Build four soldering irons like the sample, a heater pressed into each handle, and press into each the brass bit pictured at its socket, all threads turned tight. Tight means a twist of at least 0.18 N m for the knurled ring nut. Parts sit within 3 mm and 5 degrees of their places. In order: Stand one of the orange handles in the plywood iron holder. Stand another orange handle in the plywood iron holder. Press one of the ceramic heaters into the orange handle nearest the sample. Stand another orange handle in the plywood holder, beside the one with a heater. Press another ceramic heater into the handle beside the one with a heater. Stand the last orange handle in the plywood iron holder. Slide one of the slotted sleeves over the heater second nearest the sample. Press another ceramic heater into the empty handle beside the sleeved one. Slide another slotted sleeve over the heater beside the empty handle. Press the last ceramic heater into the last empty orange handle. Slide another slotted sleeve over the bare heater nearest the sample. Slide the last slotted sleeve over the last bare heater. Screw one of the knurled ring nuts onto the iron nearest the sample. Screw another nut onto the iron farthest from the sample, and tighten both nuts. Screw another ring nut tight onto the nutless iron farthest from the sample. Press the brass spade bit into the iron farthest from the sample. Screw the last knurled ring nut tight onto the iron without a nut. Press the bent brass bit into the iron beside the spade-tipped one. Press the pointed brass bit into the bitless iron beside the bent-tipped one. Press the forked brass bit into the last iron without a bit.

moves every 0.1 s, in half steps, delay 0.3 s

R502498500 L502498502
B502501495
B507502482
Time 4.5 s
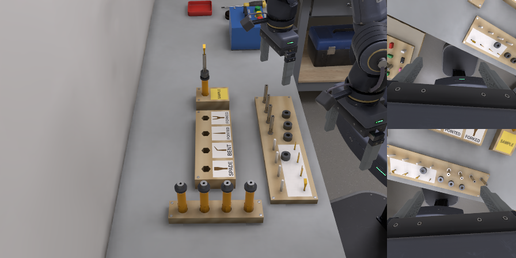C542 R549656476500600500466500594110e605586530 L573650398500600500466500594110e651585391

B513504466
B519505452
B523506440
R500500502 L500500500 B526507434
B525507436
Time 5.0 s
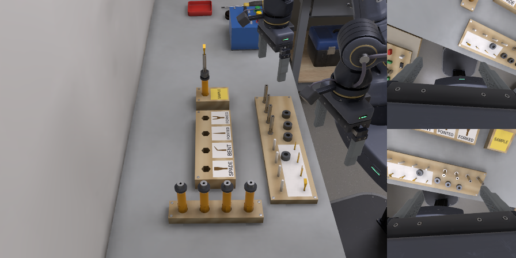C542 R546656483500600500475500597110e606586531 L563650403500600500475500597110e639585389

B523506441
B520506449
B514504463
B508502479
hold
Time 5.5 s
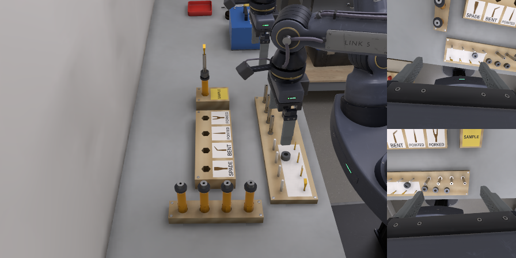C542 R540656502501600500498500600110e611586535 L539651420500600500498500600110e610585388

hold
hold
hold
hold
hold
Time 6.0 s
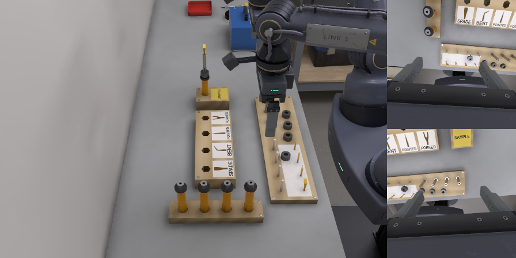C542 R541656505500600500501500600110e612586535 L536650423500600500501500600110e606585389

hold
R510508498500500500460 L498504492500500500460
R520520498500500502460 L494514483500500500460
R528544498500500502460 L490536471500500500460
R534568497 L485558460
R534578495500500500460 L482574453500500502460
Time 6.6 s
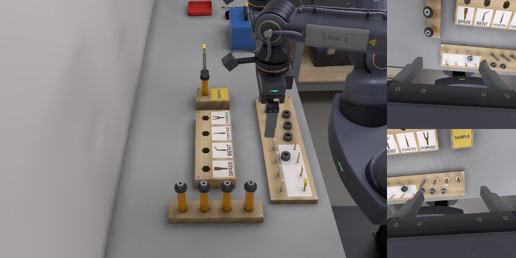C542 R541658505500600500501500600110e613586536 L535651422500600500501500600110e606585389

R534576495500500500460 L481586449500500502460
R528554498500500500460 L482590453
R520530500500500500469 L483590457
R510512500 L489584466
L493574477
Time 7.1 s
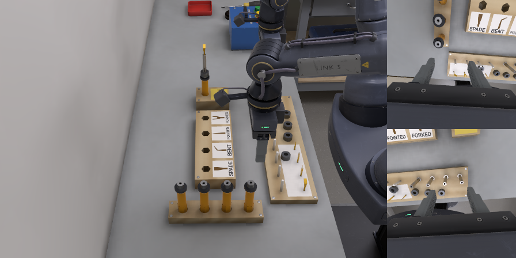C542 R550676504500600500501500600045e614586536 L530670411500600500501500600050e600587388

L498554488
R502498500 L502530498
L502512502
hold
hold
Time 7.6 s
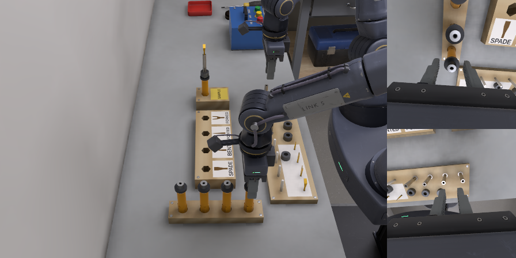C542 R551679504500600500501500600022e614586536 L527690404500600500501500600046e592590388

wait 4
R504498499
hold
hold
hold
L502498502500500500460
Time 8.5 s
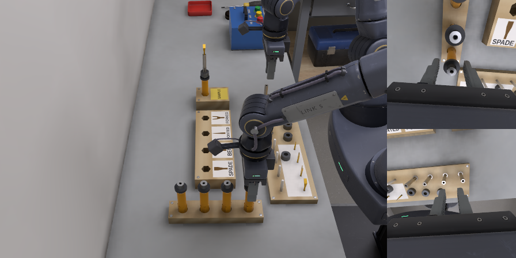C542 R552679504500600500501500600022e614586536 L527691404500600500501500600046e592590388

L502498502500500500460
L502498500500500500460
hold
L502498500500500500468
hold
L502492500
L502482500
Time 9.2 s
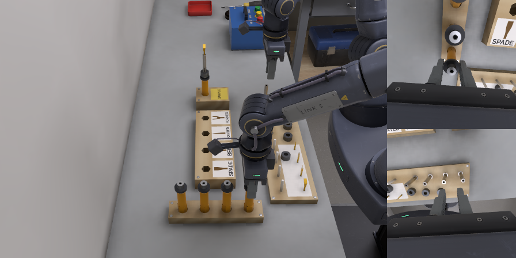C542 R552679504500600500501500600022e614586536 L527691404500600500501500600028e592590388

L502464502
L500446502
L498440511
L492448530
L485460554
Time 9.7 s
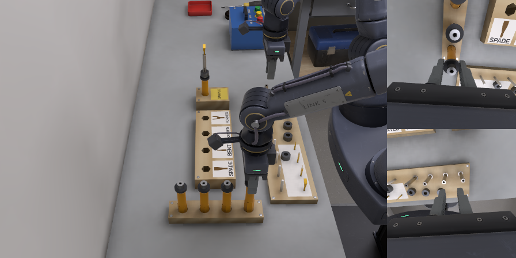C542 R552679504500600500501500600022e614586536 L527683404500600500501500600028e595589388

L478474578
L473484594
L470492600
L470500602500498500500
L470504602
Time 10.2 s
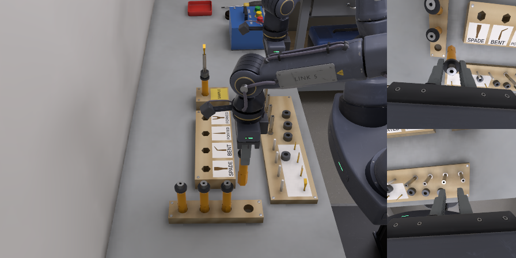C542 R552679504500600500501500600022e614586536 L522674421500600500501500600028e591589394

L472506600
L472506600
L470506600
L470508600
L472508598
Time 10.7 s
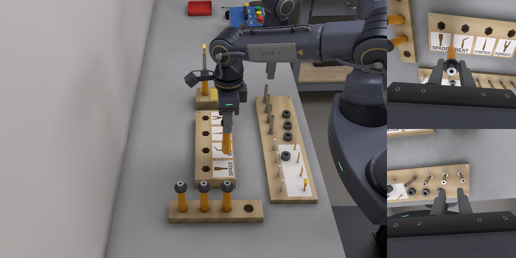C542 R552679504500600500501500600022e614586536 L514675449500600500500500600028e578595410

L472508600
L473506594
L476504583
L483502563
L488500541
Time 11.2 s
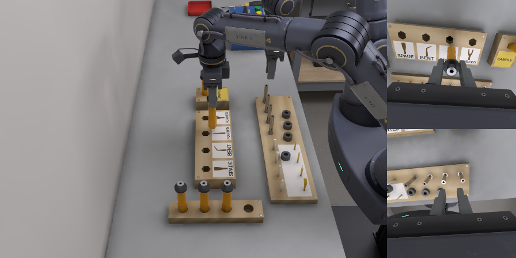C542 R552679504500600500501500600022e614586536 L506678477500600499500501600028e567608430

L494498520
L499498506
hold
hold
L502498498
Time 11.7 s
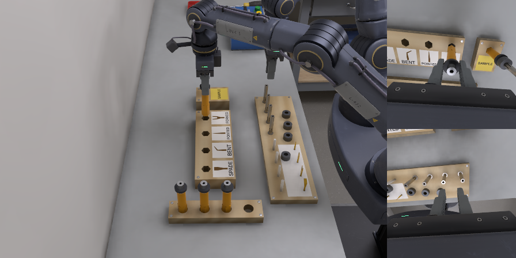C542 R552679504500600500501500600022e614586536 L502678487500600500500500600028e564616439

hold
L502504498
L502514498
L502520498
L502522498
L502516500
L502508500
hold
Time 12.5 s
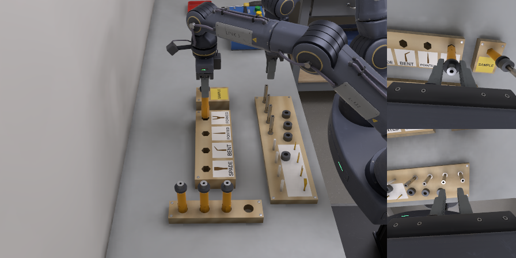C542 R552679504500600500501500600022e614586536 L502682487500600500501500600028e564616439

hold
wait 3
L504498497
hold
hold
L502496498
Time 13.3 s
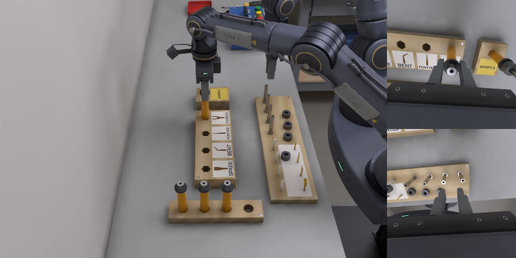C542 R552679504500600500501500600022e614586536 L502683487500600500501500600028e563616439

hold
L502500498
L502508498
L502516498
L502524498
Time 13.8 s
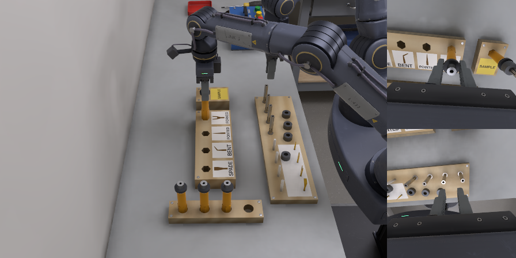C542 R552679504500600500501500600022e614586536 L502683487500600500501500600028e563616439

L504530497
L502524498
L502514498500500500517
hold
L502502498
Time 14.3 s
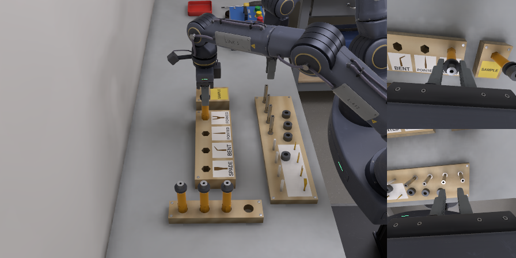C542 R552679504500600500501500600022e614586536 L502689487500600500501500600028e563617439

hold
hold
hold
L504496499
L504486499
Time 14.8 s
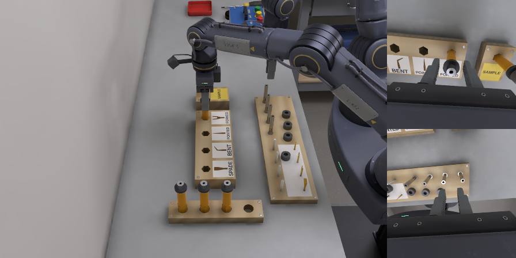C542 R552679504500600500501500600022e614586536 L502691487500600500501500600045e562618439

L504472497
L502450489
L504430479
L508420460
R502498498 L512420440
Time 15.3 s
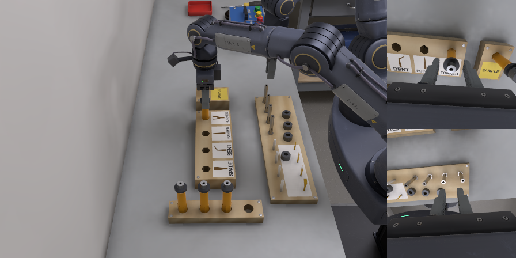C542 R552679504500600500501500600022e614586536 L502687487500600500501500600045e563616438

R502496489 L512432422
R501492477 L514442409
R501490457 L515456405
R501490436 L515466399
R501498418 L517478398
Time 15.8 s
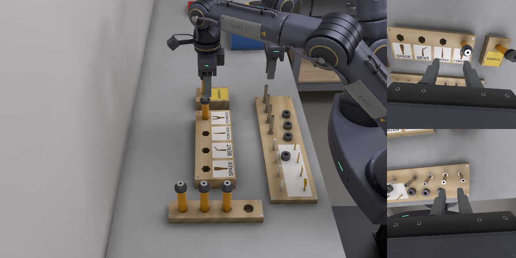C542 R552678503500600500501500600022e614586536 L504667472500600500500500600045e570604425

R501506408 L517488398
R500516404498500500500 L517496396
R500528404 L517504394
R502538412 L517514398
R503550416 L515524399
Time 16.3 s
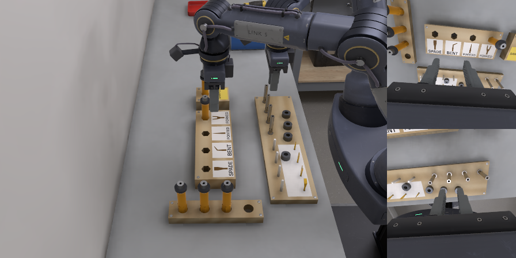C542 R551678483500600501501499600022e602586529 L508661444500600500501500600045e579594407

R501562428 L515536405
R501572445 L514548411
R501572465 L515562423
R502566481 L513576436
R501546496 L508576461
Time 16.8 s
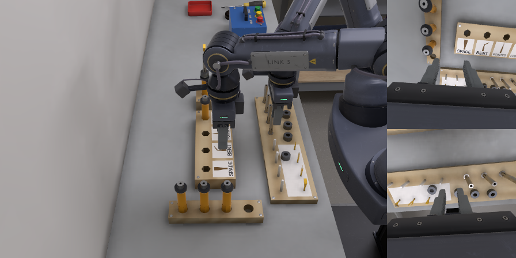C542 R551692460500600500502500600022e586591513 L512668417500600500501500600045e586592394

R502528500 L504572481
R502512502 L503554493
L504532497
L502514502
L502502502500502500500
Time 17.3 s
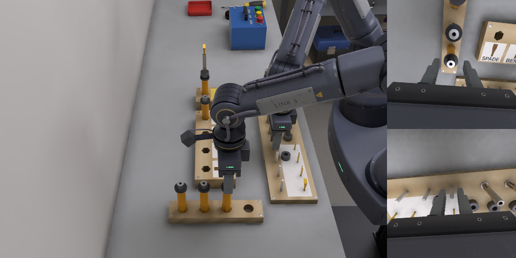C542 R551706456500600500501500600022e580595507 L514688404500600500501500600045e582595391

hold
hold
hold
hold
L501498504
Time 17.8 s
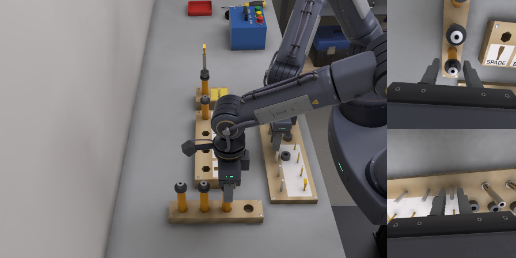C542 R551706456500600500501500600022e580595507 L514691404500600500501500600045e582595390

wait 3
L502498502500500500460
L502498502500500500460
L500498502500500500460
hold
L502500500500500500467
hold
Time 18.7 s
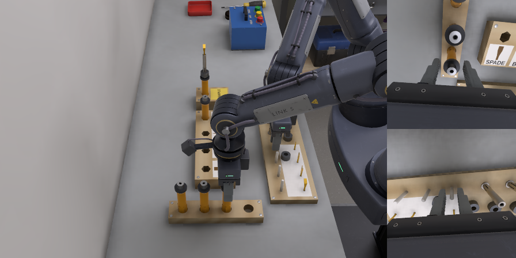C542 R551706456500600500501500600022e580595507 L514691404500600500501500600040e581595391

L502494500
L502484502
L502468502
L502450502
L499442506
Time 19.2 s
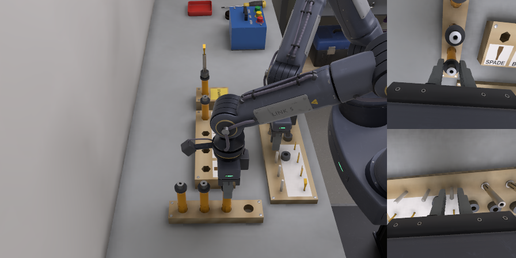C542 R551706456500600500501500600022e580595507 L513690404501600500501500600028e582595391

L495448517500502500500
L487460537500506500500
L476472562498512500500
L469486578498514500500
L467498587500516502500
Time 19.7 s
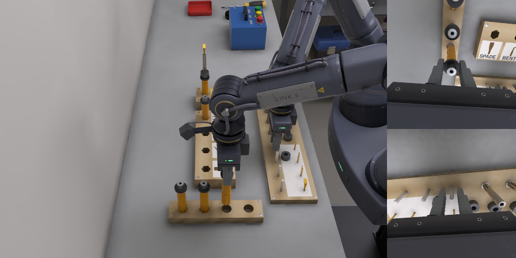C542 R551706456500600500501500600022e580595507 L513678407500600500503500600028e584593392

L471506584502516502500
L474510573500514500500
L479512554500512500500
L487508533500508502500
L496504519500504502500
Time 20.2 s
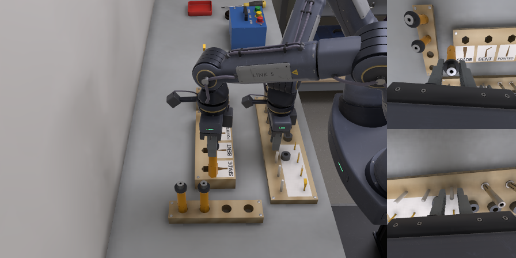C542 R551706456500600500501500600022e580595507 L504676428500600500516500599028e574598402

hold
hold
hold
hold
L502498500
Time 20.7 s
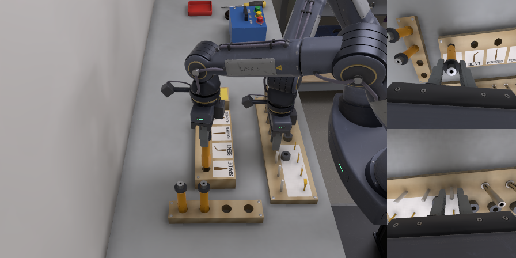C542 R551706456500600500501500600022e580595507 L502678435500600500521500598028e572600405

L502498498
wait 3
L502508502500512500500
L502518502500522500500
L502524500
L502522500500504500500
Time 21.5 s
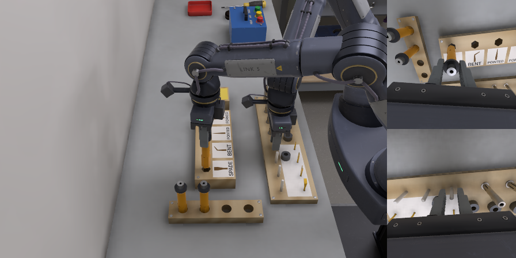C542 R551706456500600500501500600022e580595507 L502678434500600500522500597028e572600405

L502512502
hold
L502498500
hold
L502498500
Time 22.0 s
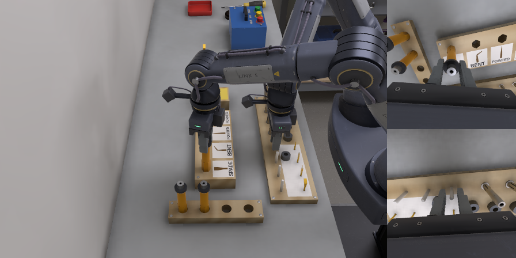C542 R551706456500600500501500600022e580595508 L502683434500600500531500595028e570601405

L502506500
L502516500
L502526500
L502528500
L502524500
L502516500
hold
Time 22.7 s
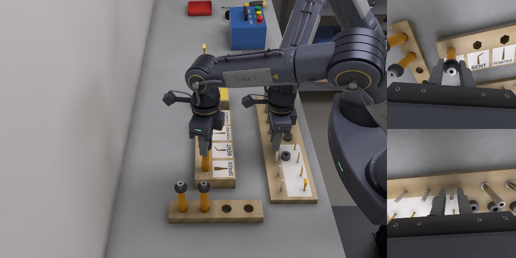C542 R551706456500600500501500600022e580595508 L502688434500600500531500595028e569602405

L502500500
R502498500500500500478 L502500500500500500518
hold
hold
R500500502
hold
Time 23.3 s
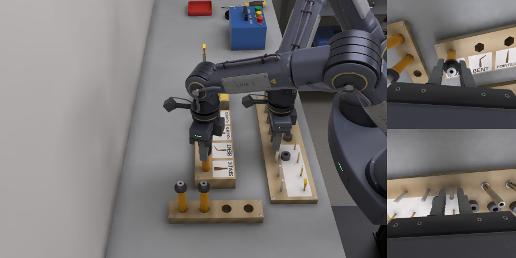C542 R551706456500600500501500600022e580595507 L502691434500600500531500595028e568603405

hold
R502498500 L502496502
R502488500 L502486502500498500500
R502476500 L502470500500494500500
R500458502 L500446492500490500500
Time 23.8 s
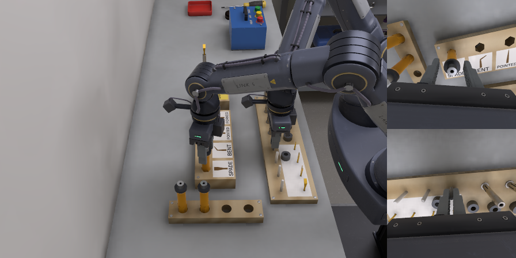C542 R551706456500600500501500600006e580595508 L502691434500600500531500595046e568603405

R497442505 L501426484500486500500
R481430514 L500420463500484500500
R462430524 L500432443500484500500
R444438536 L497462425500482500500
R433444543 L496492413500482500500
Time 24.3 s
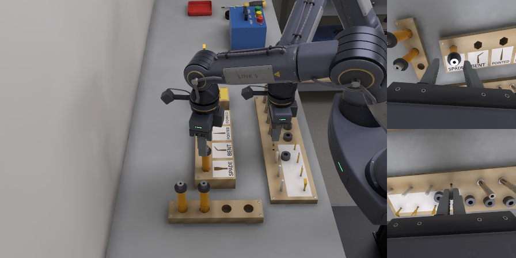C542 R550695457500600500501500600006e585591513 L501678432500600500523500597046e573599403

R428454546 L497530417500484500500
R426460548 L498556425498484500500
R425466551 L499572447498488500500
R423470551 L500576471500492500500
R419474554e463526510 L501558487
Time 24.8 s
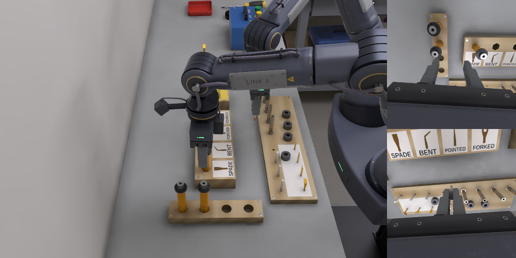C542 R532680468500600499501501600006e585592519 L500676410500600500506500600046e575599395

R421478551 L502536498
R432484545 L502514502
R443490539
R461494527
R475496517
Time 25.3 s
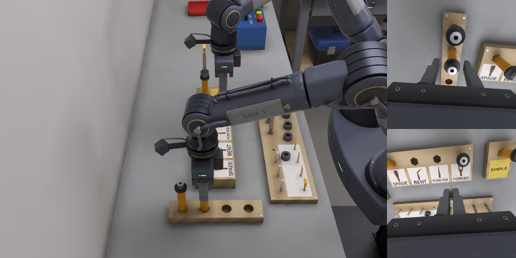C542 R511672482500600499501501600006e576598521 L500691404501600500501500600046e571602393

R491498508
hold
hold
R502512500 L502500500
R502524498
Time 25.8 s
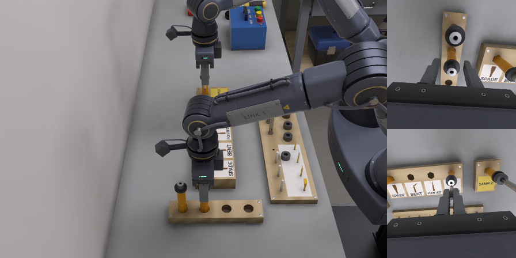C542 R503672487500600500501500600006e573601521 L500691404500600500501500600046e571602393

R502528500
R502522502
R502522502
R502524500
R502528500
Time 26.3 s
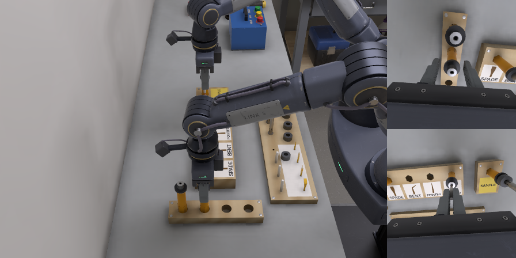C542 R503676487500600500501500600006e572602521 L500691404500600500501500600046e571602393

R502532502
R502530502
hold
R502516502
R502504502
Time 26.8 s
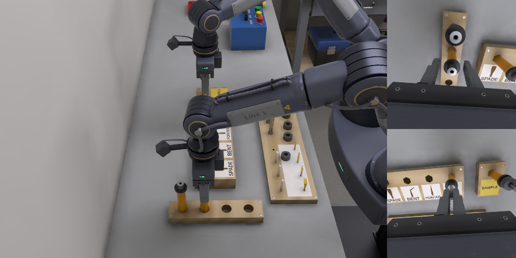C542 R502679487499600500502500600006e571602521 L500691404500600500501500600046e571602393

R502494502
R504486499
R504484499
hold
hold
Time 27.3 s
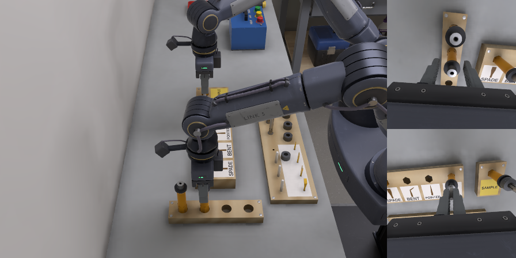C542 R502678487500600500501500600006e572602521 L499691404500600500501500600046e571602393

hold
R502506500
R502512500500500500516 L502498502500500500460
R502508502 L502498502500500500460
L502498500500500500460
hold
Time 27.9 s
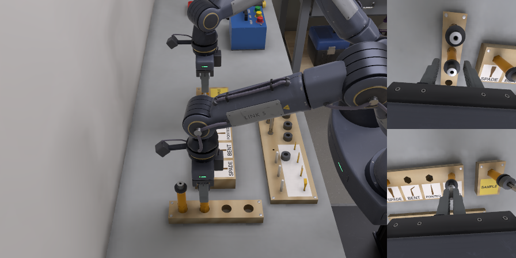C542 R502679487500600500501500600006e571602521 L500691404500600500501500600046e571602393

hold
L502500502500500502466
R502500500
L502500502500500500500
R502498500500500500504 L502498500
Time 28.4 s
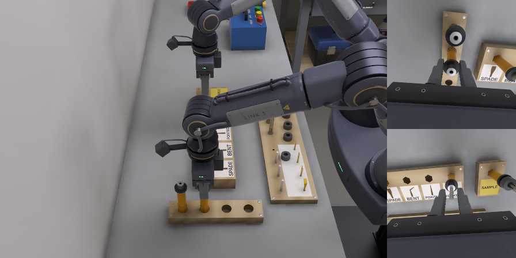C542 R502679487500600500501500600022e571602521 L500691404500600500501500600028e572602393

R502488502 L502486500
R504474501 L502470500
R511452504 L502446502
R522438510 L501424506
R543438522 L502408518500496500500
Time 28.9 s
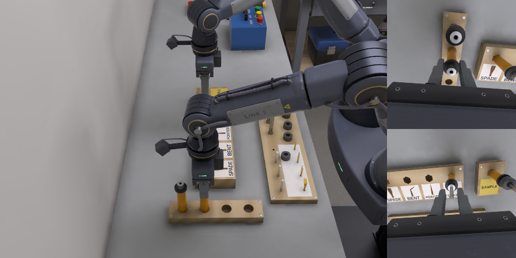C542 R503677487500600500501500600026e572602521 L500688404500600500501500600028e572601393

R564448532 L503400534500490500500
R580468540 L504408558500486500500
R589490545 L504422577500484500500
R589512547 L505442591500482500500
R589528547 L505460601500480500500
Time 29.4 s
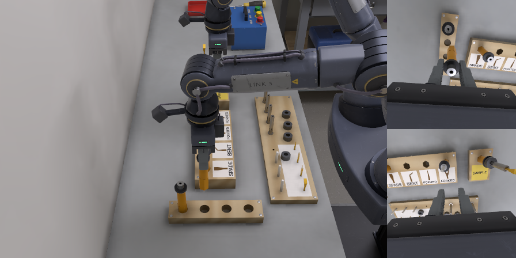C542 R516663494500600500501500600026e586593527 L500664412500600500495500600028e577597397

R582544542 L504480605500480500500
R577554537 L504498607500482500500
R571566534 L505518609500482500500
R560574530 L505534601500482502500
R548584525 L503552593500482502500
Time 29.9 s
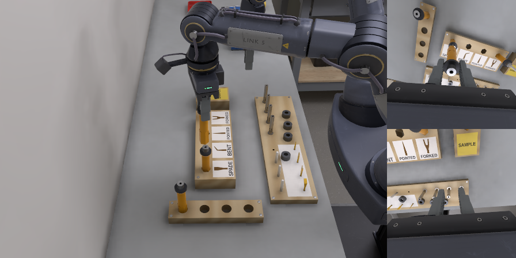C542 R539672505500600500502500600026e607587535 L501656440500600500477500597028e574598411

R538588516 L503564583502482500500
R524582509 L504568567502482500500
R513574505 L503566554500482500500
R506552501 L503550536500488502500
R504532499 L502532520500492502500
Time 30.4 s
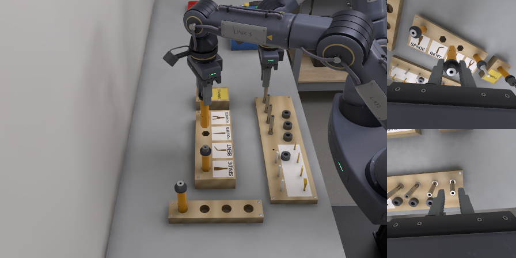C542 R551695511500600500502500600026e607588537 L502670464500600500460500592028e569604425

R502512498 L503512505
R502502498
hold
hold
hold
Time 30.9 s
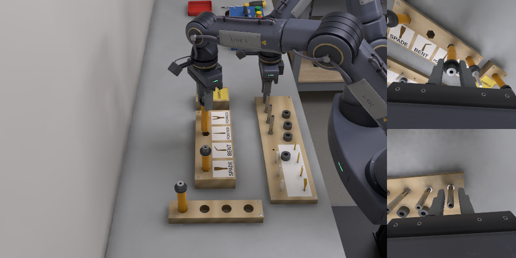C542 R551704512500600500502500600026e601589537 L502679470500600500454500589028e568607429

hold
R502498498
L502498498
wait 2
L504506497502504500500
L504516497502506500500
L504522497500504500500
L504522497
L502512498
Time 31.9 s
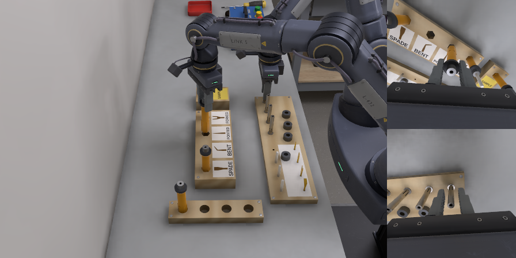C542 R551703512500600500501500600026e601589537 L502680469500600500456500590028e568607429

hold
hold
L502508500
L502518500
L502526498
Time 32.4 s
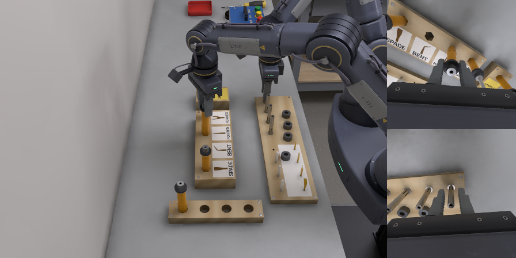C542 R551704512500600500501500600026e601589537 L502683469500600500457500590028e567607429

L502528498
L502524498
L502516498500500500518
hold
hold
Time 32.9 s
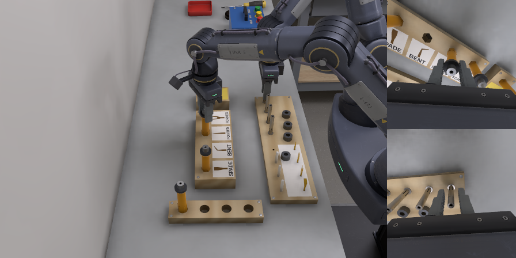C542 R551704512500600500501500600026e601589537 L502690469500600500457500590028e566609430

hold
hold
hold
hold
L502486500500504500500
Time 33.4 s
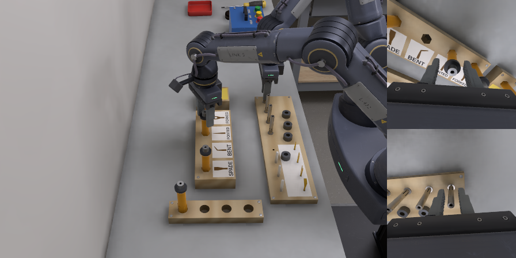C542 R551704512500600500501500600026e601589537 L502691469500600500457500590046e566609430

L504472499500506500500
L509448496500510500500
L518430490500516500476
R502498498 L539430480500518500500
L557446470500518500500
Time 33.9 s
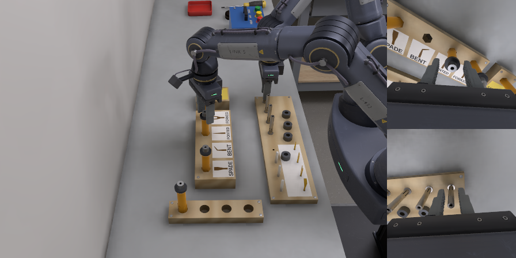C542 R551704512500600500501500600026e601589537 L503685469500600500461500592046e567607429

L575472460500518500500e551448442
L588498453500518500500
L594520450500518500500
L590536452500518498500
L589550455500518498500
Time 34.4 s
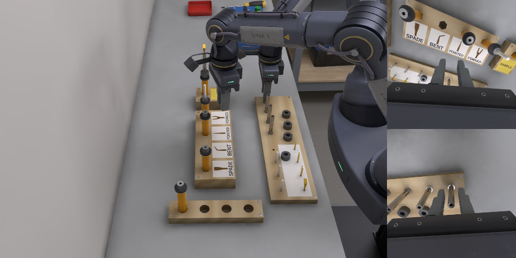C542 R551703511500600500501500600026e601589537 L519674460499600500478500597022e580594416

L583556456500518500500
L577566459500518500500
L568570465500516498500
L553572472500512498500
L539572480500508500500
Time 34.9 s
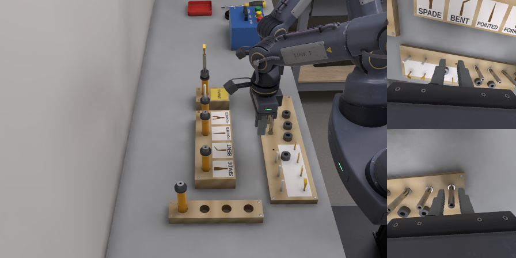C542 R551703511500600500502500600026e601589537 L542689448499600500495500600022e592588404

L520556490
L507534496
L502514498
L502504498
hold
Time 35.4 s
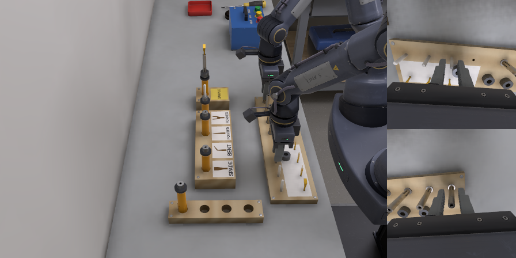C542 R551703511500600500501500600026e601589537 L550705444500600500502500600022e588589406

hold
hold
hold
L500500502
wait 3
L502498500500500500478
hold
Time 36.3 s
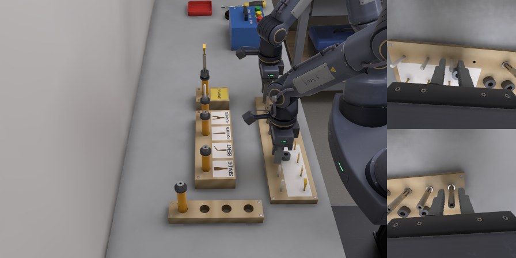C542 R551703511500600500501500600026e601589537 L550706444500600500501500600022e588589406

hold
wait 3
L502498500
L502488500
L502472500
L498450500
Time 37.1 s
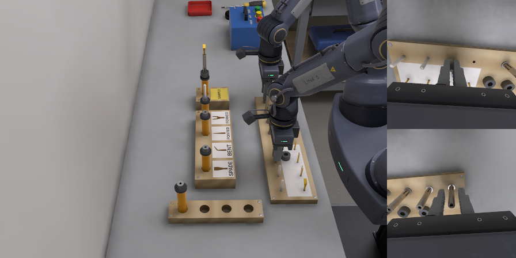C542 R551703511500600500501500600026e601589537 L550705444500600500501500600006e588589406

L491432504
L471426516
L447424530
L428434538
L419444542
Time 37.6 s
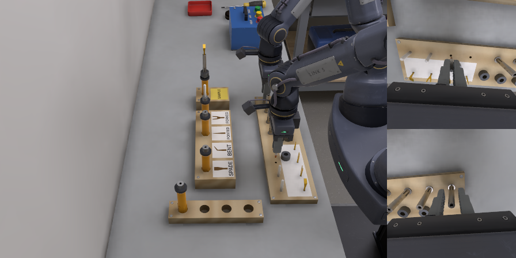C542 R551703511500600500501500600026e601589537 L548694445500600500501500600006e594587402

L413452545
L412460547500500500500
L408468548
L408472548
L417478542
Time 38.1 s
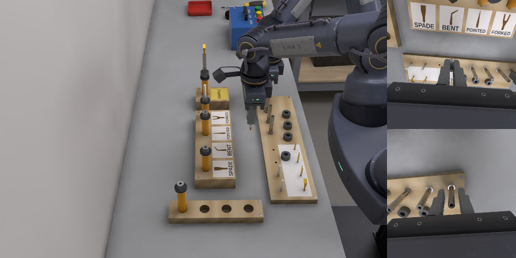C542 R551703511500600500501500600026e601589537 L527677456500600500501500600006e583592412

L426484538
L447492528
L469496517
L487496505
hold
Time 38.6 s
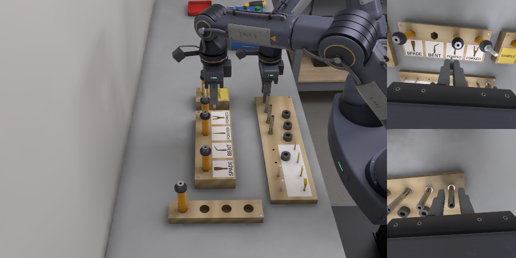C542 R551703511500600500501500600026e601589537 L505672468501600500501500600006e568605425

hold
hold
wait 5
L504512497
L504526497
L502528498
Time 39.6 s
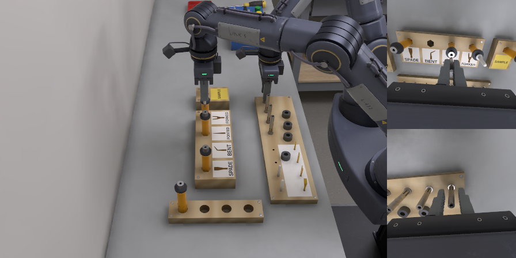C542 R551703511500600500502500600026e601589537 L502672470500600500501500600006e567607426

L502524500
L502520500
L502524498
L502532498
L504536497
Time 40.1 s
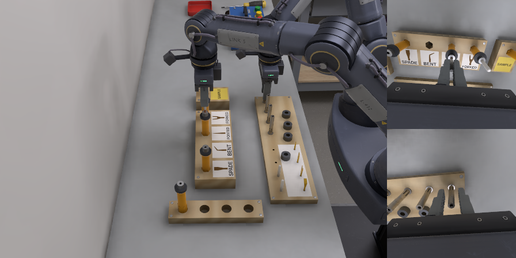C542 R551703511500600500501500600026e601589537 L502677470500600500501500600006e566607426

L502536498
L502524498
L504516497
L504506497
L504494497
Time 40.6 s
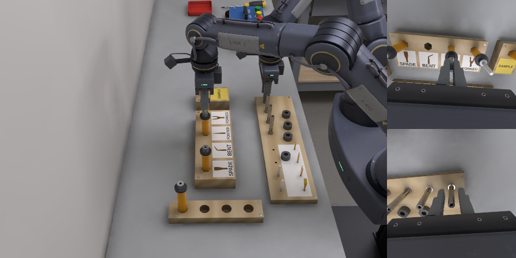C542 R551703511500600500502500600026e600589537 L502679470500600500501500600006e566608426

L504486497
L504484499
hold
hold
hold
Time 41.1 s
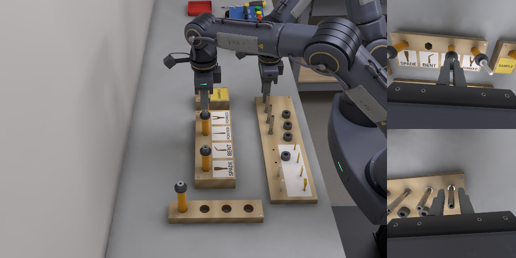C542 R551704512500600500502500600026e601589537 L502678469500600500501500600006e566607426

L502504498
L502510498500500500516
L502508498
hold
hold
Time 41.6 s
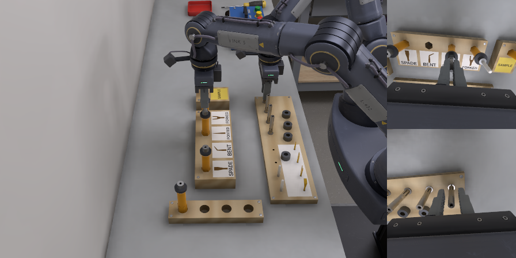C542 R551703511500600500501500600026e601589537 L502679469500600500501500600006e566608426

hold
hold
L502498500500500500524
L502488500
L501476496
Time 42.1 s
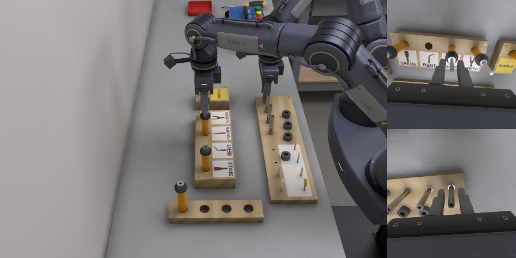C542 R551703511500600500501500600026e601589537 L502679469500600500501500600022e566608426

L499458484
L495446466
L488448441
L483454418
L482470406
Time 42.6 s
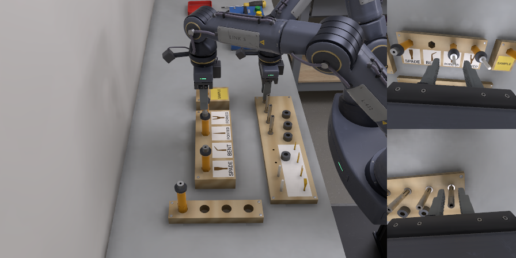C542 R551703511500600500501500600026e601589537 L501671466500600500501500600046e567606424

L481482400
L479496400
L479504400
L479512402
L479520402
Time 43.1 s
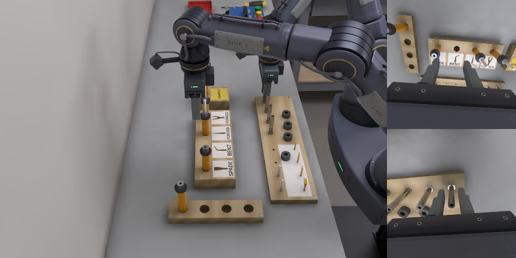C542 R551703511500600500501500600026e601589537 L495664441500600500501500600046e568603412

L480532404
L482542412
L483558420
L486570433
L493572457
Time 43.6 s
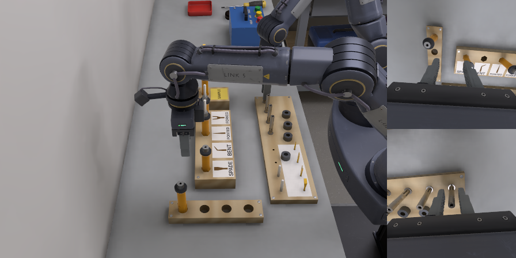C542 R551703511500600500502500600026e601589537 L489671415500600500501500600046e565606401

L497566476
L500548492
L502530498
L502512500
L502502500
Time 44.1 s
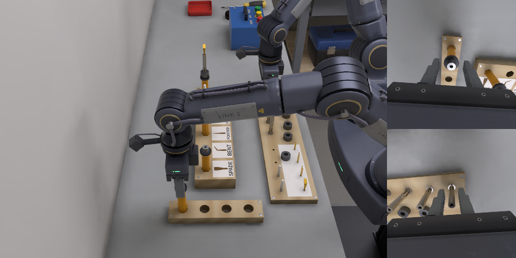C542 R551703511500600500502500600026e601589537 L486689404501600500501500600046e562611396

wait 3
L502498502
hold
L502498502
hold
hold
L502498500500500500460
L502498500500500500460
L502500500500500500460
hold
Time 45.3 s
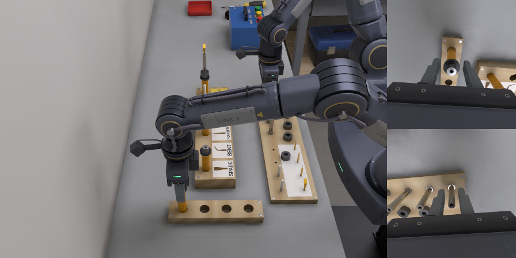C542 R551703511500600500501500600026e601589537 L486691405500600500501500600046e561612396

L502498500500500500467
hold
hold
L502488502
L502474502
L502454500
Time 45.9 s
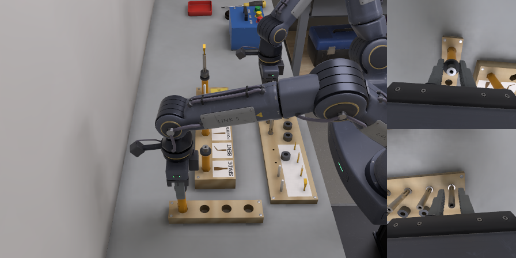C542 R551703511500600500501500600026e601589537 L486691405500600500501500600028e561612396

L502434502
L504416511
L509410523500498500500
L515414542500496500500
L520418557500494500500
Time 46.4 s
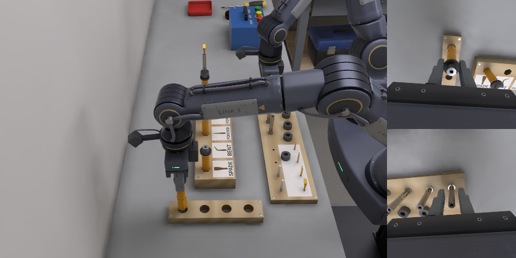C542 R551703511500600500501500600026e601589537 L486679405500600500501500600028e564608397

L527434570500494500500
L529448582
L531466590500496500500
L531484591500494500500
L532506593502494500500
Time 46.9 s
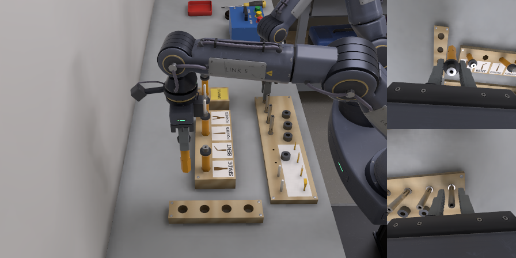C542 R551703511500600500502500600026e601589537 L491658420500600500497500600028e568603405

L531528588502494500500
L528552576500494500500
L522568557500496500500
L514576538500496500500
L508568519500496502500
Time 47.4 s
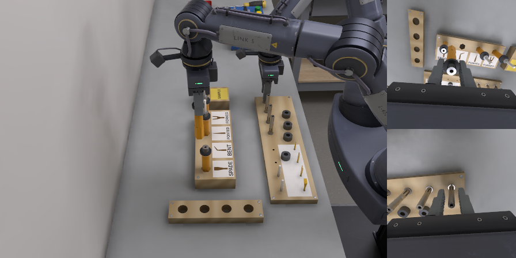C542 R551703511500600500501500600026e601589537 L499658443500600500493500600028e571601413

L506550507
L502528500502498500500
L502514498
hold
hold
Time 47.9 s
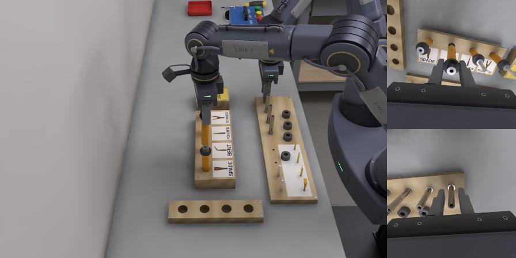C542 R551703511500600500501500600026e601589537 L502677452500600500489500599028e570602416

hold
L502508500500508500500
L500516500500514500500
L500522498
L502522498
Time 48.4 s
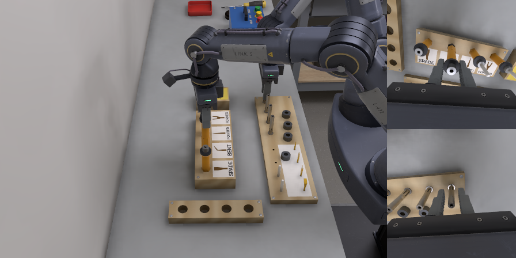C542 R551703511500600500502500600026e601589537 L502679452500600500491500600028e569602416

hold
L502502500500500502500
hold
hold
L502508500
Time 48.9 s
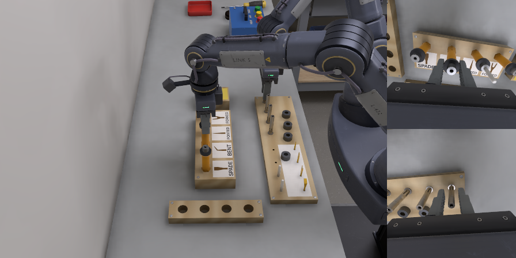C542 R551703511500600500501500600026e601589537 L502683452500600500494500600028e568603416

L502518500
L502526500
L502528500
L502522500
L502516500
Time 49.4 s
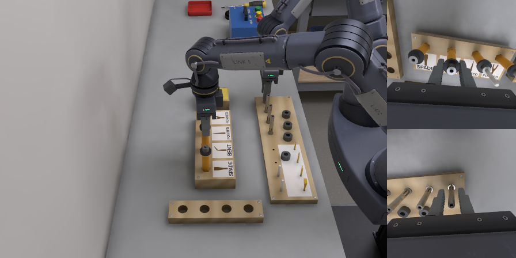C542 R551703511500600500501500600026e601589537 L502687452500600500494500600028e567604416

hold
hold
R502500500500500500474 L500502500500500500518
hold
hold
hold
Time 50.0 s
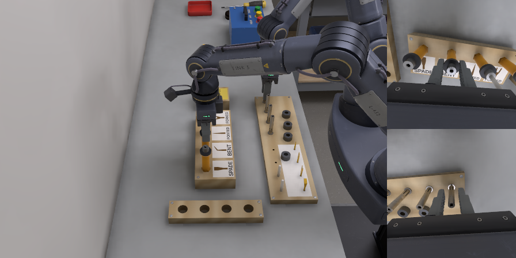C542 R551703511500600500501500600026e601589537 L502690452500600500494500600028e566605417

hold
hold
R502496500 L504496499
R502486500 L504486499500502500500
R502472498 L504474497
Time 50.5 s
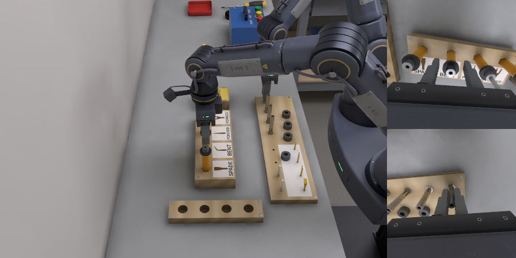C542 R551704511500600500502500600010e601589537 L501691452500600500494500600046e566605417

R499448496 L511454496
R492430491 L523440491500502500500
R474422475 L545440480
R457422460 L564454472500502500500
R442430447 L580476465500504500500e559456451
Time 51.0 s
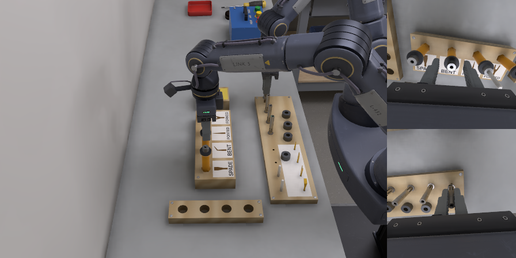C542 R551695511500600500502500600010e608587537 L503684452500600500496500600046e570601415

R432438439 L594496460500504500476
R429448435e434516479 L593516458
R429456435 L592528462500502498500
R425460436 L588542463500502498500
R424464432 L584552464500502500500
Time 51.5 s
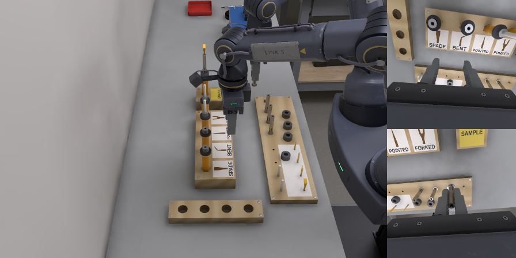C542 R536676498500600500501500600010e598589533 L523677443499600500498500600046e587590403

R424468432 L575562468500502500500
R422472432 L566572474500502498500
R428478438 L547574482500502498500
R438484446 L529570490
R457490462500500502500 L513550495
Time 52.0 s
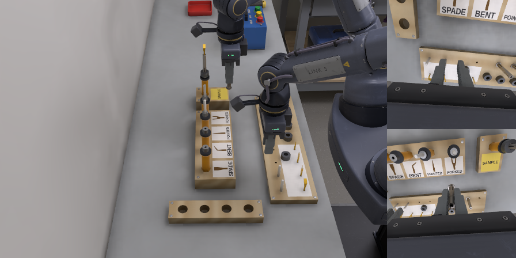C542 R515666480501600500501500600010e578597520 L545691434500600500500500600022e596587396

R475498477 L506532499
R490500492 L502514502
hold
hold
hold
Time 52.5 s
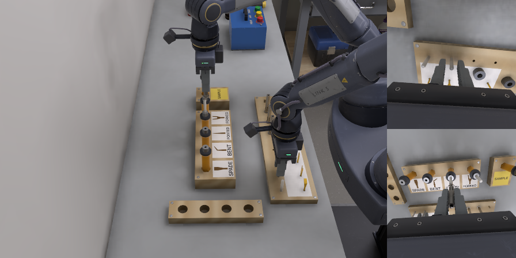C542 R502664469500600500501500600010e569603510 L550705431500600500501500600022e591588399

hold
L502498500
R502498502
hold
R502498502
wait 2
R502508502
R504520501
R504530501
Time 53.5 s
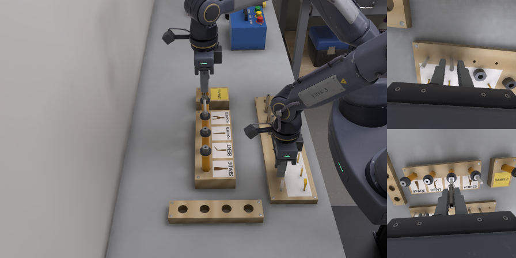C542 R502664470500600500501500600010e569603510 L550705431500600500501500600022e591588398

R502534500
R502538500
R502536500
R502528502
R502518502
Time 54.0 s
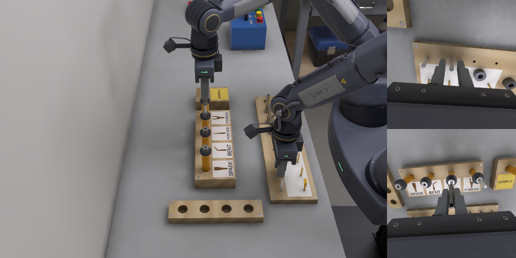C542 R502672470500600500501500600010e568604511 L550705431500600500501500600022e591588398

R502508500
hold
hold
hold
R502498500500500500516 L502498500500500500478
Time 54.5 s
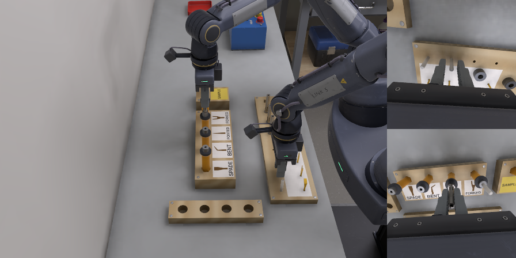C542 R502677470500600500501500600010e567605511 L550705431500600500501500600022e591588398

hold
hold
R502498502
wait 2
R502492500
R502482500
R504464501
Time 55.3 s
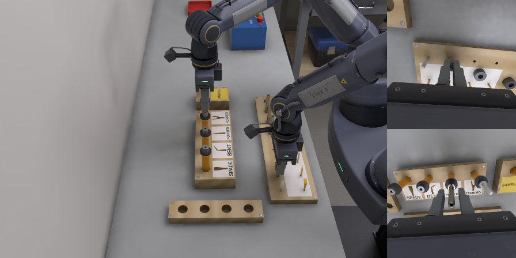C542 R502677470500600500501500600026e567605511 L550705431500600500501500600006e591588398

R507440503
R514422507
R524410515
R540414524 L500492502
R556426533 L500482502
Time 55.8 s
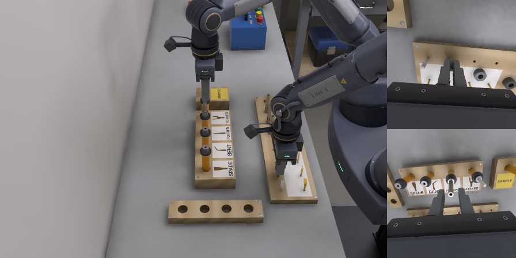C542 R503665470500600500501500600026e570602511 L550705431500600500501500600006e591588398

R572450542 L500464502
R582478550 L496442503
R584506552 L483428508
R584528550 L459424517
R579546547 L436428528
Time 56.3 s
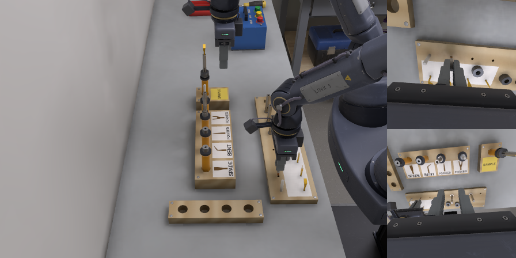C542 R519649480500600500501500600026e586592521 L550698432500600500501500600006e596587396

R571560544 L423438534
R564570540 L418448536
R556576533 L414458537
R551584528 L408462538
R542588524 L408468540
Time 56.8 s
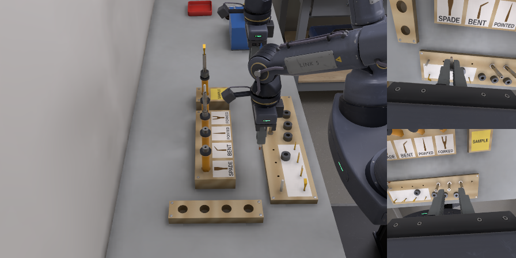C542 R539662492500600500501500600026e605586532 L532680439501600500501500600006e591588400

R535592519 L412476537
R528596515 L421482533
R518590508 L438488525
R511582504e451516498 L459494517
R506564501 L479498508500500502500
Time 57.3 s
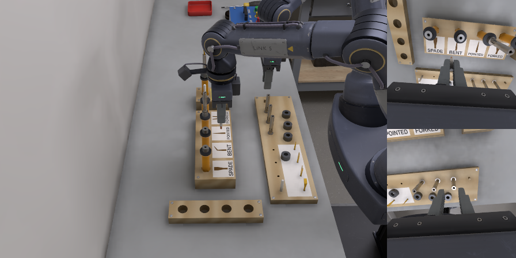C542 R550688498500600500501500600026e605587534 L508672450501600500501500600006e574598412

R504542499
R504520499
R502506500
hold
hold
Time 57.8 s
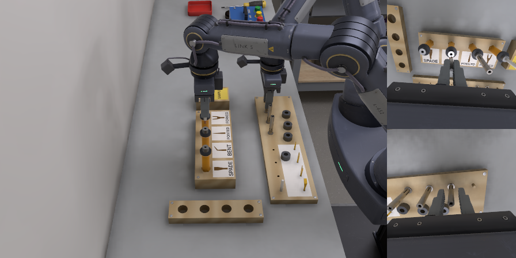C542 R551703499500600500502500600026e596590533 L502671452500600500501500600006e570602415

hold
hold
R502498498
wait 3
L500512498
L500524498
L502528500
L502524500
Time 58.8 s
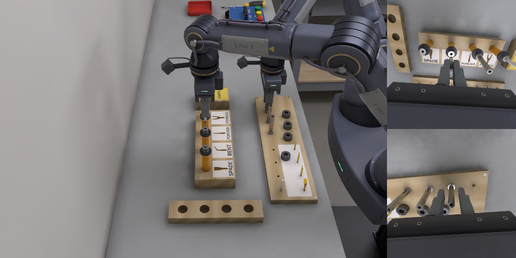C542 R551703499500600500501500600026e596590533 L502672452500600500501500600006e570602415

L502522500
L504524497
R500500500 L502532498
L502536500
hold
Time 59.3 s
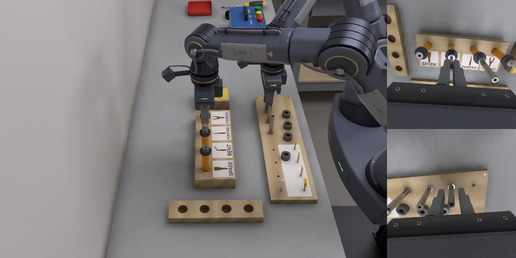C542 R551703499500600500501500600026e596590533 L502678452500600500501500600006e569603415

hold
L502516500
L504502499
L504490499
L504482499
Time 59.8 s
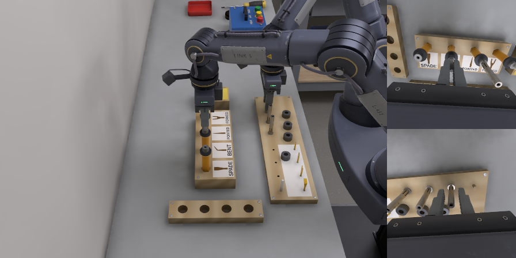C542 R551704499500600500502500600026e595590533 L501679452500600500501500600006e568603415

L504482499
hold
hold
hold
hold
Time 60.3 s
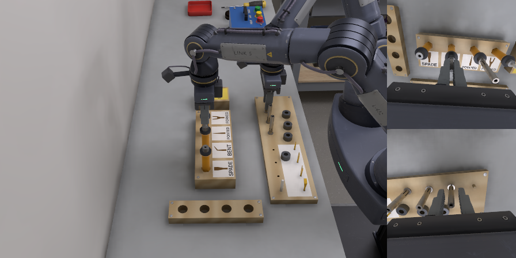C542 R551703499500600500501500600026e596590533 L501677452500600500501500600006e569603415

hold
hold
L504498497
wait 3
L502508500
R502498498500500500474 L502514500500500500516
L502510500
R502500500
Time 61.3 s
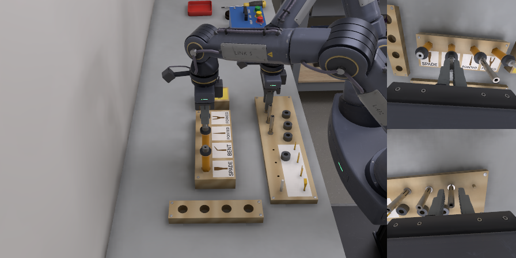C542 R551703499500600500501500600026e596590533 L502677452500600500501500600006e569603415

R502500500
hold
hold
hold
L504488499
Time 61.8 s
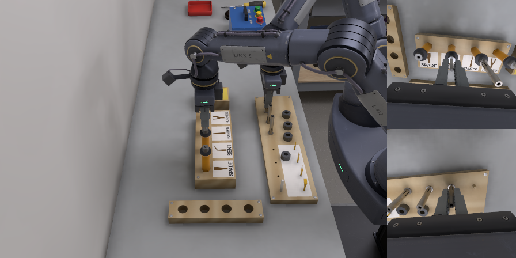C542 R551703499500600500501500600010e596590533 L502679452500600500501500600022e569603415

R502498500 L504472497
R502490500 L503450493
R502476500 L505432487
R500454498 L512424471
R496438493 L519428453
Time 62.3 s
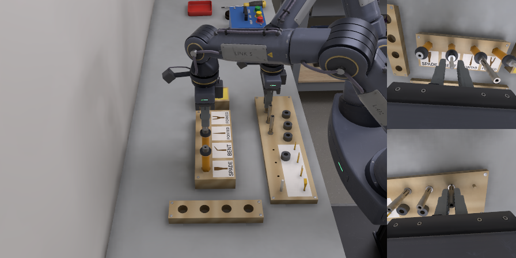C542 R551703499500600500502500600010e596590533 L502675452500600500501500600022e570602415

R484430481 L532452436
R466426466 L542480428
R453430451 L554510425
R445442444 L563532430
R438450437 L570548436
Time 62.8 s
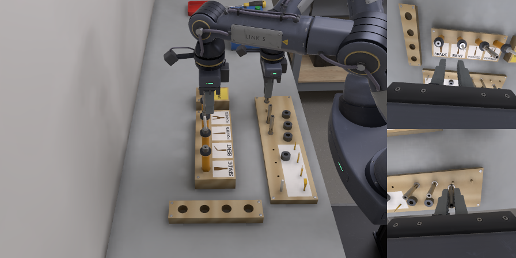C542 R548688496500600500501500600010e602588533 L507659440500600500501500600022e580594405

R438456437 L573556448
R435460436 L573564460
R435464436 L571566471
R433468436 L571570479
R433470434 L572572485
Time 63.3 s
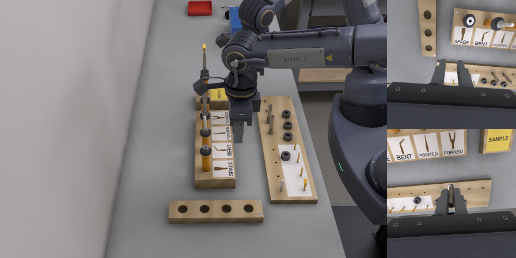C542 R532674480501600500502500600010e589591524 L524671423500600500501500600022e595588393

R431474433 L572576491
R433476434 L567578496
R441482443 L551574501
R449488450 L538568504
R464494467 L519550504
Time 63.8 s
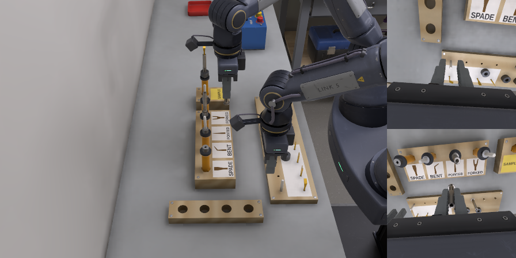C542 R513666462501600500501500600010e572600508 L543691418500600500501500600022e600587390

R480500482 L506530501
R492500493 L502512502
R500498498 L502502502
hold
hold
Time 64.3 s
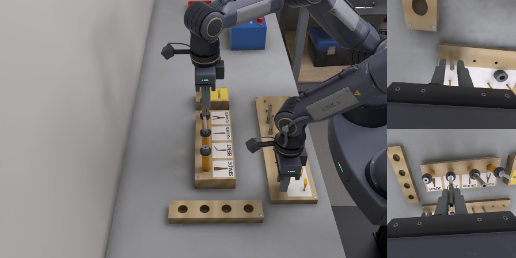C542 R502664452501600500501500600010e565608498 L550705419500600500501500600022e595588392

hold
hold
hold
R503498504 L500498502
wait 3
R500508502
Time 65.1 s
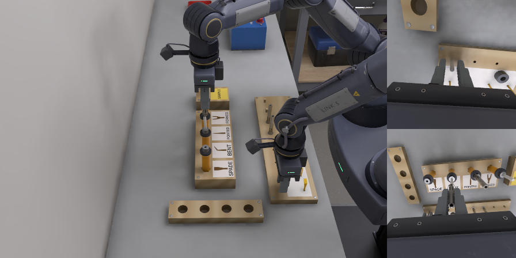C542 R502664452500600500501500600010e566608498 L550705419500600500501500600022e594588392

R500520502
R500532502
R502536502
R502538502
R502534502
R502528502
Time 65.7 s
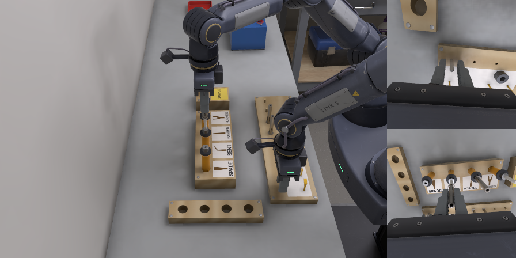C542 R502669452500600500501500600010e565609498 L550705419500600500501500600022e594588392

R502518502
R502508500
hold
R502500502
R502500502
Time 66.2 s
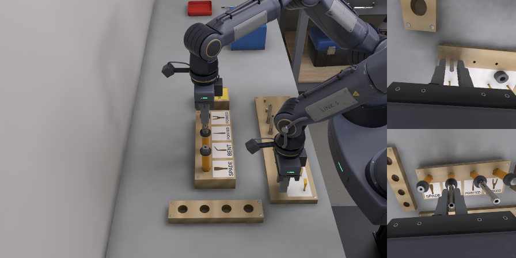C542 R502677452500600500501500600010e564609499 L550705419500600500501500600022e594588392

R502500502500500500516 L500500502500500500478
hold
L502498502
hold
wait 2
R502496502
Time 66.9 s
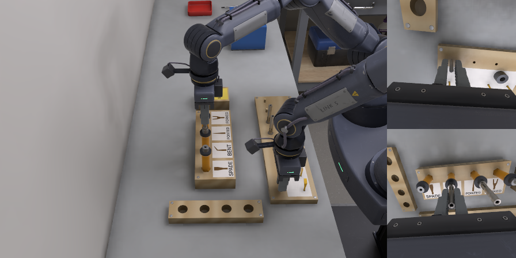C542 R502677452500600500501500600024e564610499 L550706419500600500501500600006e594588392

R502486502
R502470502
R504446501
R509424504
R517406511
R526398517 L502496500
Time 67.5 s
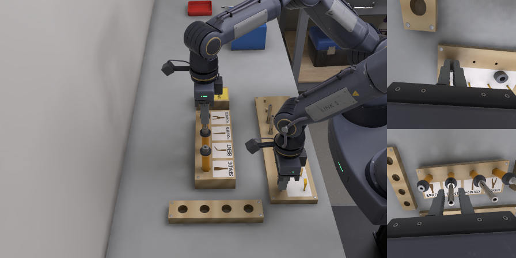C542 R502673452500600500501500600026e565608499 L550706419500600500501500600006e594588392

R540410526e528468525 L502488500
R555428538 L500474502
R568462551 L498452502
R579492557500500500500 L493434504
R581522556 L471426510
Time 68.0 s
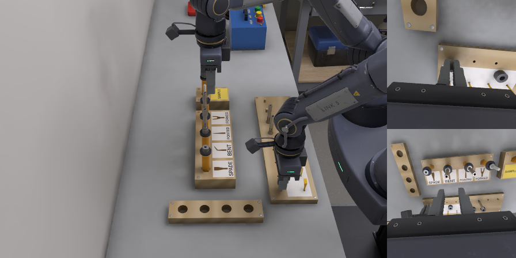C542 R509649457500600500501500600026e573600504 L550704419500600500501500600006e596587391

R577542555 L449426519
R572560552 L430434525
R570572549 L418442527
R564578544 L412450529
R558582541 L412458529
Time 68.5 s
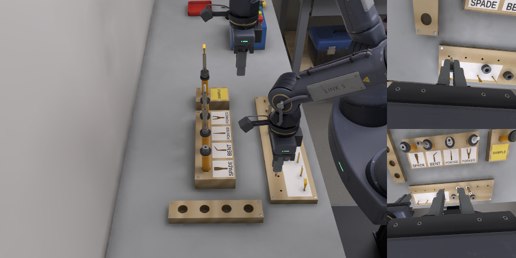C542 R529652471500600500501500600026e592589522 L541686422500600500501500600006e599586391

R553590538 L406464530
R547594531 L406472530
R540596524 L416480528
R531596520 L429486523
R523590514 L448490515
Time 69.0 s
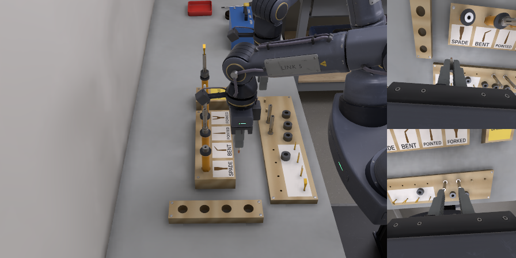C542 R545676483500600500501500600026e600587529 L516674430501600500501500600006e582593400

R514582509 L467496509
R507558505 L486498503
R502534502
R502514500
hold
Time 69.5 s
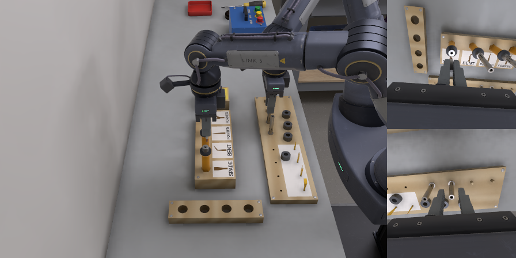C542 R551701487500600500501500600026e592590527 L501672435500600500501500600006e573599406

hold
hold
hold
R502498498
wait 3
L502512498
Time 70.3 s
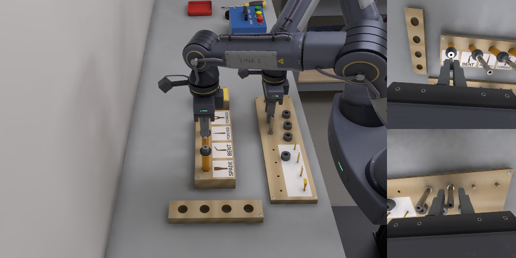C542 R551704487500600500501500600026e591590526 L501671435500600500501500600006e573599406

L502524498
L502528498
L502522500
L504522501
L504524499
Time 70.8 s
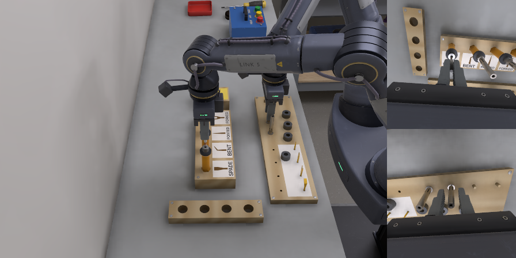C542 R551704487500600500501500600026e591590526 L501676434500600500501500600006e572599406

R500500498 L502530500
R500500498 L502534500
L502534500
hold
L504516499
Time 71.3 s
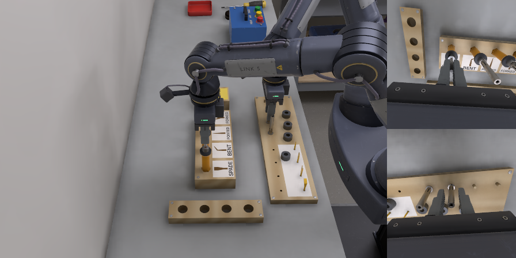C542 R551704486500600500501500600026e590590526 L501678435499600500501500600006e571600406

L504502499
L504490499
L504482499
L504482499
hold
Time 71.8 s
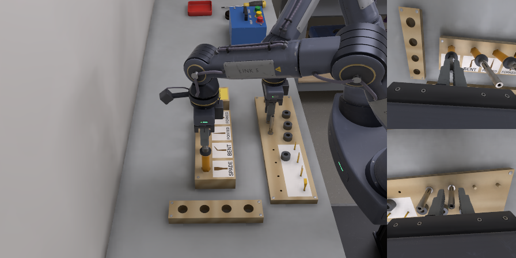C542 R551704486500600500501500600026e590591526 L501679434500600500501500600006e571600406

hold
hold
L502506500
R502500500500500500474 L502514500500500500516
L502512500
hold
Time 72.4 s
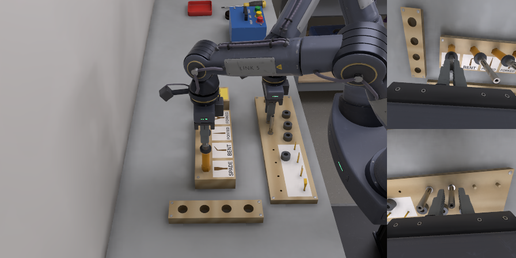C542 R551704486500600500501500600026e591590526 L501678434500600500501500600006e572600406

hold
hold
hold
R502496500 L502496500500500500504
R502486500 L502486500
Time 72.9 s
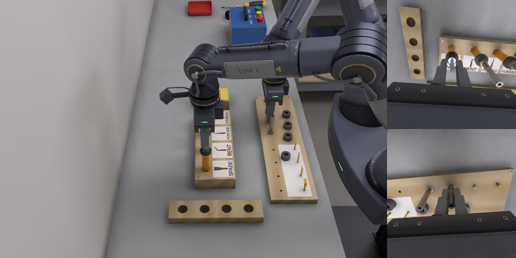C542 R551704486500600500501500600010e590590526 L501679434500600500501500600022e571600406

R502474500 L504470499
R500452500 L512446498
R492432500 L521426494
R471420500 L539414490
R451416500 L554412487
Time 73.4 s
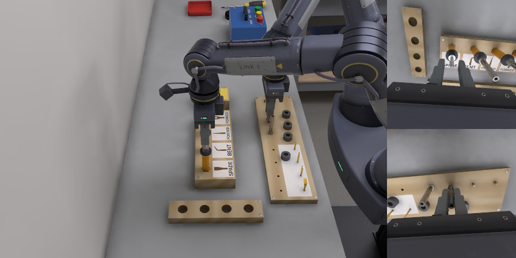C542 R550698486500600500501500600010e595589528 L502673434500600500501500600026e574598405

R435422501 L570420485
R425432502 L583432489
R414438500 L596444498
R410444500 L602460511
R410454500 L600482528
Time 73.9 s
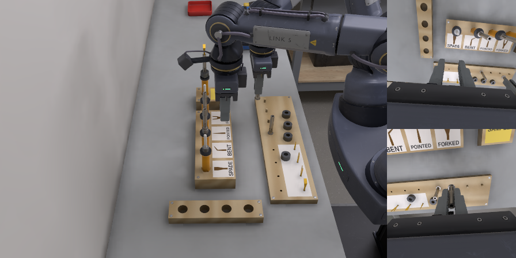C542 R536676487500600500501500600010e596589528 L518651431499600500501500600026e590589399

R406460501e436534479 L598502547
R412472500e436536479 L581524563
R420484500e442536475 L565542576
R445494501 L545556580
R467498501 L533568581
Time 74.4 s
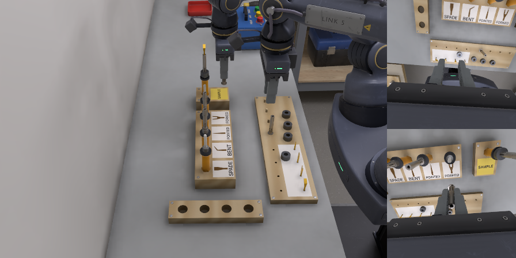C542 R511664487501600500501500600010e579596523 L543648440499600500501500600026e606584393

R486498501 L523576579
L513582573
L505586564
L501590555
L499596545
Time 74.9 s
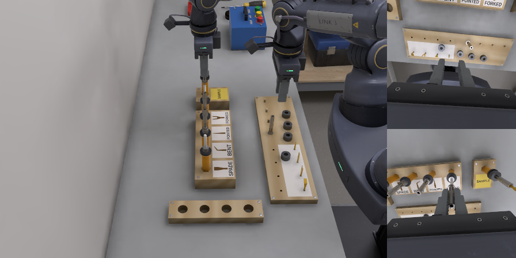C542 R502664487500600500501500600010e573600520 L551668462500600500501500600026e599585404

L497602535
L499596523
L499582513
L501558504
L502536500
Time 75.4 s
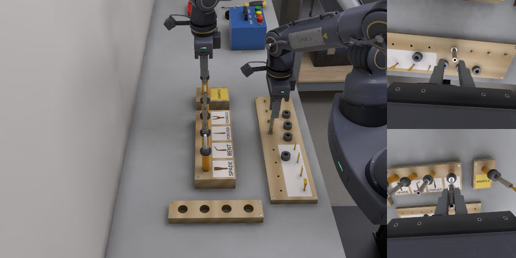C542 R502664487500600500501500600010e573600520 L551694473500600500501500600026e586591420

L502516500
hold
hold
L502498498
R502500500
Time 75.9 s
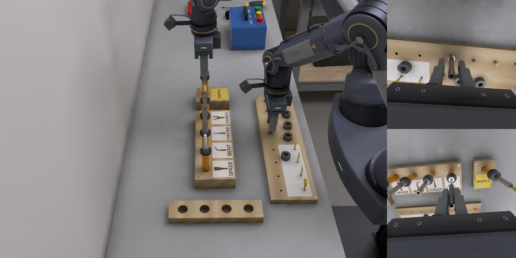C542 R502664487500600500501500600010e573600520 L551704474500600500501500600026e583594424

R502510500
R504520499
R504528499
R502534498
R502538500
R502536500
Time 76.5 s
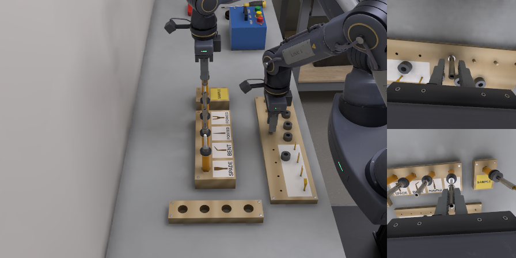C542 R502668487500600500501500600010e573601520 L551703474500600500501500600026e583593424

R502528500
R502518498
R502508498
hold
hold
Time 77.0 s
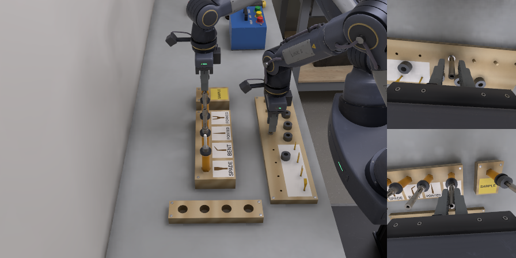C542 R502677487500600500501500600010e571602520 L551703474500600500501500600026e583593424

R502498500500500500516 L502498500500500500474
hold
hold
hold
hold
hold
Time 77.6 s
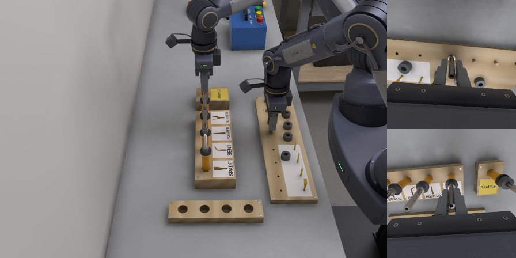C542 R502677487500600500501500600023e571602520 L551703474500600500501500600010e583593424

L502498500
L502488500
R502496500500498502518 L502472500
R504486499500494502500 L499450496
R506472501500490500500 L492432491
R514452507500480500500 L475422479
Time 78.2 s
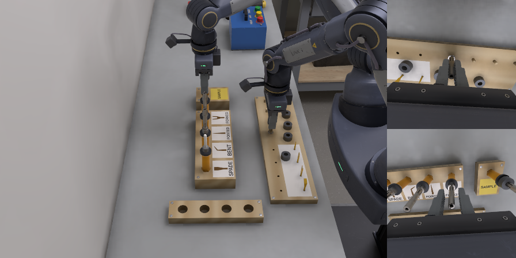C542 R502677487500600500501500600026e571602520 L551701474500600500501500600010e584593423

R526438519500470500500 L458422464
R550442534500464500500 L445430452
R573452546500462500500 L435438444
R589474547500462500500 L430448441
R598496537502462500500 L426454440
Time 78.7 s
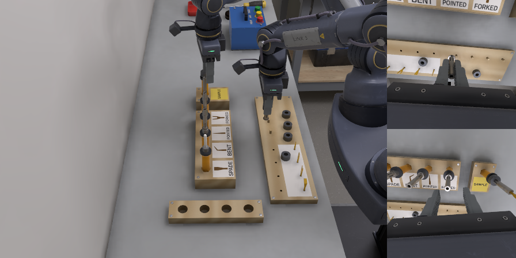C542 R508665491500600500479500598044e579597525 L542681467500600501501499600010e588589413

R600516520502464498500 L426460438
R603530505500462498500 L423462434
R598542488500462500500 L423468434
R590550471500462500500 L423472436
R576556455502464498500 L430478441
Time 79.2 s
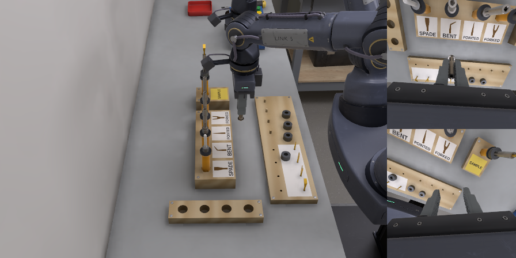C542 R534665499500600500446500584044e602588535 L521669450500600500501500600010e584591407

R568560443500464498500 L440484449
R560564434500462500500 L457492462
R551564430500462500500 L475498479
R542566428500462500500 L490500490
R536568427500464500500
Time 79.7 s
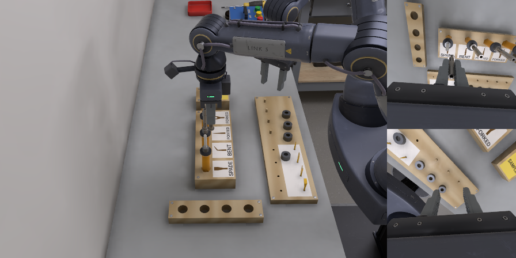C542 R554681486500600500419500559044e605587534 L503664436500600500501500600010e575597405

R524566438500470500500
R516562452498476498500e431526463
R511548473498486498500
R506532489
R502514498
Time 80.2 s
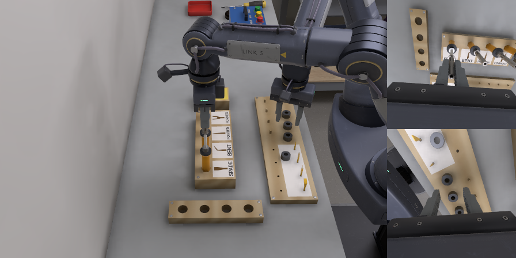C542 R562700469500600500405500532044e587592524 L501664434500600500501500600010e574598405

R500504500500500502500
hold
hold
L502508500
L502520500
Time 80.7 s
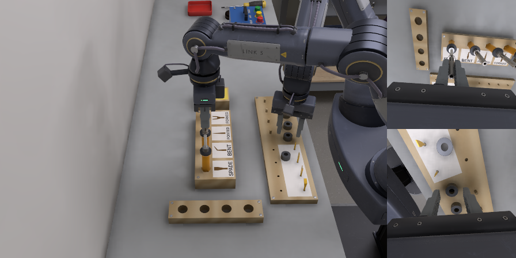C542 R562705467500600500404500529044e583593521 L501664434500600500501500600010e574598405

L502530500
L500534502
L502538502
L502536500
L502528500
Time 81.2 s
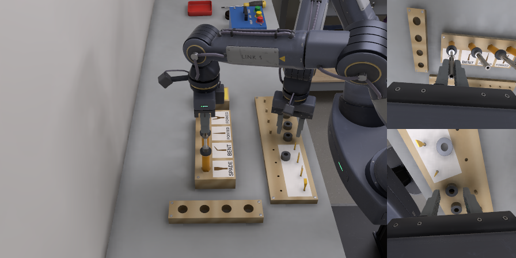C542 R562705467500600500404500529044e583593521 L501670434500600500501500600010e573599405

L502516500
L504508499
hold
hold
hold
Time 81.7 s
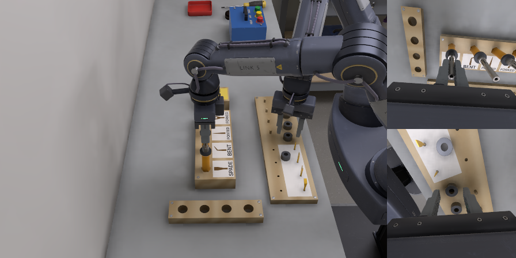C542 R562705467500600500404500529044e583593521 L501677434500600500501500600010e572600405

R500504502
R500510502
R502516500
R502520500
R502516500
R502508500500500500473 L502500502500502500516
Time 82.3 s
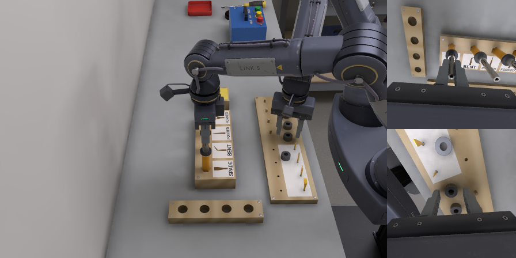C542 R562707468500600500404500529044e582594521 L501677434500600500501500600010e572600405

R502504500
hold
hold
hold
hold
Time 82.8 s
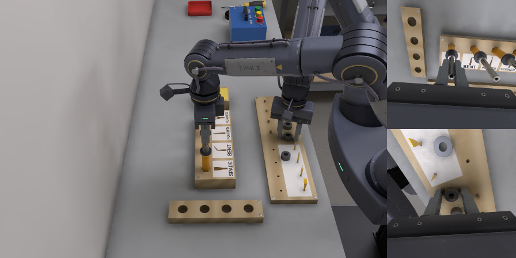C542 R562710467500600500404500530025e580595519 L501677435500600500502500600014e572600405

R500496502500498500500 L502496500500498500518
R495488503500490500500 L502490500
R485478505500480500500 L507486496500498500500
R464462512500464500500 L526490488500494500500
R446448517500448500500 L547500482500492500500
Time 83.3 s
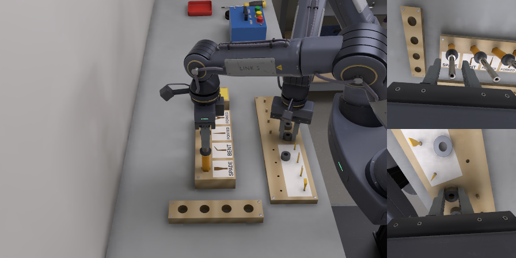C542 R562709468500600500404500526024e580595520 L501676434500600500501500600044e572599405

R433438522500440500500 L567510480500490500500
R424432526500436500500 L584516480498490500500
R420430527500434500500 L596522488498490500500
R420432527500434502500 L598526500500490500500
R418434527500434502500 L596530510500488500500
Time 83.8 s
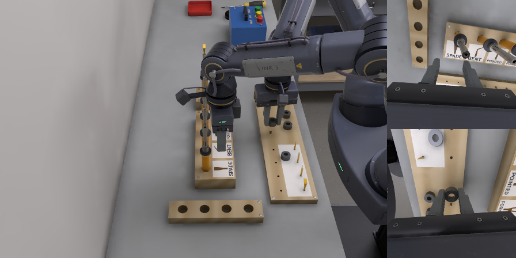C542 R546694473501600500402501479024e582596530 L515678430500600500493500600044e583592399

R418432527500434502500 L594534521500488500500
R420436527500436500500 L587538533500490498500
R420438527500436500500 L582542542500490498500
R423444524500438502500 L574544550502490500500
R431450523500442502500 L568550553502490500500e489502525
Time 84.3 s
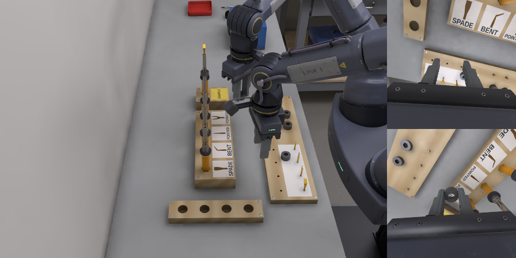C542 R523676481501600500433500426024e577601535 L541687434500600499483500599044e596586396

R452466514500456502500 L553552550500492500500
R471482508500472502500 L537550541500494500500
R489492504500486502500 L519540525
L508528509
hold
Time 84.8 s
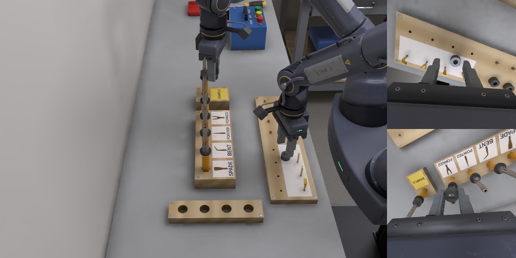C542 R507665486500600500472500404024e570607533 L557701447500600500475500597044e593587405

R502498498500500500500 L502502498
hold
hold
R491500504
R479502506
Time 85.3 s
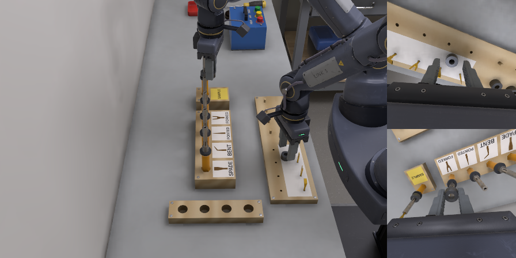C542 R507665486500600500474500403024e569608533 L558704448500600500475500597044e591588407

R480506504
R488510502
R496514501
R500516500
R502516500
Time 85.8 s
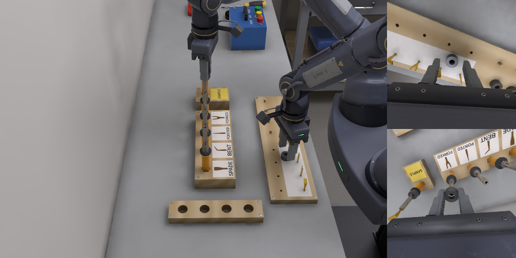C542 R502666487500600500474500403024e567610532 L557704448500600500475500597044e591588407

R502512500
hold
R502500500
hold
hold
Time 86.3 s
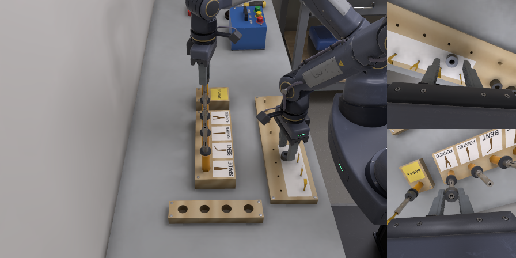C542 R502670487500600500474500403024e566611532 L557704448500600500475500597044e591588407

L502504502
L500512502
L500518500
L502518498
L502514500
L502510500500500500473
hold
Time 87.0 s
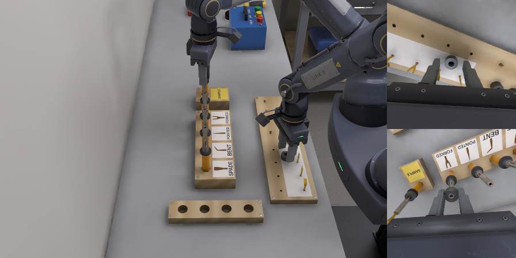C542 R502670487500600500474500403024e566611532 L557707448500600500475500597044e589589409

hold
hold
hold
hold
L500498500500498500500
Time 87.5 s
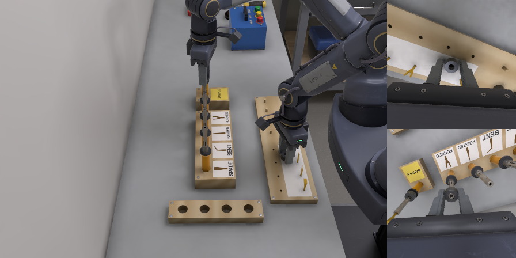C542 R502670487500600500474500403024e566611532 L557709448500600500475500597025e588589410

L496492499500492500500
L489480494500482500500
L476462491500466500500
L462446485500452500500
L453434481500444500500
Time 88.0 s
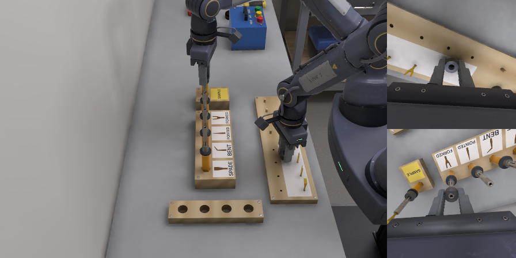C542 R502670487500600500474500403024e566611532 L556708448500600500468500595024e589589409

L447426481500442500500
L441420482500440500500
L439420480498438500500
L438424478498440502500
L438428478500442502500
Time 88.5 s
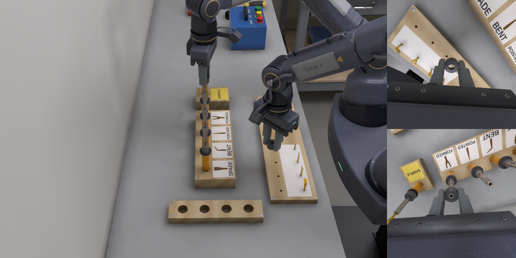C542 R502670487500600500474500403024e566611532 L542689443501600500425500566024e594586405

L433428475500440500500
L430434476500438500500
L423442473500438500500
L420454472498440500500
L425476473498444502500
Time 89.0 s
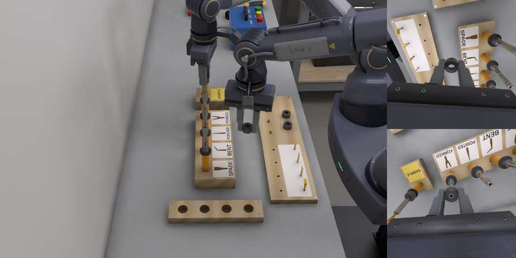C542 R502670487500600500474500403024e566611532 L524669437500600500401500514024e592587407

L432494478500448502500
L452504484500462502500
L474506491500476500500
L491504496
L500500498500498502500
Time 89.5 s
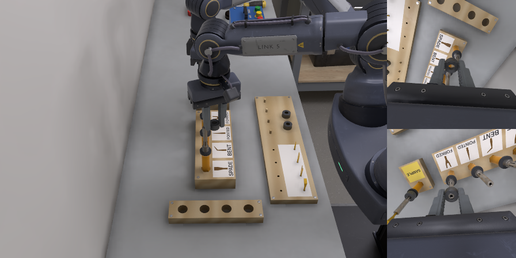C542 R502670487500600500474500403024e566611532 L505664431500600500406500465024e580593413

hold
hold
L498500511
L492502522
L492506522
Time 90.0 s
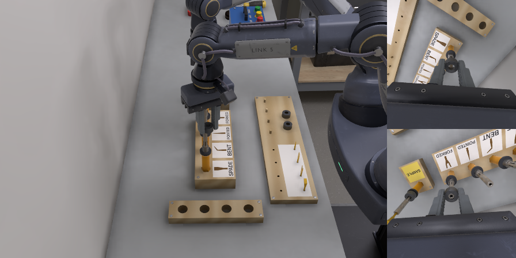C542 R502670487500600500474500403024e566611532 L503664430500600500408500461024e579594414

L497510515
L499514506
L502516502
L504516499
L502512500
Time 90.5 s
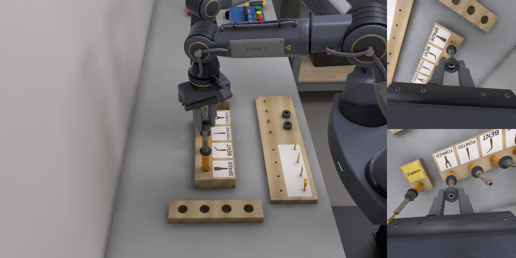C542 R502670487500600500474500403024e566611532 L501667435500600500408500461024e577596416

hold
L502500498
hold
hold
R502510500e493510504 L502510500
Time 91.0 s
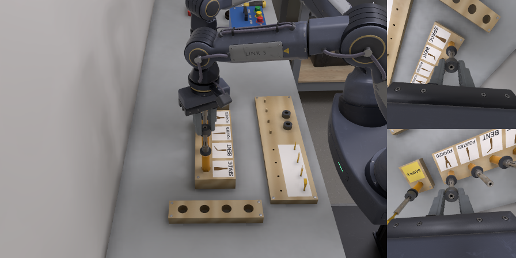C542 R502670487500600500474500403024e566611532 L501670435500600500408500461024e577596417

R502522500e491514506 L504522499
R502534502 L502532500
R502538500 L502538500
R502540500 L502542500
R502540500 L502540500
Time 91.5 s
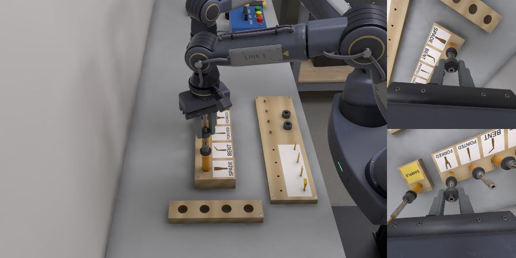C542 R502675487500600500474500403024e565612534 L501674434500600500408500461024e576597417

R502532500 L502532500
R502520500500508500500 L502520500500508500500
R502508500500550500500 L502508500500550500500
R502500498500594500500 L502502500500594500500
R502500498500612500500 L502502500500612500500
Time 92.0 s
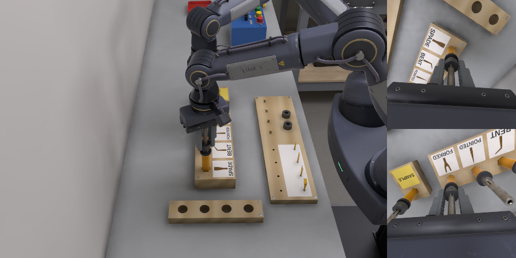C542 R502684487500600500472500404024e564615535 L501684434500600500407500463024e574599417

R502500500500616500500 L502502500500616500500
R502500500500618500500e505488485 L502502500500620500500
R502500500500618500500 L502502500500620500500
R500500500500620500500 L500502500500620500500
R500500500500620500500 L502502500500620500500
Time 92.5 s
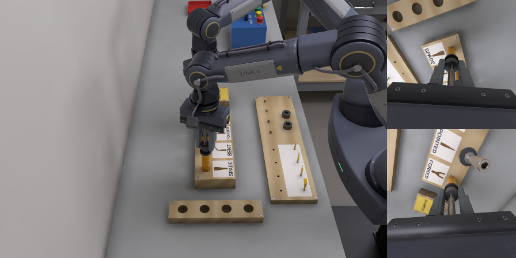C542 R502684487500600500404500473024e566610530 L501684435500600500419500558024e572600410

R500500500500616500500 L502502500500618500500
R500500500500618500500 L502502500500620500500
R500500500500620500500 L502502500500622500500e485516468
R502500500500620502500 L502502502500622500500
R502500500500618502500 L502502502500620500500
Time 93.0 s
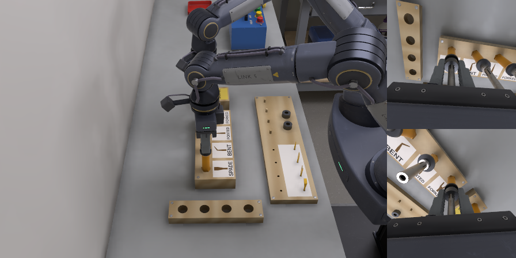C542 R502684487500600500433500575024e568606524 L501684435500600500517500599024e569602403

R502500500498616500500e505494483 L502502502500618500500
R502500500498616500500 L502502500500618500500
R502500500500618500500 L502502500500618500500
R502500500500620500500 L502502500500620500500
R502500500500618500500 L502502500500620500500
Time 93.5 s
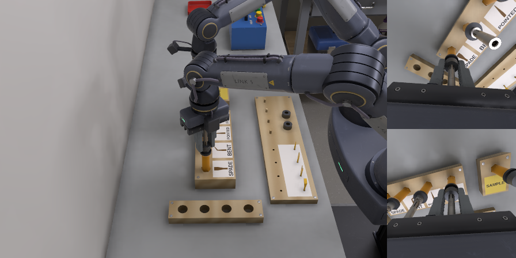C542 R502684487500600500539500592024e570603518 L501684435500600500596500527024e567606396

R502500500500618500500 L502502500500620500500
R502500500500618502500 L502502500500620500500
R502500500500618502500e504494479 L502502500500620500500
R502500500500608500510 L502502500500610500510
R502500500500570500507 L502502500500570500507
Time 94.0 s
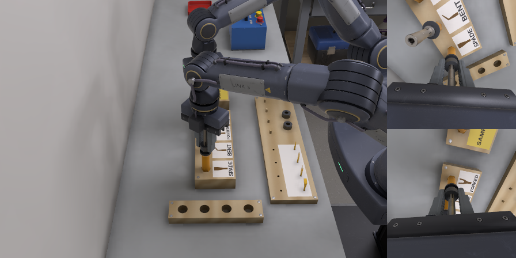C542 R502684487500600500600500504024e573600511 L501684435500600500565500424024e564610391

L502502500500526500500
hold
hold
hold
R502498502500492500500 L502498500500490500500
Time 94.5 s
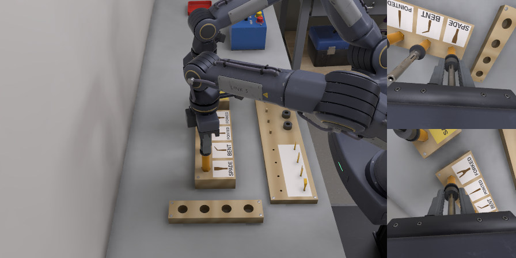C542 R502685487500600500589500454034e573600508 L501684435500600500518500402031e563612388

R502498500500450500500 L502498500500450500500
R500498500500406500500 L500498500500406500500
R500498502500386500500 L502496502500386500500
R502498502500382500500 L502496502498382502500e505488515
R504500499498380500500 L502498502498380500500
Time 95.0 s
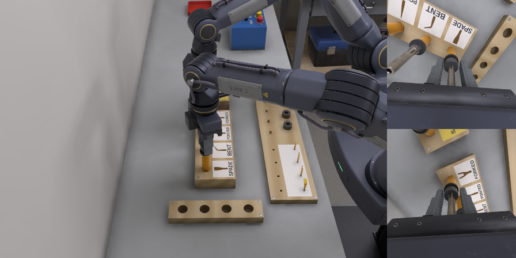C542 R502685487500600500599500488031e573600510 L501685434500600500552500415031e564610390

R502500500500382500500 L502500500500382500500
R502498500500382500500 L502498500500382500500
R502498500500382500500 L502498500500382500500
R502498502500384500500 L502498500500382500500
R502500502500380500500 L502500500500380500500
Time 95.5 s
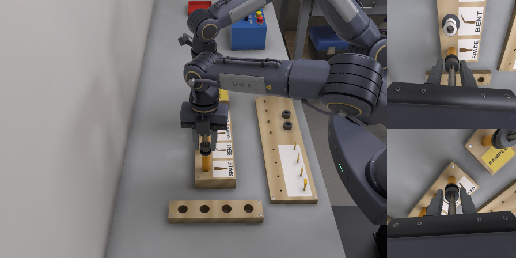C542 R502685487500600500553500585031e571602517 L501685435500600500599500510031e566606395

R502500500500382500500e487518527 L502500500500384500500
R502498500500382500500 L502498500500382500500
R502498500500384500500 L502498502498382500500
R502498500500382500500 L502498502498382500500
R502500500500382500500 L502498500500382500500
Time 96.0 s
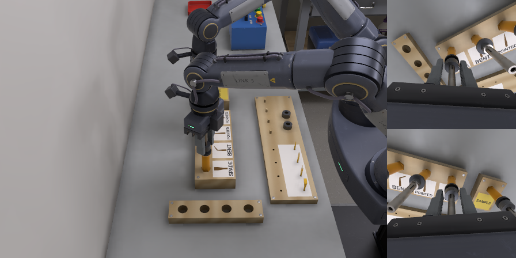C542 R502685487500600500447500585031e568606524 L501685434500600500534500594031e569603401

R502500500500380502500 L502498498500380502500
R502498500500382502500 L502500500500382502500
R502498500500384500500 L502500502500384500500
R502500500500382500500e486526521 L502498500500382500500
R502500500500382500500 L502498500500384500500
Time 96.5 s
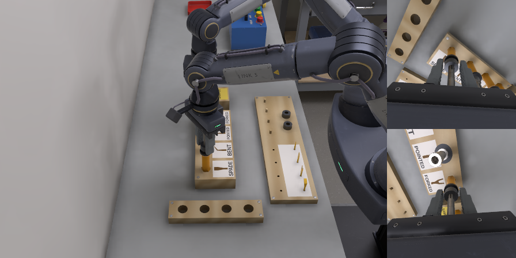C542 R502685487500600500401500489031e566609529 L501685435500600500430500571031e571600409

R502498502500380500500 L504498499500380500500
R502498500500390502486 L502498500500388500486
R502498500500434502500 L502498500500434500500
R502498500500474500500 L502500500500476500500
hold
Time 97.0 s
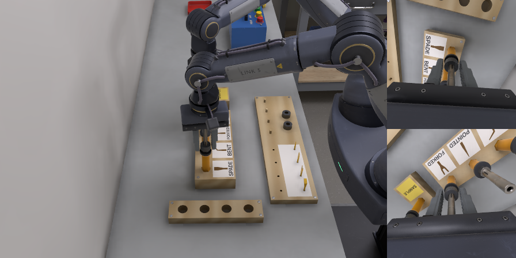C542 R502685487500600500464500407031e564615534 L501684435500600500404500471031e573599417

hold
L502500500500500502492
R502500500500508500500 L502500500500508502500
R502500500500550500492 L502500500500550500500
R502500500500596500500 L502500500500594500500
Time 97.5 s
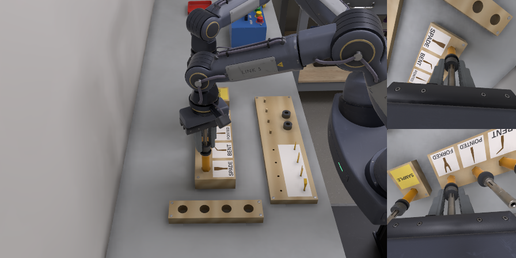C542 R502685487500600500474500403025e564615535 L501684435500600500408500460025e573599418

R502500500500614500500 L502500500500614500500
R502500498500618500500e505488485 L502500500500618500500
R502500498500618500500 L502500500500620500500
R502500498500616500500 L502500500500618500500
R502500498500620500500 L502500500500618500500
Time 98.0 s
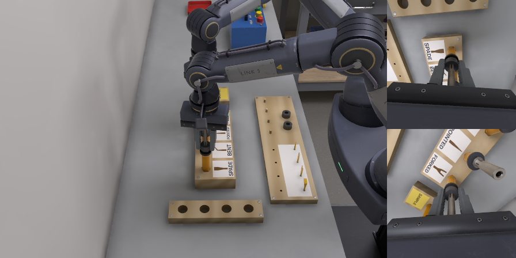C542 R502685487500600500412500453025e565611531 L501684435500600500408500540025e572600412

R502500498500620500500 L500500500500620500500e487514466
R502500498500618502500 L500500500500620500500
R502500498500618502500 L500500500500618500500
R500500500498618500500 L502500500500616500500
R500500500498620500500e505490485 L502500500500620500500
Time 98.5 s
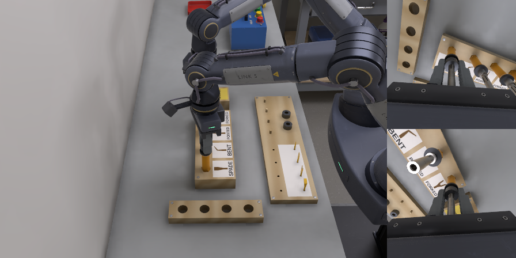C542 R502685487500600501419500559025e568607525 L501684435500600500497500600025e569602403

R502500500500618502500 L502500500500618500500
R502500500500618502500 L502500500500618500500
R502500500500620500500 L502500500500620500500
R500500500500616500500 L502500500500616500500
R500500500500618500500 L502500500500618500500
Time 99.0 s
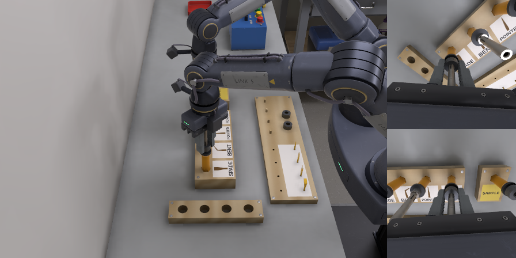C542 R502685487500600500518500598025e570603520 L501685435500600500589500546025e567605397

R500500500500620502500 L502500500500620500500
R502500500500618502500 L502500502500618500500
R502500500500618502500e504496479 L502500502500618500500
R502500500500618500500 L502500502500618500500
R502500502498608500500 L502500500500608500500
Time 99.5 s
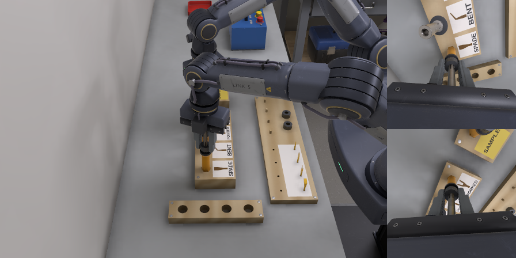C542 R502685487500600500596500527025e572601512 L501685434500600500581500441025e565609391

R502500502500570502500 L502500500500570500500
R502500500500524500500 L502500500500524500500
hold
hold
R502500502500500500510 L502500500500500500510
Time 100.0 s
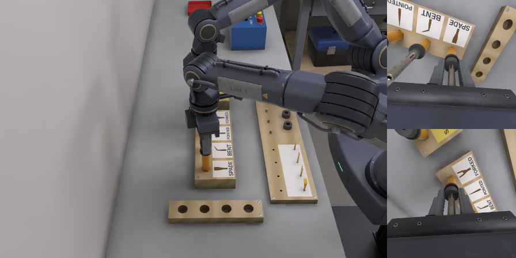C542 R502685487500600500589500453025e573600508 L501685435500600500518500402025e563612388

R502500502500500500507 L502500500500500500507
hold
hold
hold
L502498502
R502498500500490502500 L502498502500492500500
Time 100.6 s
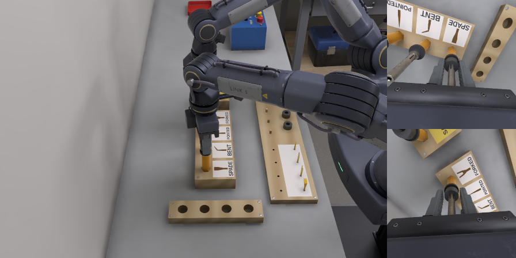C542 R502685487500600500588500453032e573600508 L501685434500600500518500402032e563612388

R502498500500450502500 L502498502500450500500
R502498500500406500500 L502498500500406500500
R502498502500386498500 L502498502500386500500e505490515
R502498502500384500500 L502498502498384500500
R502498500500382500500 L502498500498382500500
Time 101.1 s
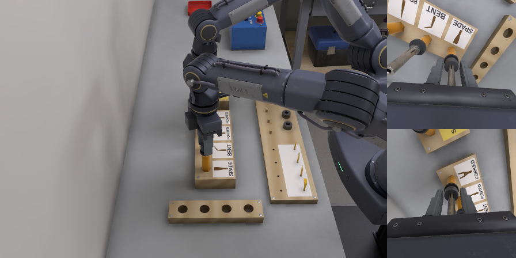C542 R502685487500600500599500489032e573600510 L501685434500600500553500415032e564610390

R502498500500382500500 L502498500500382500500
R502500500500380500500 L502498500500378500500
R502500502500382500500 L502498502500382500500
R502498502500380500500 L502498502500382500500
R502498500500382500500 L502498500500382500500
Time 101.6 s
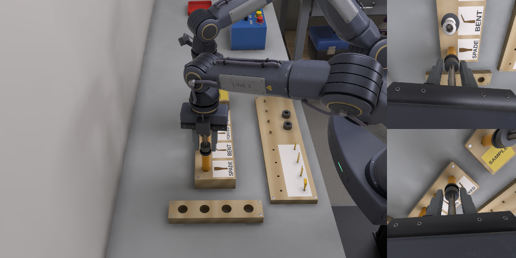C542 R502685487500600500554500584032e571602517 L501685434500600500600500510032e566606395

R502498500500382500500e485518528 L502498500500382500500
R502500500500384500500 L502500500500382500500
R502500500500382500500 L502500502498380500500
R502498500500382500500 L502498502498384500500
R502498500500382502500 L502498500500384500500e504496520
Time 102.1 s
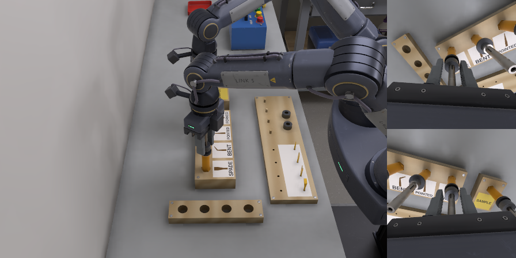C542 R502685487500600500447500585032e568606525 L501685434500600500534500594032e569603402

R502500500500382502500 L502498500500382500500
R502500500500380500500 L502498500500380500500
R502498500500382500500 L502498500500382502500
R502498500500382500500 L502500500500380502500
R502498500502382500500e488524519 L504500499500382500500
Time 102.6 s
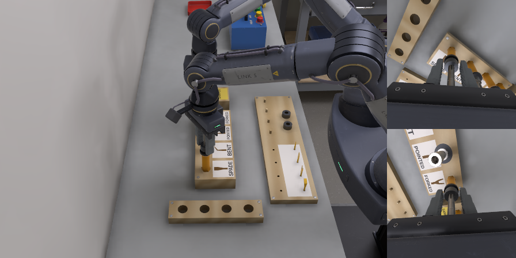C542 R502685487500600500401500489032e566610530 L501685435500600500431500572032e571601409

R502500500500384502500 L502500500500384500500
R502500500500392500485 L502498500500392500485
R502498500500432500500 L502496500500434500500
R502498500500474500500 L502498500500474500500
hold
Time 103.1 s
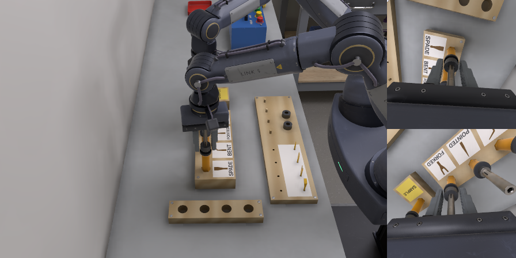C542 R502685487500600500463500407032e564615535 L501685435500600500404500471032e573599417

hold
hold
R502498500500508500500 L502500500500510500500
R502498500500550500500 L502500500500550500500
R502498500500594500500 L502500498500594500500
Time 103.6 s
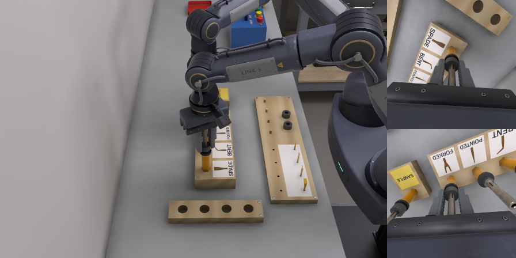C542 R502685487500600500474500403024e563615535 L501685435500600500408500460024e573599417

R502498500500614500500 L502500498500614500500
R502498500500620500500e505486485 L502500498500618500500
R502498500500620500500 L502500498500618500500
R502498500500616500500 L502500500500616500500
R502498500500620500500 L502500500500620500500
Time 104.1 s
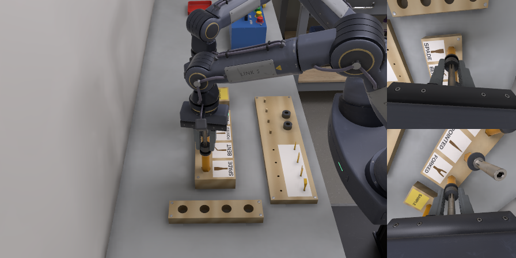C542 R502685487500600500412500453024e565612532 L501685435500600500409500541024e572600412

R502498498500618500500 L502500500500620500500
R502498498500616500500 L502500500500618500500
R502498500500618500500 L502500500500618500500
R502498500500618500500e505492483 L500500500500618500500
R502498500500620500500 L500500500500620500500
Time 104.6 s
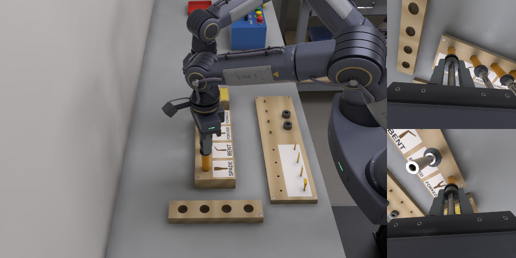C542 R502685487500600500419500558024e568607526 L501685435500600500496500600024e570602404

R500498500500620500500 L500500500500618500500
R500498500500620500500 L502500500500618500500
R502498500500618502500 L502500500500618500500e488518472
R502498500500616502500 L502500500500616500500
R502498500500618500500 L502500500500620500500
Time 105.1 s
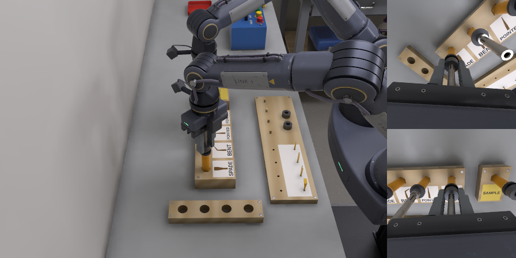C542 R502685487501600500519500598024e570604520 L501685435500600500589500546024e567605398

R500498500500618500500 L502500502500618500500
R502498500500616502500 L502500502500616500500
R502498500500618502500 L502500502502618500500
R502498500500620500500e503496477 L502500502502620500500
R500498500500612500510 L502500502500612500510
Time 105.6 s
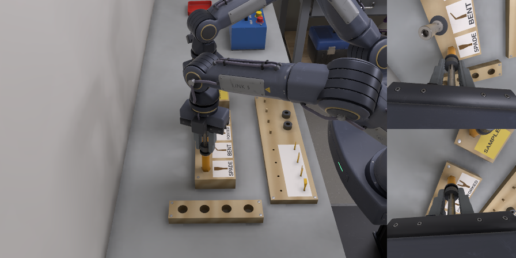C542 R502685487500600500596500527024e572601512 L501685435500600499581500441024e564609391

R502498500500570502507 L502500500500570500507
R502498500500524502500 L502500500500526500500
hold
hold
hold
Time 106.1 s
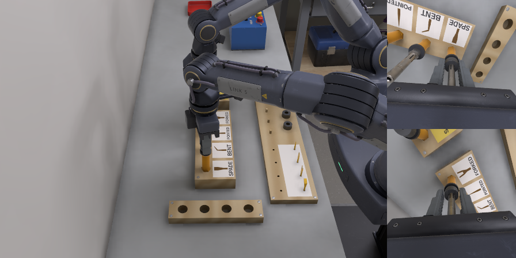C542 R502685487500600500589500454034e573599508 L501685435500600500518500402024e563612388

R502500502500492500500 L502498502500490500500
R502498502500450500500 L502498502500450500500
R502498502500406500500 L502498500500406500500
R502498502500388500500 L502498500500386500500
R502500500500380500500 L502496502500380502500
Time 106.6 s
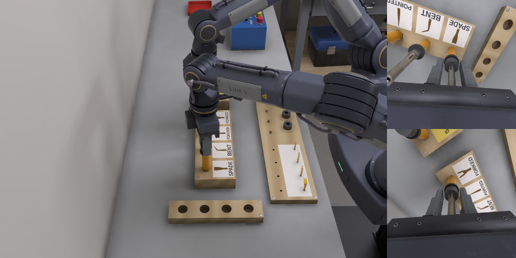C542 R502685487500600500595500469031e573600509 L501685435500600500534500406031e563611389

R502500500500380500500 L502498500500380502500e506490517
R502498502500382500500 L502498500500382500500
R502498500500380500500 L502498500500380500500
R502498500500380500500 L502498500500380500500
R502498500500382500500 L502498500500384500500
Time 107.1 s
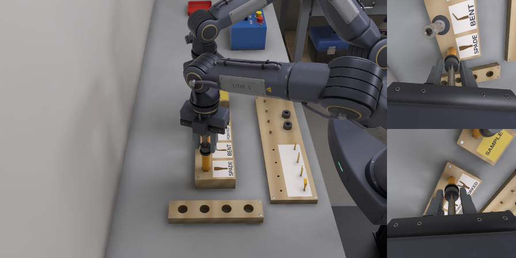C542 R502685487500600500572500570031e571602516 L501685435500600500599500487031e566607394

R502498500500384500500e487516527 L502498500500384500500
R502500502500384500500 L502498502500382500500
R502500502502384500500 L502500502500382500500
R502500500500380500500 L502498500500380500500
R502498500500380500500 L502498498500382500500
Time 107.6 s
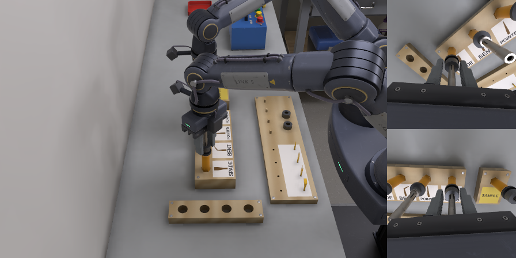C542 R502685487500600500468500595031e569605523 L501685435500600500555500584031e568603400

R502498502500382502500 L502498500500384500500
R502498500500384502500 L502500502500384500500
R502500500500384500500e486522521 L502500500500382500500
R502500500500380500500 L502498500500380500500
R502498500500384500500 L502498500500384500500
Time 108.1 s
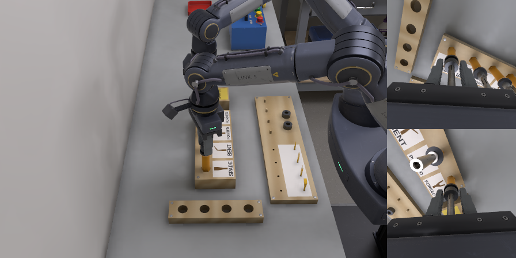C542 R502685487500600500401500512031e567609529 L501685435500600500449500586031e570601407

R504498499500384500500 L504498499500384500500e505498523
R502498500500380500500 L502498500500382500500
R502500500500388502486 L502500500500388500486
R502498500500432502500 L502498500498432500500
R502498500500476500500 L504498499498476500500
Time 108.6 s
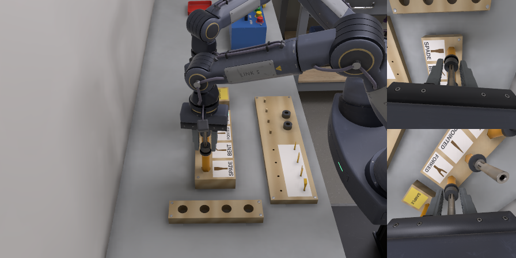C542 R502685487500600500437500422031e565613533 L501685435500600500400500502031e572600413

hold
hold
hold
hold
R502500500500500500492 L502498500500500502492
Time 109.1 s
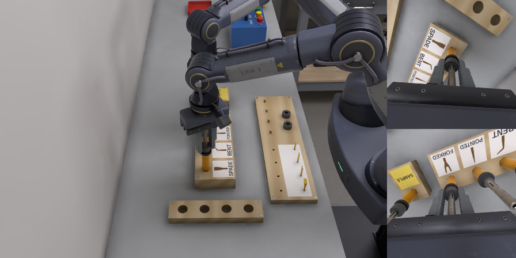C542 R502685487500600500475500403025e563615535 L501685435500600500408500460025e573599418

hold
hold
R502500500500550500500 L500500500500550500500
R502500500500600500500e504490489 L500500500500600500500
R502500498500616500500 L502500500502616500500
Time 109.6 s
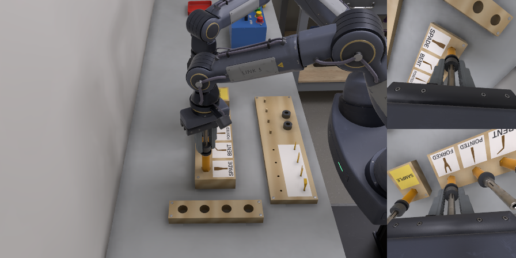C542 R502685487500600500475500403025e563615535 L501685435500600500408500460025e573599417

R502500498500618500500 L502500500502618500500
R502500500500620500500 L502500500500620500500
R502500500500616500500 L502500500500616500500
R502500500500618500500 L502500500502618500500
R502500498500618502500e505488485 L502500500500618500500
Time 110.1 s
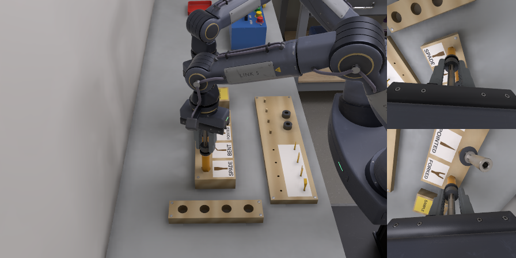C542 R502685487500600500404500473025e565611530 L501685435500600499419500559025e571600410

R502500498500618502500 L502500500500618500500
R502498500500618500500 L502500500500618500500
R500498500500616500500 L502500500500616500500
R500498500500616500500 L502500500500616500500
R502498500500618502500 L502500500500618500500
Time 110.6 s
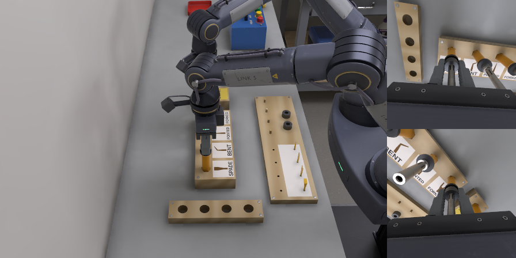C542 R502685487500600500435500576025e568606525 L501685435500600500519500598025e569602402

R502498500500620502500 L502500500500620500500e486520472
R502498500500618502500 L502500500500618500500
R500498500500620500500 L502500500500620500500
R500498500500620500500 L502500500500620500500
R502498500500618502500 L502500500500618500500
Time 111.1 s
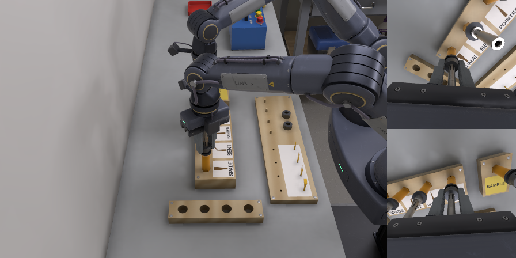C542 R502685487500600500538500592025e570603518 L501685435500600500596500527025e567606395

R502498500500620502500e506494478 L502500500500620500500
R502498500500616502500 L502500500500616500500
R500500500500620500500 L502500502500620500500
R502500500498610500500 L502500502500610500500
R502498502500572502500 L502500500500572500500
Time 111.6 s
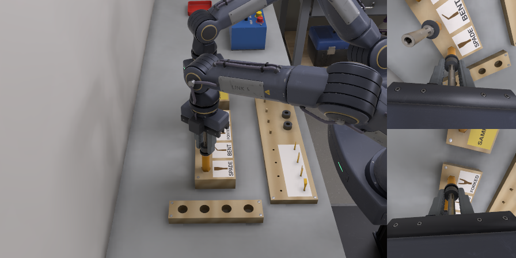C542 R502685487500600500600500505025e572601512 L501685434500600500566500424025e564610390

R502498502500526500500 L502498500500526500500
hold
R502498500500502500500 L502498502500502500500
hold
hold
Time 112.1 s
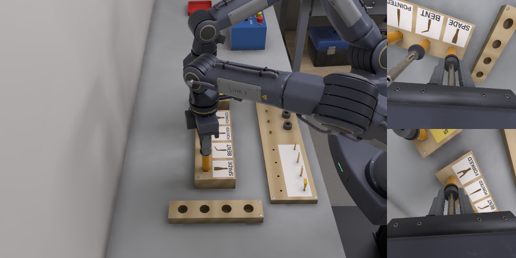C542 R502685487500600500589500454024e573600508 L501685435500600500519500402024e563612388

hold
hold
hold
L504498501
hold
hold
R502498500500514500500 L504498501500516500500
R502498500500528500500 L504498501500528500500
R502498502500522500500 L502498502500522500500
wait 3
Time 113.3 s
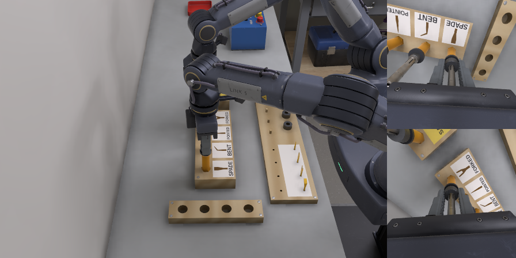C542 R502685487500600500583500444025e573600507 L501685435500600500507500400025e563613387

hold
R502498502500496500500 L502498502500494502500
R502498502500488500513 L502498502500488502513
L502498502500490500500
hold
hold
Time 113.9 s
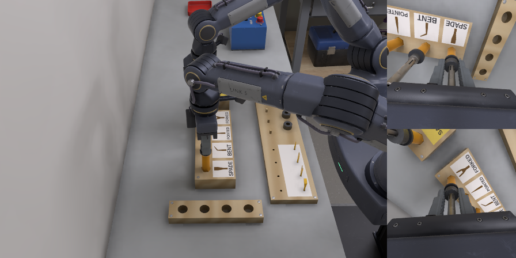C542 R502685487500600500585500447025e573600507 L501685435500600500511500401025e563612388

hold
hold
R502498500500498500506
R502488500500492500500
R502472502500482500500 L502498500
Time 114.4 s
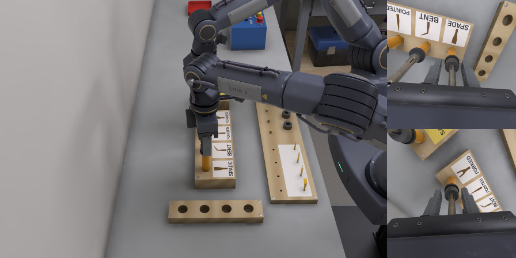C542 R502685487500600500585500448038e573600507 L501685435500600500512500401038e563612388

R505450503500468502500 L502488500500494500500
R508430509500454500500 L508476500500484500500
R512412516500446500500 L530464506500472500500
R519406525500444500500 L553456509500460500484
R530404535500442500500 L578456510500454500500
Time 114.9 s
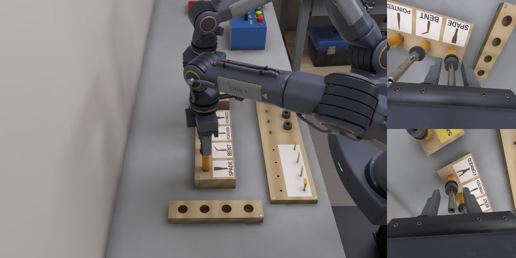C542 R503675488500600500595500470044e576597510 L502683435500600500518500402038e564611388

R538414543500442500500 L595464513500452500500
R551422549500442500500 L603474515500448500500
R564434550500442500500 L603484515500448500500
R576452549502442500500 L606496517500450498500
R589472545502440500500 L608506516500450498500
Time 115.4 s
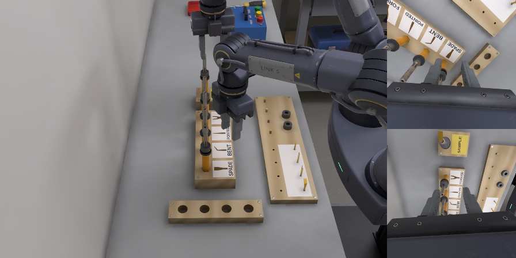C542 R511651497500600500597501524044e587591519 L523673438499600500558501418028e580598386

R594498529500442500500 L601520515500450500500
R597520516500442498500 L597536514500448500500
R594540501502442498500 L588554512500448498500
R585554488502442500500 L573570509502450498500
R577564478500442500500 L557584507502452500500e478504513
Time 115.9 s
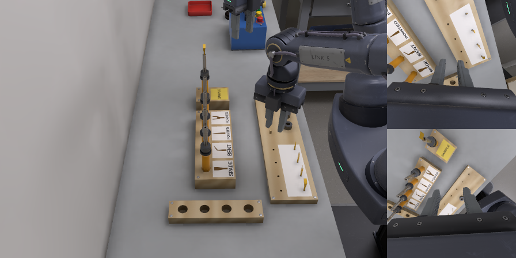C542 R535647507499600500569501572044e610585532 L551677442499600500589501455022e596589385

R570574471500442498500 L542592505500456500500
R561580469500442498500 L526588505500468500500
R553584469500442500500 L513578501500478500500
R545586470500444500500 L506554501
R539592471500442500500 L504534499
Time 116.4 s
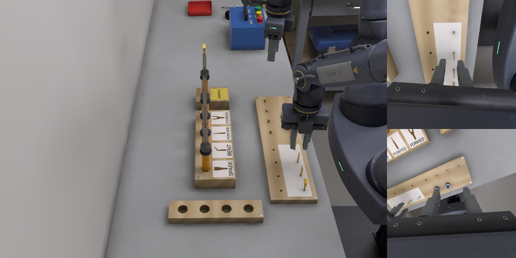C542 R555666501500600500520500598044e622585536 L565700444500600500600500494022e590590391

R530592475500442500500
R524594479500446500500 L502502500
R517588484500454500500
R511576492500464500500
R505552497498480500500
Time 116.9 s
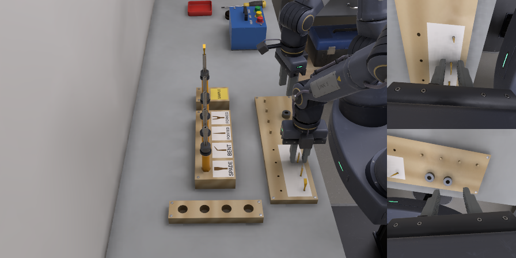C542 R564691494500600500467500594044e612585533 L565709444500600500600500498022e584593394

R504532499498492500500
R502514500
hold
hold
hold
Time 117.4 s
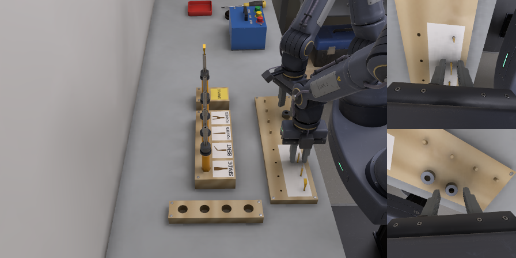C542 R566705493500600500450500587044e602587529 L565709444500600500600500498022e584593394

hold
L500500498
hold
L500500498
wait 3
R502506500
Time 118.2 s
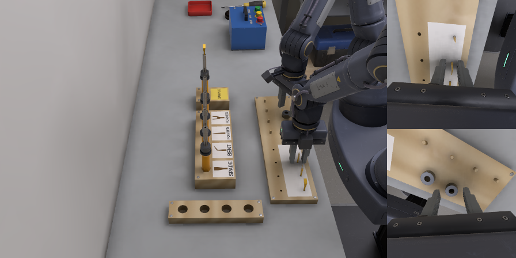C542 R565705493500600500450500587044e602587529 L565709444500600500600500498022e584593394

R502512500
R502518500
R500518502
R500514502
R502510500500500500474
hold
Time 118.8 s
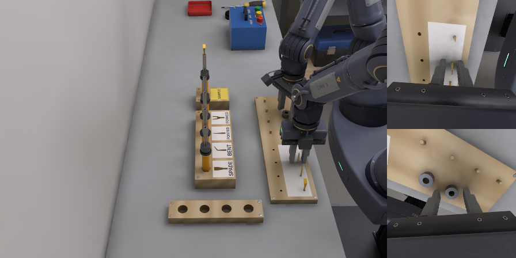C542 R565708493500600500450500587044e598587528 L565709444500600500600500498022e584593394

R502500500
hold
hold
hold
R502498500500498500500
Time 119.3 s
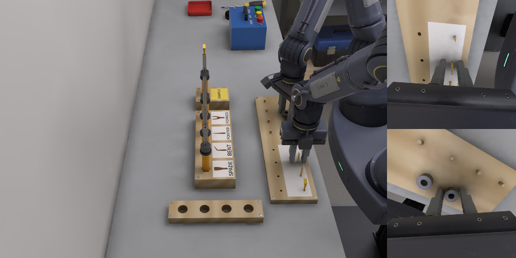C542 R565710493500600500450500587025e597588527 L565709444500600500600500498022e584593394

R500488498500488500492
R492474493500472500500
R476454483500448502500
R459438472500426502500
R447432460502416500500
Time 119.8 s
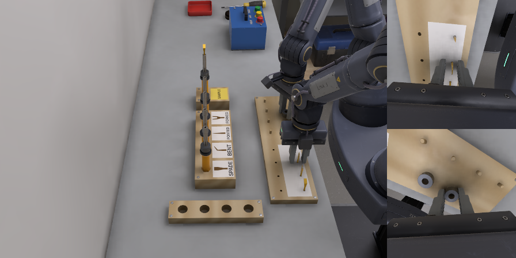C542 R565707492500600500441500581025e598587528 L565709444500600500600500498022e584593394

R437430454502412500500
R430432449500410500500
R427434446500408500500
R425438446500406500500
R427442446500408500500
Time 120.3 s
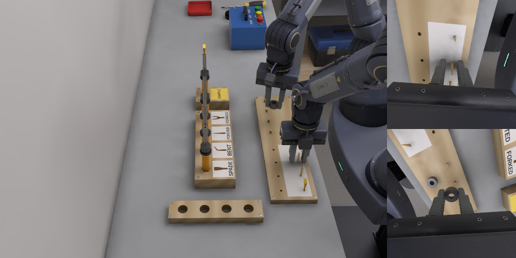C542 R549689482500600500401500516025e595589529 L565709444500600500600500498022e584593394

R425444444498408502500
R421446443498408502500
R418450442500408502500
R418456442500408502500
R423466445500412500500
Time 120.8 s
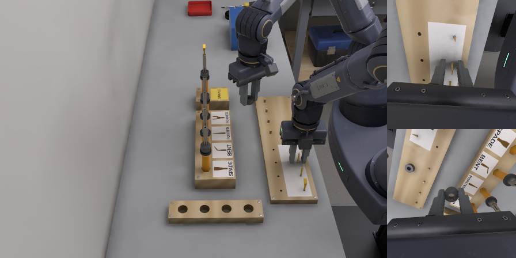C542 R528673467500600500424500434025e579597523 L565709444500600500600500498022e584593394

R432476451500418500500
R452486465498438502500
R471492479498460502500
R486496491498480502500
hold
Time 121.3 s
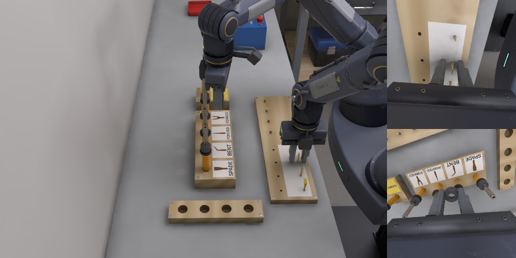C542 R508665453501600500490500400025e563609509 L565709444500600500600500498022e584593394

hold
hold
hold
R490498500
R478500501
R480506500
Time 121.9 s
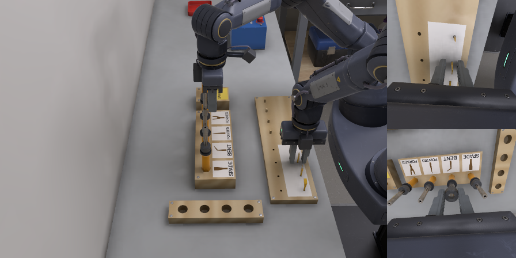C542 R506665452500600500499500400025e562611507 L565709444500600500600500498022e584593394

R486508501
R494512501
R500516502
R502516502
R502512502
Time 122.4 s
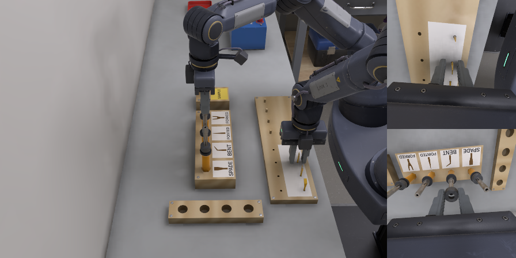C542 R502667452500600500499500400025e560614505 L565709444500600500600500498022e584593394

hold
hold
R502498500
hold
R502500500
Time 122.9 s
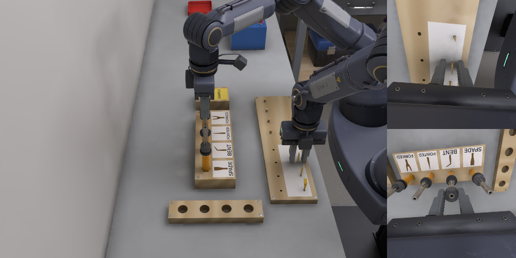C542 R502670452500600500499500400025e559614506 L565709444500600500600500498022e584593394

R502510500
R502522502
R502532502
R502538502e489516508
R502540502e488518509
R502540500
R502530500
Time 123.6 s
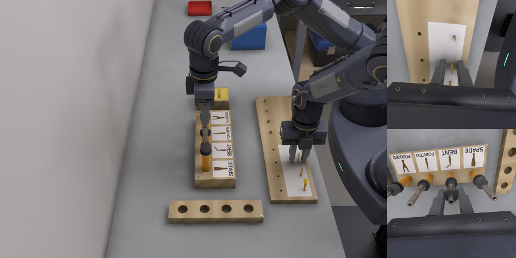C542 R502677452500600500499500400025e558616507 L565709444500600500600500498022e584593394

R502520502500508500500
R502510502500550500500
R502502500500594500500
R502500500500612500500
R502500500500618500500
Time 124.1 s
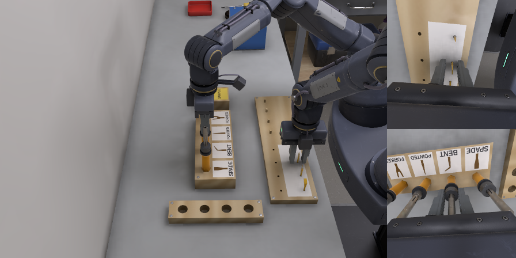C542 R502684452500600500483500402025e557618507 L565709444500600500600500498022e584593394

R500500500500618500500
R500500500500618502500
R500500500500620502500
R502500500500620502500
R500500502498618500500
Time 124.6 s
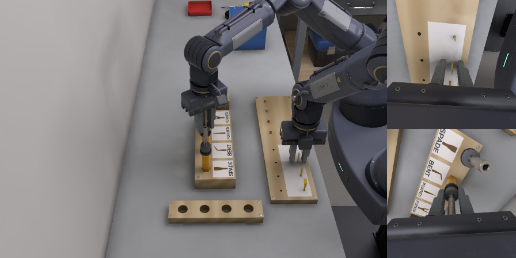C542 R502684452500600500405500470025e560614503 L565709444500600500600500498022e584593394

R500500502498618500500
R500500502500620500500
R502500500502620502500e509494484
R502500502500616502500
R500500502500616500500
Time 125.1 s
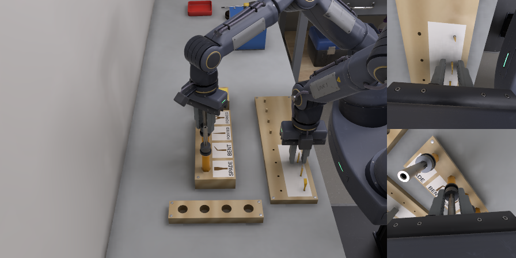C542 R502684452501600500433501574025e563611498 L565709444500600500600500498022e584593394

R500500502500618500500
R502500502500620500500
R502500502500618502500
R502500502500618500500
R502500502500616500500
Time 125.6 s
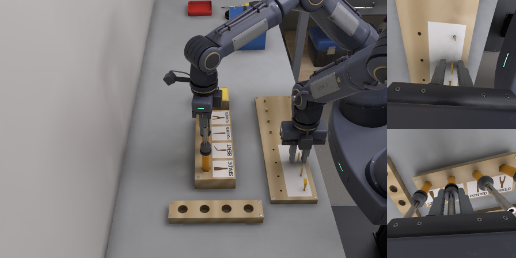C542 R501684452500600500537500593025e566608493 L565709444500600500600500498022e584593394

R502500500500618500500
R502500500500620500500
R502500500500610500510
R502500500500568502507
R502500502500522502500
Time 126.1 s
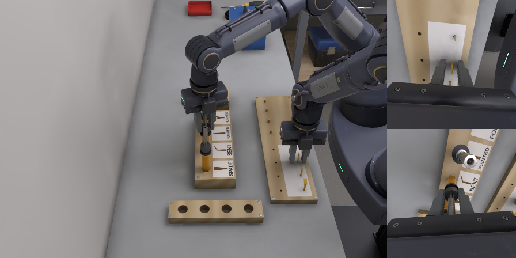C542 R502684452500600500600500508025e570607487 L565709444500600500600500498022e584593394

hold
R500498502500492500500
R502498500500450500500
R502498500500404500500
R502498502500386500500
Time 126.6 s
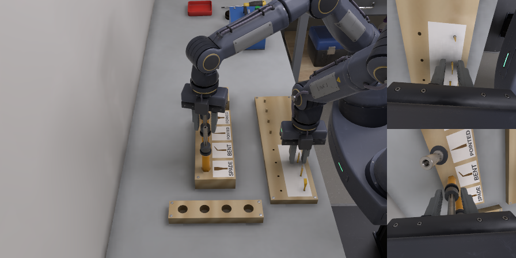C542 R502685452500600500598500479032e571607485 L565709444500600500600500498022e584593394

R502498502500382500500
R502498500500382500500
R502498500500384500500
R500498502500380500500
R502498502500380500500
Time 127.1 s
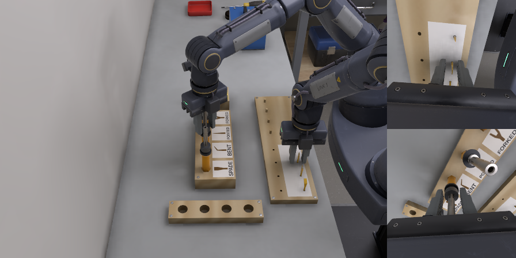C542 R502685452500600500570500572032e568608491 L565709444500600500600500498022e584593394

R502498502500382500500
R502500502500382500500
R502500502500382500500
R502498500500382500500
R502498500500382500500
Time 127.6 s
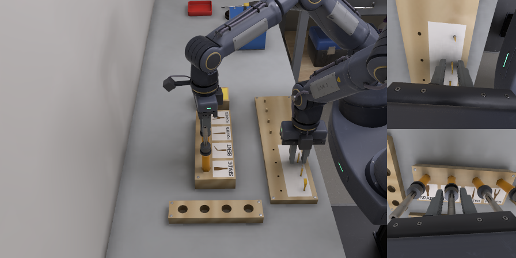C542 R502685452500600500465500594032e564610497 L565709444500600500600500498022e584593394

R502500502500382502500
R502500502500384502500e484516522
R502498500500380500500
R500498500502380500500
R502498502500384500500
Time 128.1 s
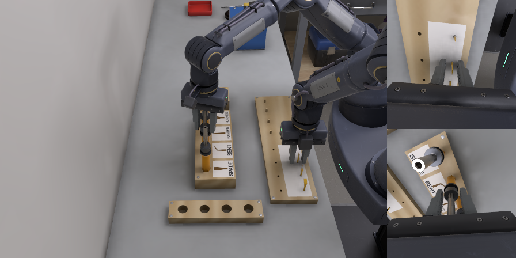C542 R502685452500600500400500510032e561613502 L565709444500600500600500498022e584593394

R502498502500380500500
R502500502500380500500
R502500500500382500500
R502500500500390500485
R502498500500432500500
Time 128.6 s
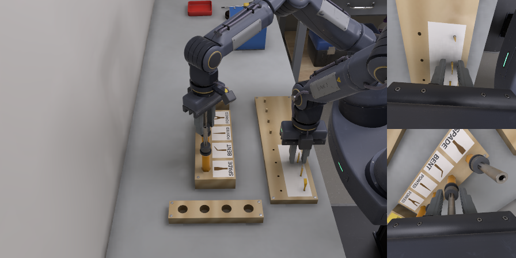C542 R502684452500600500449500414032e558617506 L565709444500600500600500498022e584593394

hold
hold
hold
hold
R502498502500508502500
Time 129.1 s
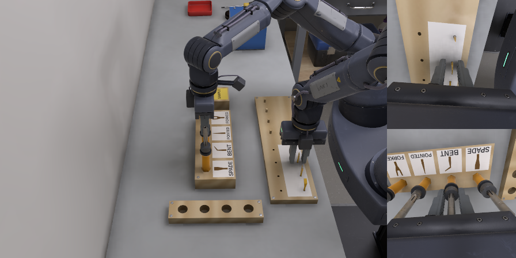C542 R501685452500600500499500400025e556618507 L565709444500600500600500498022e584593394

R502498502500548502500
R502498502500594500500
R502498500500616500500
R502498500500616500500e506492489
R502498500500618500500
R502498500500618500500
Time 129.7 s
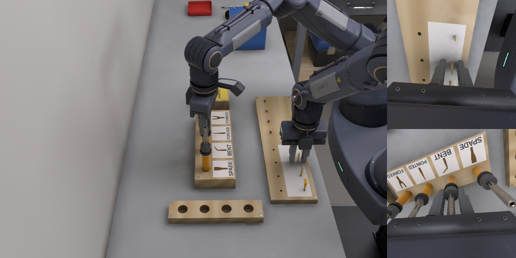C542 R502685452500600500453500412025e558616505 L565709444500600500600500498022e584593394

R502498500500620502500
R502498500500616502500
R502498500498618500500
R500498500498618500500
R500498500500616500500
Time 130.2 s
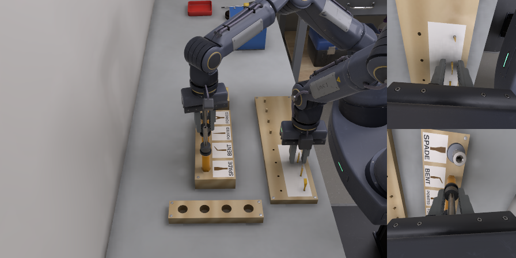C542 R502685452500600501400500504025e561613501 L565709444500600500600500498022e584593394

R502498500500618502500
R502498500500618502500
R502498502500618500500
R500498502500620500500
R502498502500616502500
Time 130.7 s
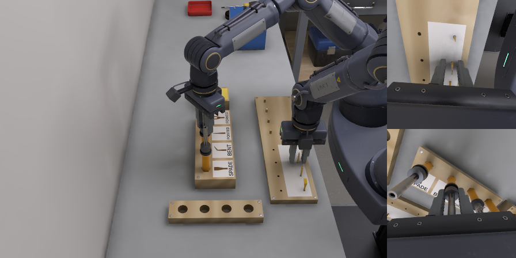C542 R502685452500600500460500591025e564609496 L565709444500600500600500498022e584593394

R502498502500616502500
R502498502500620500500
R500498500500620500500e506500482
R502498500500618500500
R502500502500616502500
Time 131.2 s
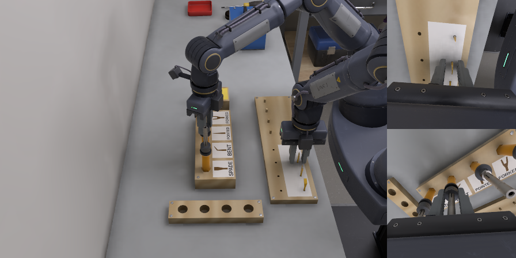C542 R502685452500600500565500576025e568608490 L565709444500600500600500498022e584593394

R502500502500610502500
R502498502500568500500
R500498502500524500500
hold
hold
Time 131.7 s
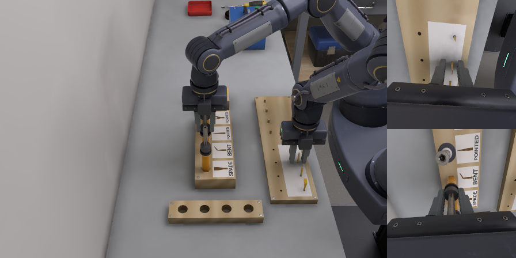C542 R502685452500600500598500482025e570607485 L565709444500600500600500498022e584593394

R502498502500500502510
R502498502500500502507
hold
hold
hold
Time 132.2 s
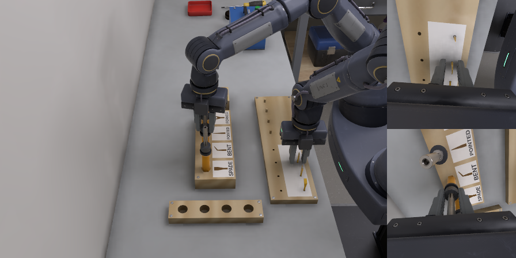C542 R502685452500600500597500477025e570607485 L565709444500600500600500498022e584593394

hold
R502500500500492500500
R502500500500450500500
R502498502500404500500
R502498502500384500500
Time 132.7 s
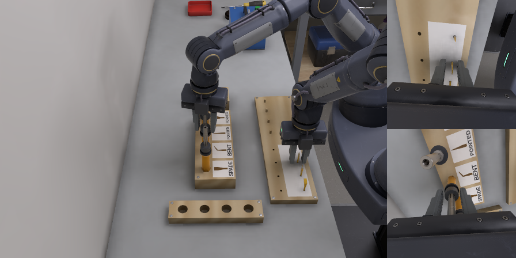C542 R502685452500600500598500479032e570607485 L565709444500600500600500498022e584593394

R502500502500384500500
R502500502500382498500
R502498502500380500500
R500498502500382500500
R502498500500384500500
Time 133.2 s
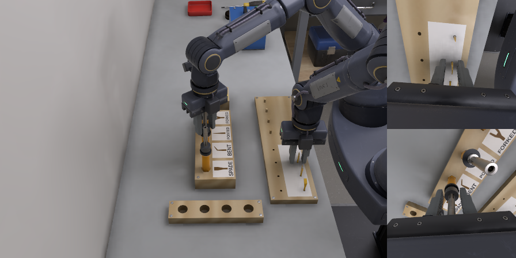C542 R502685452500600500569500572032e567608491 L565709444500600500600500498022e584593394

R502498500500384500500
R502498502500384500500
R502498502500382500500
R502500500500382500500
R502500502500380500500
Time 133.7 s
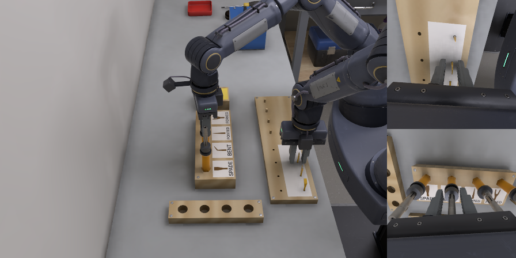C542 R502685452500600500464500593032e564610497 L565709444500600500600500498022e584593394

R502498502500380500500
R502498502500384500500
R502500500500384502500
R502500500500382502500e485518517
R502498500500382500500
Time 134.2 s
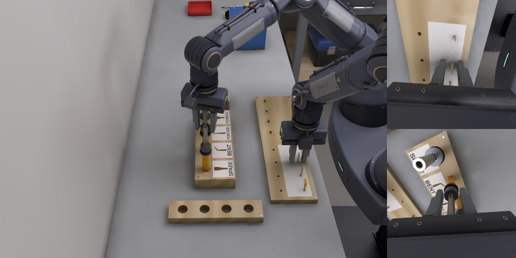C542 R502685452500600500400500509032e561613502 L565709444500600500600500498022e584593394

R502498502500380500500
R502498502500382500500
R502500502500382500500
R502500500500390500485
R502498500500434502500
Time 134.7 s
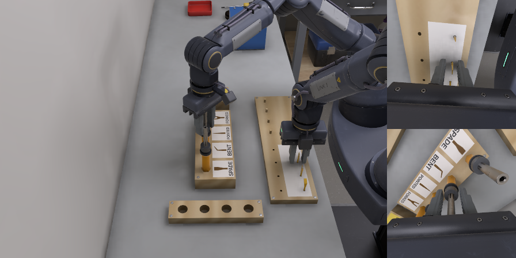C542 R502685452500600500449500414032e558617506 L565709444500600500600500498022e584593394

R502498500500476502500
R502498502
hold
hold
R502498502500508500500
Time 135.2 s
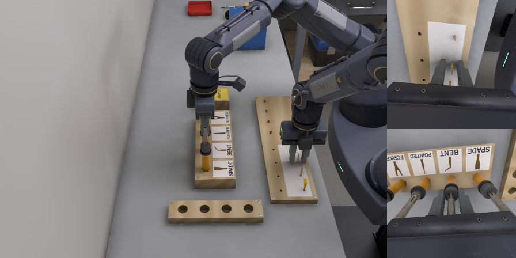C542 R502685452500600500499500400024e557618508 L565709444500600500600500498022e584593394

R502498500500550500500
R502498500500594500500
R502498500500616500500
R502498500500618500500e506492489
R502498500500618500500
R502498500498620500500
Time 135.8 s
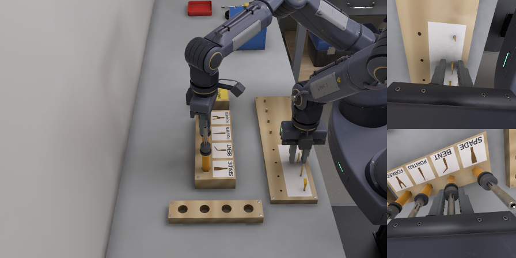C542 R502685452500600500453500412024e558616505 L565709444500600500600500498022e584593394

R502498500498620500500
R502498500500620500500
R502498500500616500500
R502498500500616502500
R502498500500620502500
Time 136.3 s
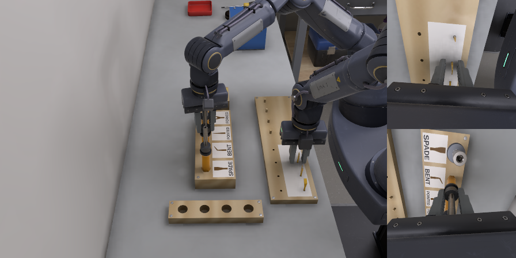C542 R502685452500600500400500505024e561613502 L565709444500600500600500498022e584593394

R500498502500616500500
R500498502500618500500
R500498502500618500500
R502498502500620502500
R502498502500620502500
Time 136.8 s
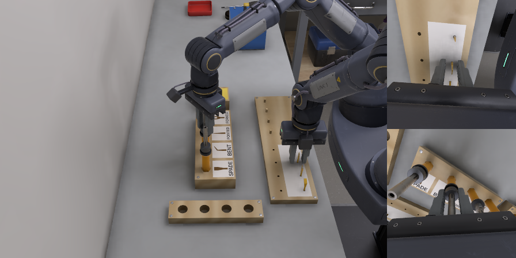C542 R502685452500600500460500591024e564610496 L565709444500600500600500498022e584593394

R502498500500618500500
R500498500500620500500
R502498500500616500500e506498482
R502498502500618502500
R502498502500620502500
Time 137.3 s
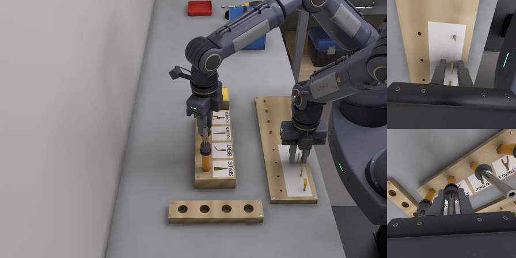C542 R502685452500600500565500576024e568608490 L565709444500600500600500498022e584593394

R502498502500610500510
R500498502500568500507
hold
R502498502500504502500
hold
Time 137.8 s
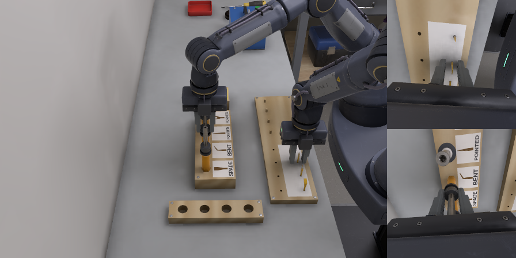C542 R502685452501600500598499482024e570607485 L565709444500600500600500498022e584593394

hold
R502498500500490500500
R502498500500450500500
R502500502500406500500
R502500502500386500500
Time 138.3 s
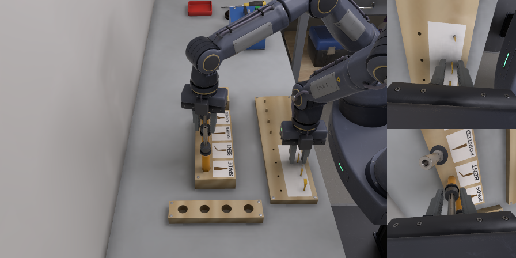C542 R502685452500600500598500478031e570607485 L565709444500600500600500498022e584593394

R502498502500382500500
R502498502500380500500
R502498502500382500500
R502500502502382500500
R502498502500384500500
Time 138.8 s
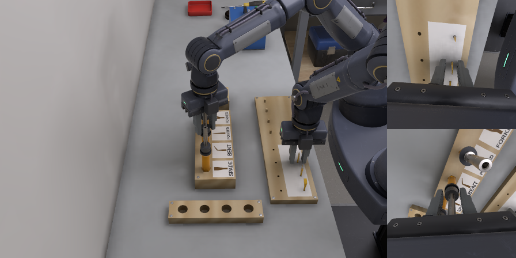C542 R502685452500600500577500564031e567607491 L565709444500600500600500498022e584593394

R502498500500382500500
R500498502500380500500
R502500500500380500500
R502500500500382500500
R502498502500382500500
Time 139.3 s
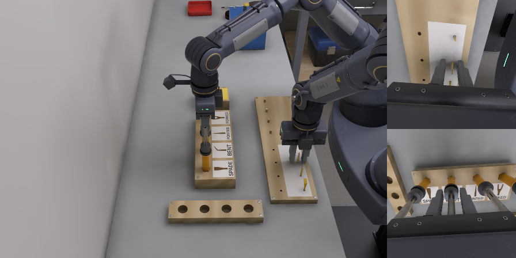C542 R502685452500600500475500597031e564610497 L565709444500600500600500498022e584593394

R502498502500382500500
R502500502500382500500e484518520
R502500500500382500500
R502498500500380502500
R502498502500382502500
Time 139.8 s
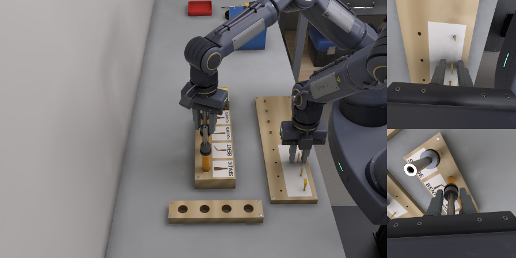C542 R502685452500600500402500520031e561613502 L565709444500600500600500498022e584593394

R502498502500384500500
R502498500500382500500
R502498500500382500500
R502500502500388500486
R502500502500432500500
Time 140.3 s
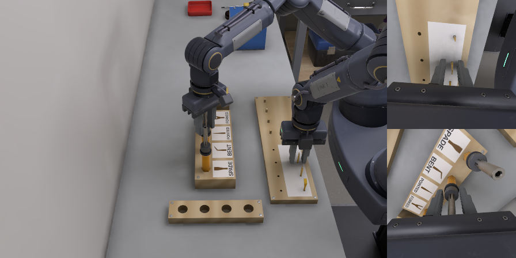C542 R502685452500600500439500421031e558616506 L565709444500600500600500498022e584593394

R502498502500478500500
R502498500
hold
hold
R502498500500500502492
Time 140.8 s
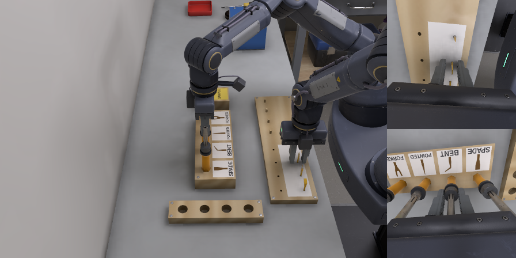C542 R502685452500600500499500400025e556618508 L565709444500600500600500498022e584593394

hold
hold
hold
R500498502498550500500e500500500
R500498502498600500500
R502498500500616500500
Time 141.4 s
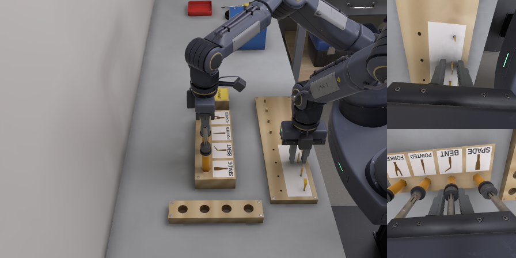C542 R502685452500600501499501400025e556618507 L565709444500600500600500498022e584593394

R502498500500618502500
R502498500500620502500
R502498500500618500500
R500498500500618500500
R502498500500618502500
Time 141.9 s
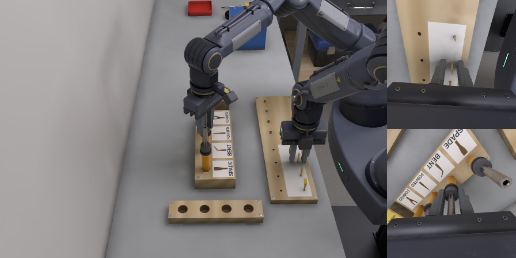C542 R502685452500600500420500440025e559615504 L565709444500600500600500498022e584593394

R502498500500620502500
R500498500500618502500
R500498500500620502500e508494488
R500498502500620502500
R500498502498618502500
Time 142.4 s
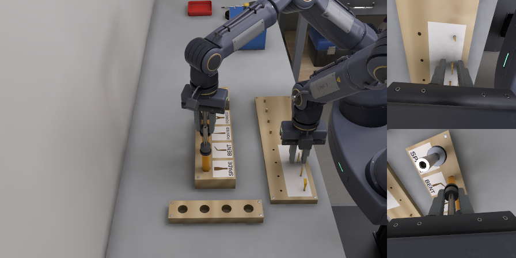C542 R502685452501600500411500546025e562612499 L565709444500600500600500498022e584593394

R502498502500616502500
R502498502500618500500
R502498502500620500500
R502498500500620500500
R502498500500620500500
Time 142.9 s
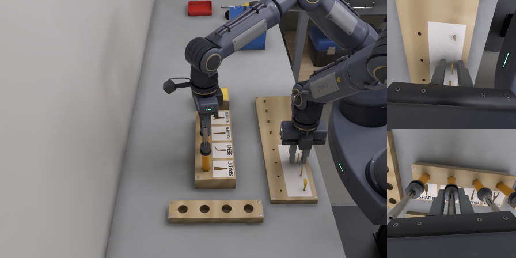C542 R502685452500600500503500600025e565609495 L565709444500600500600500498022e584593394

R502498500500620500500
R502498502500620500500
R502498502500618502500
R502498500500612502500
R502498500500568500500
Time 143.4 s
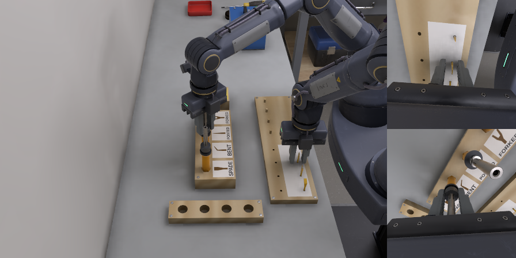C542 R502686452500600500591500540025e569607488 L565709444500600500600500498022e584593394

hold
hold
hold
hold
hold
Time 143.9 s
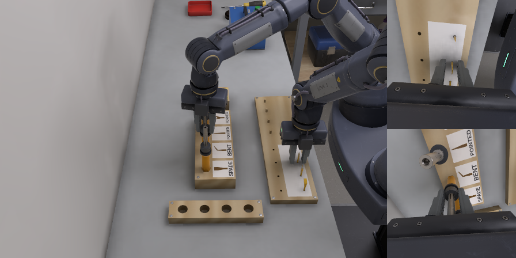C542 R502685452500600500598500478025e570607485 L565709444500600500600500498022e584593394

R503498504
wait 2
R503498504500518500500
R503498504500530500500
R502498502500520500500
R502498500500508500500
hold
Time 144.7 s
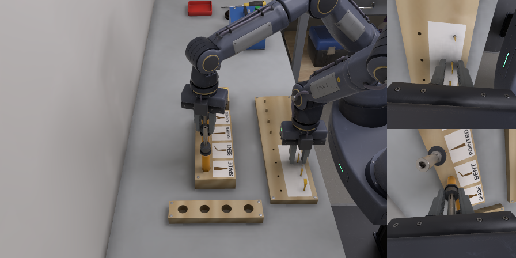C542 R502685452500600500595500468025e571607485 L565709444500600500600500498022e584593394

hold
R502498502500492502500
R502498502500486502513 L502498502500500500478
R500498502500490500500
hold
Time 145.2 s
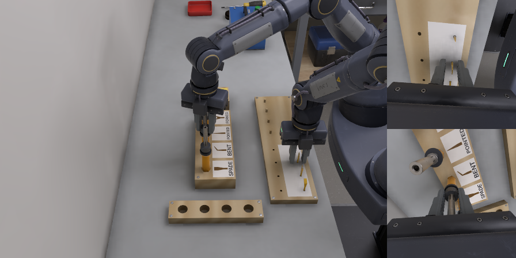C542 R502685452500600500595500467025e571607484 L565709444500600500600500498022e584593394

hold
L502500500
hold
R502496500500500500506
R502486502500492500500
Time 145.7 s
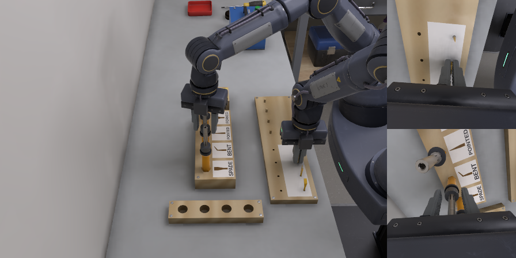C542 R502685452500600500596500472038e570607485 L565709444500600500600500498002e584593394

R502472502500482500500
R504448509500468500500
R506430521500454500500 L500498500
R511422543500446500500 L502488500
R519424561500442500500 L500474502
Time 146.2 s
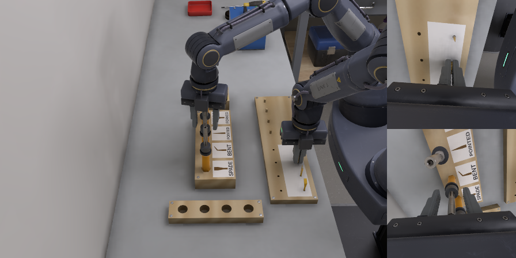C542 R502679453500600500599500485044e571605486 L565709444500600500600500498002e584593394

R529438580500442500500 L500452500
R541456587500442500500 L494434499
R553478589500442500500 L477422499
R565494584500440500500 L458416495
R574514572502440500500 L441420492
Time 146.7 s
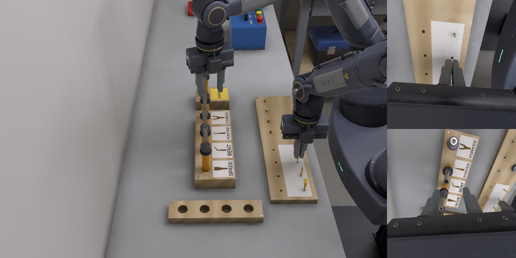C542 R508662471500600500593500538044e580595502 L564699443500600500600500498002e591590390

R584528558502440500500 L428426489
R588540539502442498500 L422436488
R593548523500442498500 L420440488
R590556508500442500500 L417444487
R591560497500442500500 L413444486
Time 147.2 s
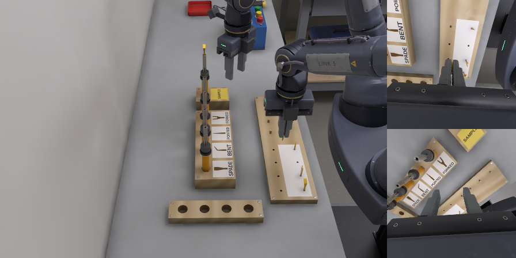C542 R529667488500600500558500582044e597586520 L547678441500600500600500498002e595589386

R587564486502442500500 L411448486
R583566478502442500500 L411452486
R578572471500440498500 L409454486
R570574471500442498500 L411456486
R552574475500452500500 L420464488
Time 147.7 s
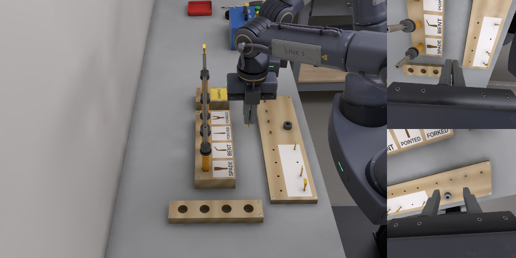C542 R552684486499600500506500600044e606585526 L523664438501600500600499498002e584594389

R537568480500464500500 L430472490
R524552487500478498500 L449482492
R509530494 L472492496
R504514499 L489496498
R502504502
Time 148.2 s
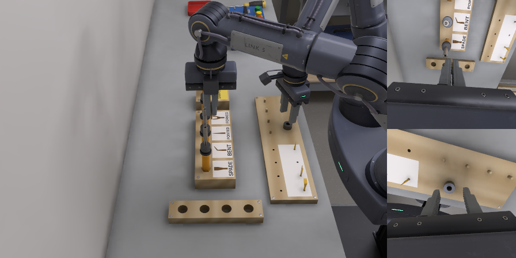C542 R564703480500600500466500594044e598586521 L503655435500600500600500498002e571602396

hold
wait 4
R500500498
L502498502
hold
hold
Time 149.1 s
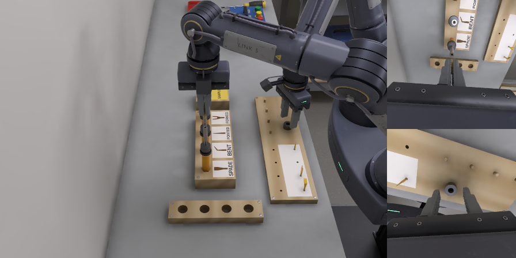C542 R565705480500600500466500594044e597587520 L501655434500600500600500498002e570602397

hold
L504510499
L504520499
L504526499
L502524500
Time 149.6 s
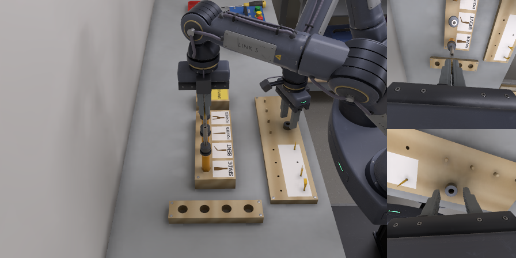C542 R564705480500600500466500594044e596587519 L501656435500600500600500498002e570602397

L502522500
L502518500
L502510502
L502502502
hold
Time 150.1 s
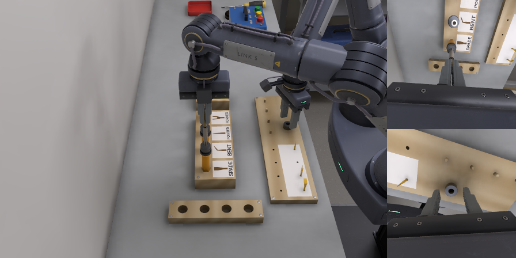C542 R564705480500600500466500594044e596587519 L501663434500600500600500498002e570603396

hold
L502508500
L502516500
L502520500
L502520500
L502524500
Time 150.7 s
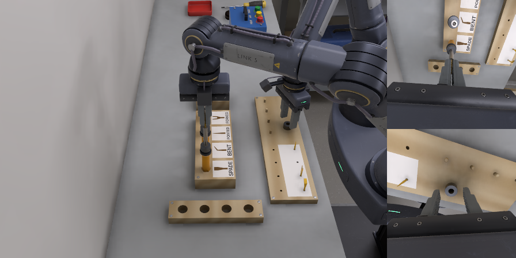C542 R564705480500600500466500594044e596587519 L501664435500600500600500498002e569603395

L502524500
hold
hold
L502514500
L504504499
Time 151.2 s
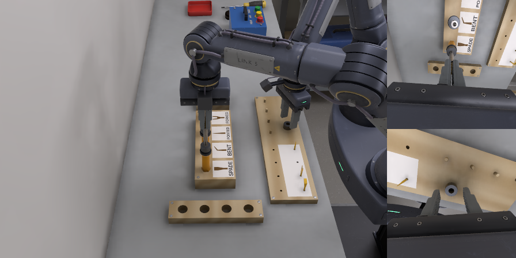C542 R565705480500600500466500594044e596587519 L501666435499600500600501498002e569603395

L504496499
L502486500
hold
L504492499
L504496499
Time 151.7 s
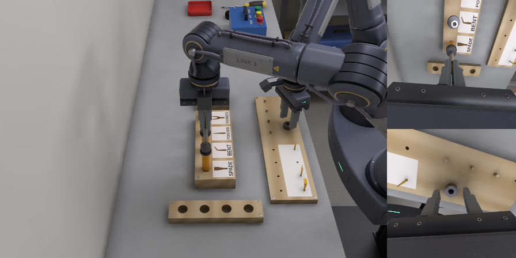C542 R564705480501600500466500594044e596587520 L501666435500600500600500498002e569603395

hold
hold
R502504500
R502512500
R502518500
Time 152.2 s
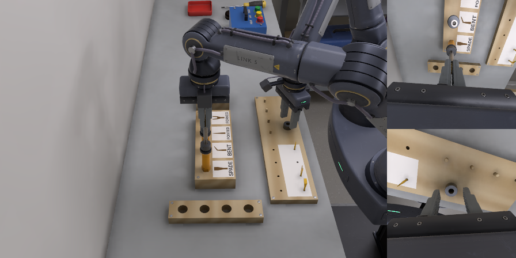C542 R564705480500600500466500594044e597587520 L502665434500600500600500498002e570603395

R502518500 L502500500
R502514500 L502504500
R500510500500498502473 L502510502500500500520
hold
L502502500
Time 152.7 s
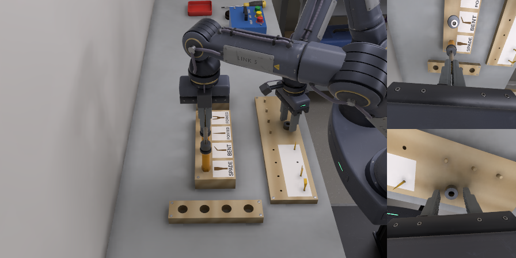C542 R564709480501600500466500594044e593588517 L501665434500600500600500498002e569603395

R502500500
hold
hold
hold
hold
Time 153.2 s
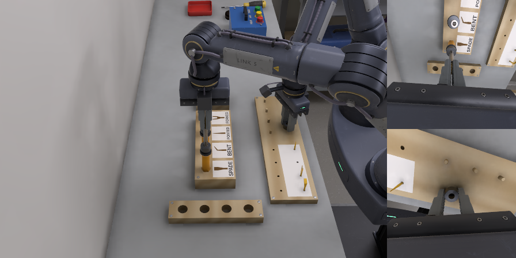C542 R564710480500600500465500594025e593588517 L502666434500600500600500498002e569603395

R502498500 L502496500
R498490500500490500500 L502484500
R491478498500476500500 L502468502
R481458496500456500500 L506444501
R472442496500436500500 L510422500
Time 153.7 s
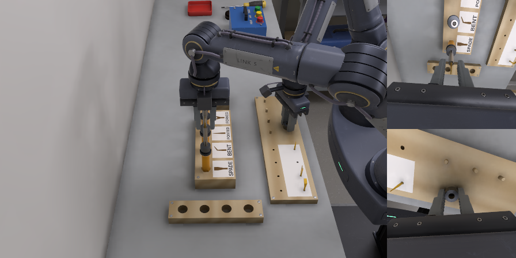C542 R564709480500600500464500593024e593588517 L502666434500600500600500498022e569603395

R464430493500424500500 L522404495
R460426492500420500500 L535404493
R453426491500416500500 L552416487
R451428490500416500500 L570438483e549470471
R449430488500416500500 L586472480
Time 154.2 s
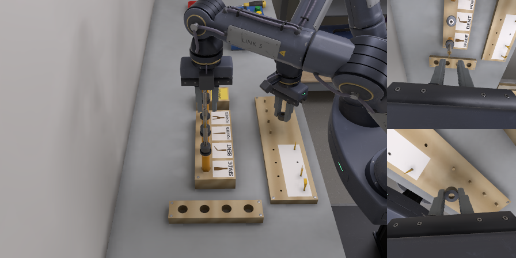C542 R557695478500600500421500562024e597587525 L505647434500600500600500498022e574599397

R444434487500416502500 L597504476
R440440488500416502500 L597532476
R436444487500418500500 L594550478
R428450487500416500500 L588566480
R425456485500416502500 L582574481
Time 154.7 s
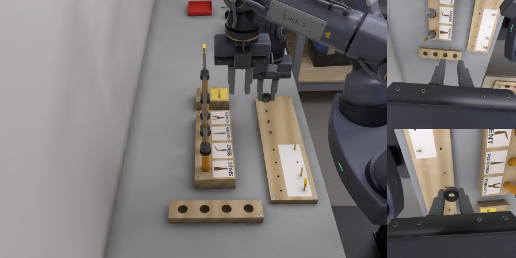C542 R542676476500600500401500487024e593590527 L526638428499600500600501498022e594590386

R421466486500416502500 L576582482
R421478484500418502500 L568584484
R423492485500420502500 L562590485
R432500488500428502500 L557592488
R449504490500446500500 L551598489
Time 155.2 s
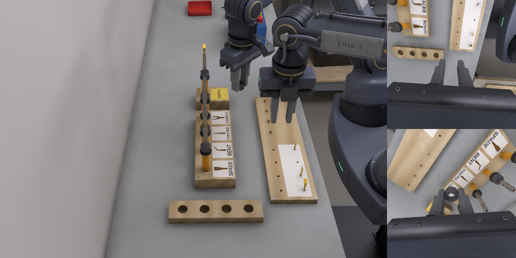C542 R521664472500600500440500420024e577598523 L548658423500600500600500498022e614586380

R472506494500468500500 L543598491
R489504498500484502500 L537602492
L529602494
L520596496
L512584498
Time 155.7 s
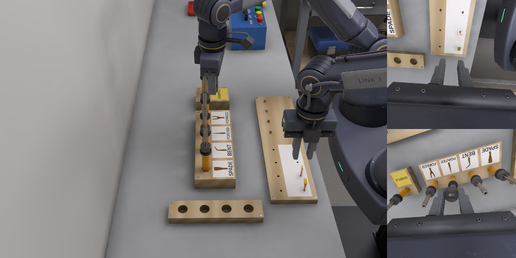C542 R507665469500600500486501401024e567606518 L561685420500600500600500498022e614586380

L506562499
L502534502
L502514502
hold
hold
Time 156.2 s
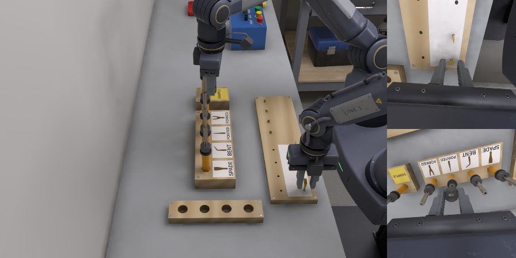C542 R507665469500600500487500401024e567606519 L565707419500600500600500498022e599590381

R488498502
R476500503
R478506503 L500500500
R486508501
R494512501
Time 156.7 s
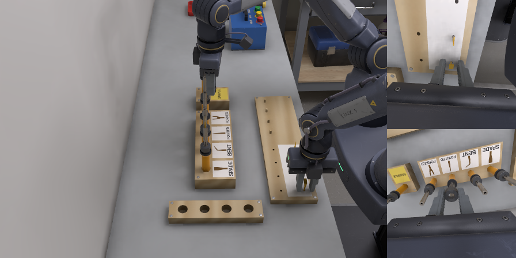C542 R505665469500600500487500401024e566607517 L565709419500600500600500498022e598590381

R500516502
R502516502
R502512502
hold
R502500500498498500500
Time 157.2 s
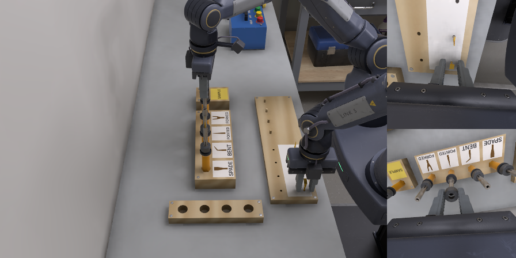C542 R502668469500600500487500401024e564609517 L565709419500600500600500498022e598590381

hold
R502498502500500500500
R502500502
R502510500
R502522500
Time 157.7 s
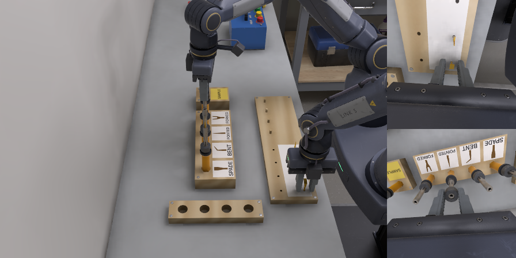C542 R502670470500600500487500401024e564609518 L565709419500600500600500498022e598590381

R502532502
R502538502
R502540502
R502538502
R502532500
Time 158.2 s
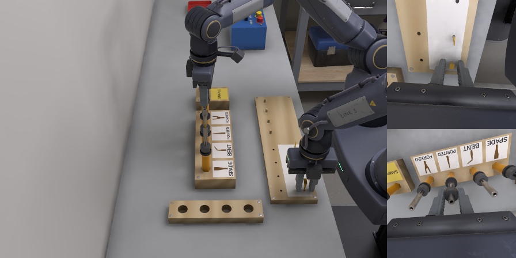C542 R502677469500600500487500401024e563610518 L565709419500600500600500498022e598590381

R502520500500508500500
R502510500500550500500
R502500500498594500500e504494491
R502500500500614500500
R502500500500616500500
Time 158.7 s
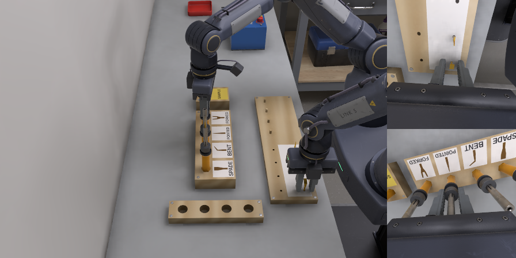C542 R502684469500600500472500404024e562612518 L565709419500600500600500498022e598590381

R502500500500618502500
R502500500500620500500
R502500500500618500500
R502500500500618500500
R502500500498616500500
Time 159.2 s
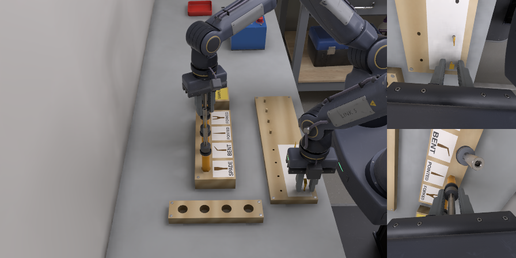C542 R502684470500600500402500482024e565608513 L565709419500600500600500498022e598590381

R502500500498618500500
R502500500500620500500
R502500500500620500500
R502500500500618500500
R502500500500620500500
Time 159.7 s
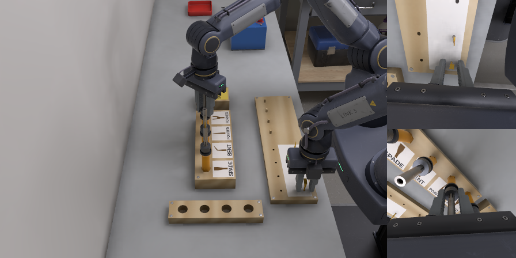C542 R502684470500600500442500581024e568605507 L565709419500600500600500498022e598590381

R502500500498616500500
R502500500498616500500
R502500500500618500500
R502500500500620500500
R502500500498620500500
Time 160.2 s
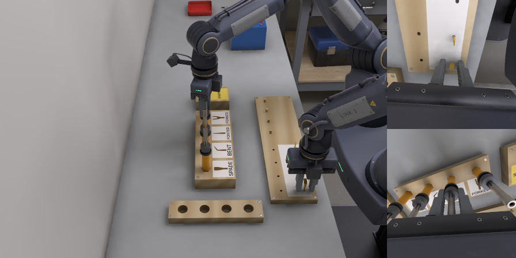C542 R502684470500600500547500588024e571603500 L565709419500600500600500498022e598590381

R502500500498620500500
R502500500500620500500
R502500500500612500510
R502500500500568502507
R502500502500522502500
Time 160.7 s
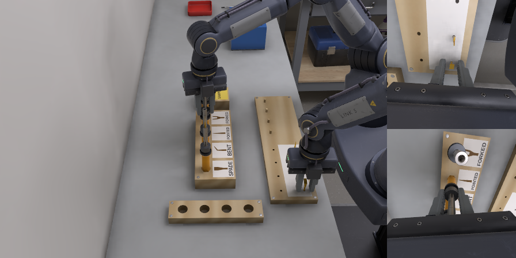C542 R502684470500600500600500495024e573602492 L565709419500600500600500498022e598590381

hold
hold
hold
R502496502500492500500
R502498500500450500500
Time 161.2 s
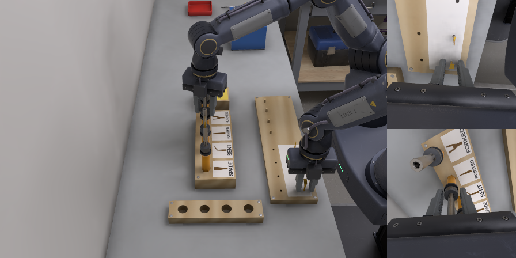C542 R502685469500600500594500465031e574602489 L565709419500600500600500498022e598590381

R500498500500406500500
R500498502500384500500
R502498502500380500500
R502500502500380500500
R502498502500380500500
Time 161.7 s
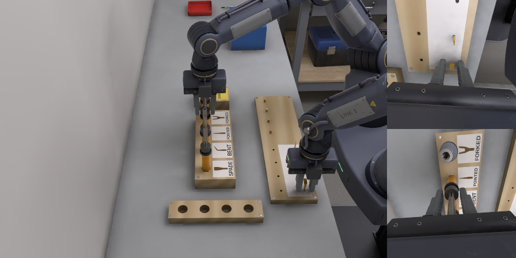C542 R502684469500600500597500523031e573602494 L565709419500600500600500498022e598590381

R502498502500380500500
R502498502500382500500
R502500502500384500500
R502500502500380500500
R502498502502382500500
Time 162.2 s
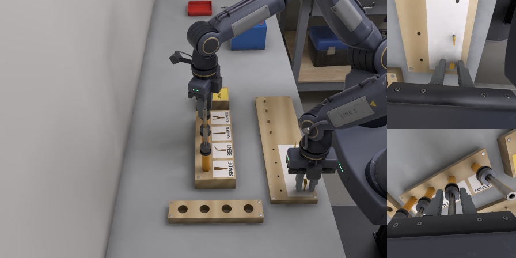C542 R502684469500600500521500598031e570603502 L565709419500600500600500498022e598590381

R502498500502382500500
R502498500500380500500
R500500502500382500500
R502500502500380500500
R502498500500380500500
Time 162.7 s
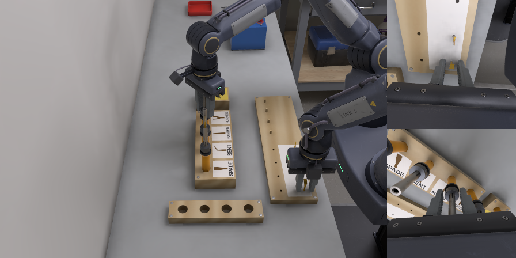C542 R502684469500600500421500562031e567605508 L565709419500600500600500498022e598590381

R502498500500382500500
R502500502500382500500e485518526
R502500502500382500500
R502498502500384500500
R502498500500382500500
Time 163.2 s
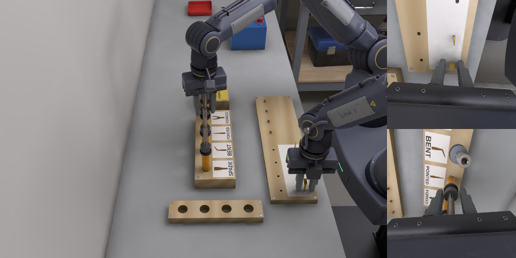C542 R502684469500600500411500454031e564609515 L565709419500600500600500498022e598590381

R502498500500392500486
R502500502500432500500
R502498502500476500500
hold
hold
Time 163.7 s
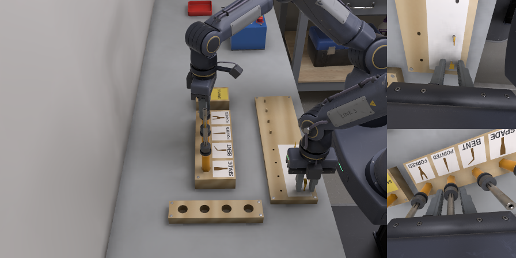C542 R502684469500600500485500401031e561613519 L565709419500600500600500498022e598590381

hold
R502500500498508502500
R502500500500550502492
R502500500500594500500
R502500500500614500500
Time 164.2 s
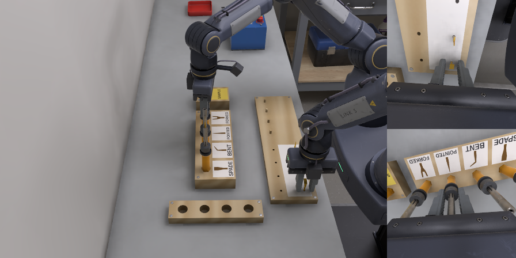C542 R502684470500600500485500401025e561613519 L565709419500600500600500498022e598590381

R502500500500616500500
R502500500498618500500
R502500500498618500500
R502500500500618500500
R502500500500616500500
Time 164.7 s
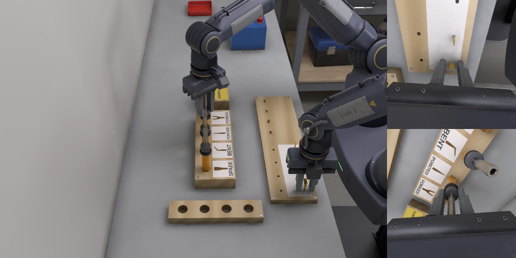C542 R502684470500600500408500461025e564609514 L565709419500600500600500498022e598590381

R502500500500620500500
R502500500500620500500
R502500500500620500500
R502500500500618500500
R502500500500618500500e506494482
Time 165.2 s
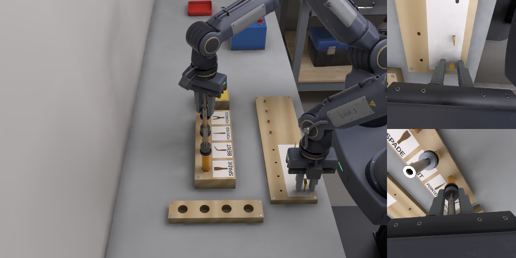C542 R502685470500600500425500566025e567605508 L565709419500600500600500498022e598590381

R502500500500618500500
R502500500498620500500
R502500500498618502500
R502500500500618500500
R500500500500618500500
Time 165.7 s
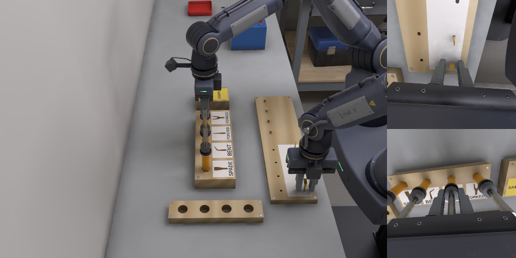C542 R502685470500600500527500596025e570603502 L565709419500600500600500498022e598590381

R500500500500620500500
R502500500498620502500
R502500500498618502500
R502500500500608500500
R500500500500568500500
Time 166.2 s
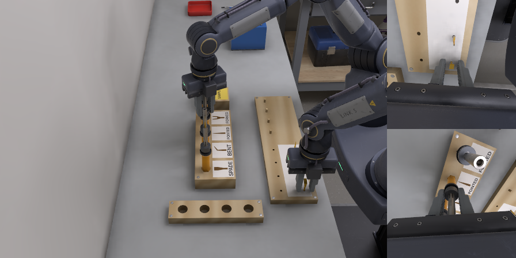C542 R502685469500600500599500517025e572602494 L565709419500600500600500498022e598590381

R502498500500524500500
R502498502
hold
hold
hold
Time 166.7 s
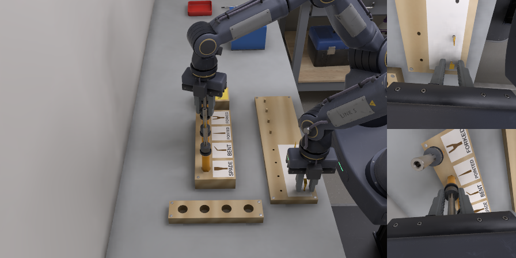C542 R502685469500600500594500466025e574602490 L565709419500600500600500498022e598590381

hold
hold
R503498504
hold
R502498502
hold
R502498502500500500510
R502498502500500500507
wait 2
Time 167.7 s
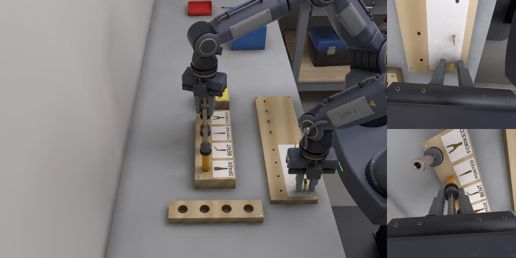C542 R502685470500600500594500466025e574602490 L565709419500600500600500498022e598590381

hold
hold
R502498502500474500500
R502498502500426500500
R502500502500392500500
R502500502500382500500
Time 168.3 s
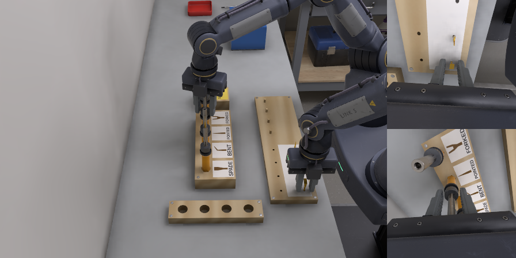C542 R502685470500600500596500473032e574602491 L565709419500600500600500498022e598590381

R502498502500382500500
R502498502500380500500
R502498500500380500500
R502498500500384500500
R502498502500382500500
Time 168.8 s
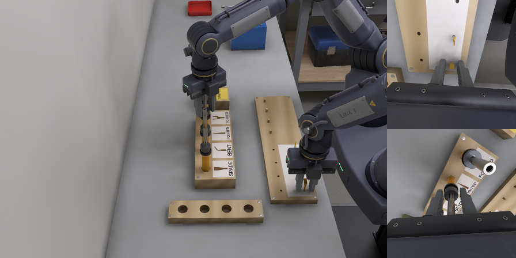C542 R502685470500600500569500572032e571602499 L565709419500600500600500498022e598590381

R502500502500380500500
R500500502500384500500
R502498502500384500500
R502498500500382500500
R502498500500380500500
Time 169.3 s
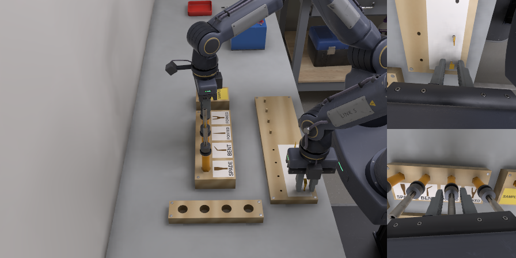C542 R502685470500600500465500594032e568604506 L565709419500600500600500498022e598590381

R502500502500384500500
R502500502500380500500
R502498502500380500500
R502498500500382500500
R502500500500380500500
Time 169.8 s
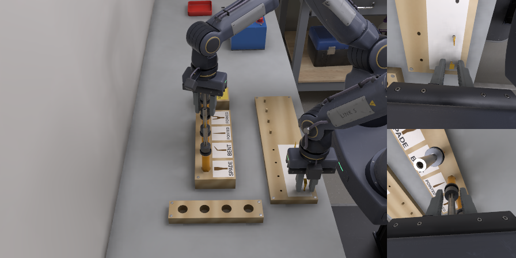C542 R502685470500600500400500510032e565607512 L565709419500600500600500498022e598590381

R502500502500382502500
R500498502500382502500
R502498502500382500500
R502498500500408500485
R502498500500454500500
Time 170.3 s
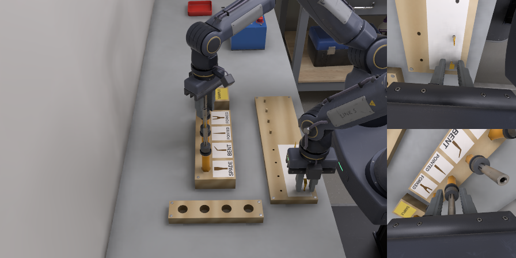C542 R502685470500600500448500415032e562611518 L565709419500600500600500498022e598590381

R502498500
hold
hold
hold
R502500502500528500500
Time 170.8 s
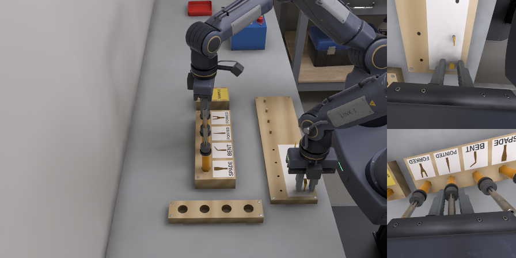C542 R502685470500600500487500401025e561612519 L565709419500600500600500498022e598590381

R502500502500574500500e505496493
R502500502500606500500
R502500502500616500500
R502500502502618500500
R502500502502618500500
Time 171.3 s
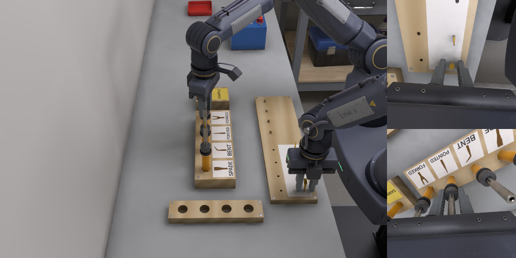C542 R502685470500600499443500418024e562611518 L565709419500600500600500498022e598590381

R502500502500618500500
R502500502500616500500
R502500502500620500500
R502500502500618500500
R502500502500620500500
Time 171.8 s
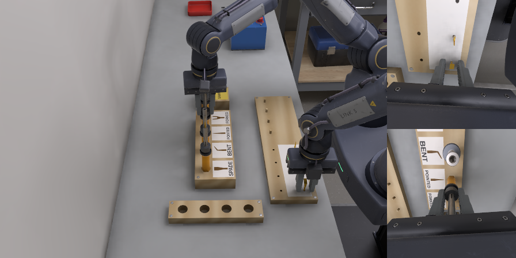C542 R502685470500600500401500516024e566607512 L565709419500600500600500498022e598590381

R502500502500620500500
R502500502500620500500
R502500502500620500500
R502500502500618500500
R504500501500616500500
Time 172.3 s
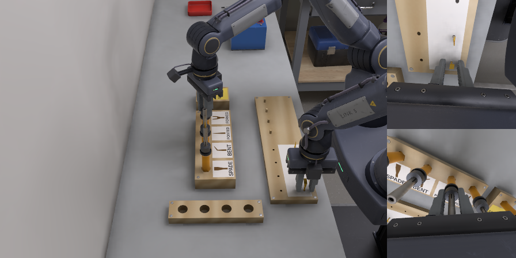C542 R502685470500600500472500596024e569604505 L565709419500600500600500498022e598590381

R504500501500616500500
R502500502500620500500
R502500500500618500500
R502500500500618500500
R502500500500620500500
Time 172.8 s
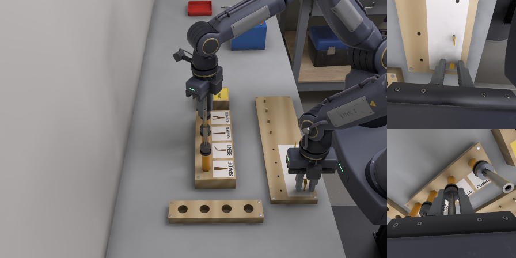C542 R502685470500600500574500567024e571602498 L565709419500600500600500498022e598590381

R502500500498616500500
R502500500500592502510e505500485
R502500500500544502507
hold
hold
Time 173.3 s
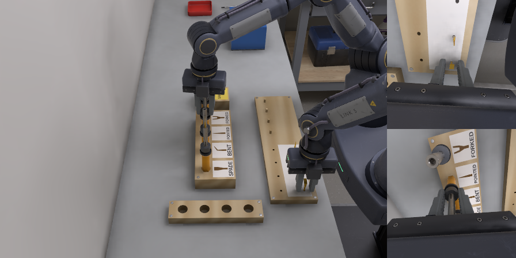C542 R502685470500600500596500471024e574602491 L565709419500600500600500498022e598590381

hold
hold
hold
R502498502
R502498502500474500500
R502498502500426500500
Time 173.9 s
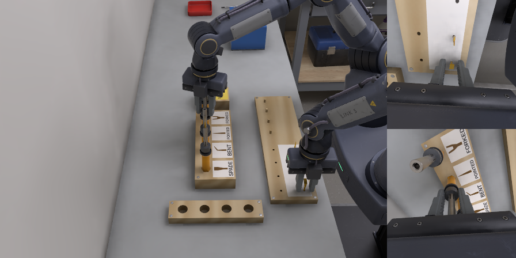C542 R502685469500600500594500466031e574602491 L565709419500600500600500498022e598590381

R502498502500392500500
R502498502500380500500
R502498502500380500500
R500498502500380500500
R502498502500382500500
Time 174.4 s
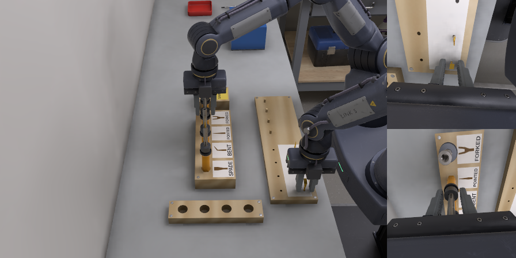C542 R502685469500600500597500523031e572602496 L565709419500600500600500498022e598590381

R502498502500382500500
R502498502500382500500
R500500502500382500500
R502500500500382500500
R502498500500382500500
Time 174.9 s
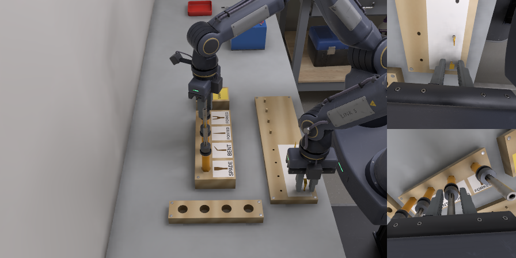C542 R502685470500600500521500598031e569603504 L565709419500600500600500498022e598590381

R502498502500384500500
R502500502500382500500
R502500500500382500500
R502498500500384500500
R502498502500382502500
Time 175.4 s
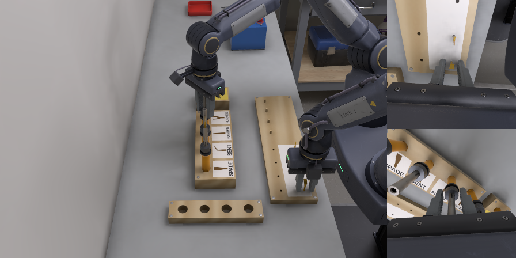C542 R502685470500600500421500561031e566606510 L565709419500600500600500498022e598590381

R502500502500384502500
R502498502500382500500
R502498500500382500500
R502498500500380500500
R502500502500380500500
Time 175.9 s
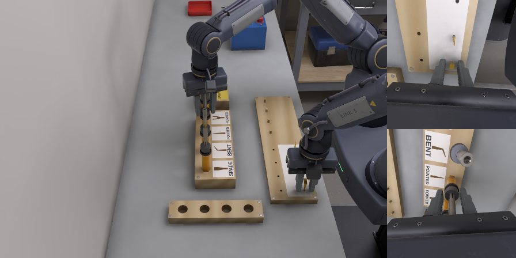C542 R502685470500600500410500456031e563610516 L565709419500600500600500498022e598590381

R502500502500408500486
R502498500500458500500
hold
hold
hold
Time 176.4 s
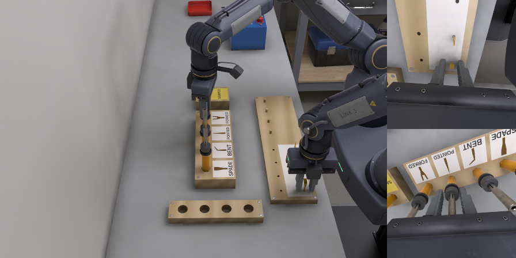C542 R502685470500600500486500401031e561613520 L565709419500600500600500498022e598590381

R502498502500500500492
hold
hold
R502498500500550500500
R502498500500600500500
R502498502500616500500
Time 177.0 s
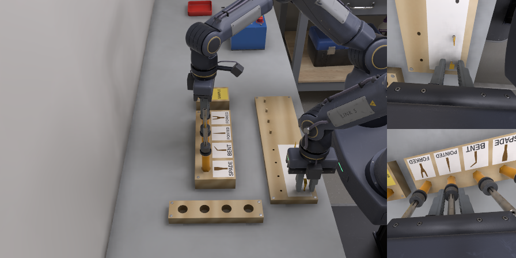C542 R502685470500600500487500401025e561613519 L565709419500600500600500498022e598590381

R502498502500616502500
R502498502500620502500
R502498502500622500500
R502498502500618500500
R502498502500618500500e506492482
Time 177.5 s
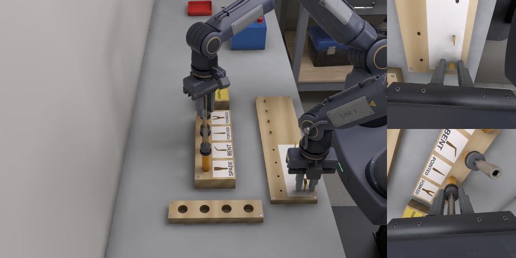C542 R502685470500600500408500461025e564609515 L565709419500600500600500498022e598590381

R502498502500618500500
R502498502500620500500
R502498502500620500500
R502498502500616500500
R502498502500618500500
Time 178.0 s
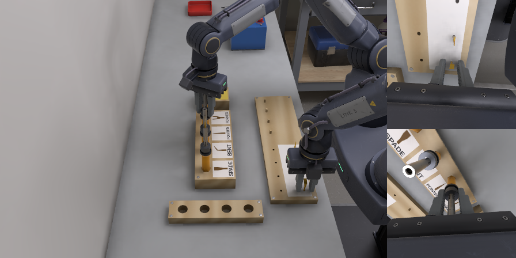C542 R502685470500600500425500566025e567605509 L565709419500600500600500498022e598590381

R502498502500618500500
R502498502500620500500
R502498500500616500500
R502498500500616500500
R502498502500620500500
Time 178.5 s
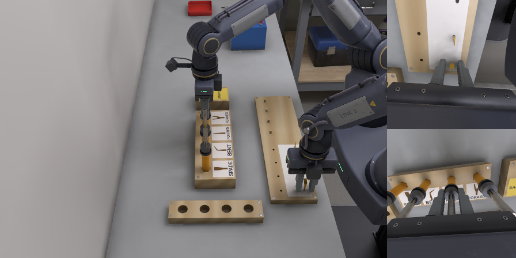C542 R502685470500600500528500596025e570603502 L565709419500600500600500498022e598590381

R502498502500618500500
R502498502500616500500
R502498502500616500500
R502498502500612500500
R502498502500572500500
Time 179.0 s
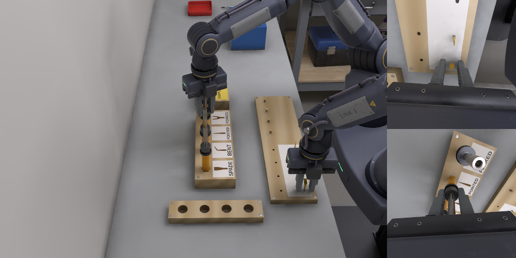C542 R502685470500600500598500519025e573602494 L565709419500600500600500498022e598590381

hold
hold
hold
R502500502500514500500
R502500502500528500500
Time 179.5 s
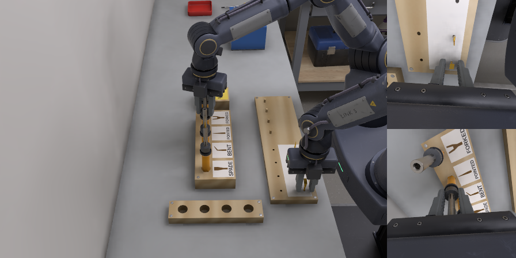C542 R502685470500600500594500466024e574602490 L565709419500600500600500498022e598590381

R502500500500522500500
hold
hold
R502498502500496500500
R502498502500488500513 L502498502500500500478
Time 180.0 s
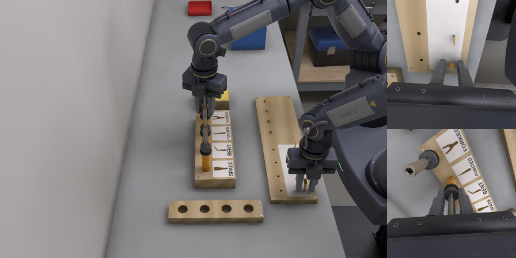C542 R502685470500600500589500455025e574602489 L565709419500600500600500498022e598590381

hold
hold
hold
hold
hold
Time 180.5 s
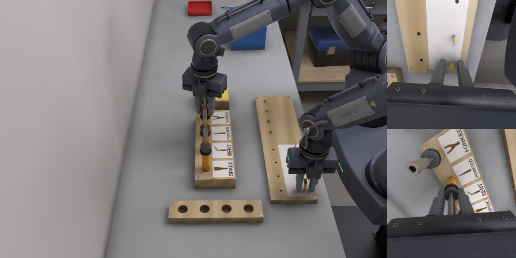C542 R502685470500600500591500460027e574602490 L565709419500600500600500498021e598590381

R502498500500498502522
R502488500500490502500 L502488500
R502474502500480500500 L500472500
R505452505500464500500 L498448502
R508434507500448500500 L493430508
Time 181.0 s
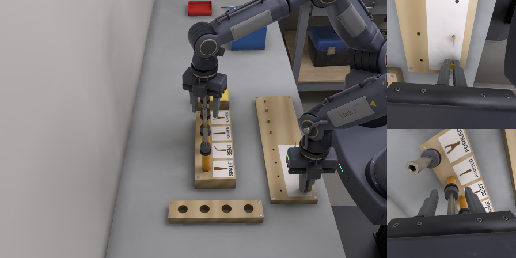C542 R502684469500600500593500463060e574602490 L565708418500600500600500498006e599590381

R515416513500438500500 L475420517
R523410522500434498500 L452416526
R536416535500432500500 L438420534
R551432549500434500500 L431430539
R566450560500432500500 L423436543
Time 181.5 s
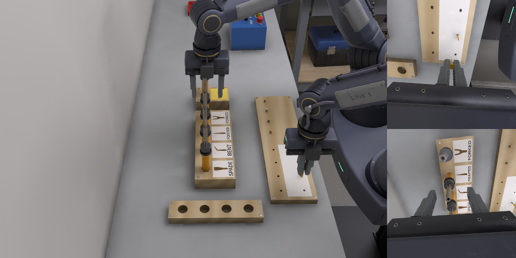C542 R505665472500600500599500511060e579597497 L559689422500600500600500498006e609587380

R571474567500432500500 L421442543
R574494568502434498500 L419446544
R576506570502432498500 L415446544
R576514570500432500500 L415450544
R576520570500432500500 L413452545
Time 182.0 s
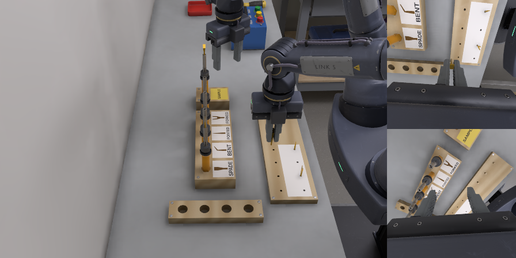C542 R522655488500600500573500568060e595587515 L538672433501600500600499498006e595590385

R576522570502432500500 L412454547
R571522565502434498500 L413460545
R565518558500436498500 L420466539
R555514550500442500500 L432472535
R542508536502456500500 L448482527
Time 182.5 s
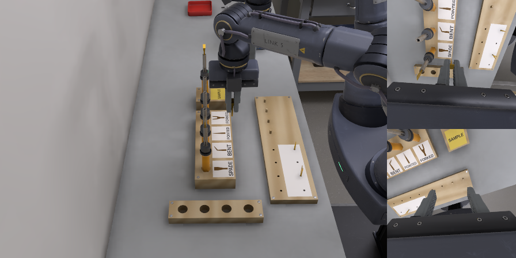C542 R542660507500600500517500599060e615584531 L514659446501600500600499498006e575598398

R525502521502472500500 L469492517
R512498508 L487498505
R507498503500496500500
L502498498
hold
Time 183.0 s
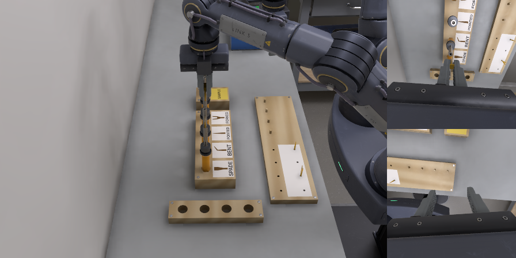C542 R551662516500600500482500598060e625585537 L502655452500600500600500498006e566605408

hold
hold
R501500496
L504500497
R501498496
R502498498
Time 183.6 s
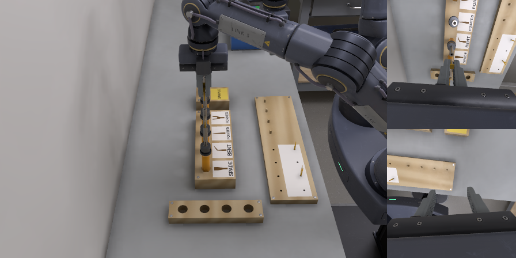C542 R551662516500600500482500598060e625585537 L501655452500600500600500498006e566605408

hold
hold
L502510500
L502520500
L502524500
L502524500
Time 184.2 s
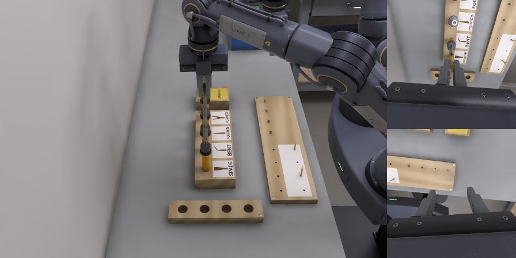C542 R551662515500600500482500598060e624585537 L502655452500600500600500498006e566605408

L502522500
L502520498
hold
hold
hold
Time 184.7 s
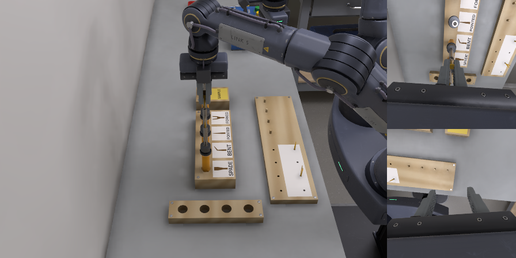C542 R551662515500600500482500598060e624585537 L502662452500600500600500498006e565606407

L504508499
L504516499
L502518500
L502520500
L502524500
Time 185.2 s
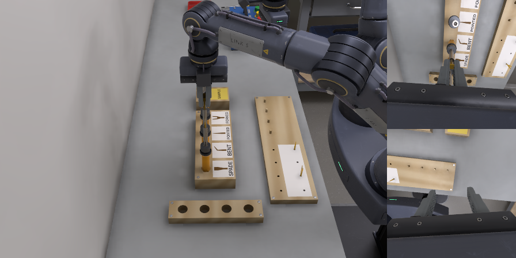C542 R551662515500600500482500598060e624585537 L502664452500600500600500498006e565606406

L502524498
L502524498
L502522498
L502514498
L504504497
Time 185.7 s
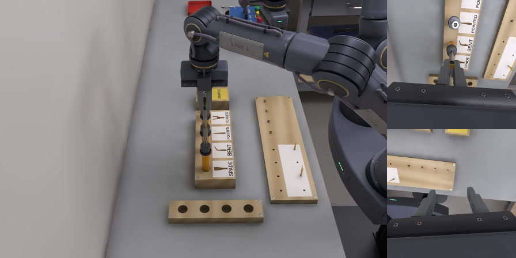C542 R551662515499600500482500598060e624585537 L502666452499600501600501498006e565606406

L504494497
L504486497
L504484499
hold
hold
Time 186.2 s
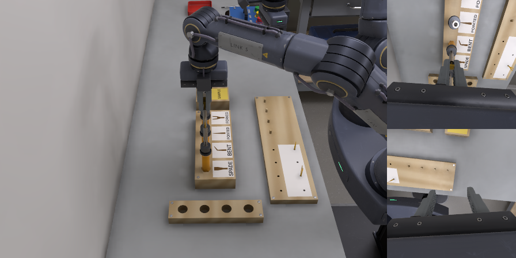C542 R551663515500600500482500598060e624585537 L501666452500600500600500498006e565606406

hold
L502504498
L502510498500498500516
L502510498
hold
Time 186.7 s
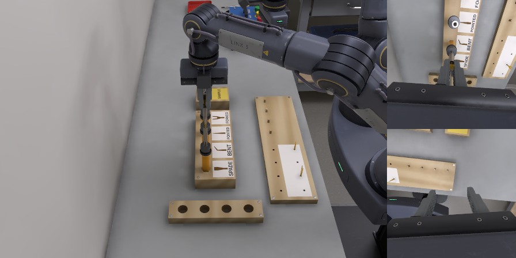C542 R551662515500600500482500598060e625585537 L502665452500600500600500498006e565606406

hold
L502496500
L502486500
L504470499
L506444501
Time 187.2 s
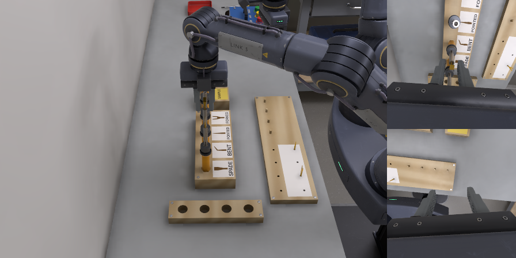C542 R551662515500600500482500598060e625585537 L501666452500600500600500499022e565606406

L510422500
L520406500
L533402501
L552414503e528476496
L570438504
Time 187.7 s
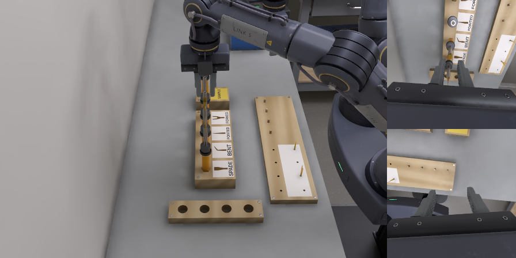C542 R551662515500600500482500598060e625585537 L504650452500600500600500499022e568603408

L589472504
L599502506
L601532505
L597552504
L589566504
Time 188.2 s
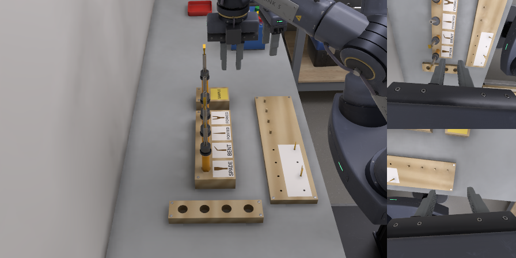C542 R551662515500600500482500598060e624585537 L523637454500600500600500499022e581594402

L583574505
L575582505
L568586504
L562590503
L556592503
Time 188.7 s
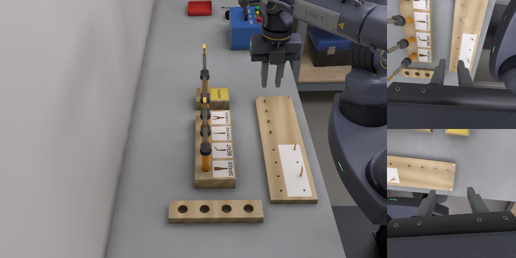C542 R551662515500600500482500598060e624585537 L546656455500600500600500499022e594588393

L551598501
L546600503
L537604502
L529602500
L518594500
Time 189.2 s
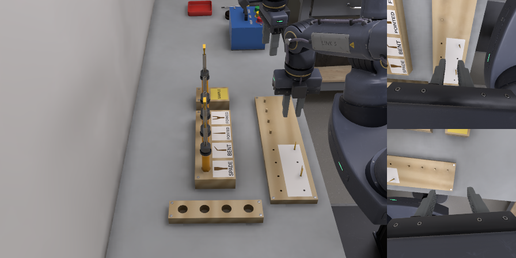C542 R551662515500600500482500598060e624585537 L561683456500600500600500499022e593588394

L512584499
L506558501
L504538499
hold
L502504498
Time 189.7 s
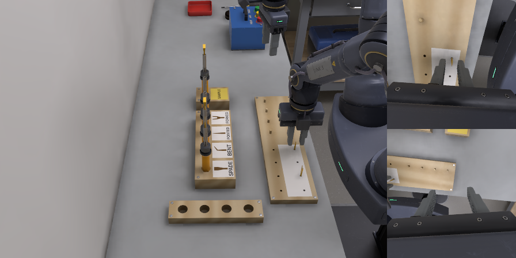C542 R551662515500600500482500598060e624585537 L565707456500600500600500499022e582593403

hold
hold
L502498500500500500478
hold
hold
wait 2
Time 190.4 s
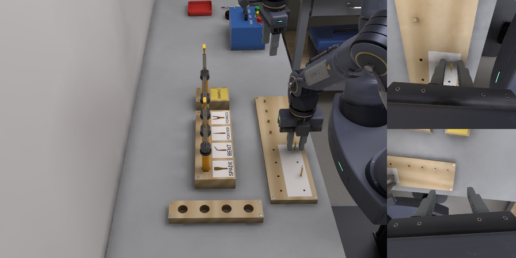C542 R551662515500600500482500598060e624585537 L566709456500600500600500499022e580594404

hold
L500498500
L502488500
L502474500
L500454500
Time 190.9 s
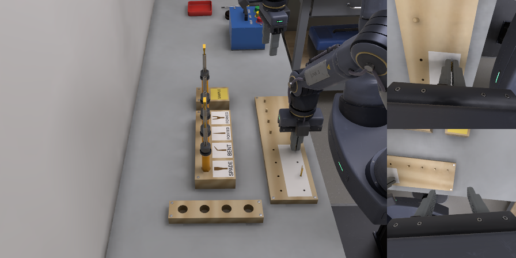C542 R551662515500600500482500598060e624585537 L565709456500600500600500499002e580594404

L494434499
L476422503
L457418509
L441420512
L430426515
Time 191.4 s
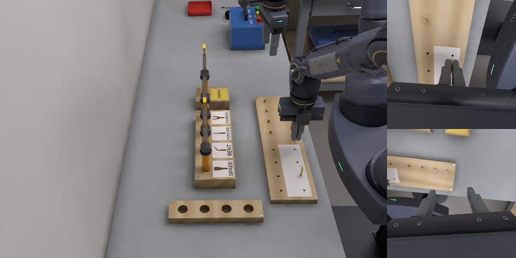C542 R551662515500600500482500598060e624585537 L563695457500600500600500499002e587590398

L423434514
L421440514
L415444516
L416448518
L414448518
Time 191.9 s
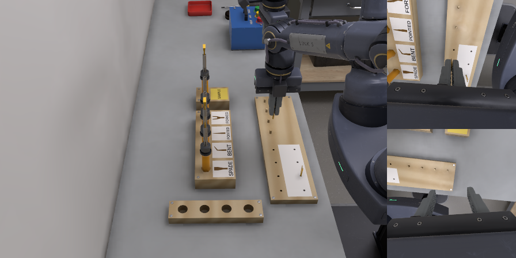C542 R551662515500600500482500598060e624585537 L543675461501600500600499499003e584592399

L412450517
L412456517
L412458517
L418462517
L430470515
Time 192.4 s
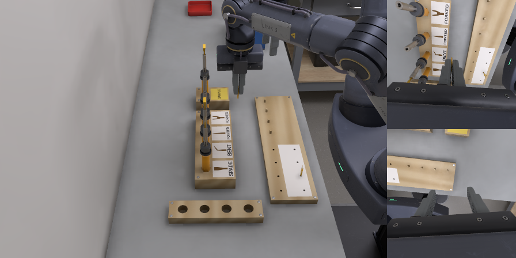C542 R551662515500600500482500598060e624585537 L521663465501600500600499499003e575597406

L453484508
L470492504
L488496502
hold
L502498498
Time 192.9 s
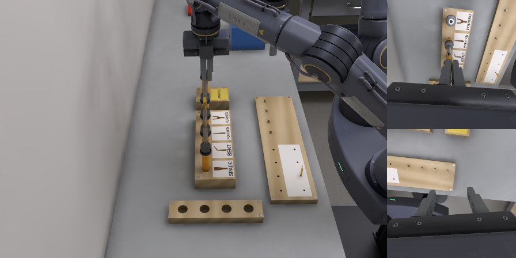C542 R551662515500600500482500598060e625585537 L502655469501600500600499499003e563610422

hold
L502500498
L504510499
L504520497
L502524498
L502526498
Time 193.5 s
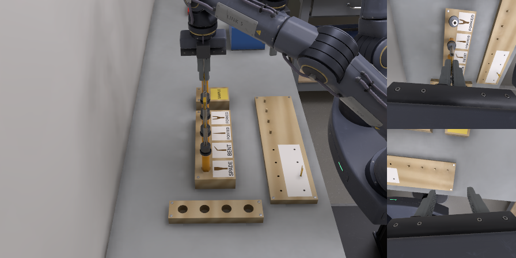C542 R551662515500600500482500598060e624585537 L502656469500600500600500499003e563610422

L502524498
L504518497
L504514499
L502512502
hold
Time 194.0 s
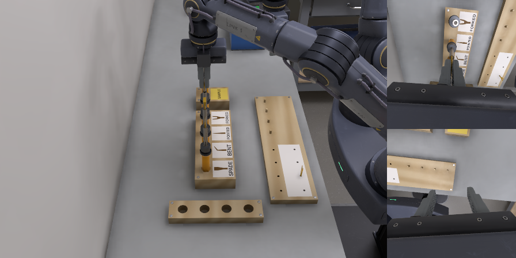C542 R551662515500600500482500598060e624585537 L502661469500600500600500499003e563610420

hold
L503500504
L503490504
L503480504
L504472499
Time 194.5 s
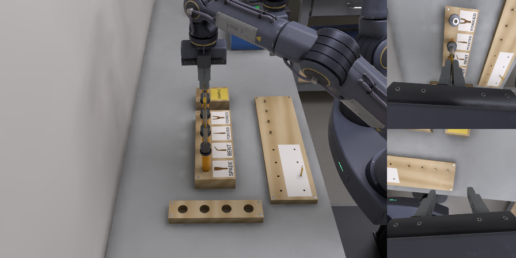C542 R551663515500600500482500598060e624585537 L502662469500600500600500499003e562610420

L504472497
L502476498
L502486500
hold
hold
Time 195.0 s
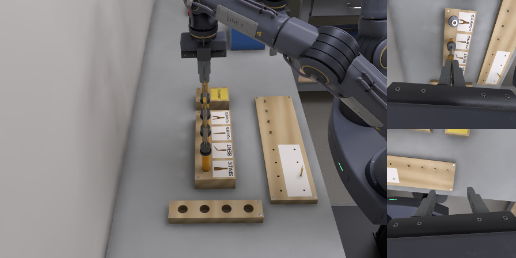C542 R551662515500600500482500598060e625585537 L502656469500600500600500499003e563610422

hold
hold
hold
hold
hold
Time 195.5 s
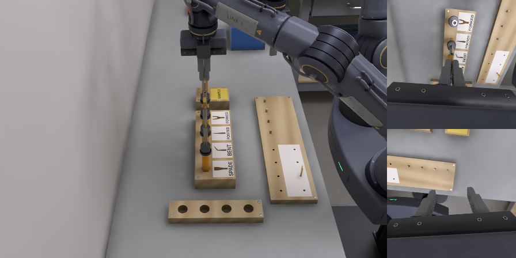C542 R551662515500600500482500598060e624585537 L502655469500600500600500499003e563610422

hold
hold
hold
hold
hold
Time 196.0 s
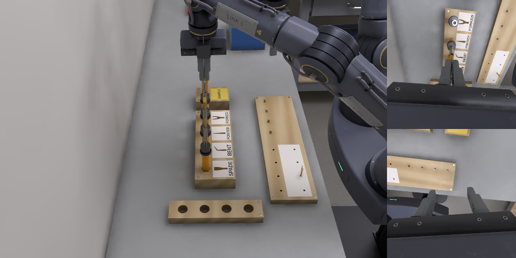C542 R551662515500600500482500598060e624585537 L502655469500600500600500499003e563610422

hold
hold
L502498498498504500500
L502500500494508501500
L505502503488514502500
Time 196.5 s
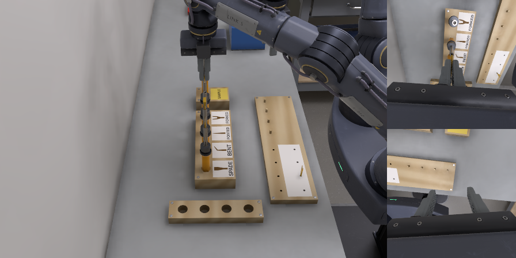C542 R551662515500600500482500598060e624585537 L502655469500600500600500499003e563610422

L505502503482520504500
L505502505480524502500
L505504505480524502500
L505504505480524504500
L507502503480524504500
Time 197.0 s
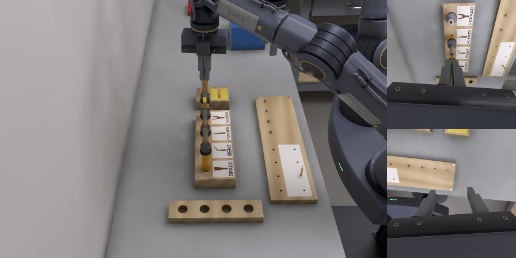C542 R551662515500600500482500598060e624585537 L502656470498599488599500484003e563611428

L507504505480524502500
L505506505480524502500
L505504505480524504500
L505502503482522504500
L504500501486516503500
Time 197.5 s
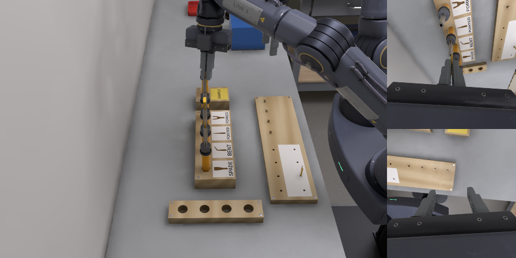C542 R551662515500600500482500598060e624585537 L503657472490595471592498462003e565612436

L504502501492512500500
L504500499496506501500
hold
hold
hold
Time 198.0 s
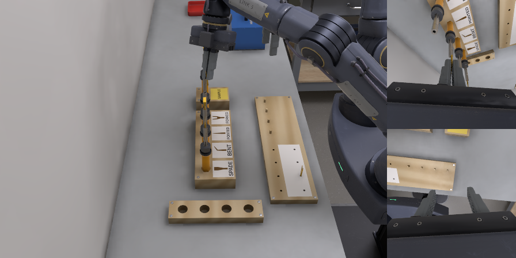C542 R551662515500600500482500598060e624585537 L504658473484591462586494450003e567612438

L499502494498500502500e495502495
L498504490495500507500e496498493
L497504486494502509500
L497504486494502509500
L495504487493500508500
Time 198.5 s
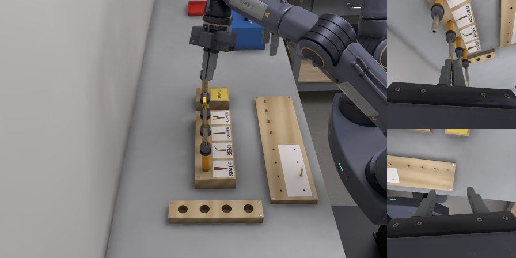C542 R551662515500600500482500598060e624585537 L503659472481590460586496450003e567612437

L496504489493500508500
L498502492495502505500
hold
hold
L504500499
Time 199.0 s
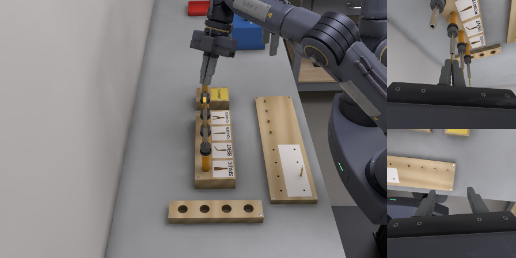C542 R551662515500600500482500598060e624585537 L502660470475586455586499449003e568610436

L504504499
L502506500
L502508498
L502508498
L502506498
hold
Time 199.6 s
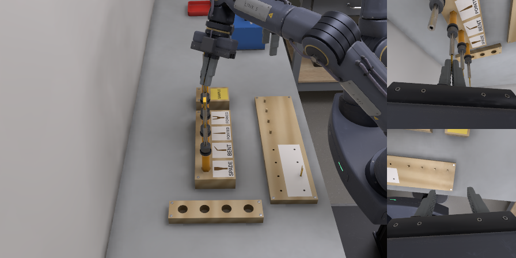C542 R551662515500600500482500598060e624585537 L502661470475586455586499449003e568610436

hold
hold
L504506497
L504508497500500500519
L502506498
hold
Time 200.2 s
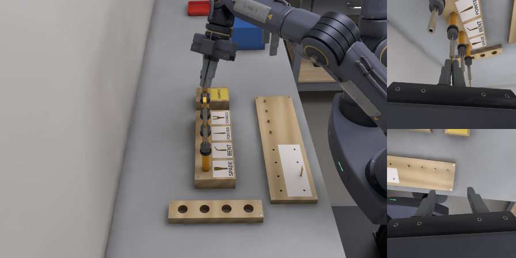C542 R551662515500600500482500598060e624585537 L502663470474586455586499449003e568610436

hold
hold
L502498498506498499500
L502498498509500496500
L502498498517500492500
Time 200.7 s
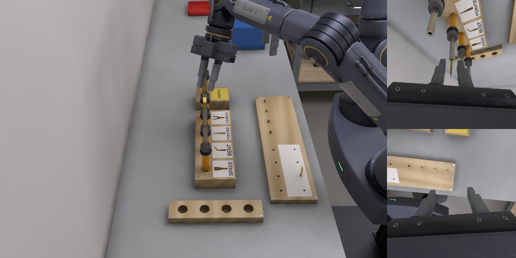C542 R551662515500600500482500598060e624585537 L502664470475586455586499449022e567610436

L502498498522500487500
L502498498525500484500
L504500497527500484500
L504500497528500486500
L502498498528500486500
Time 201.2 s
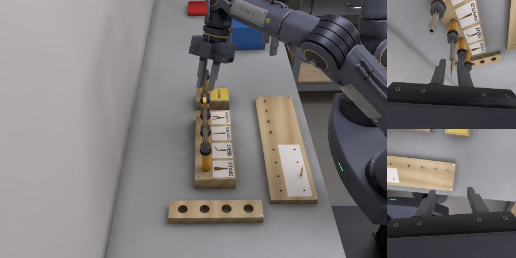C542 R551662515500600500482500598060e624585537 L502664470482593468586499449022e565610430

L502498498527500484500
L502498498526500486500
L502498498518500490500
L504498497511500494500
L502498500505500497500
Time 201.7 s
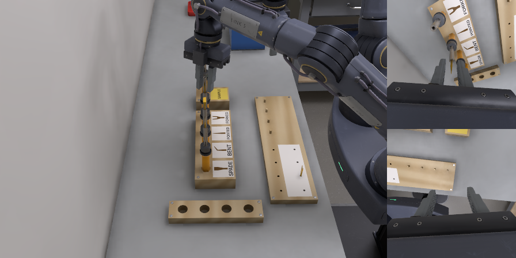C542 R551662515500600500482500598060e624585537 L502664469496600492586500449022e562611420

L502498500
hold
hold
L502498498500500500478
hold
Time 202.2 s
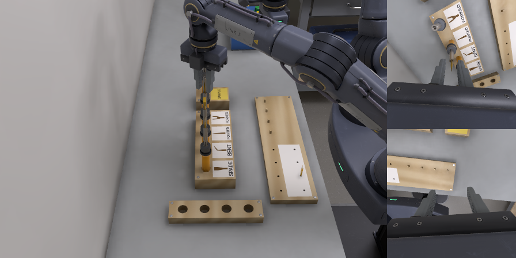C542 R551662515500600500482500598060e624585537 L502664469500600500586500449022e561611418

hold
hold
hold
hold
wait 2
L504510499
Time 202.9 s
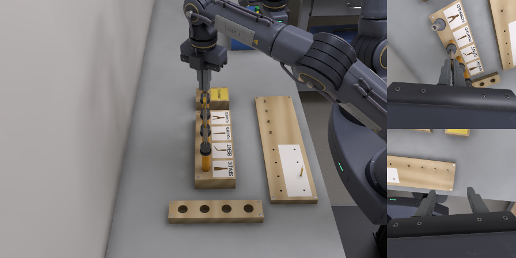C542 R551662515500600500482500598060e624585537 L502664469500600500586500449003e561611418

L504522499
L502528498
L502530498
L502526498
hold
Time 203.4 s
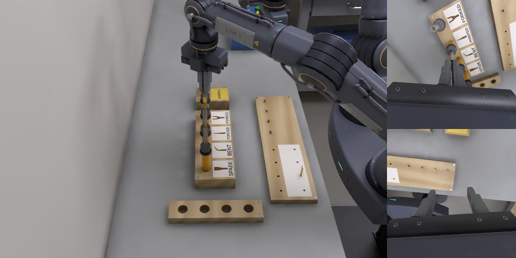C542 R551662515500600500482500598060e624585537 L502666469499600500586501449003e561611418

L502516498
L502504500
L502496500
L504486497
L504486497
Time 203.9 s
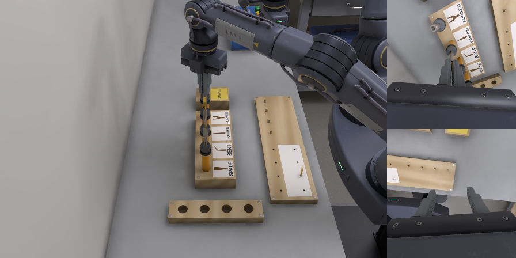C542 R551663515500600500482500598060e624585537 L502666469500600500586500449003e561612418

hold
L502496500
hold
hold
L502504500
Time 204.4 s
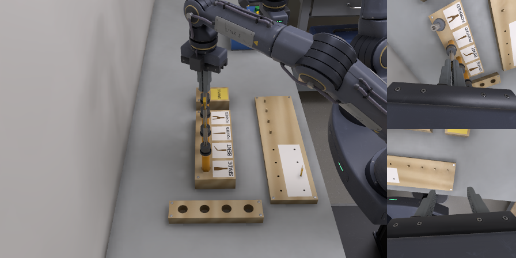C542 R551662515500600500482500598060e625585537 L502665469500600500586500449003e561611418

L502510500500500500519
hold
hold
L504498497
hold
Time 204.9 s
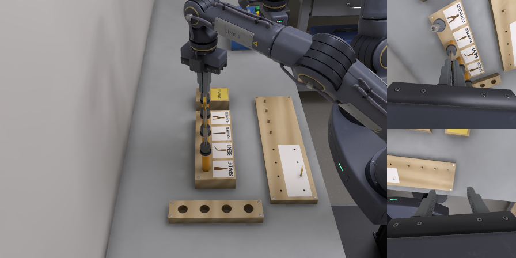C542 R551662515500600500482500598060e624585537 L502666470500600500586500449003e561612418

hold
L502496498
L502486498500498500500
L504470499500496500500
L505446497500492502500
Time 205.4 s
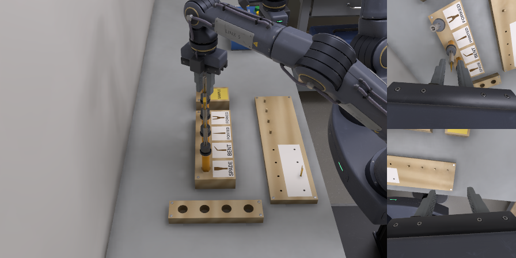C542 R551662515500600500482500598060e624585537 L502666469500600500586500449022e561611418

L511422494500490502500
L522406487500488500500
L536406478500488500500
L554426466500486500500
L569452459500486500500
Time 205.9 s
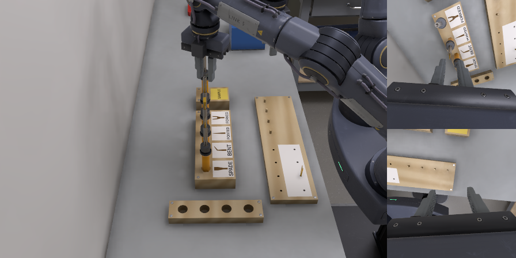C542 R551662515500600500482500598060e624585537 L504649468500600500590500456022e564608420

L582484450500488500500
L590514444500488498500
L591538446500486498500
L585552449500486500500e568470426
L580562453500488500500
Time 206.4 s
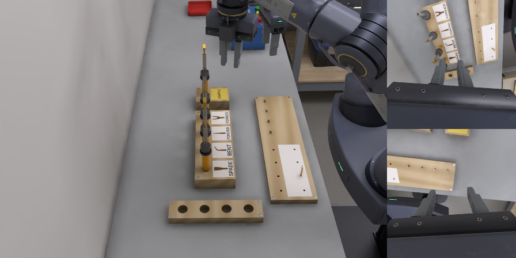C542 R551662515500600500482500598060e624585537 L523640457500600500594500467022e579594404

L574570456500488498500
L571576459500488498500
L567580461500488498500
L564582464500488500500
L558586465500488500500
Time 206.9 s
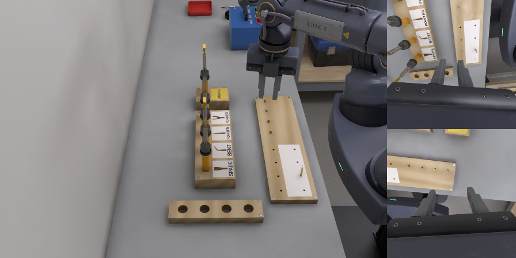C542 R551662515500600500482500598060e624585537 L544658444499600500598501479022e598588388

L555590468500486500500
L551596471500486498500
L544598474500488500500
L536598478500490500500
L526592486500492500500
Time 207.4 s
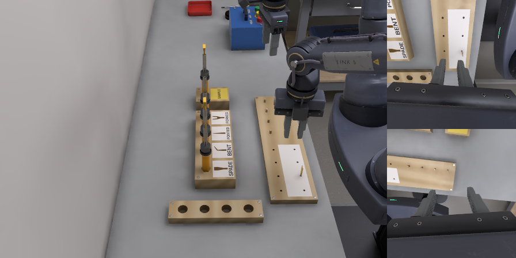C542 R551662515500600500482500598060e624585537 L559683435500600500600500492022e605587384

L517582492500494500500
L509560496
L505538497
L502516500
hold
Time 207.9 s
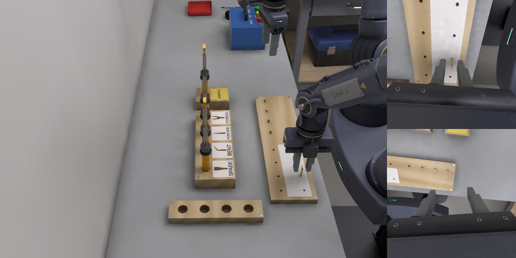C542 R551662515500600500482500598060e624585537 L565707431500600500600500499022e593590387

hold
hold
hold
L502498500500500500478
hold
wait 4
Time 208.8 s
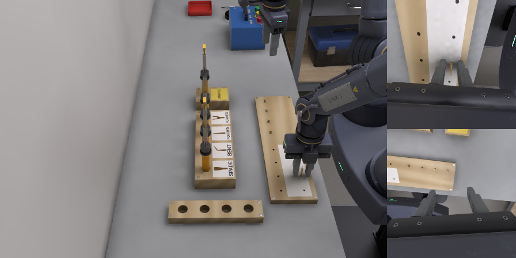C542 R551662515500600500482500598060e624585537 L565709431500600500600500499022e591590388

L502498500
L502488500
L500474500
L498452500
L495432505
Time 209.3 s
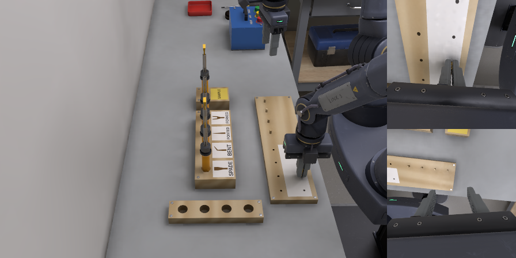C542 R551662515500600500482500598060e624585537 L565708431500600500600500499002e592590388

L478422521
L459422537
L443424551
L438434556
L435442559
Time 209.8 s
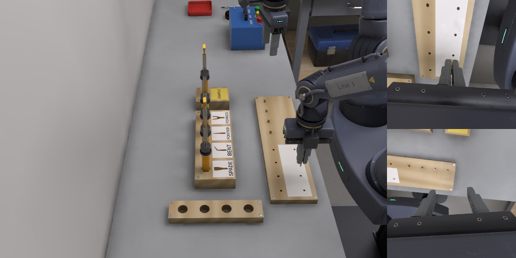C542 R551662515500600500482500598060e624585537 L561692434500600500600500499002e600587385

L433446561
L430450564
L428452564
L429456562
L429456562
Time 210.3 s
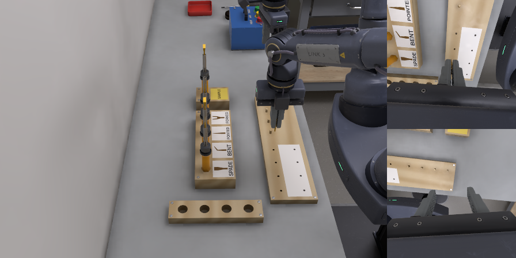C542 R551662515500600500482500598060e624585537 L543675451500600500600500499002e587591394

L426458565
L426460567
L424462567
L426464565
L436472554
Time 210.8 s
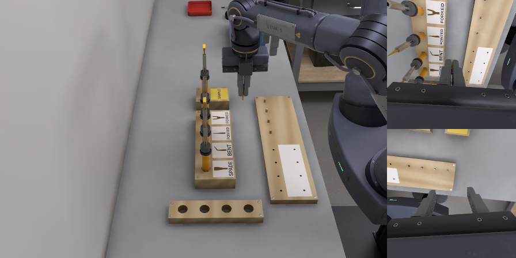C542 R551662515500600500482500598060e624585537 L523663469501600499600499499002e572600412

L444478546
L458484535
L470492525
L484496512
R502498498
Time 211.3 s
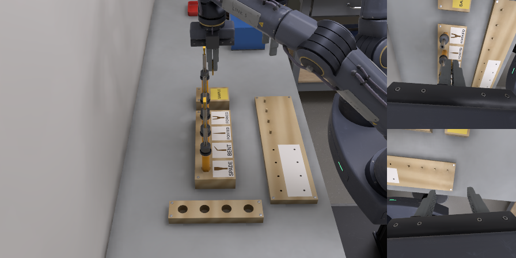C542 R551662515500600500482500598060e624585537 L505656484501600500600499499002e562616437

L502498498
hold
hold
L502510500
L502522500
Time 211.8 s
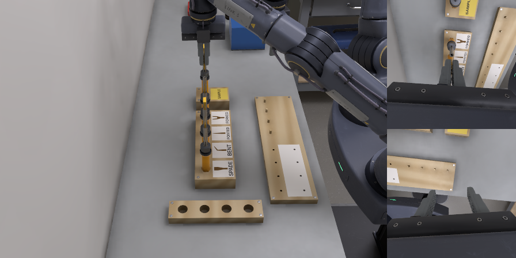C542 R551662515500600500482500598060e624585537 L502655487500600500600500499002e561622443

L502524498
L503524495
L504522497
L504518497
L504510497
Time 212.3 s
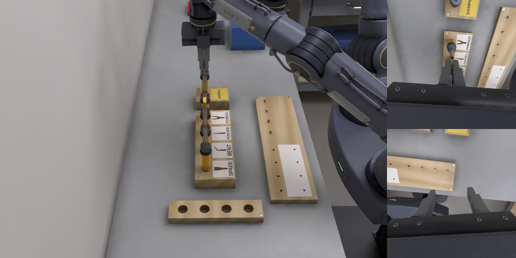C542 R551662515500600500482500598060e624585537 L502660487500600500600500499002e561620439

hold
hold
L502508498
L502516498
L502520498
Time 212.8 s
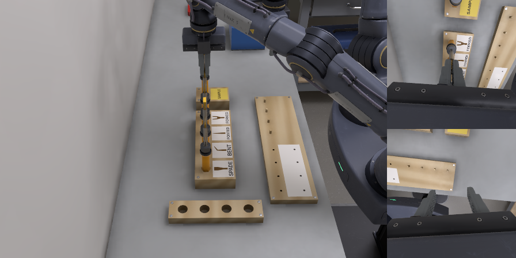C542 R551662515500600500482500598060e624585537 L502663487500600500600500499002e561619437

L502520500
L502526500
L502526498
L502524498
L502522500500500498500
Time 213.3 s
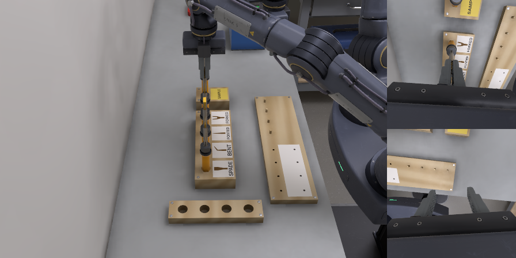C542 R551662515500600500482500598060e624585537 L502666487500600500600500499002e560618435

L502514500
L502504498
L502494498
L502486500
L504486499
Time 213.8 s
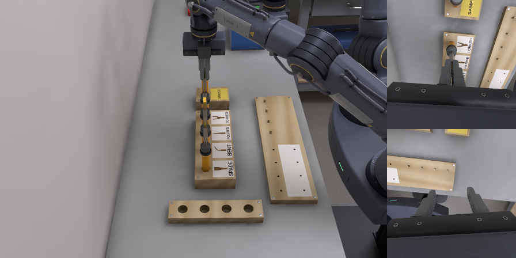C542 R551663515500600500482500598060e624585537 L502666487500600500600500499002e560618435

hold
hold
hold
L502504498
L502508500500500500520
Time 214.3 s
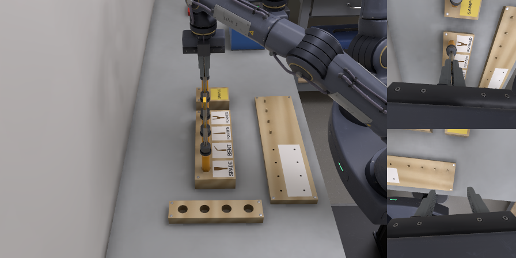C542 R551662515500600500482500598060e624585537 L502665487500600500600500499002e561619436

L504506497
hold
L502498498
L502496500500500500540
L502488500500500500540
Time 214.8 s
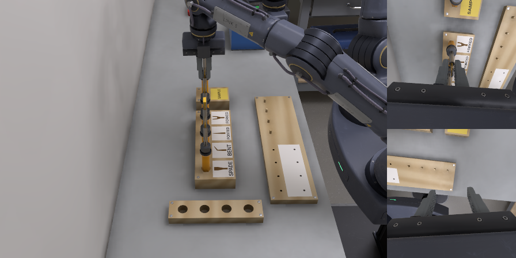C542 R551662515500600500482500598060e624585537 L502666487500600500600500499022e560618436

L505476497500498502533
L518460488500492502500
L532450477500482500500
L554450464500466500500
L574456452500454500500
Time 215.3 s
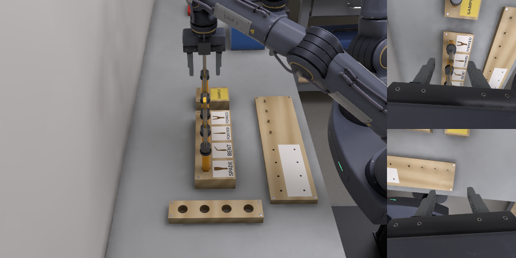C542 R551662515500600500482500598060e624585537 L503661486500600500600500501070e562616435

L587466445502448500500e554426415
L589476445502444500500
L581486448500444498500
L569490457500450498500
L549494469500462498500
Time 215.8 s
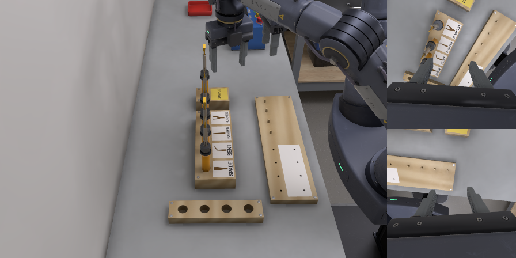C542 R551662515500600500482500598060e624585537 L522651474499600501590501543069e575597416

L531498481500476498500
L515500493500490498500
L505498497
hold
hold
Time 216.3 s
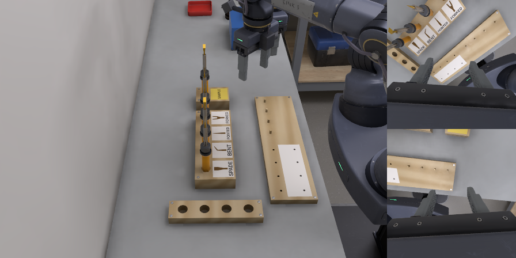C542 R551662515500600500482500598060e624585537 L534650467500600500573500568069e585591408

hold
hold
hold
hold
hold
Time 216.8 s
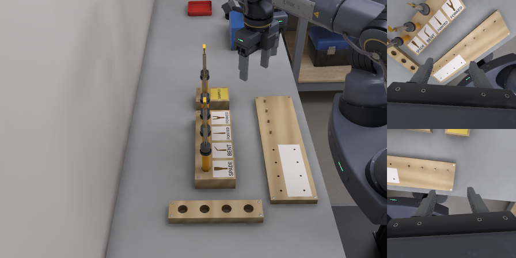C542 R551662515500600500482500598060e624585537 L534650467500600500573500568069e585591408

hold
hold
hold
hold
hold
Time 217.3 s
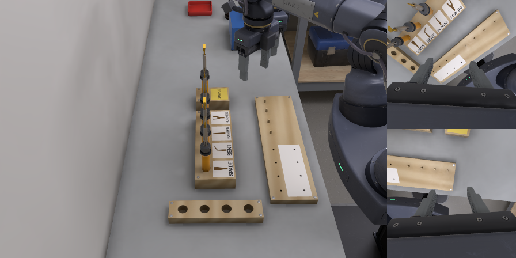C542 R551662515500600500482500598060e624585537 L534650467500600500573500568069e585591408

done
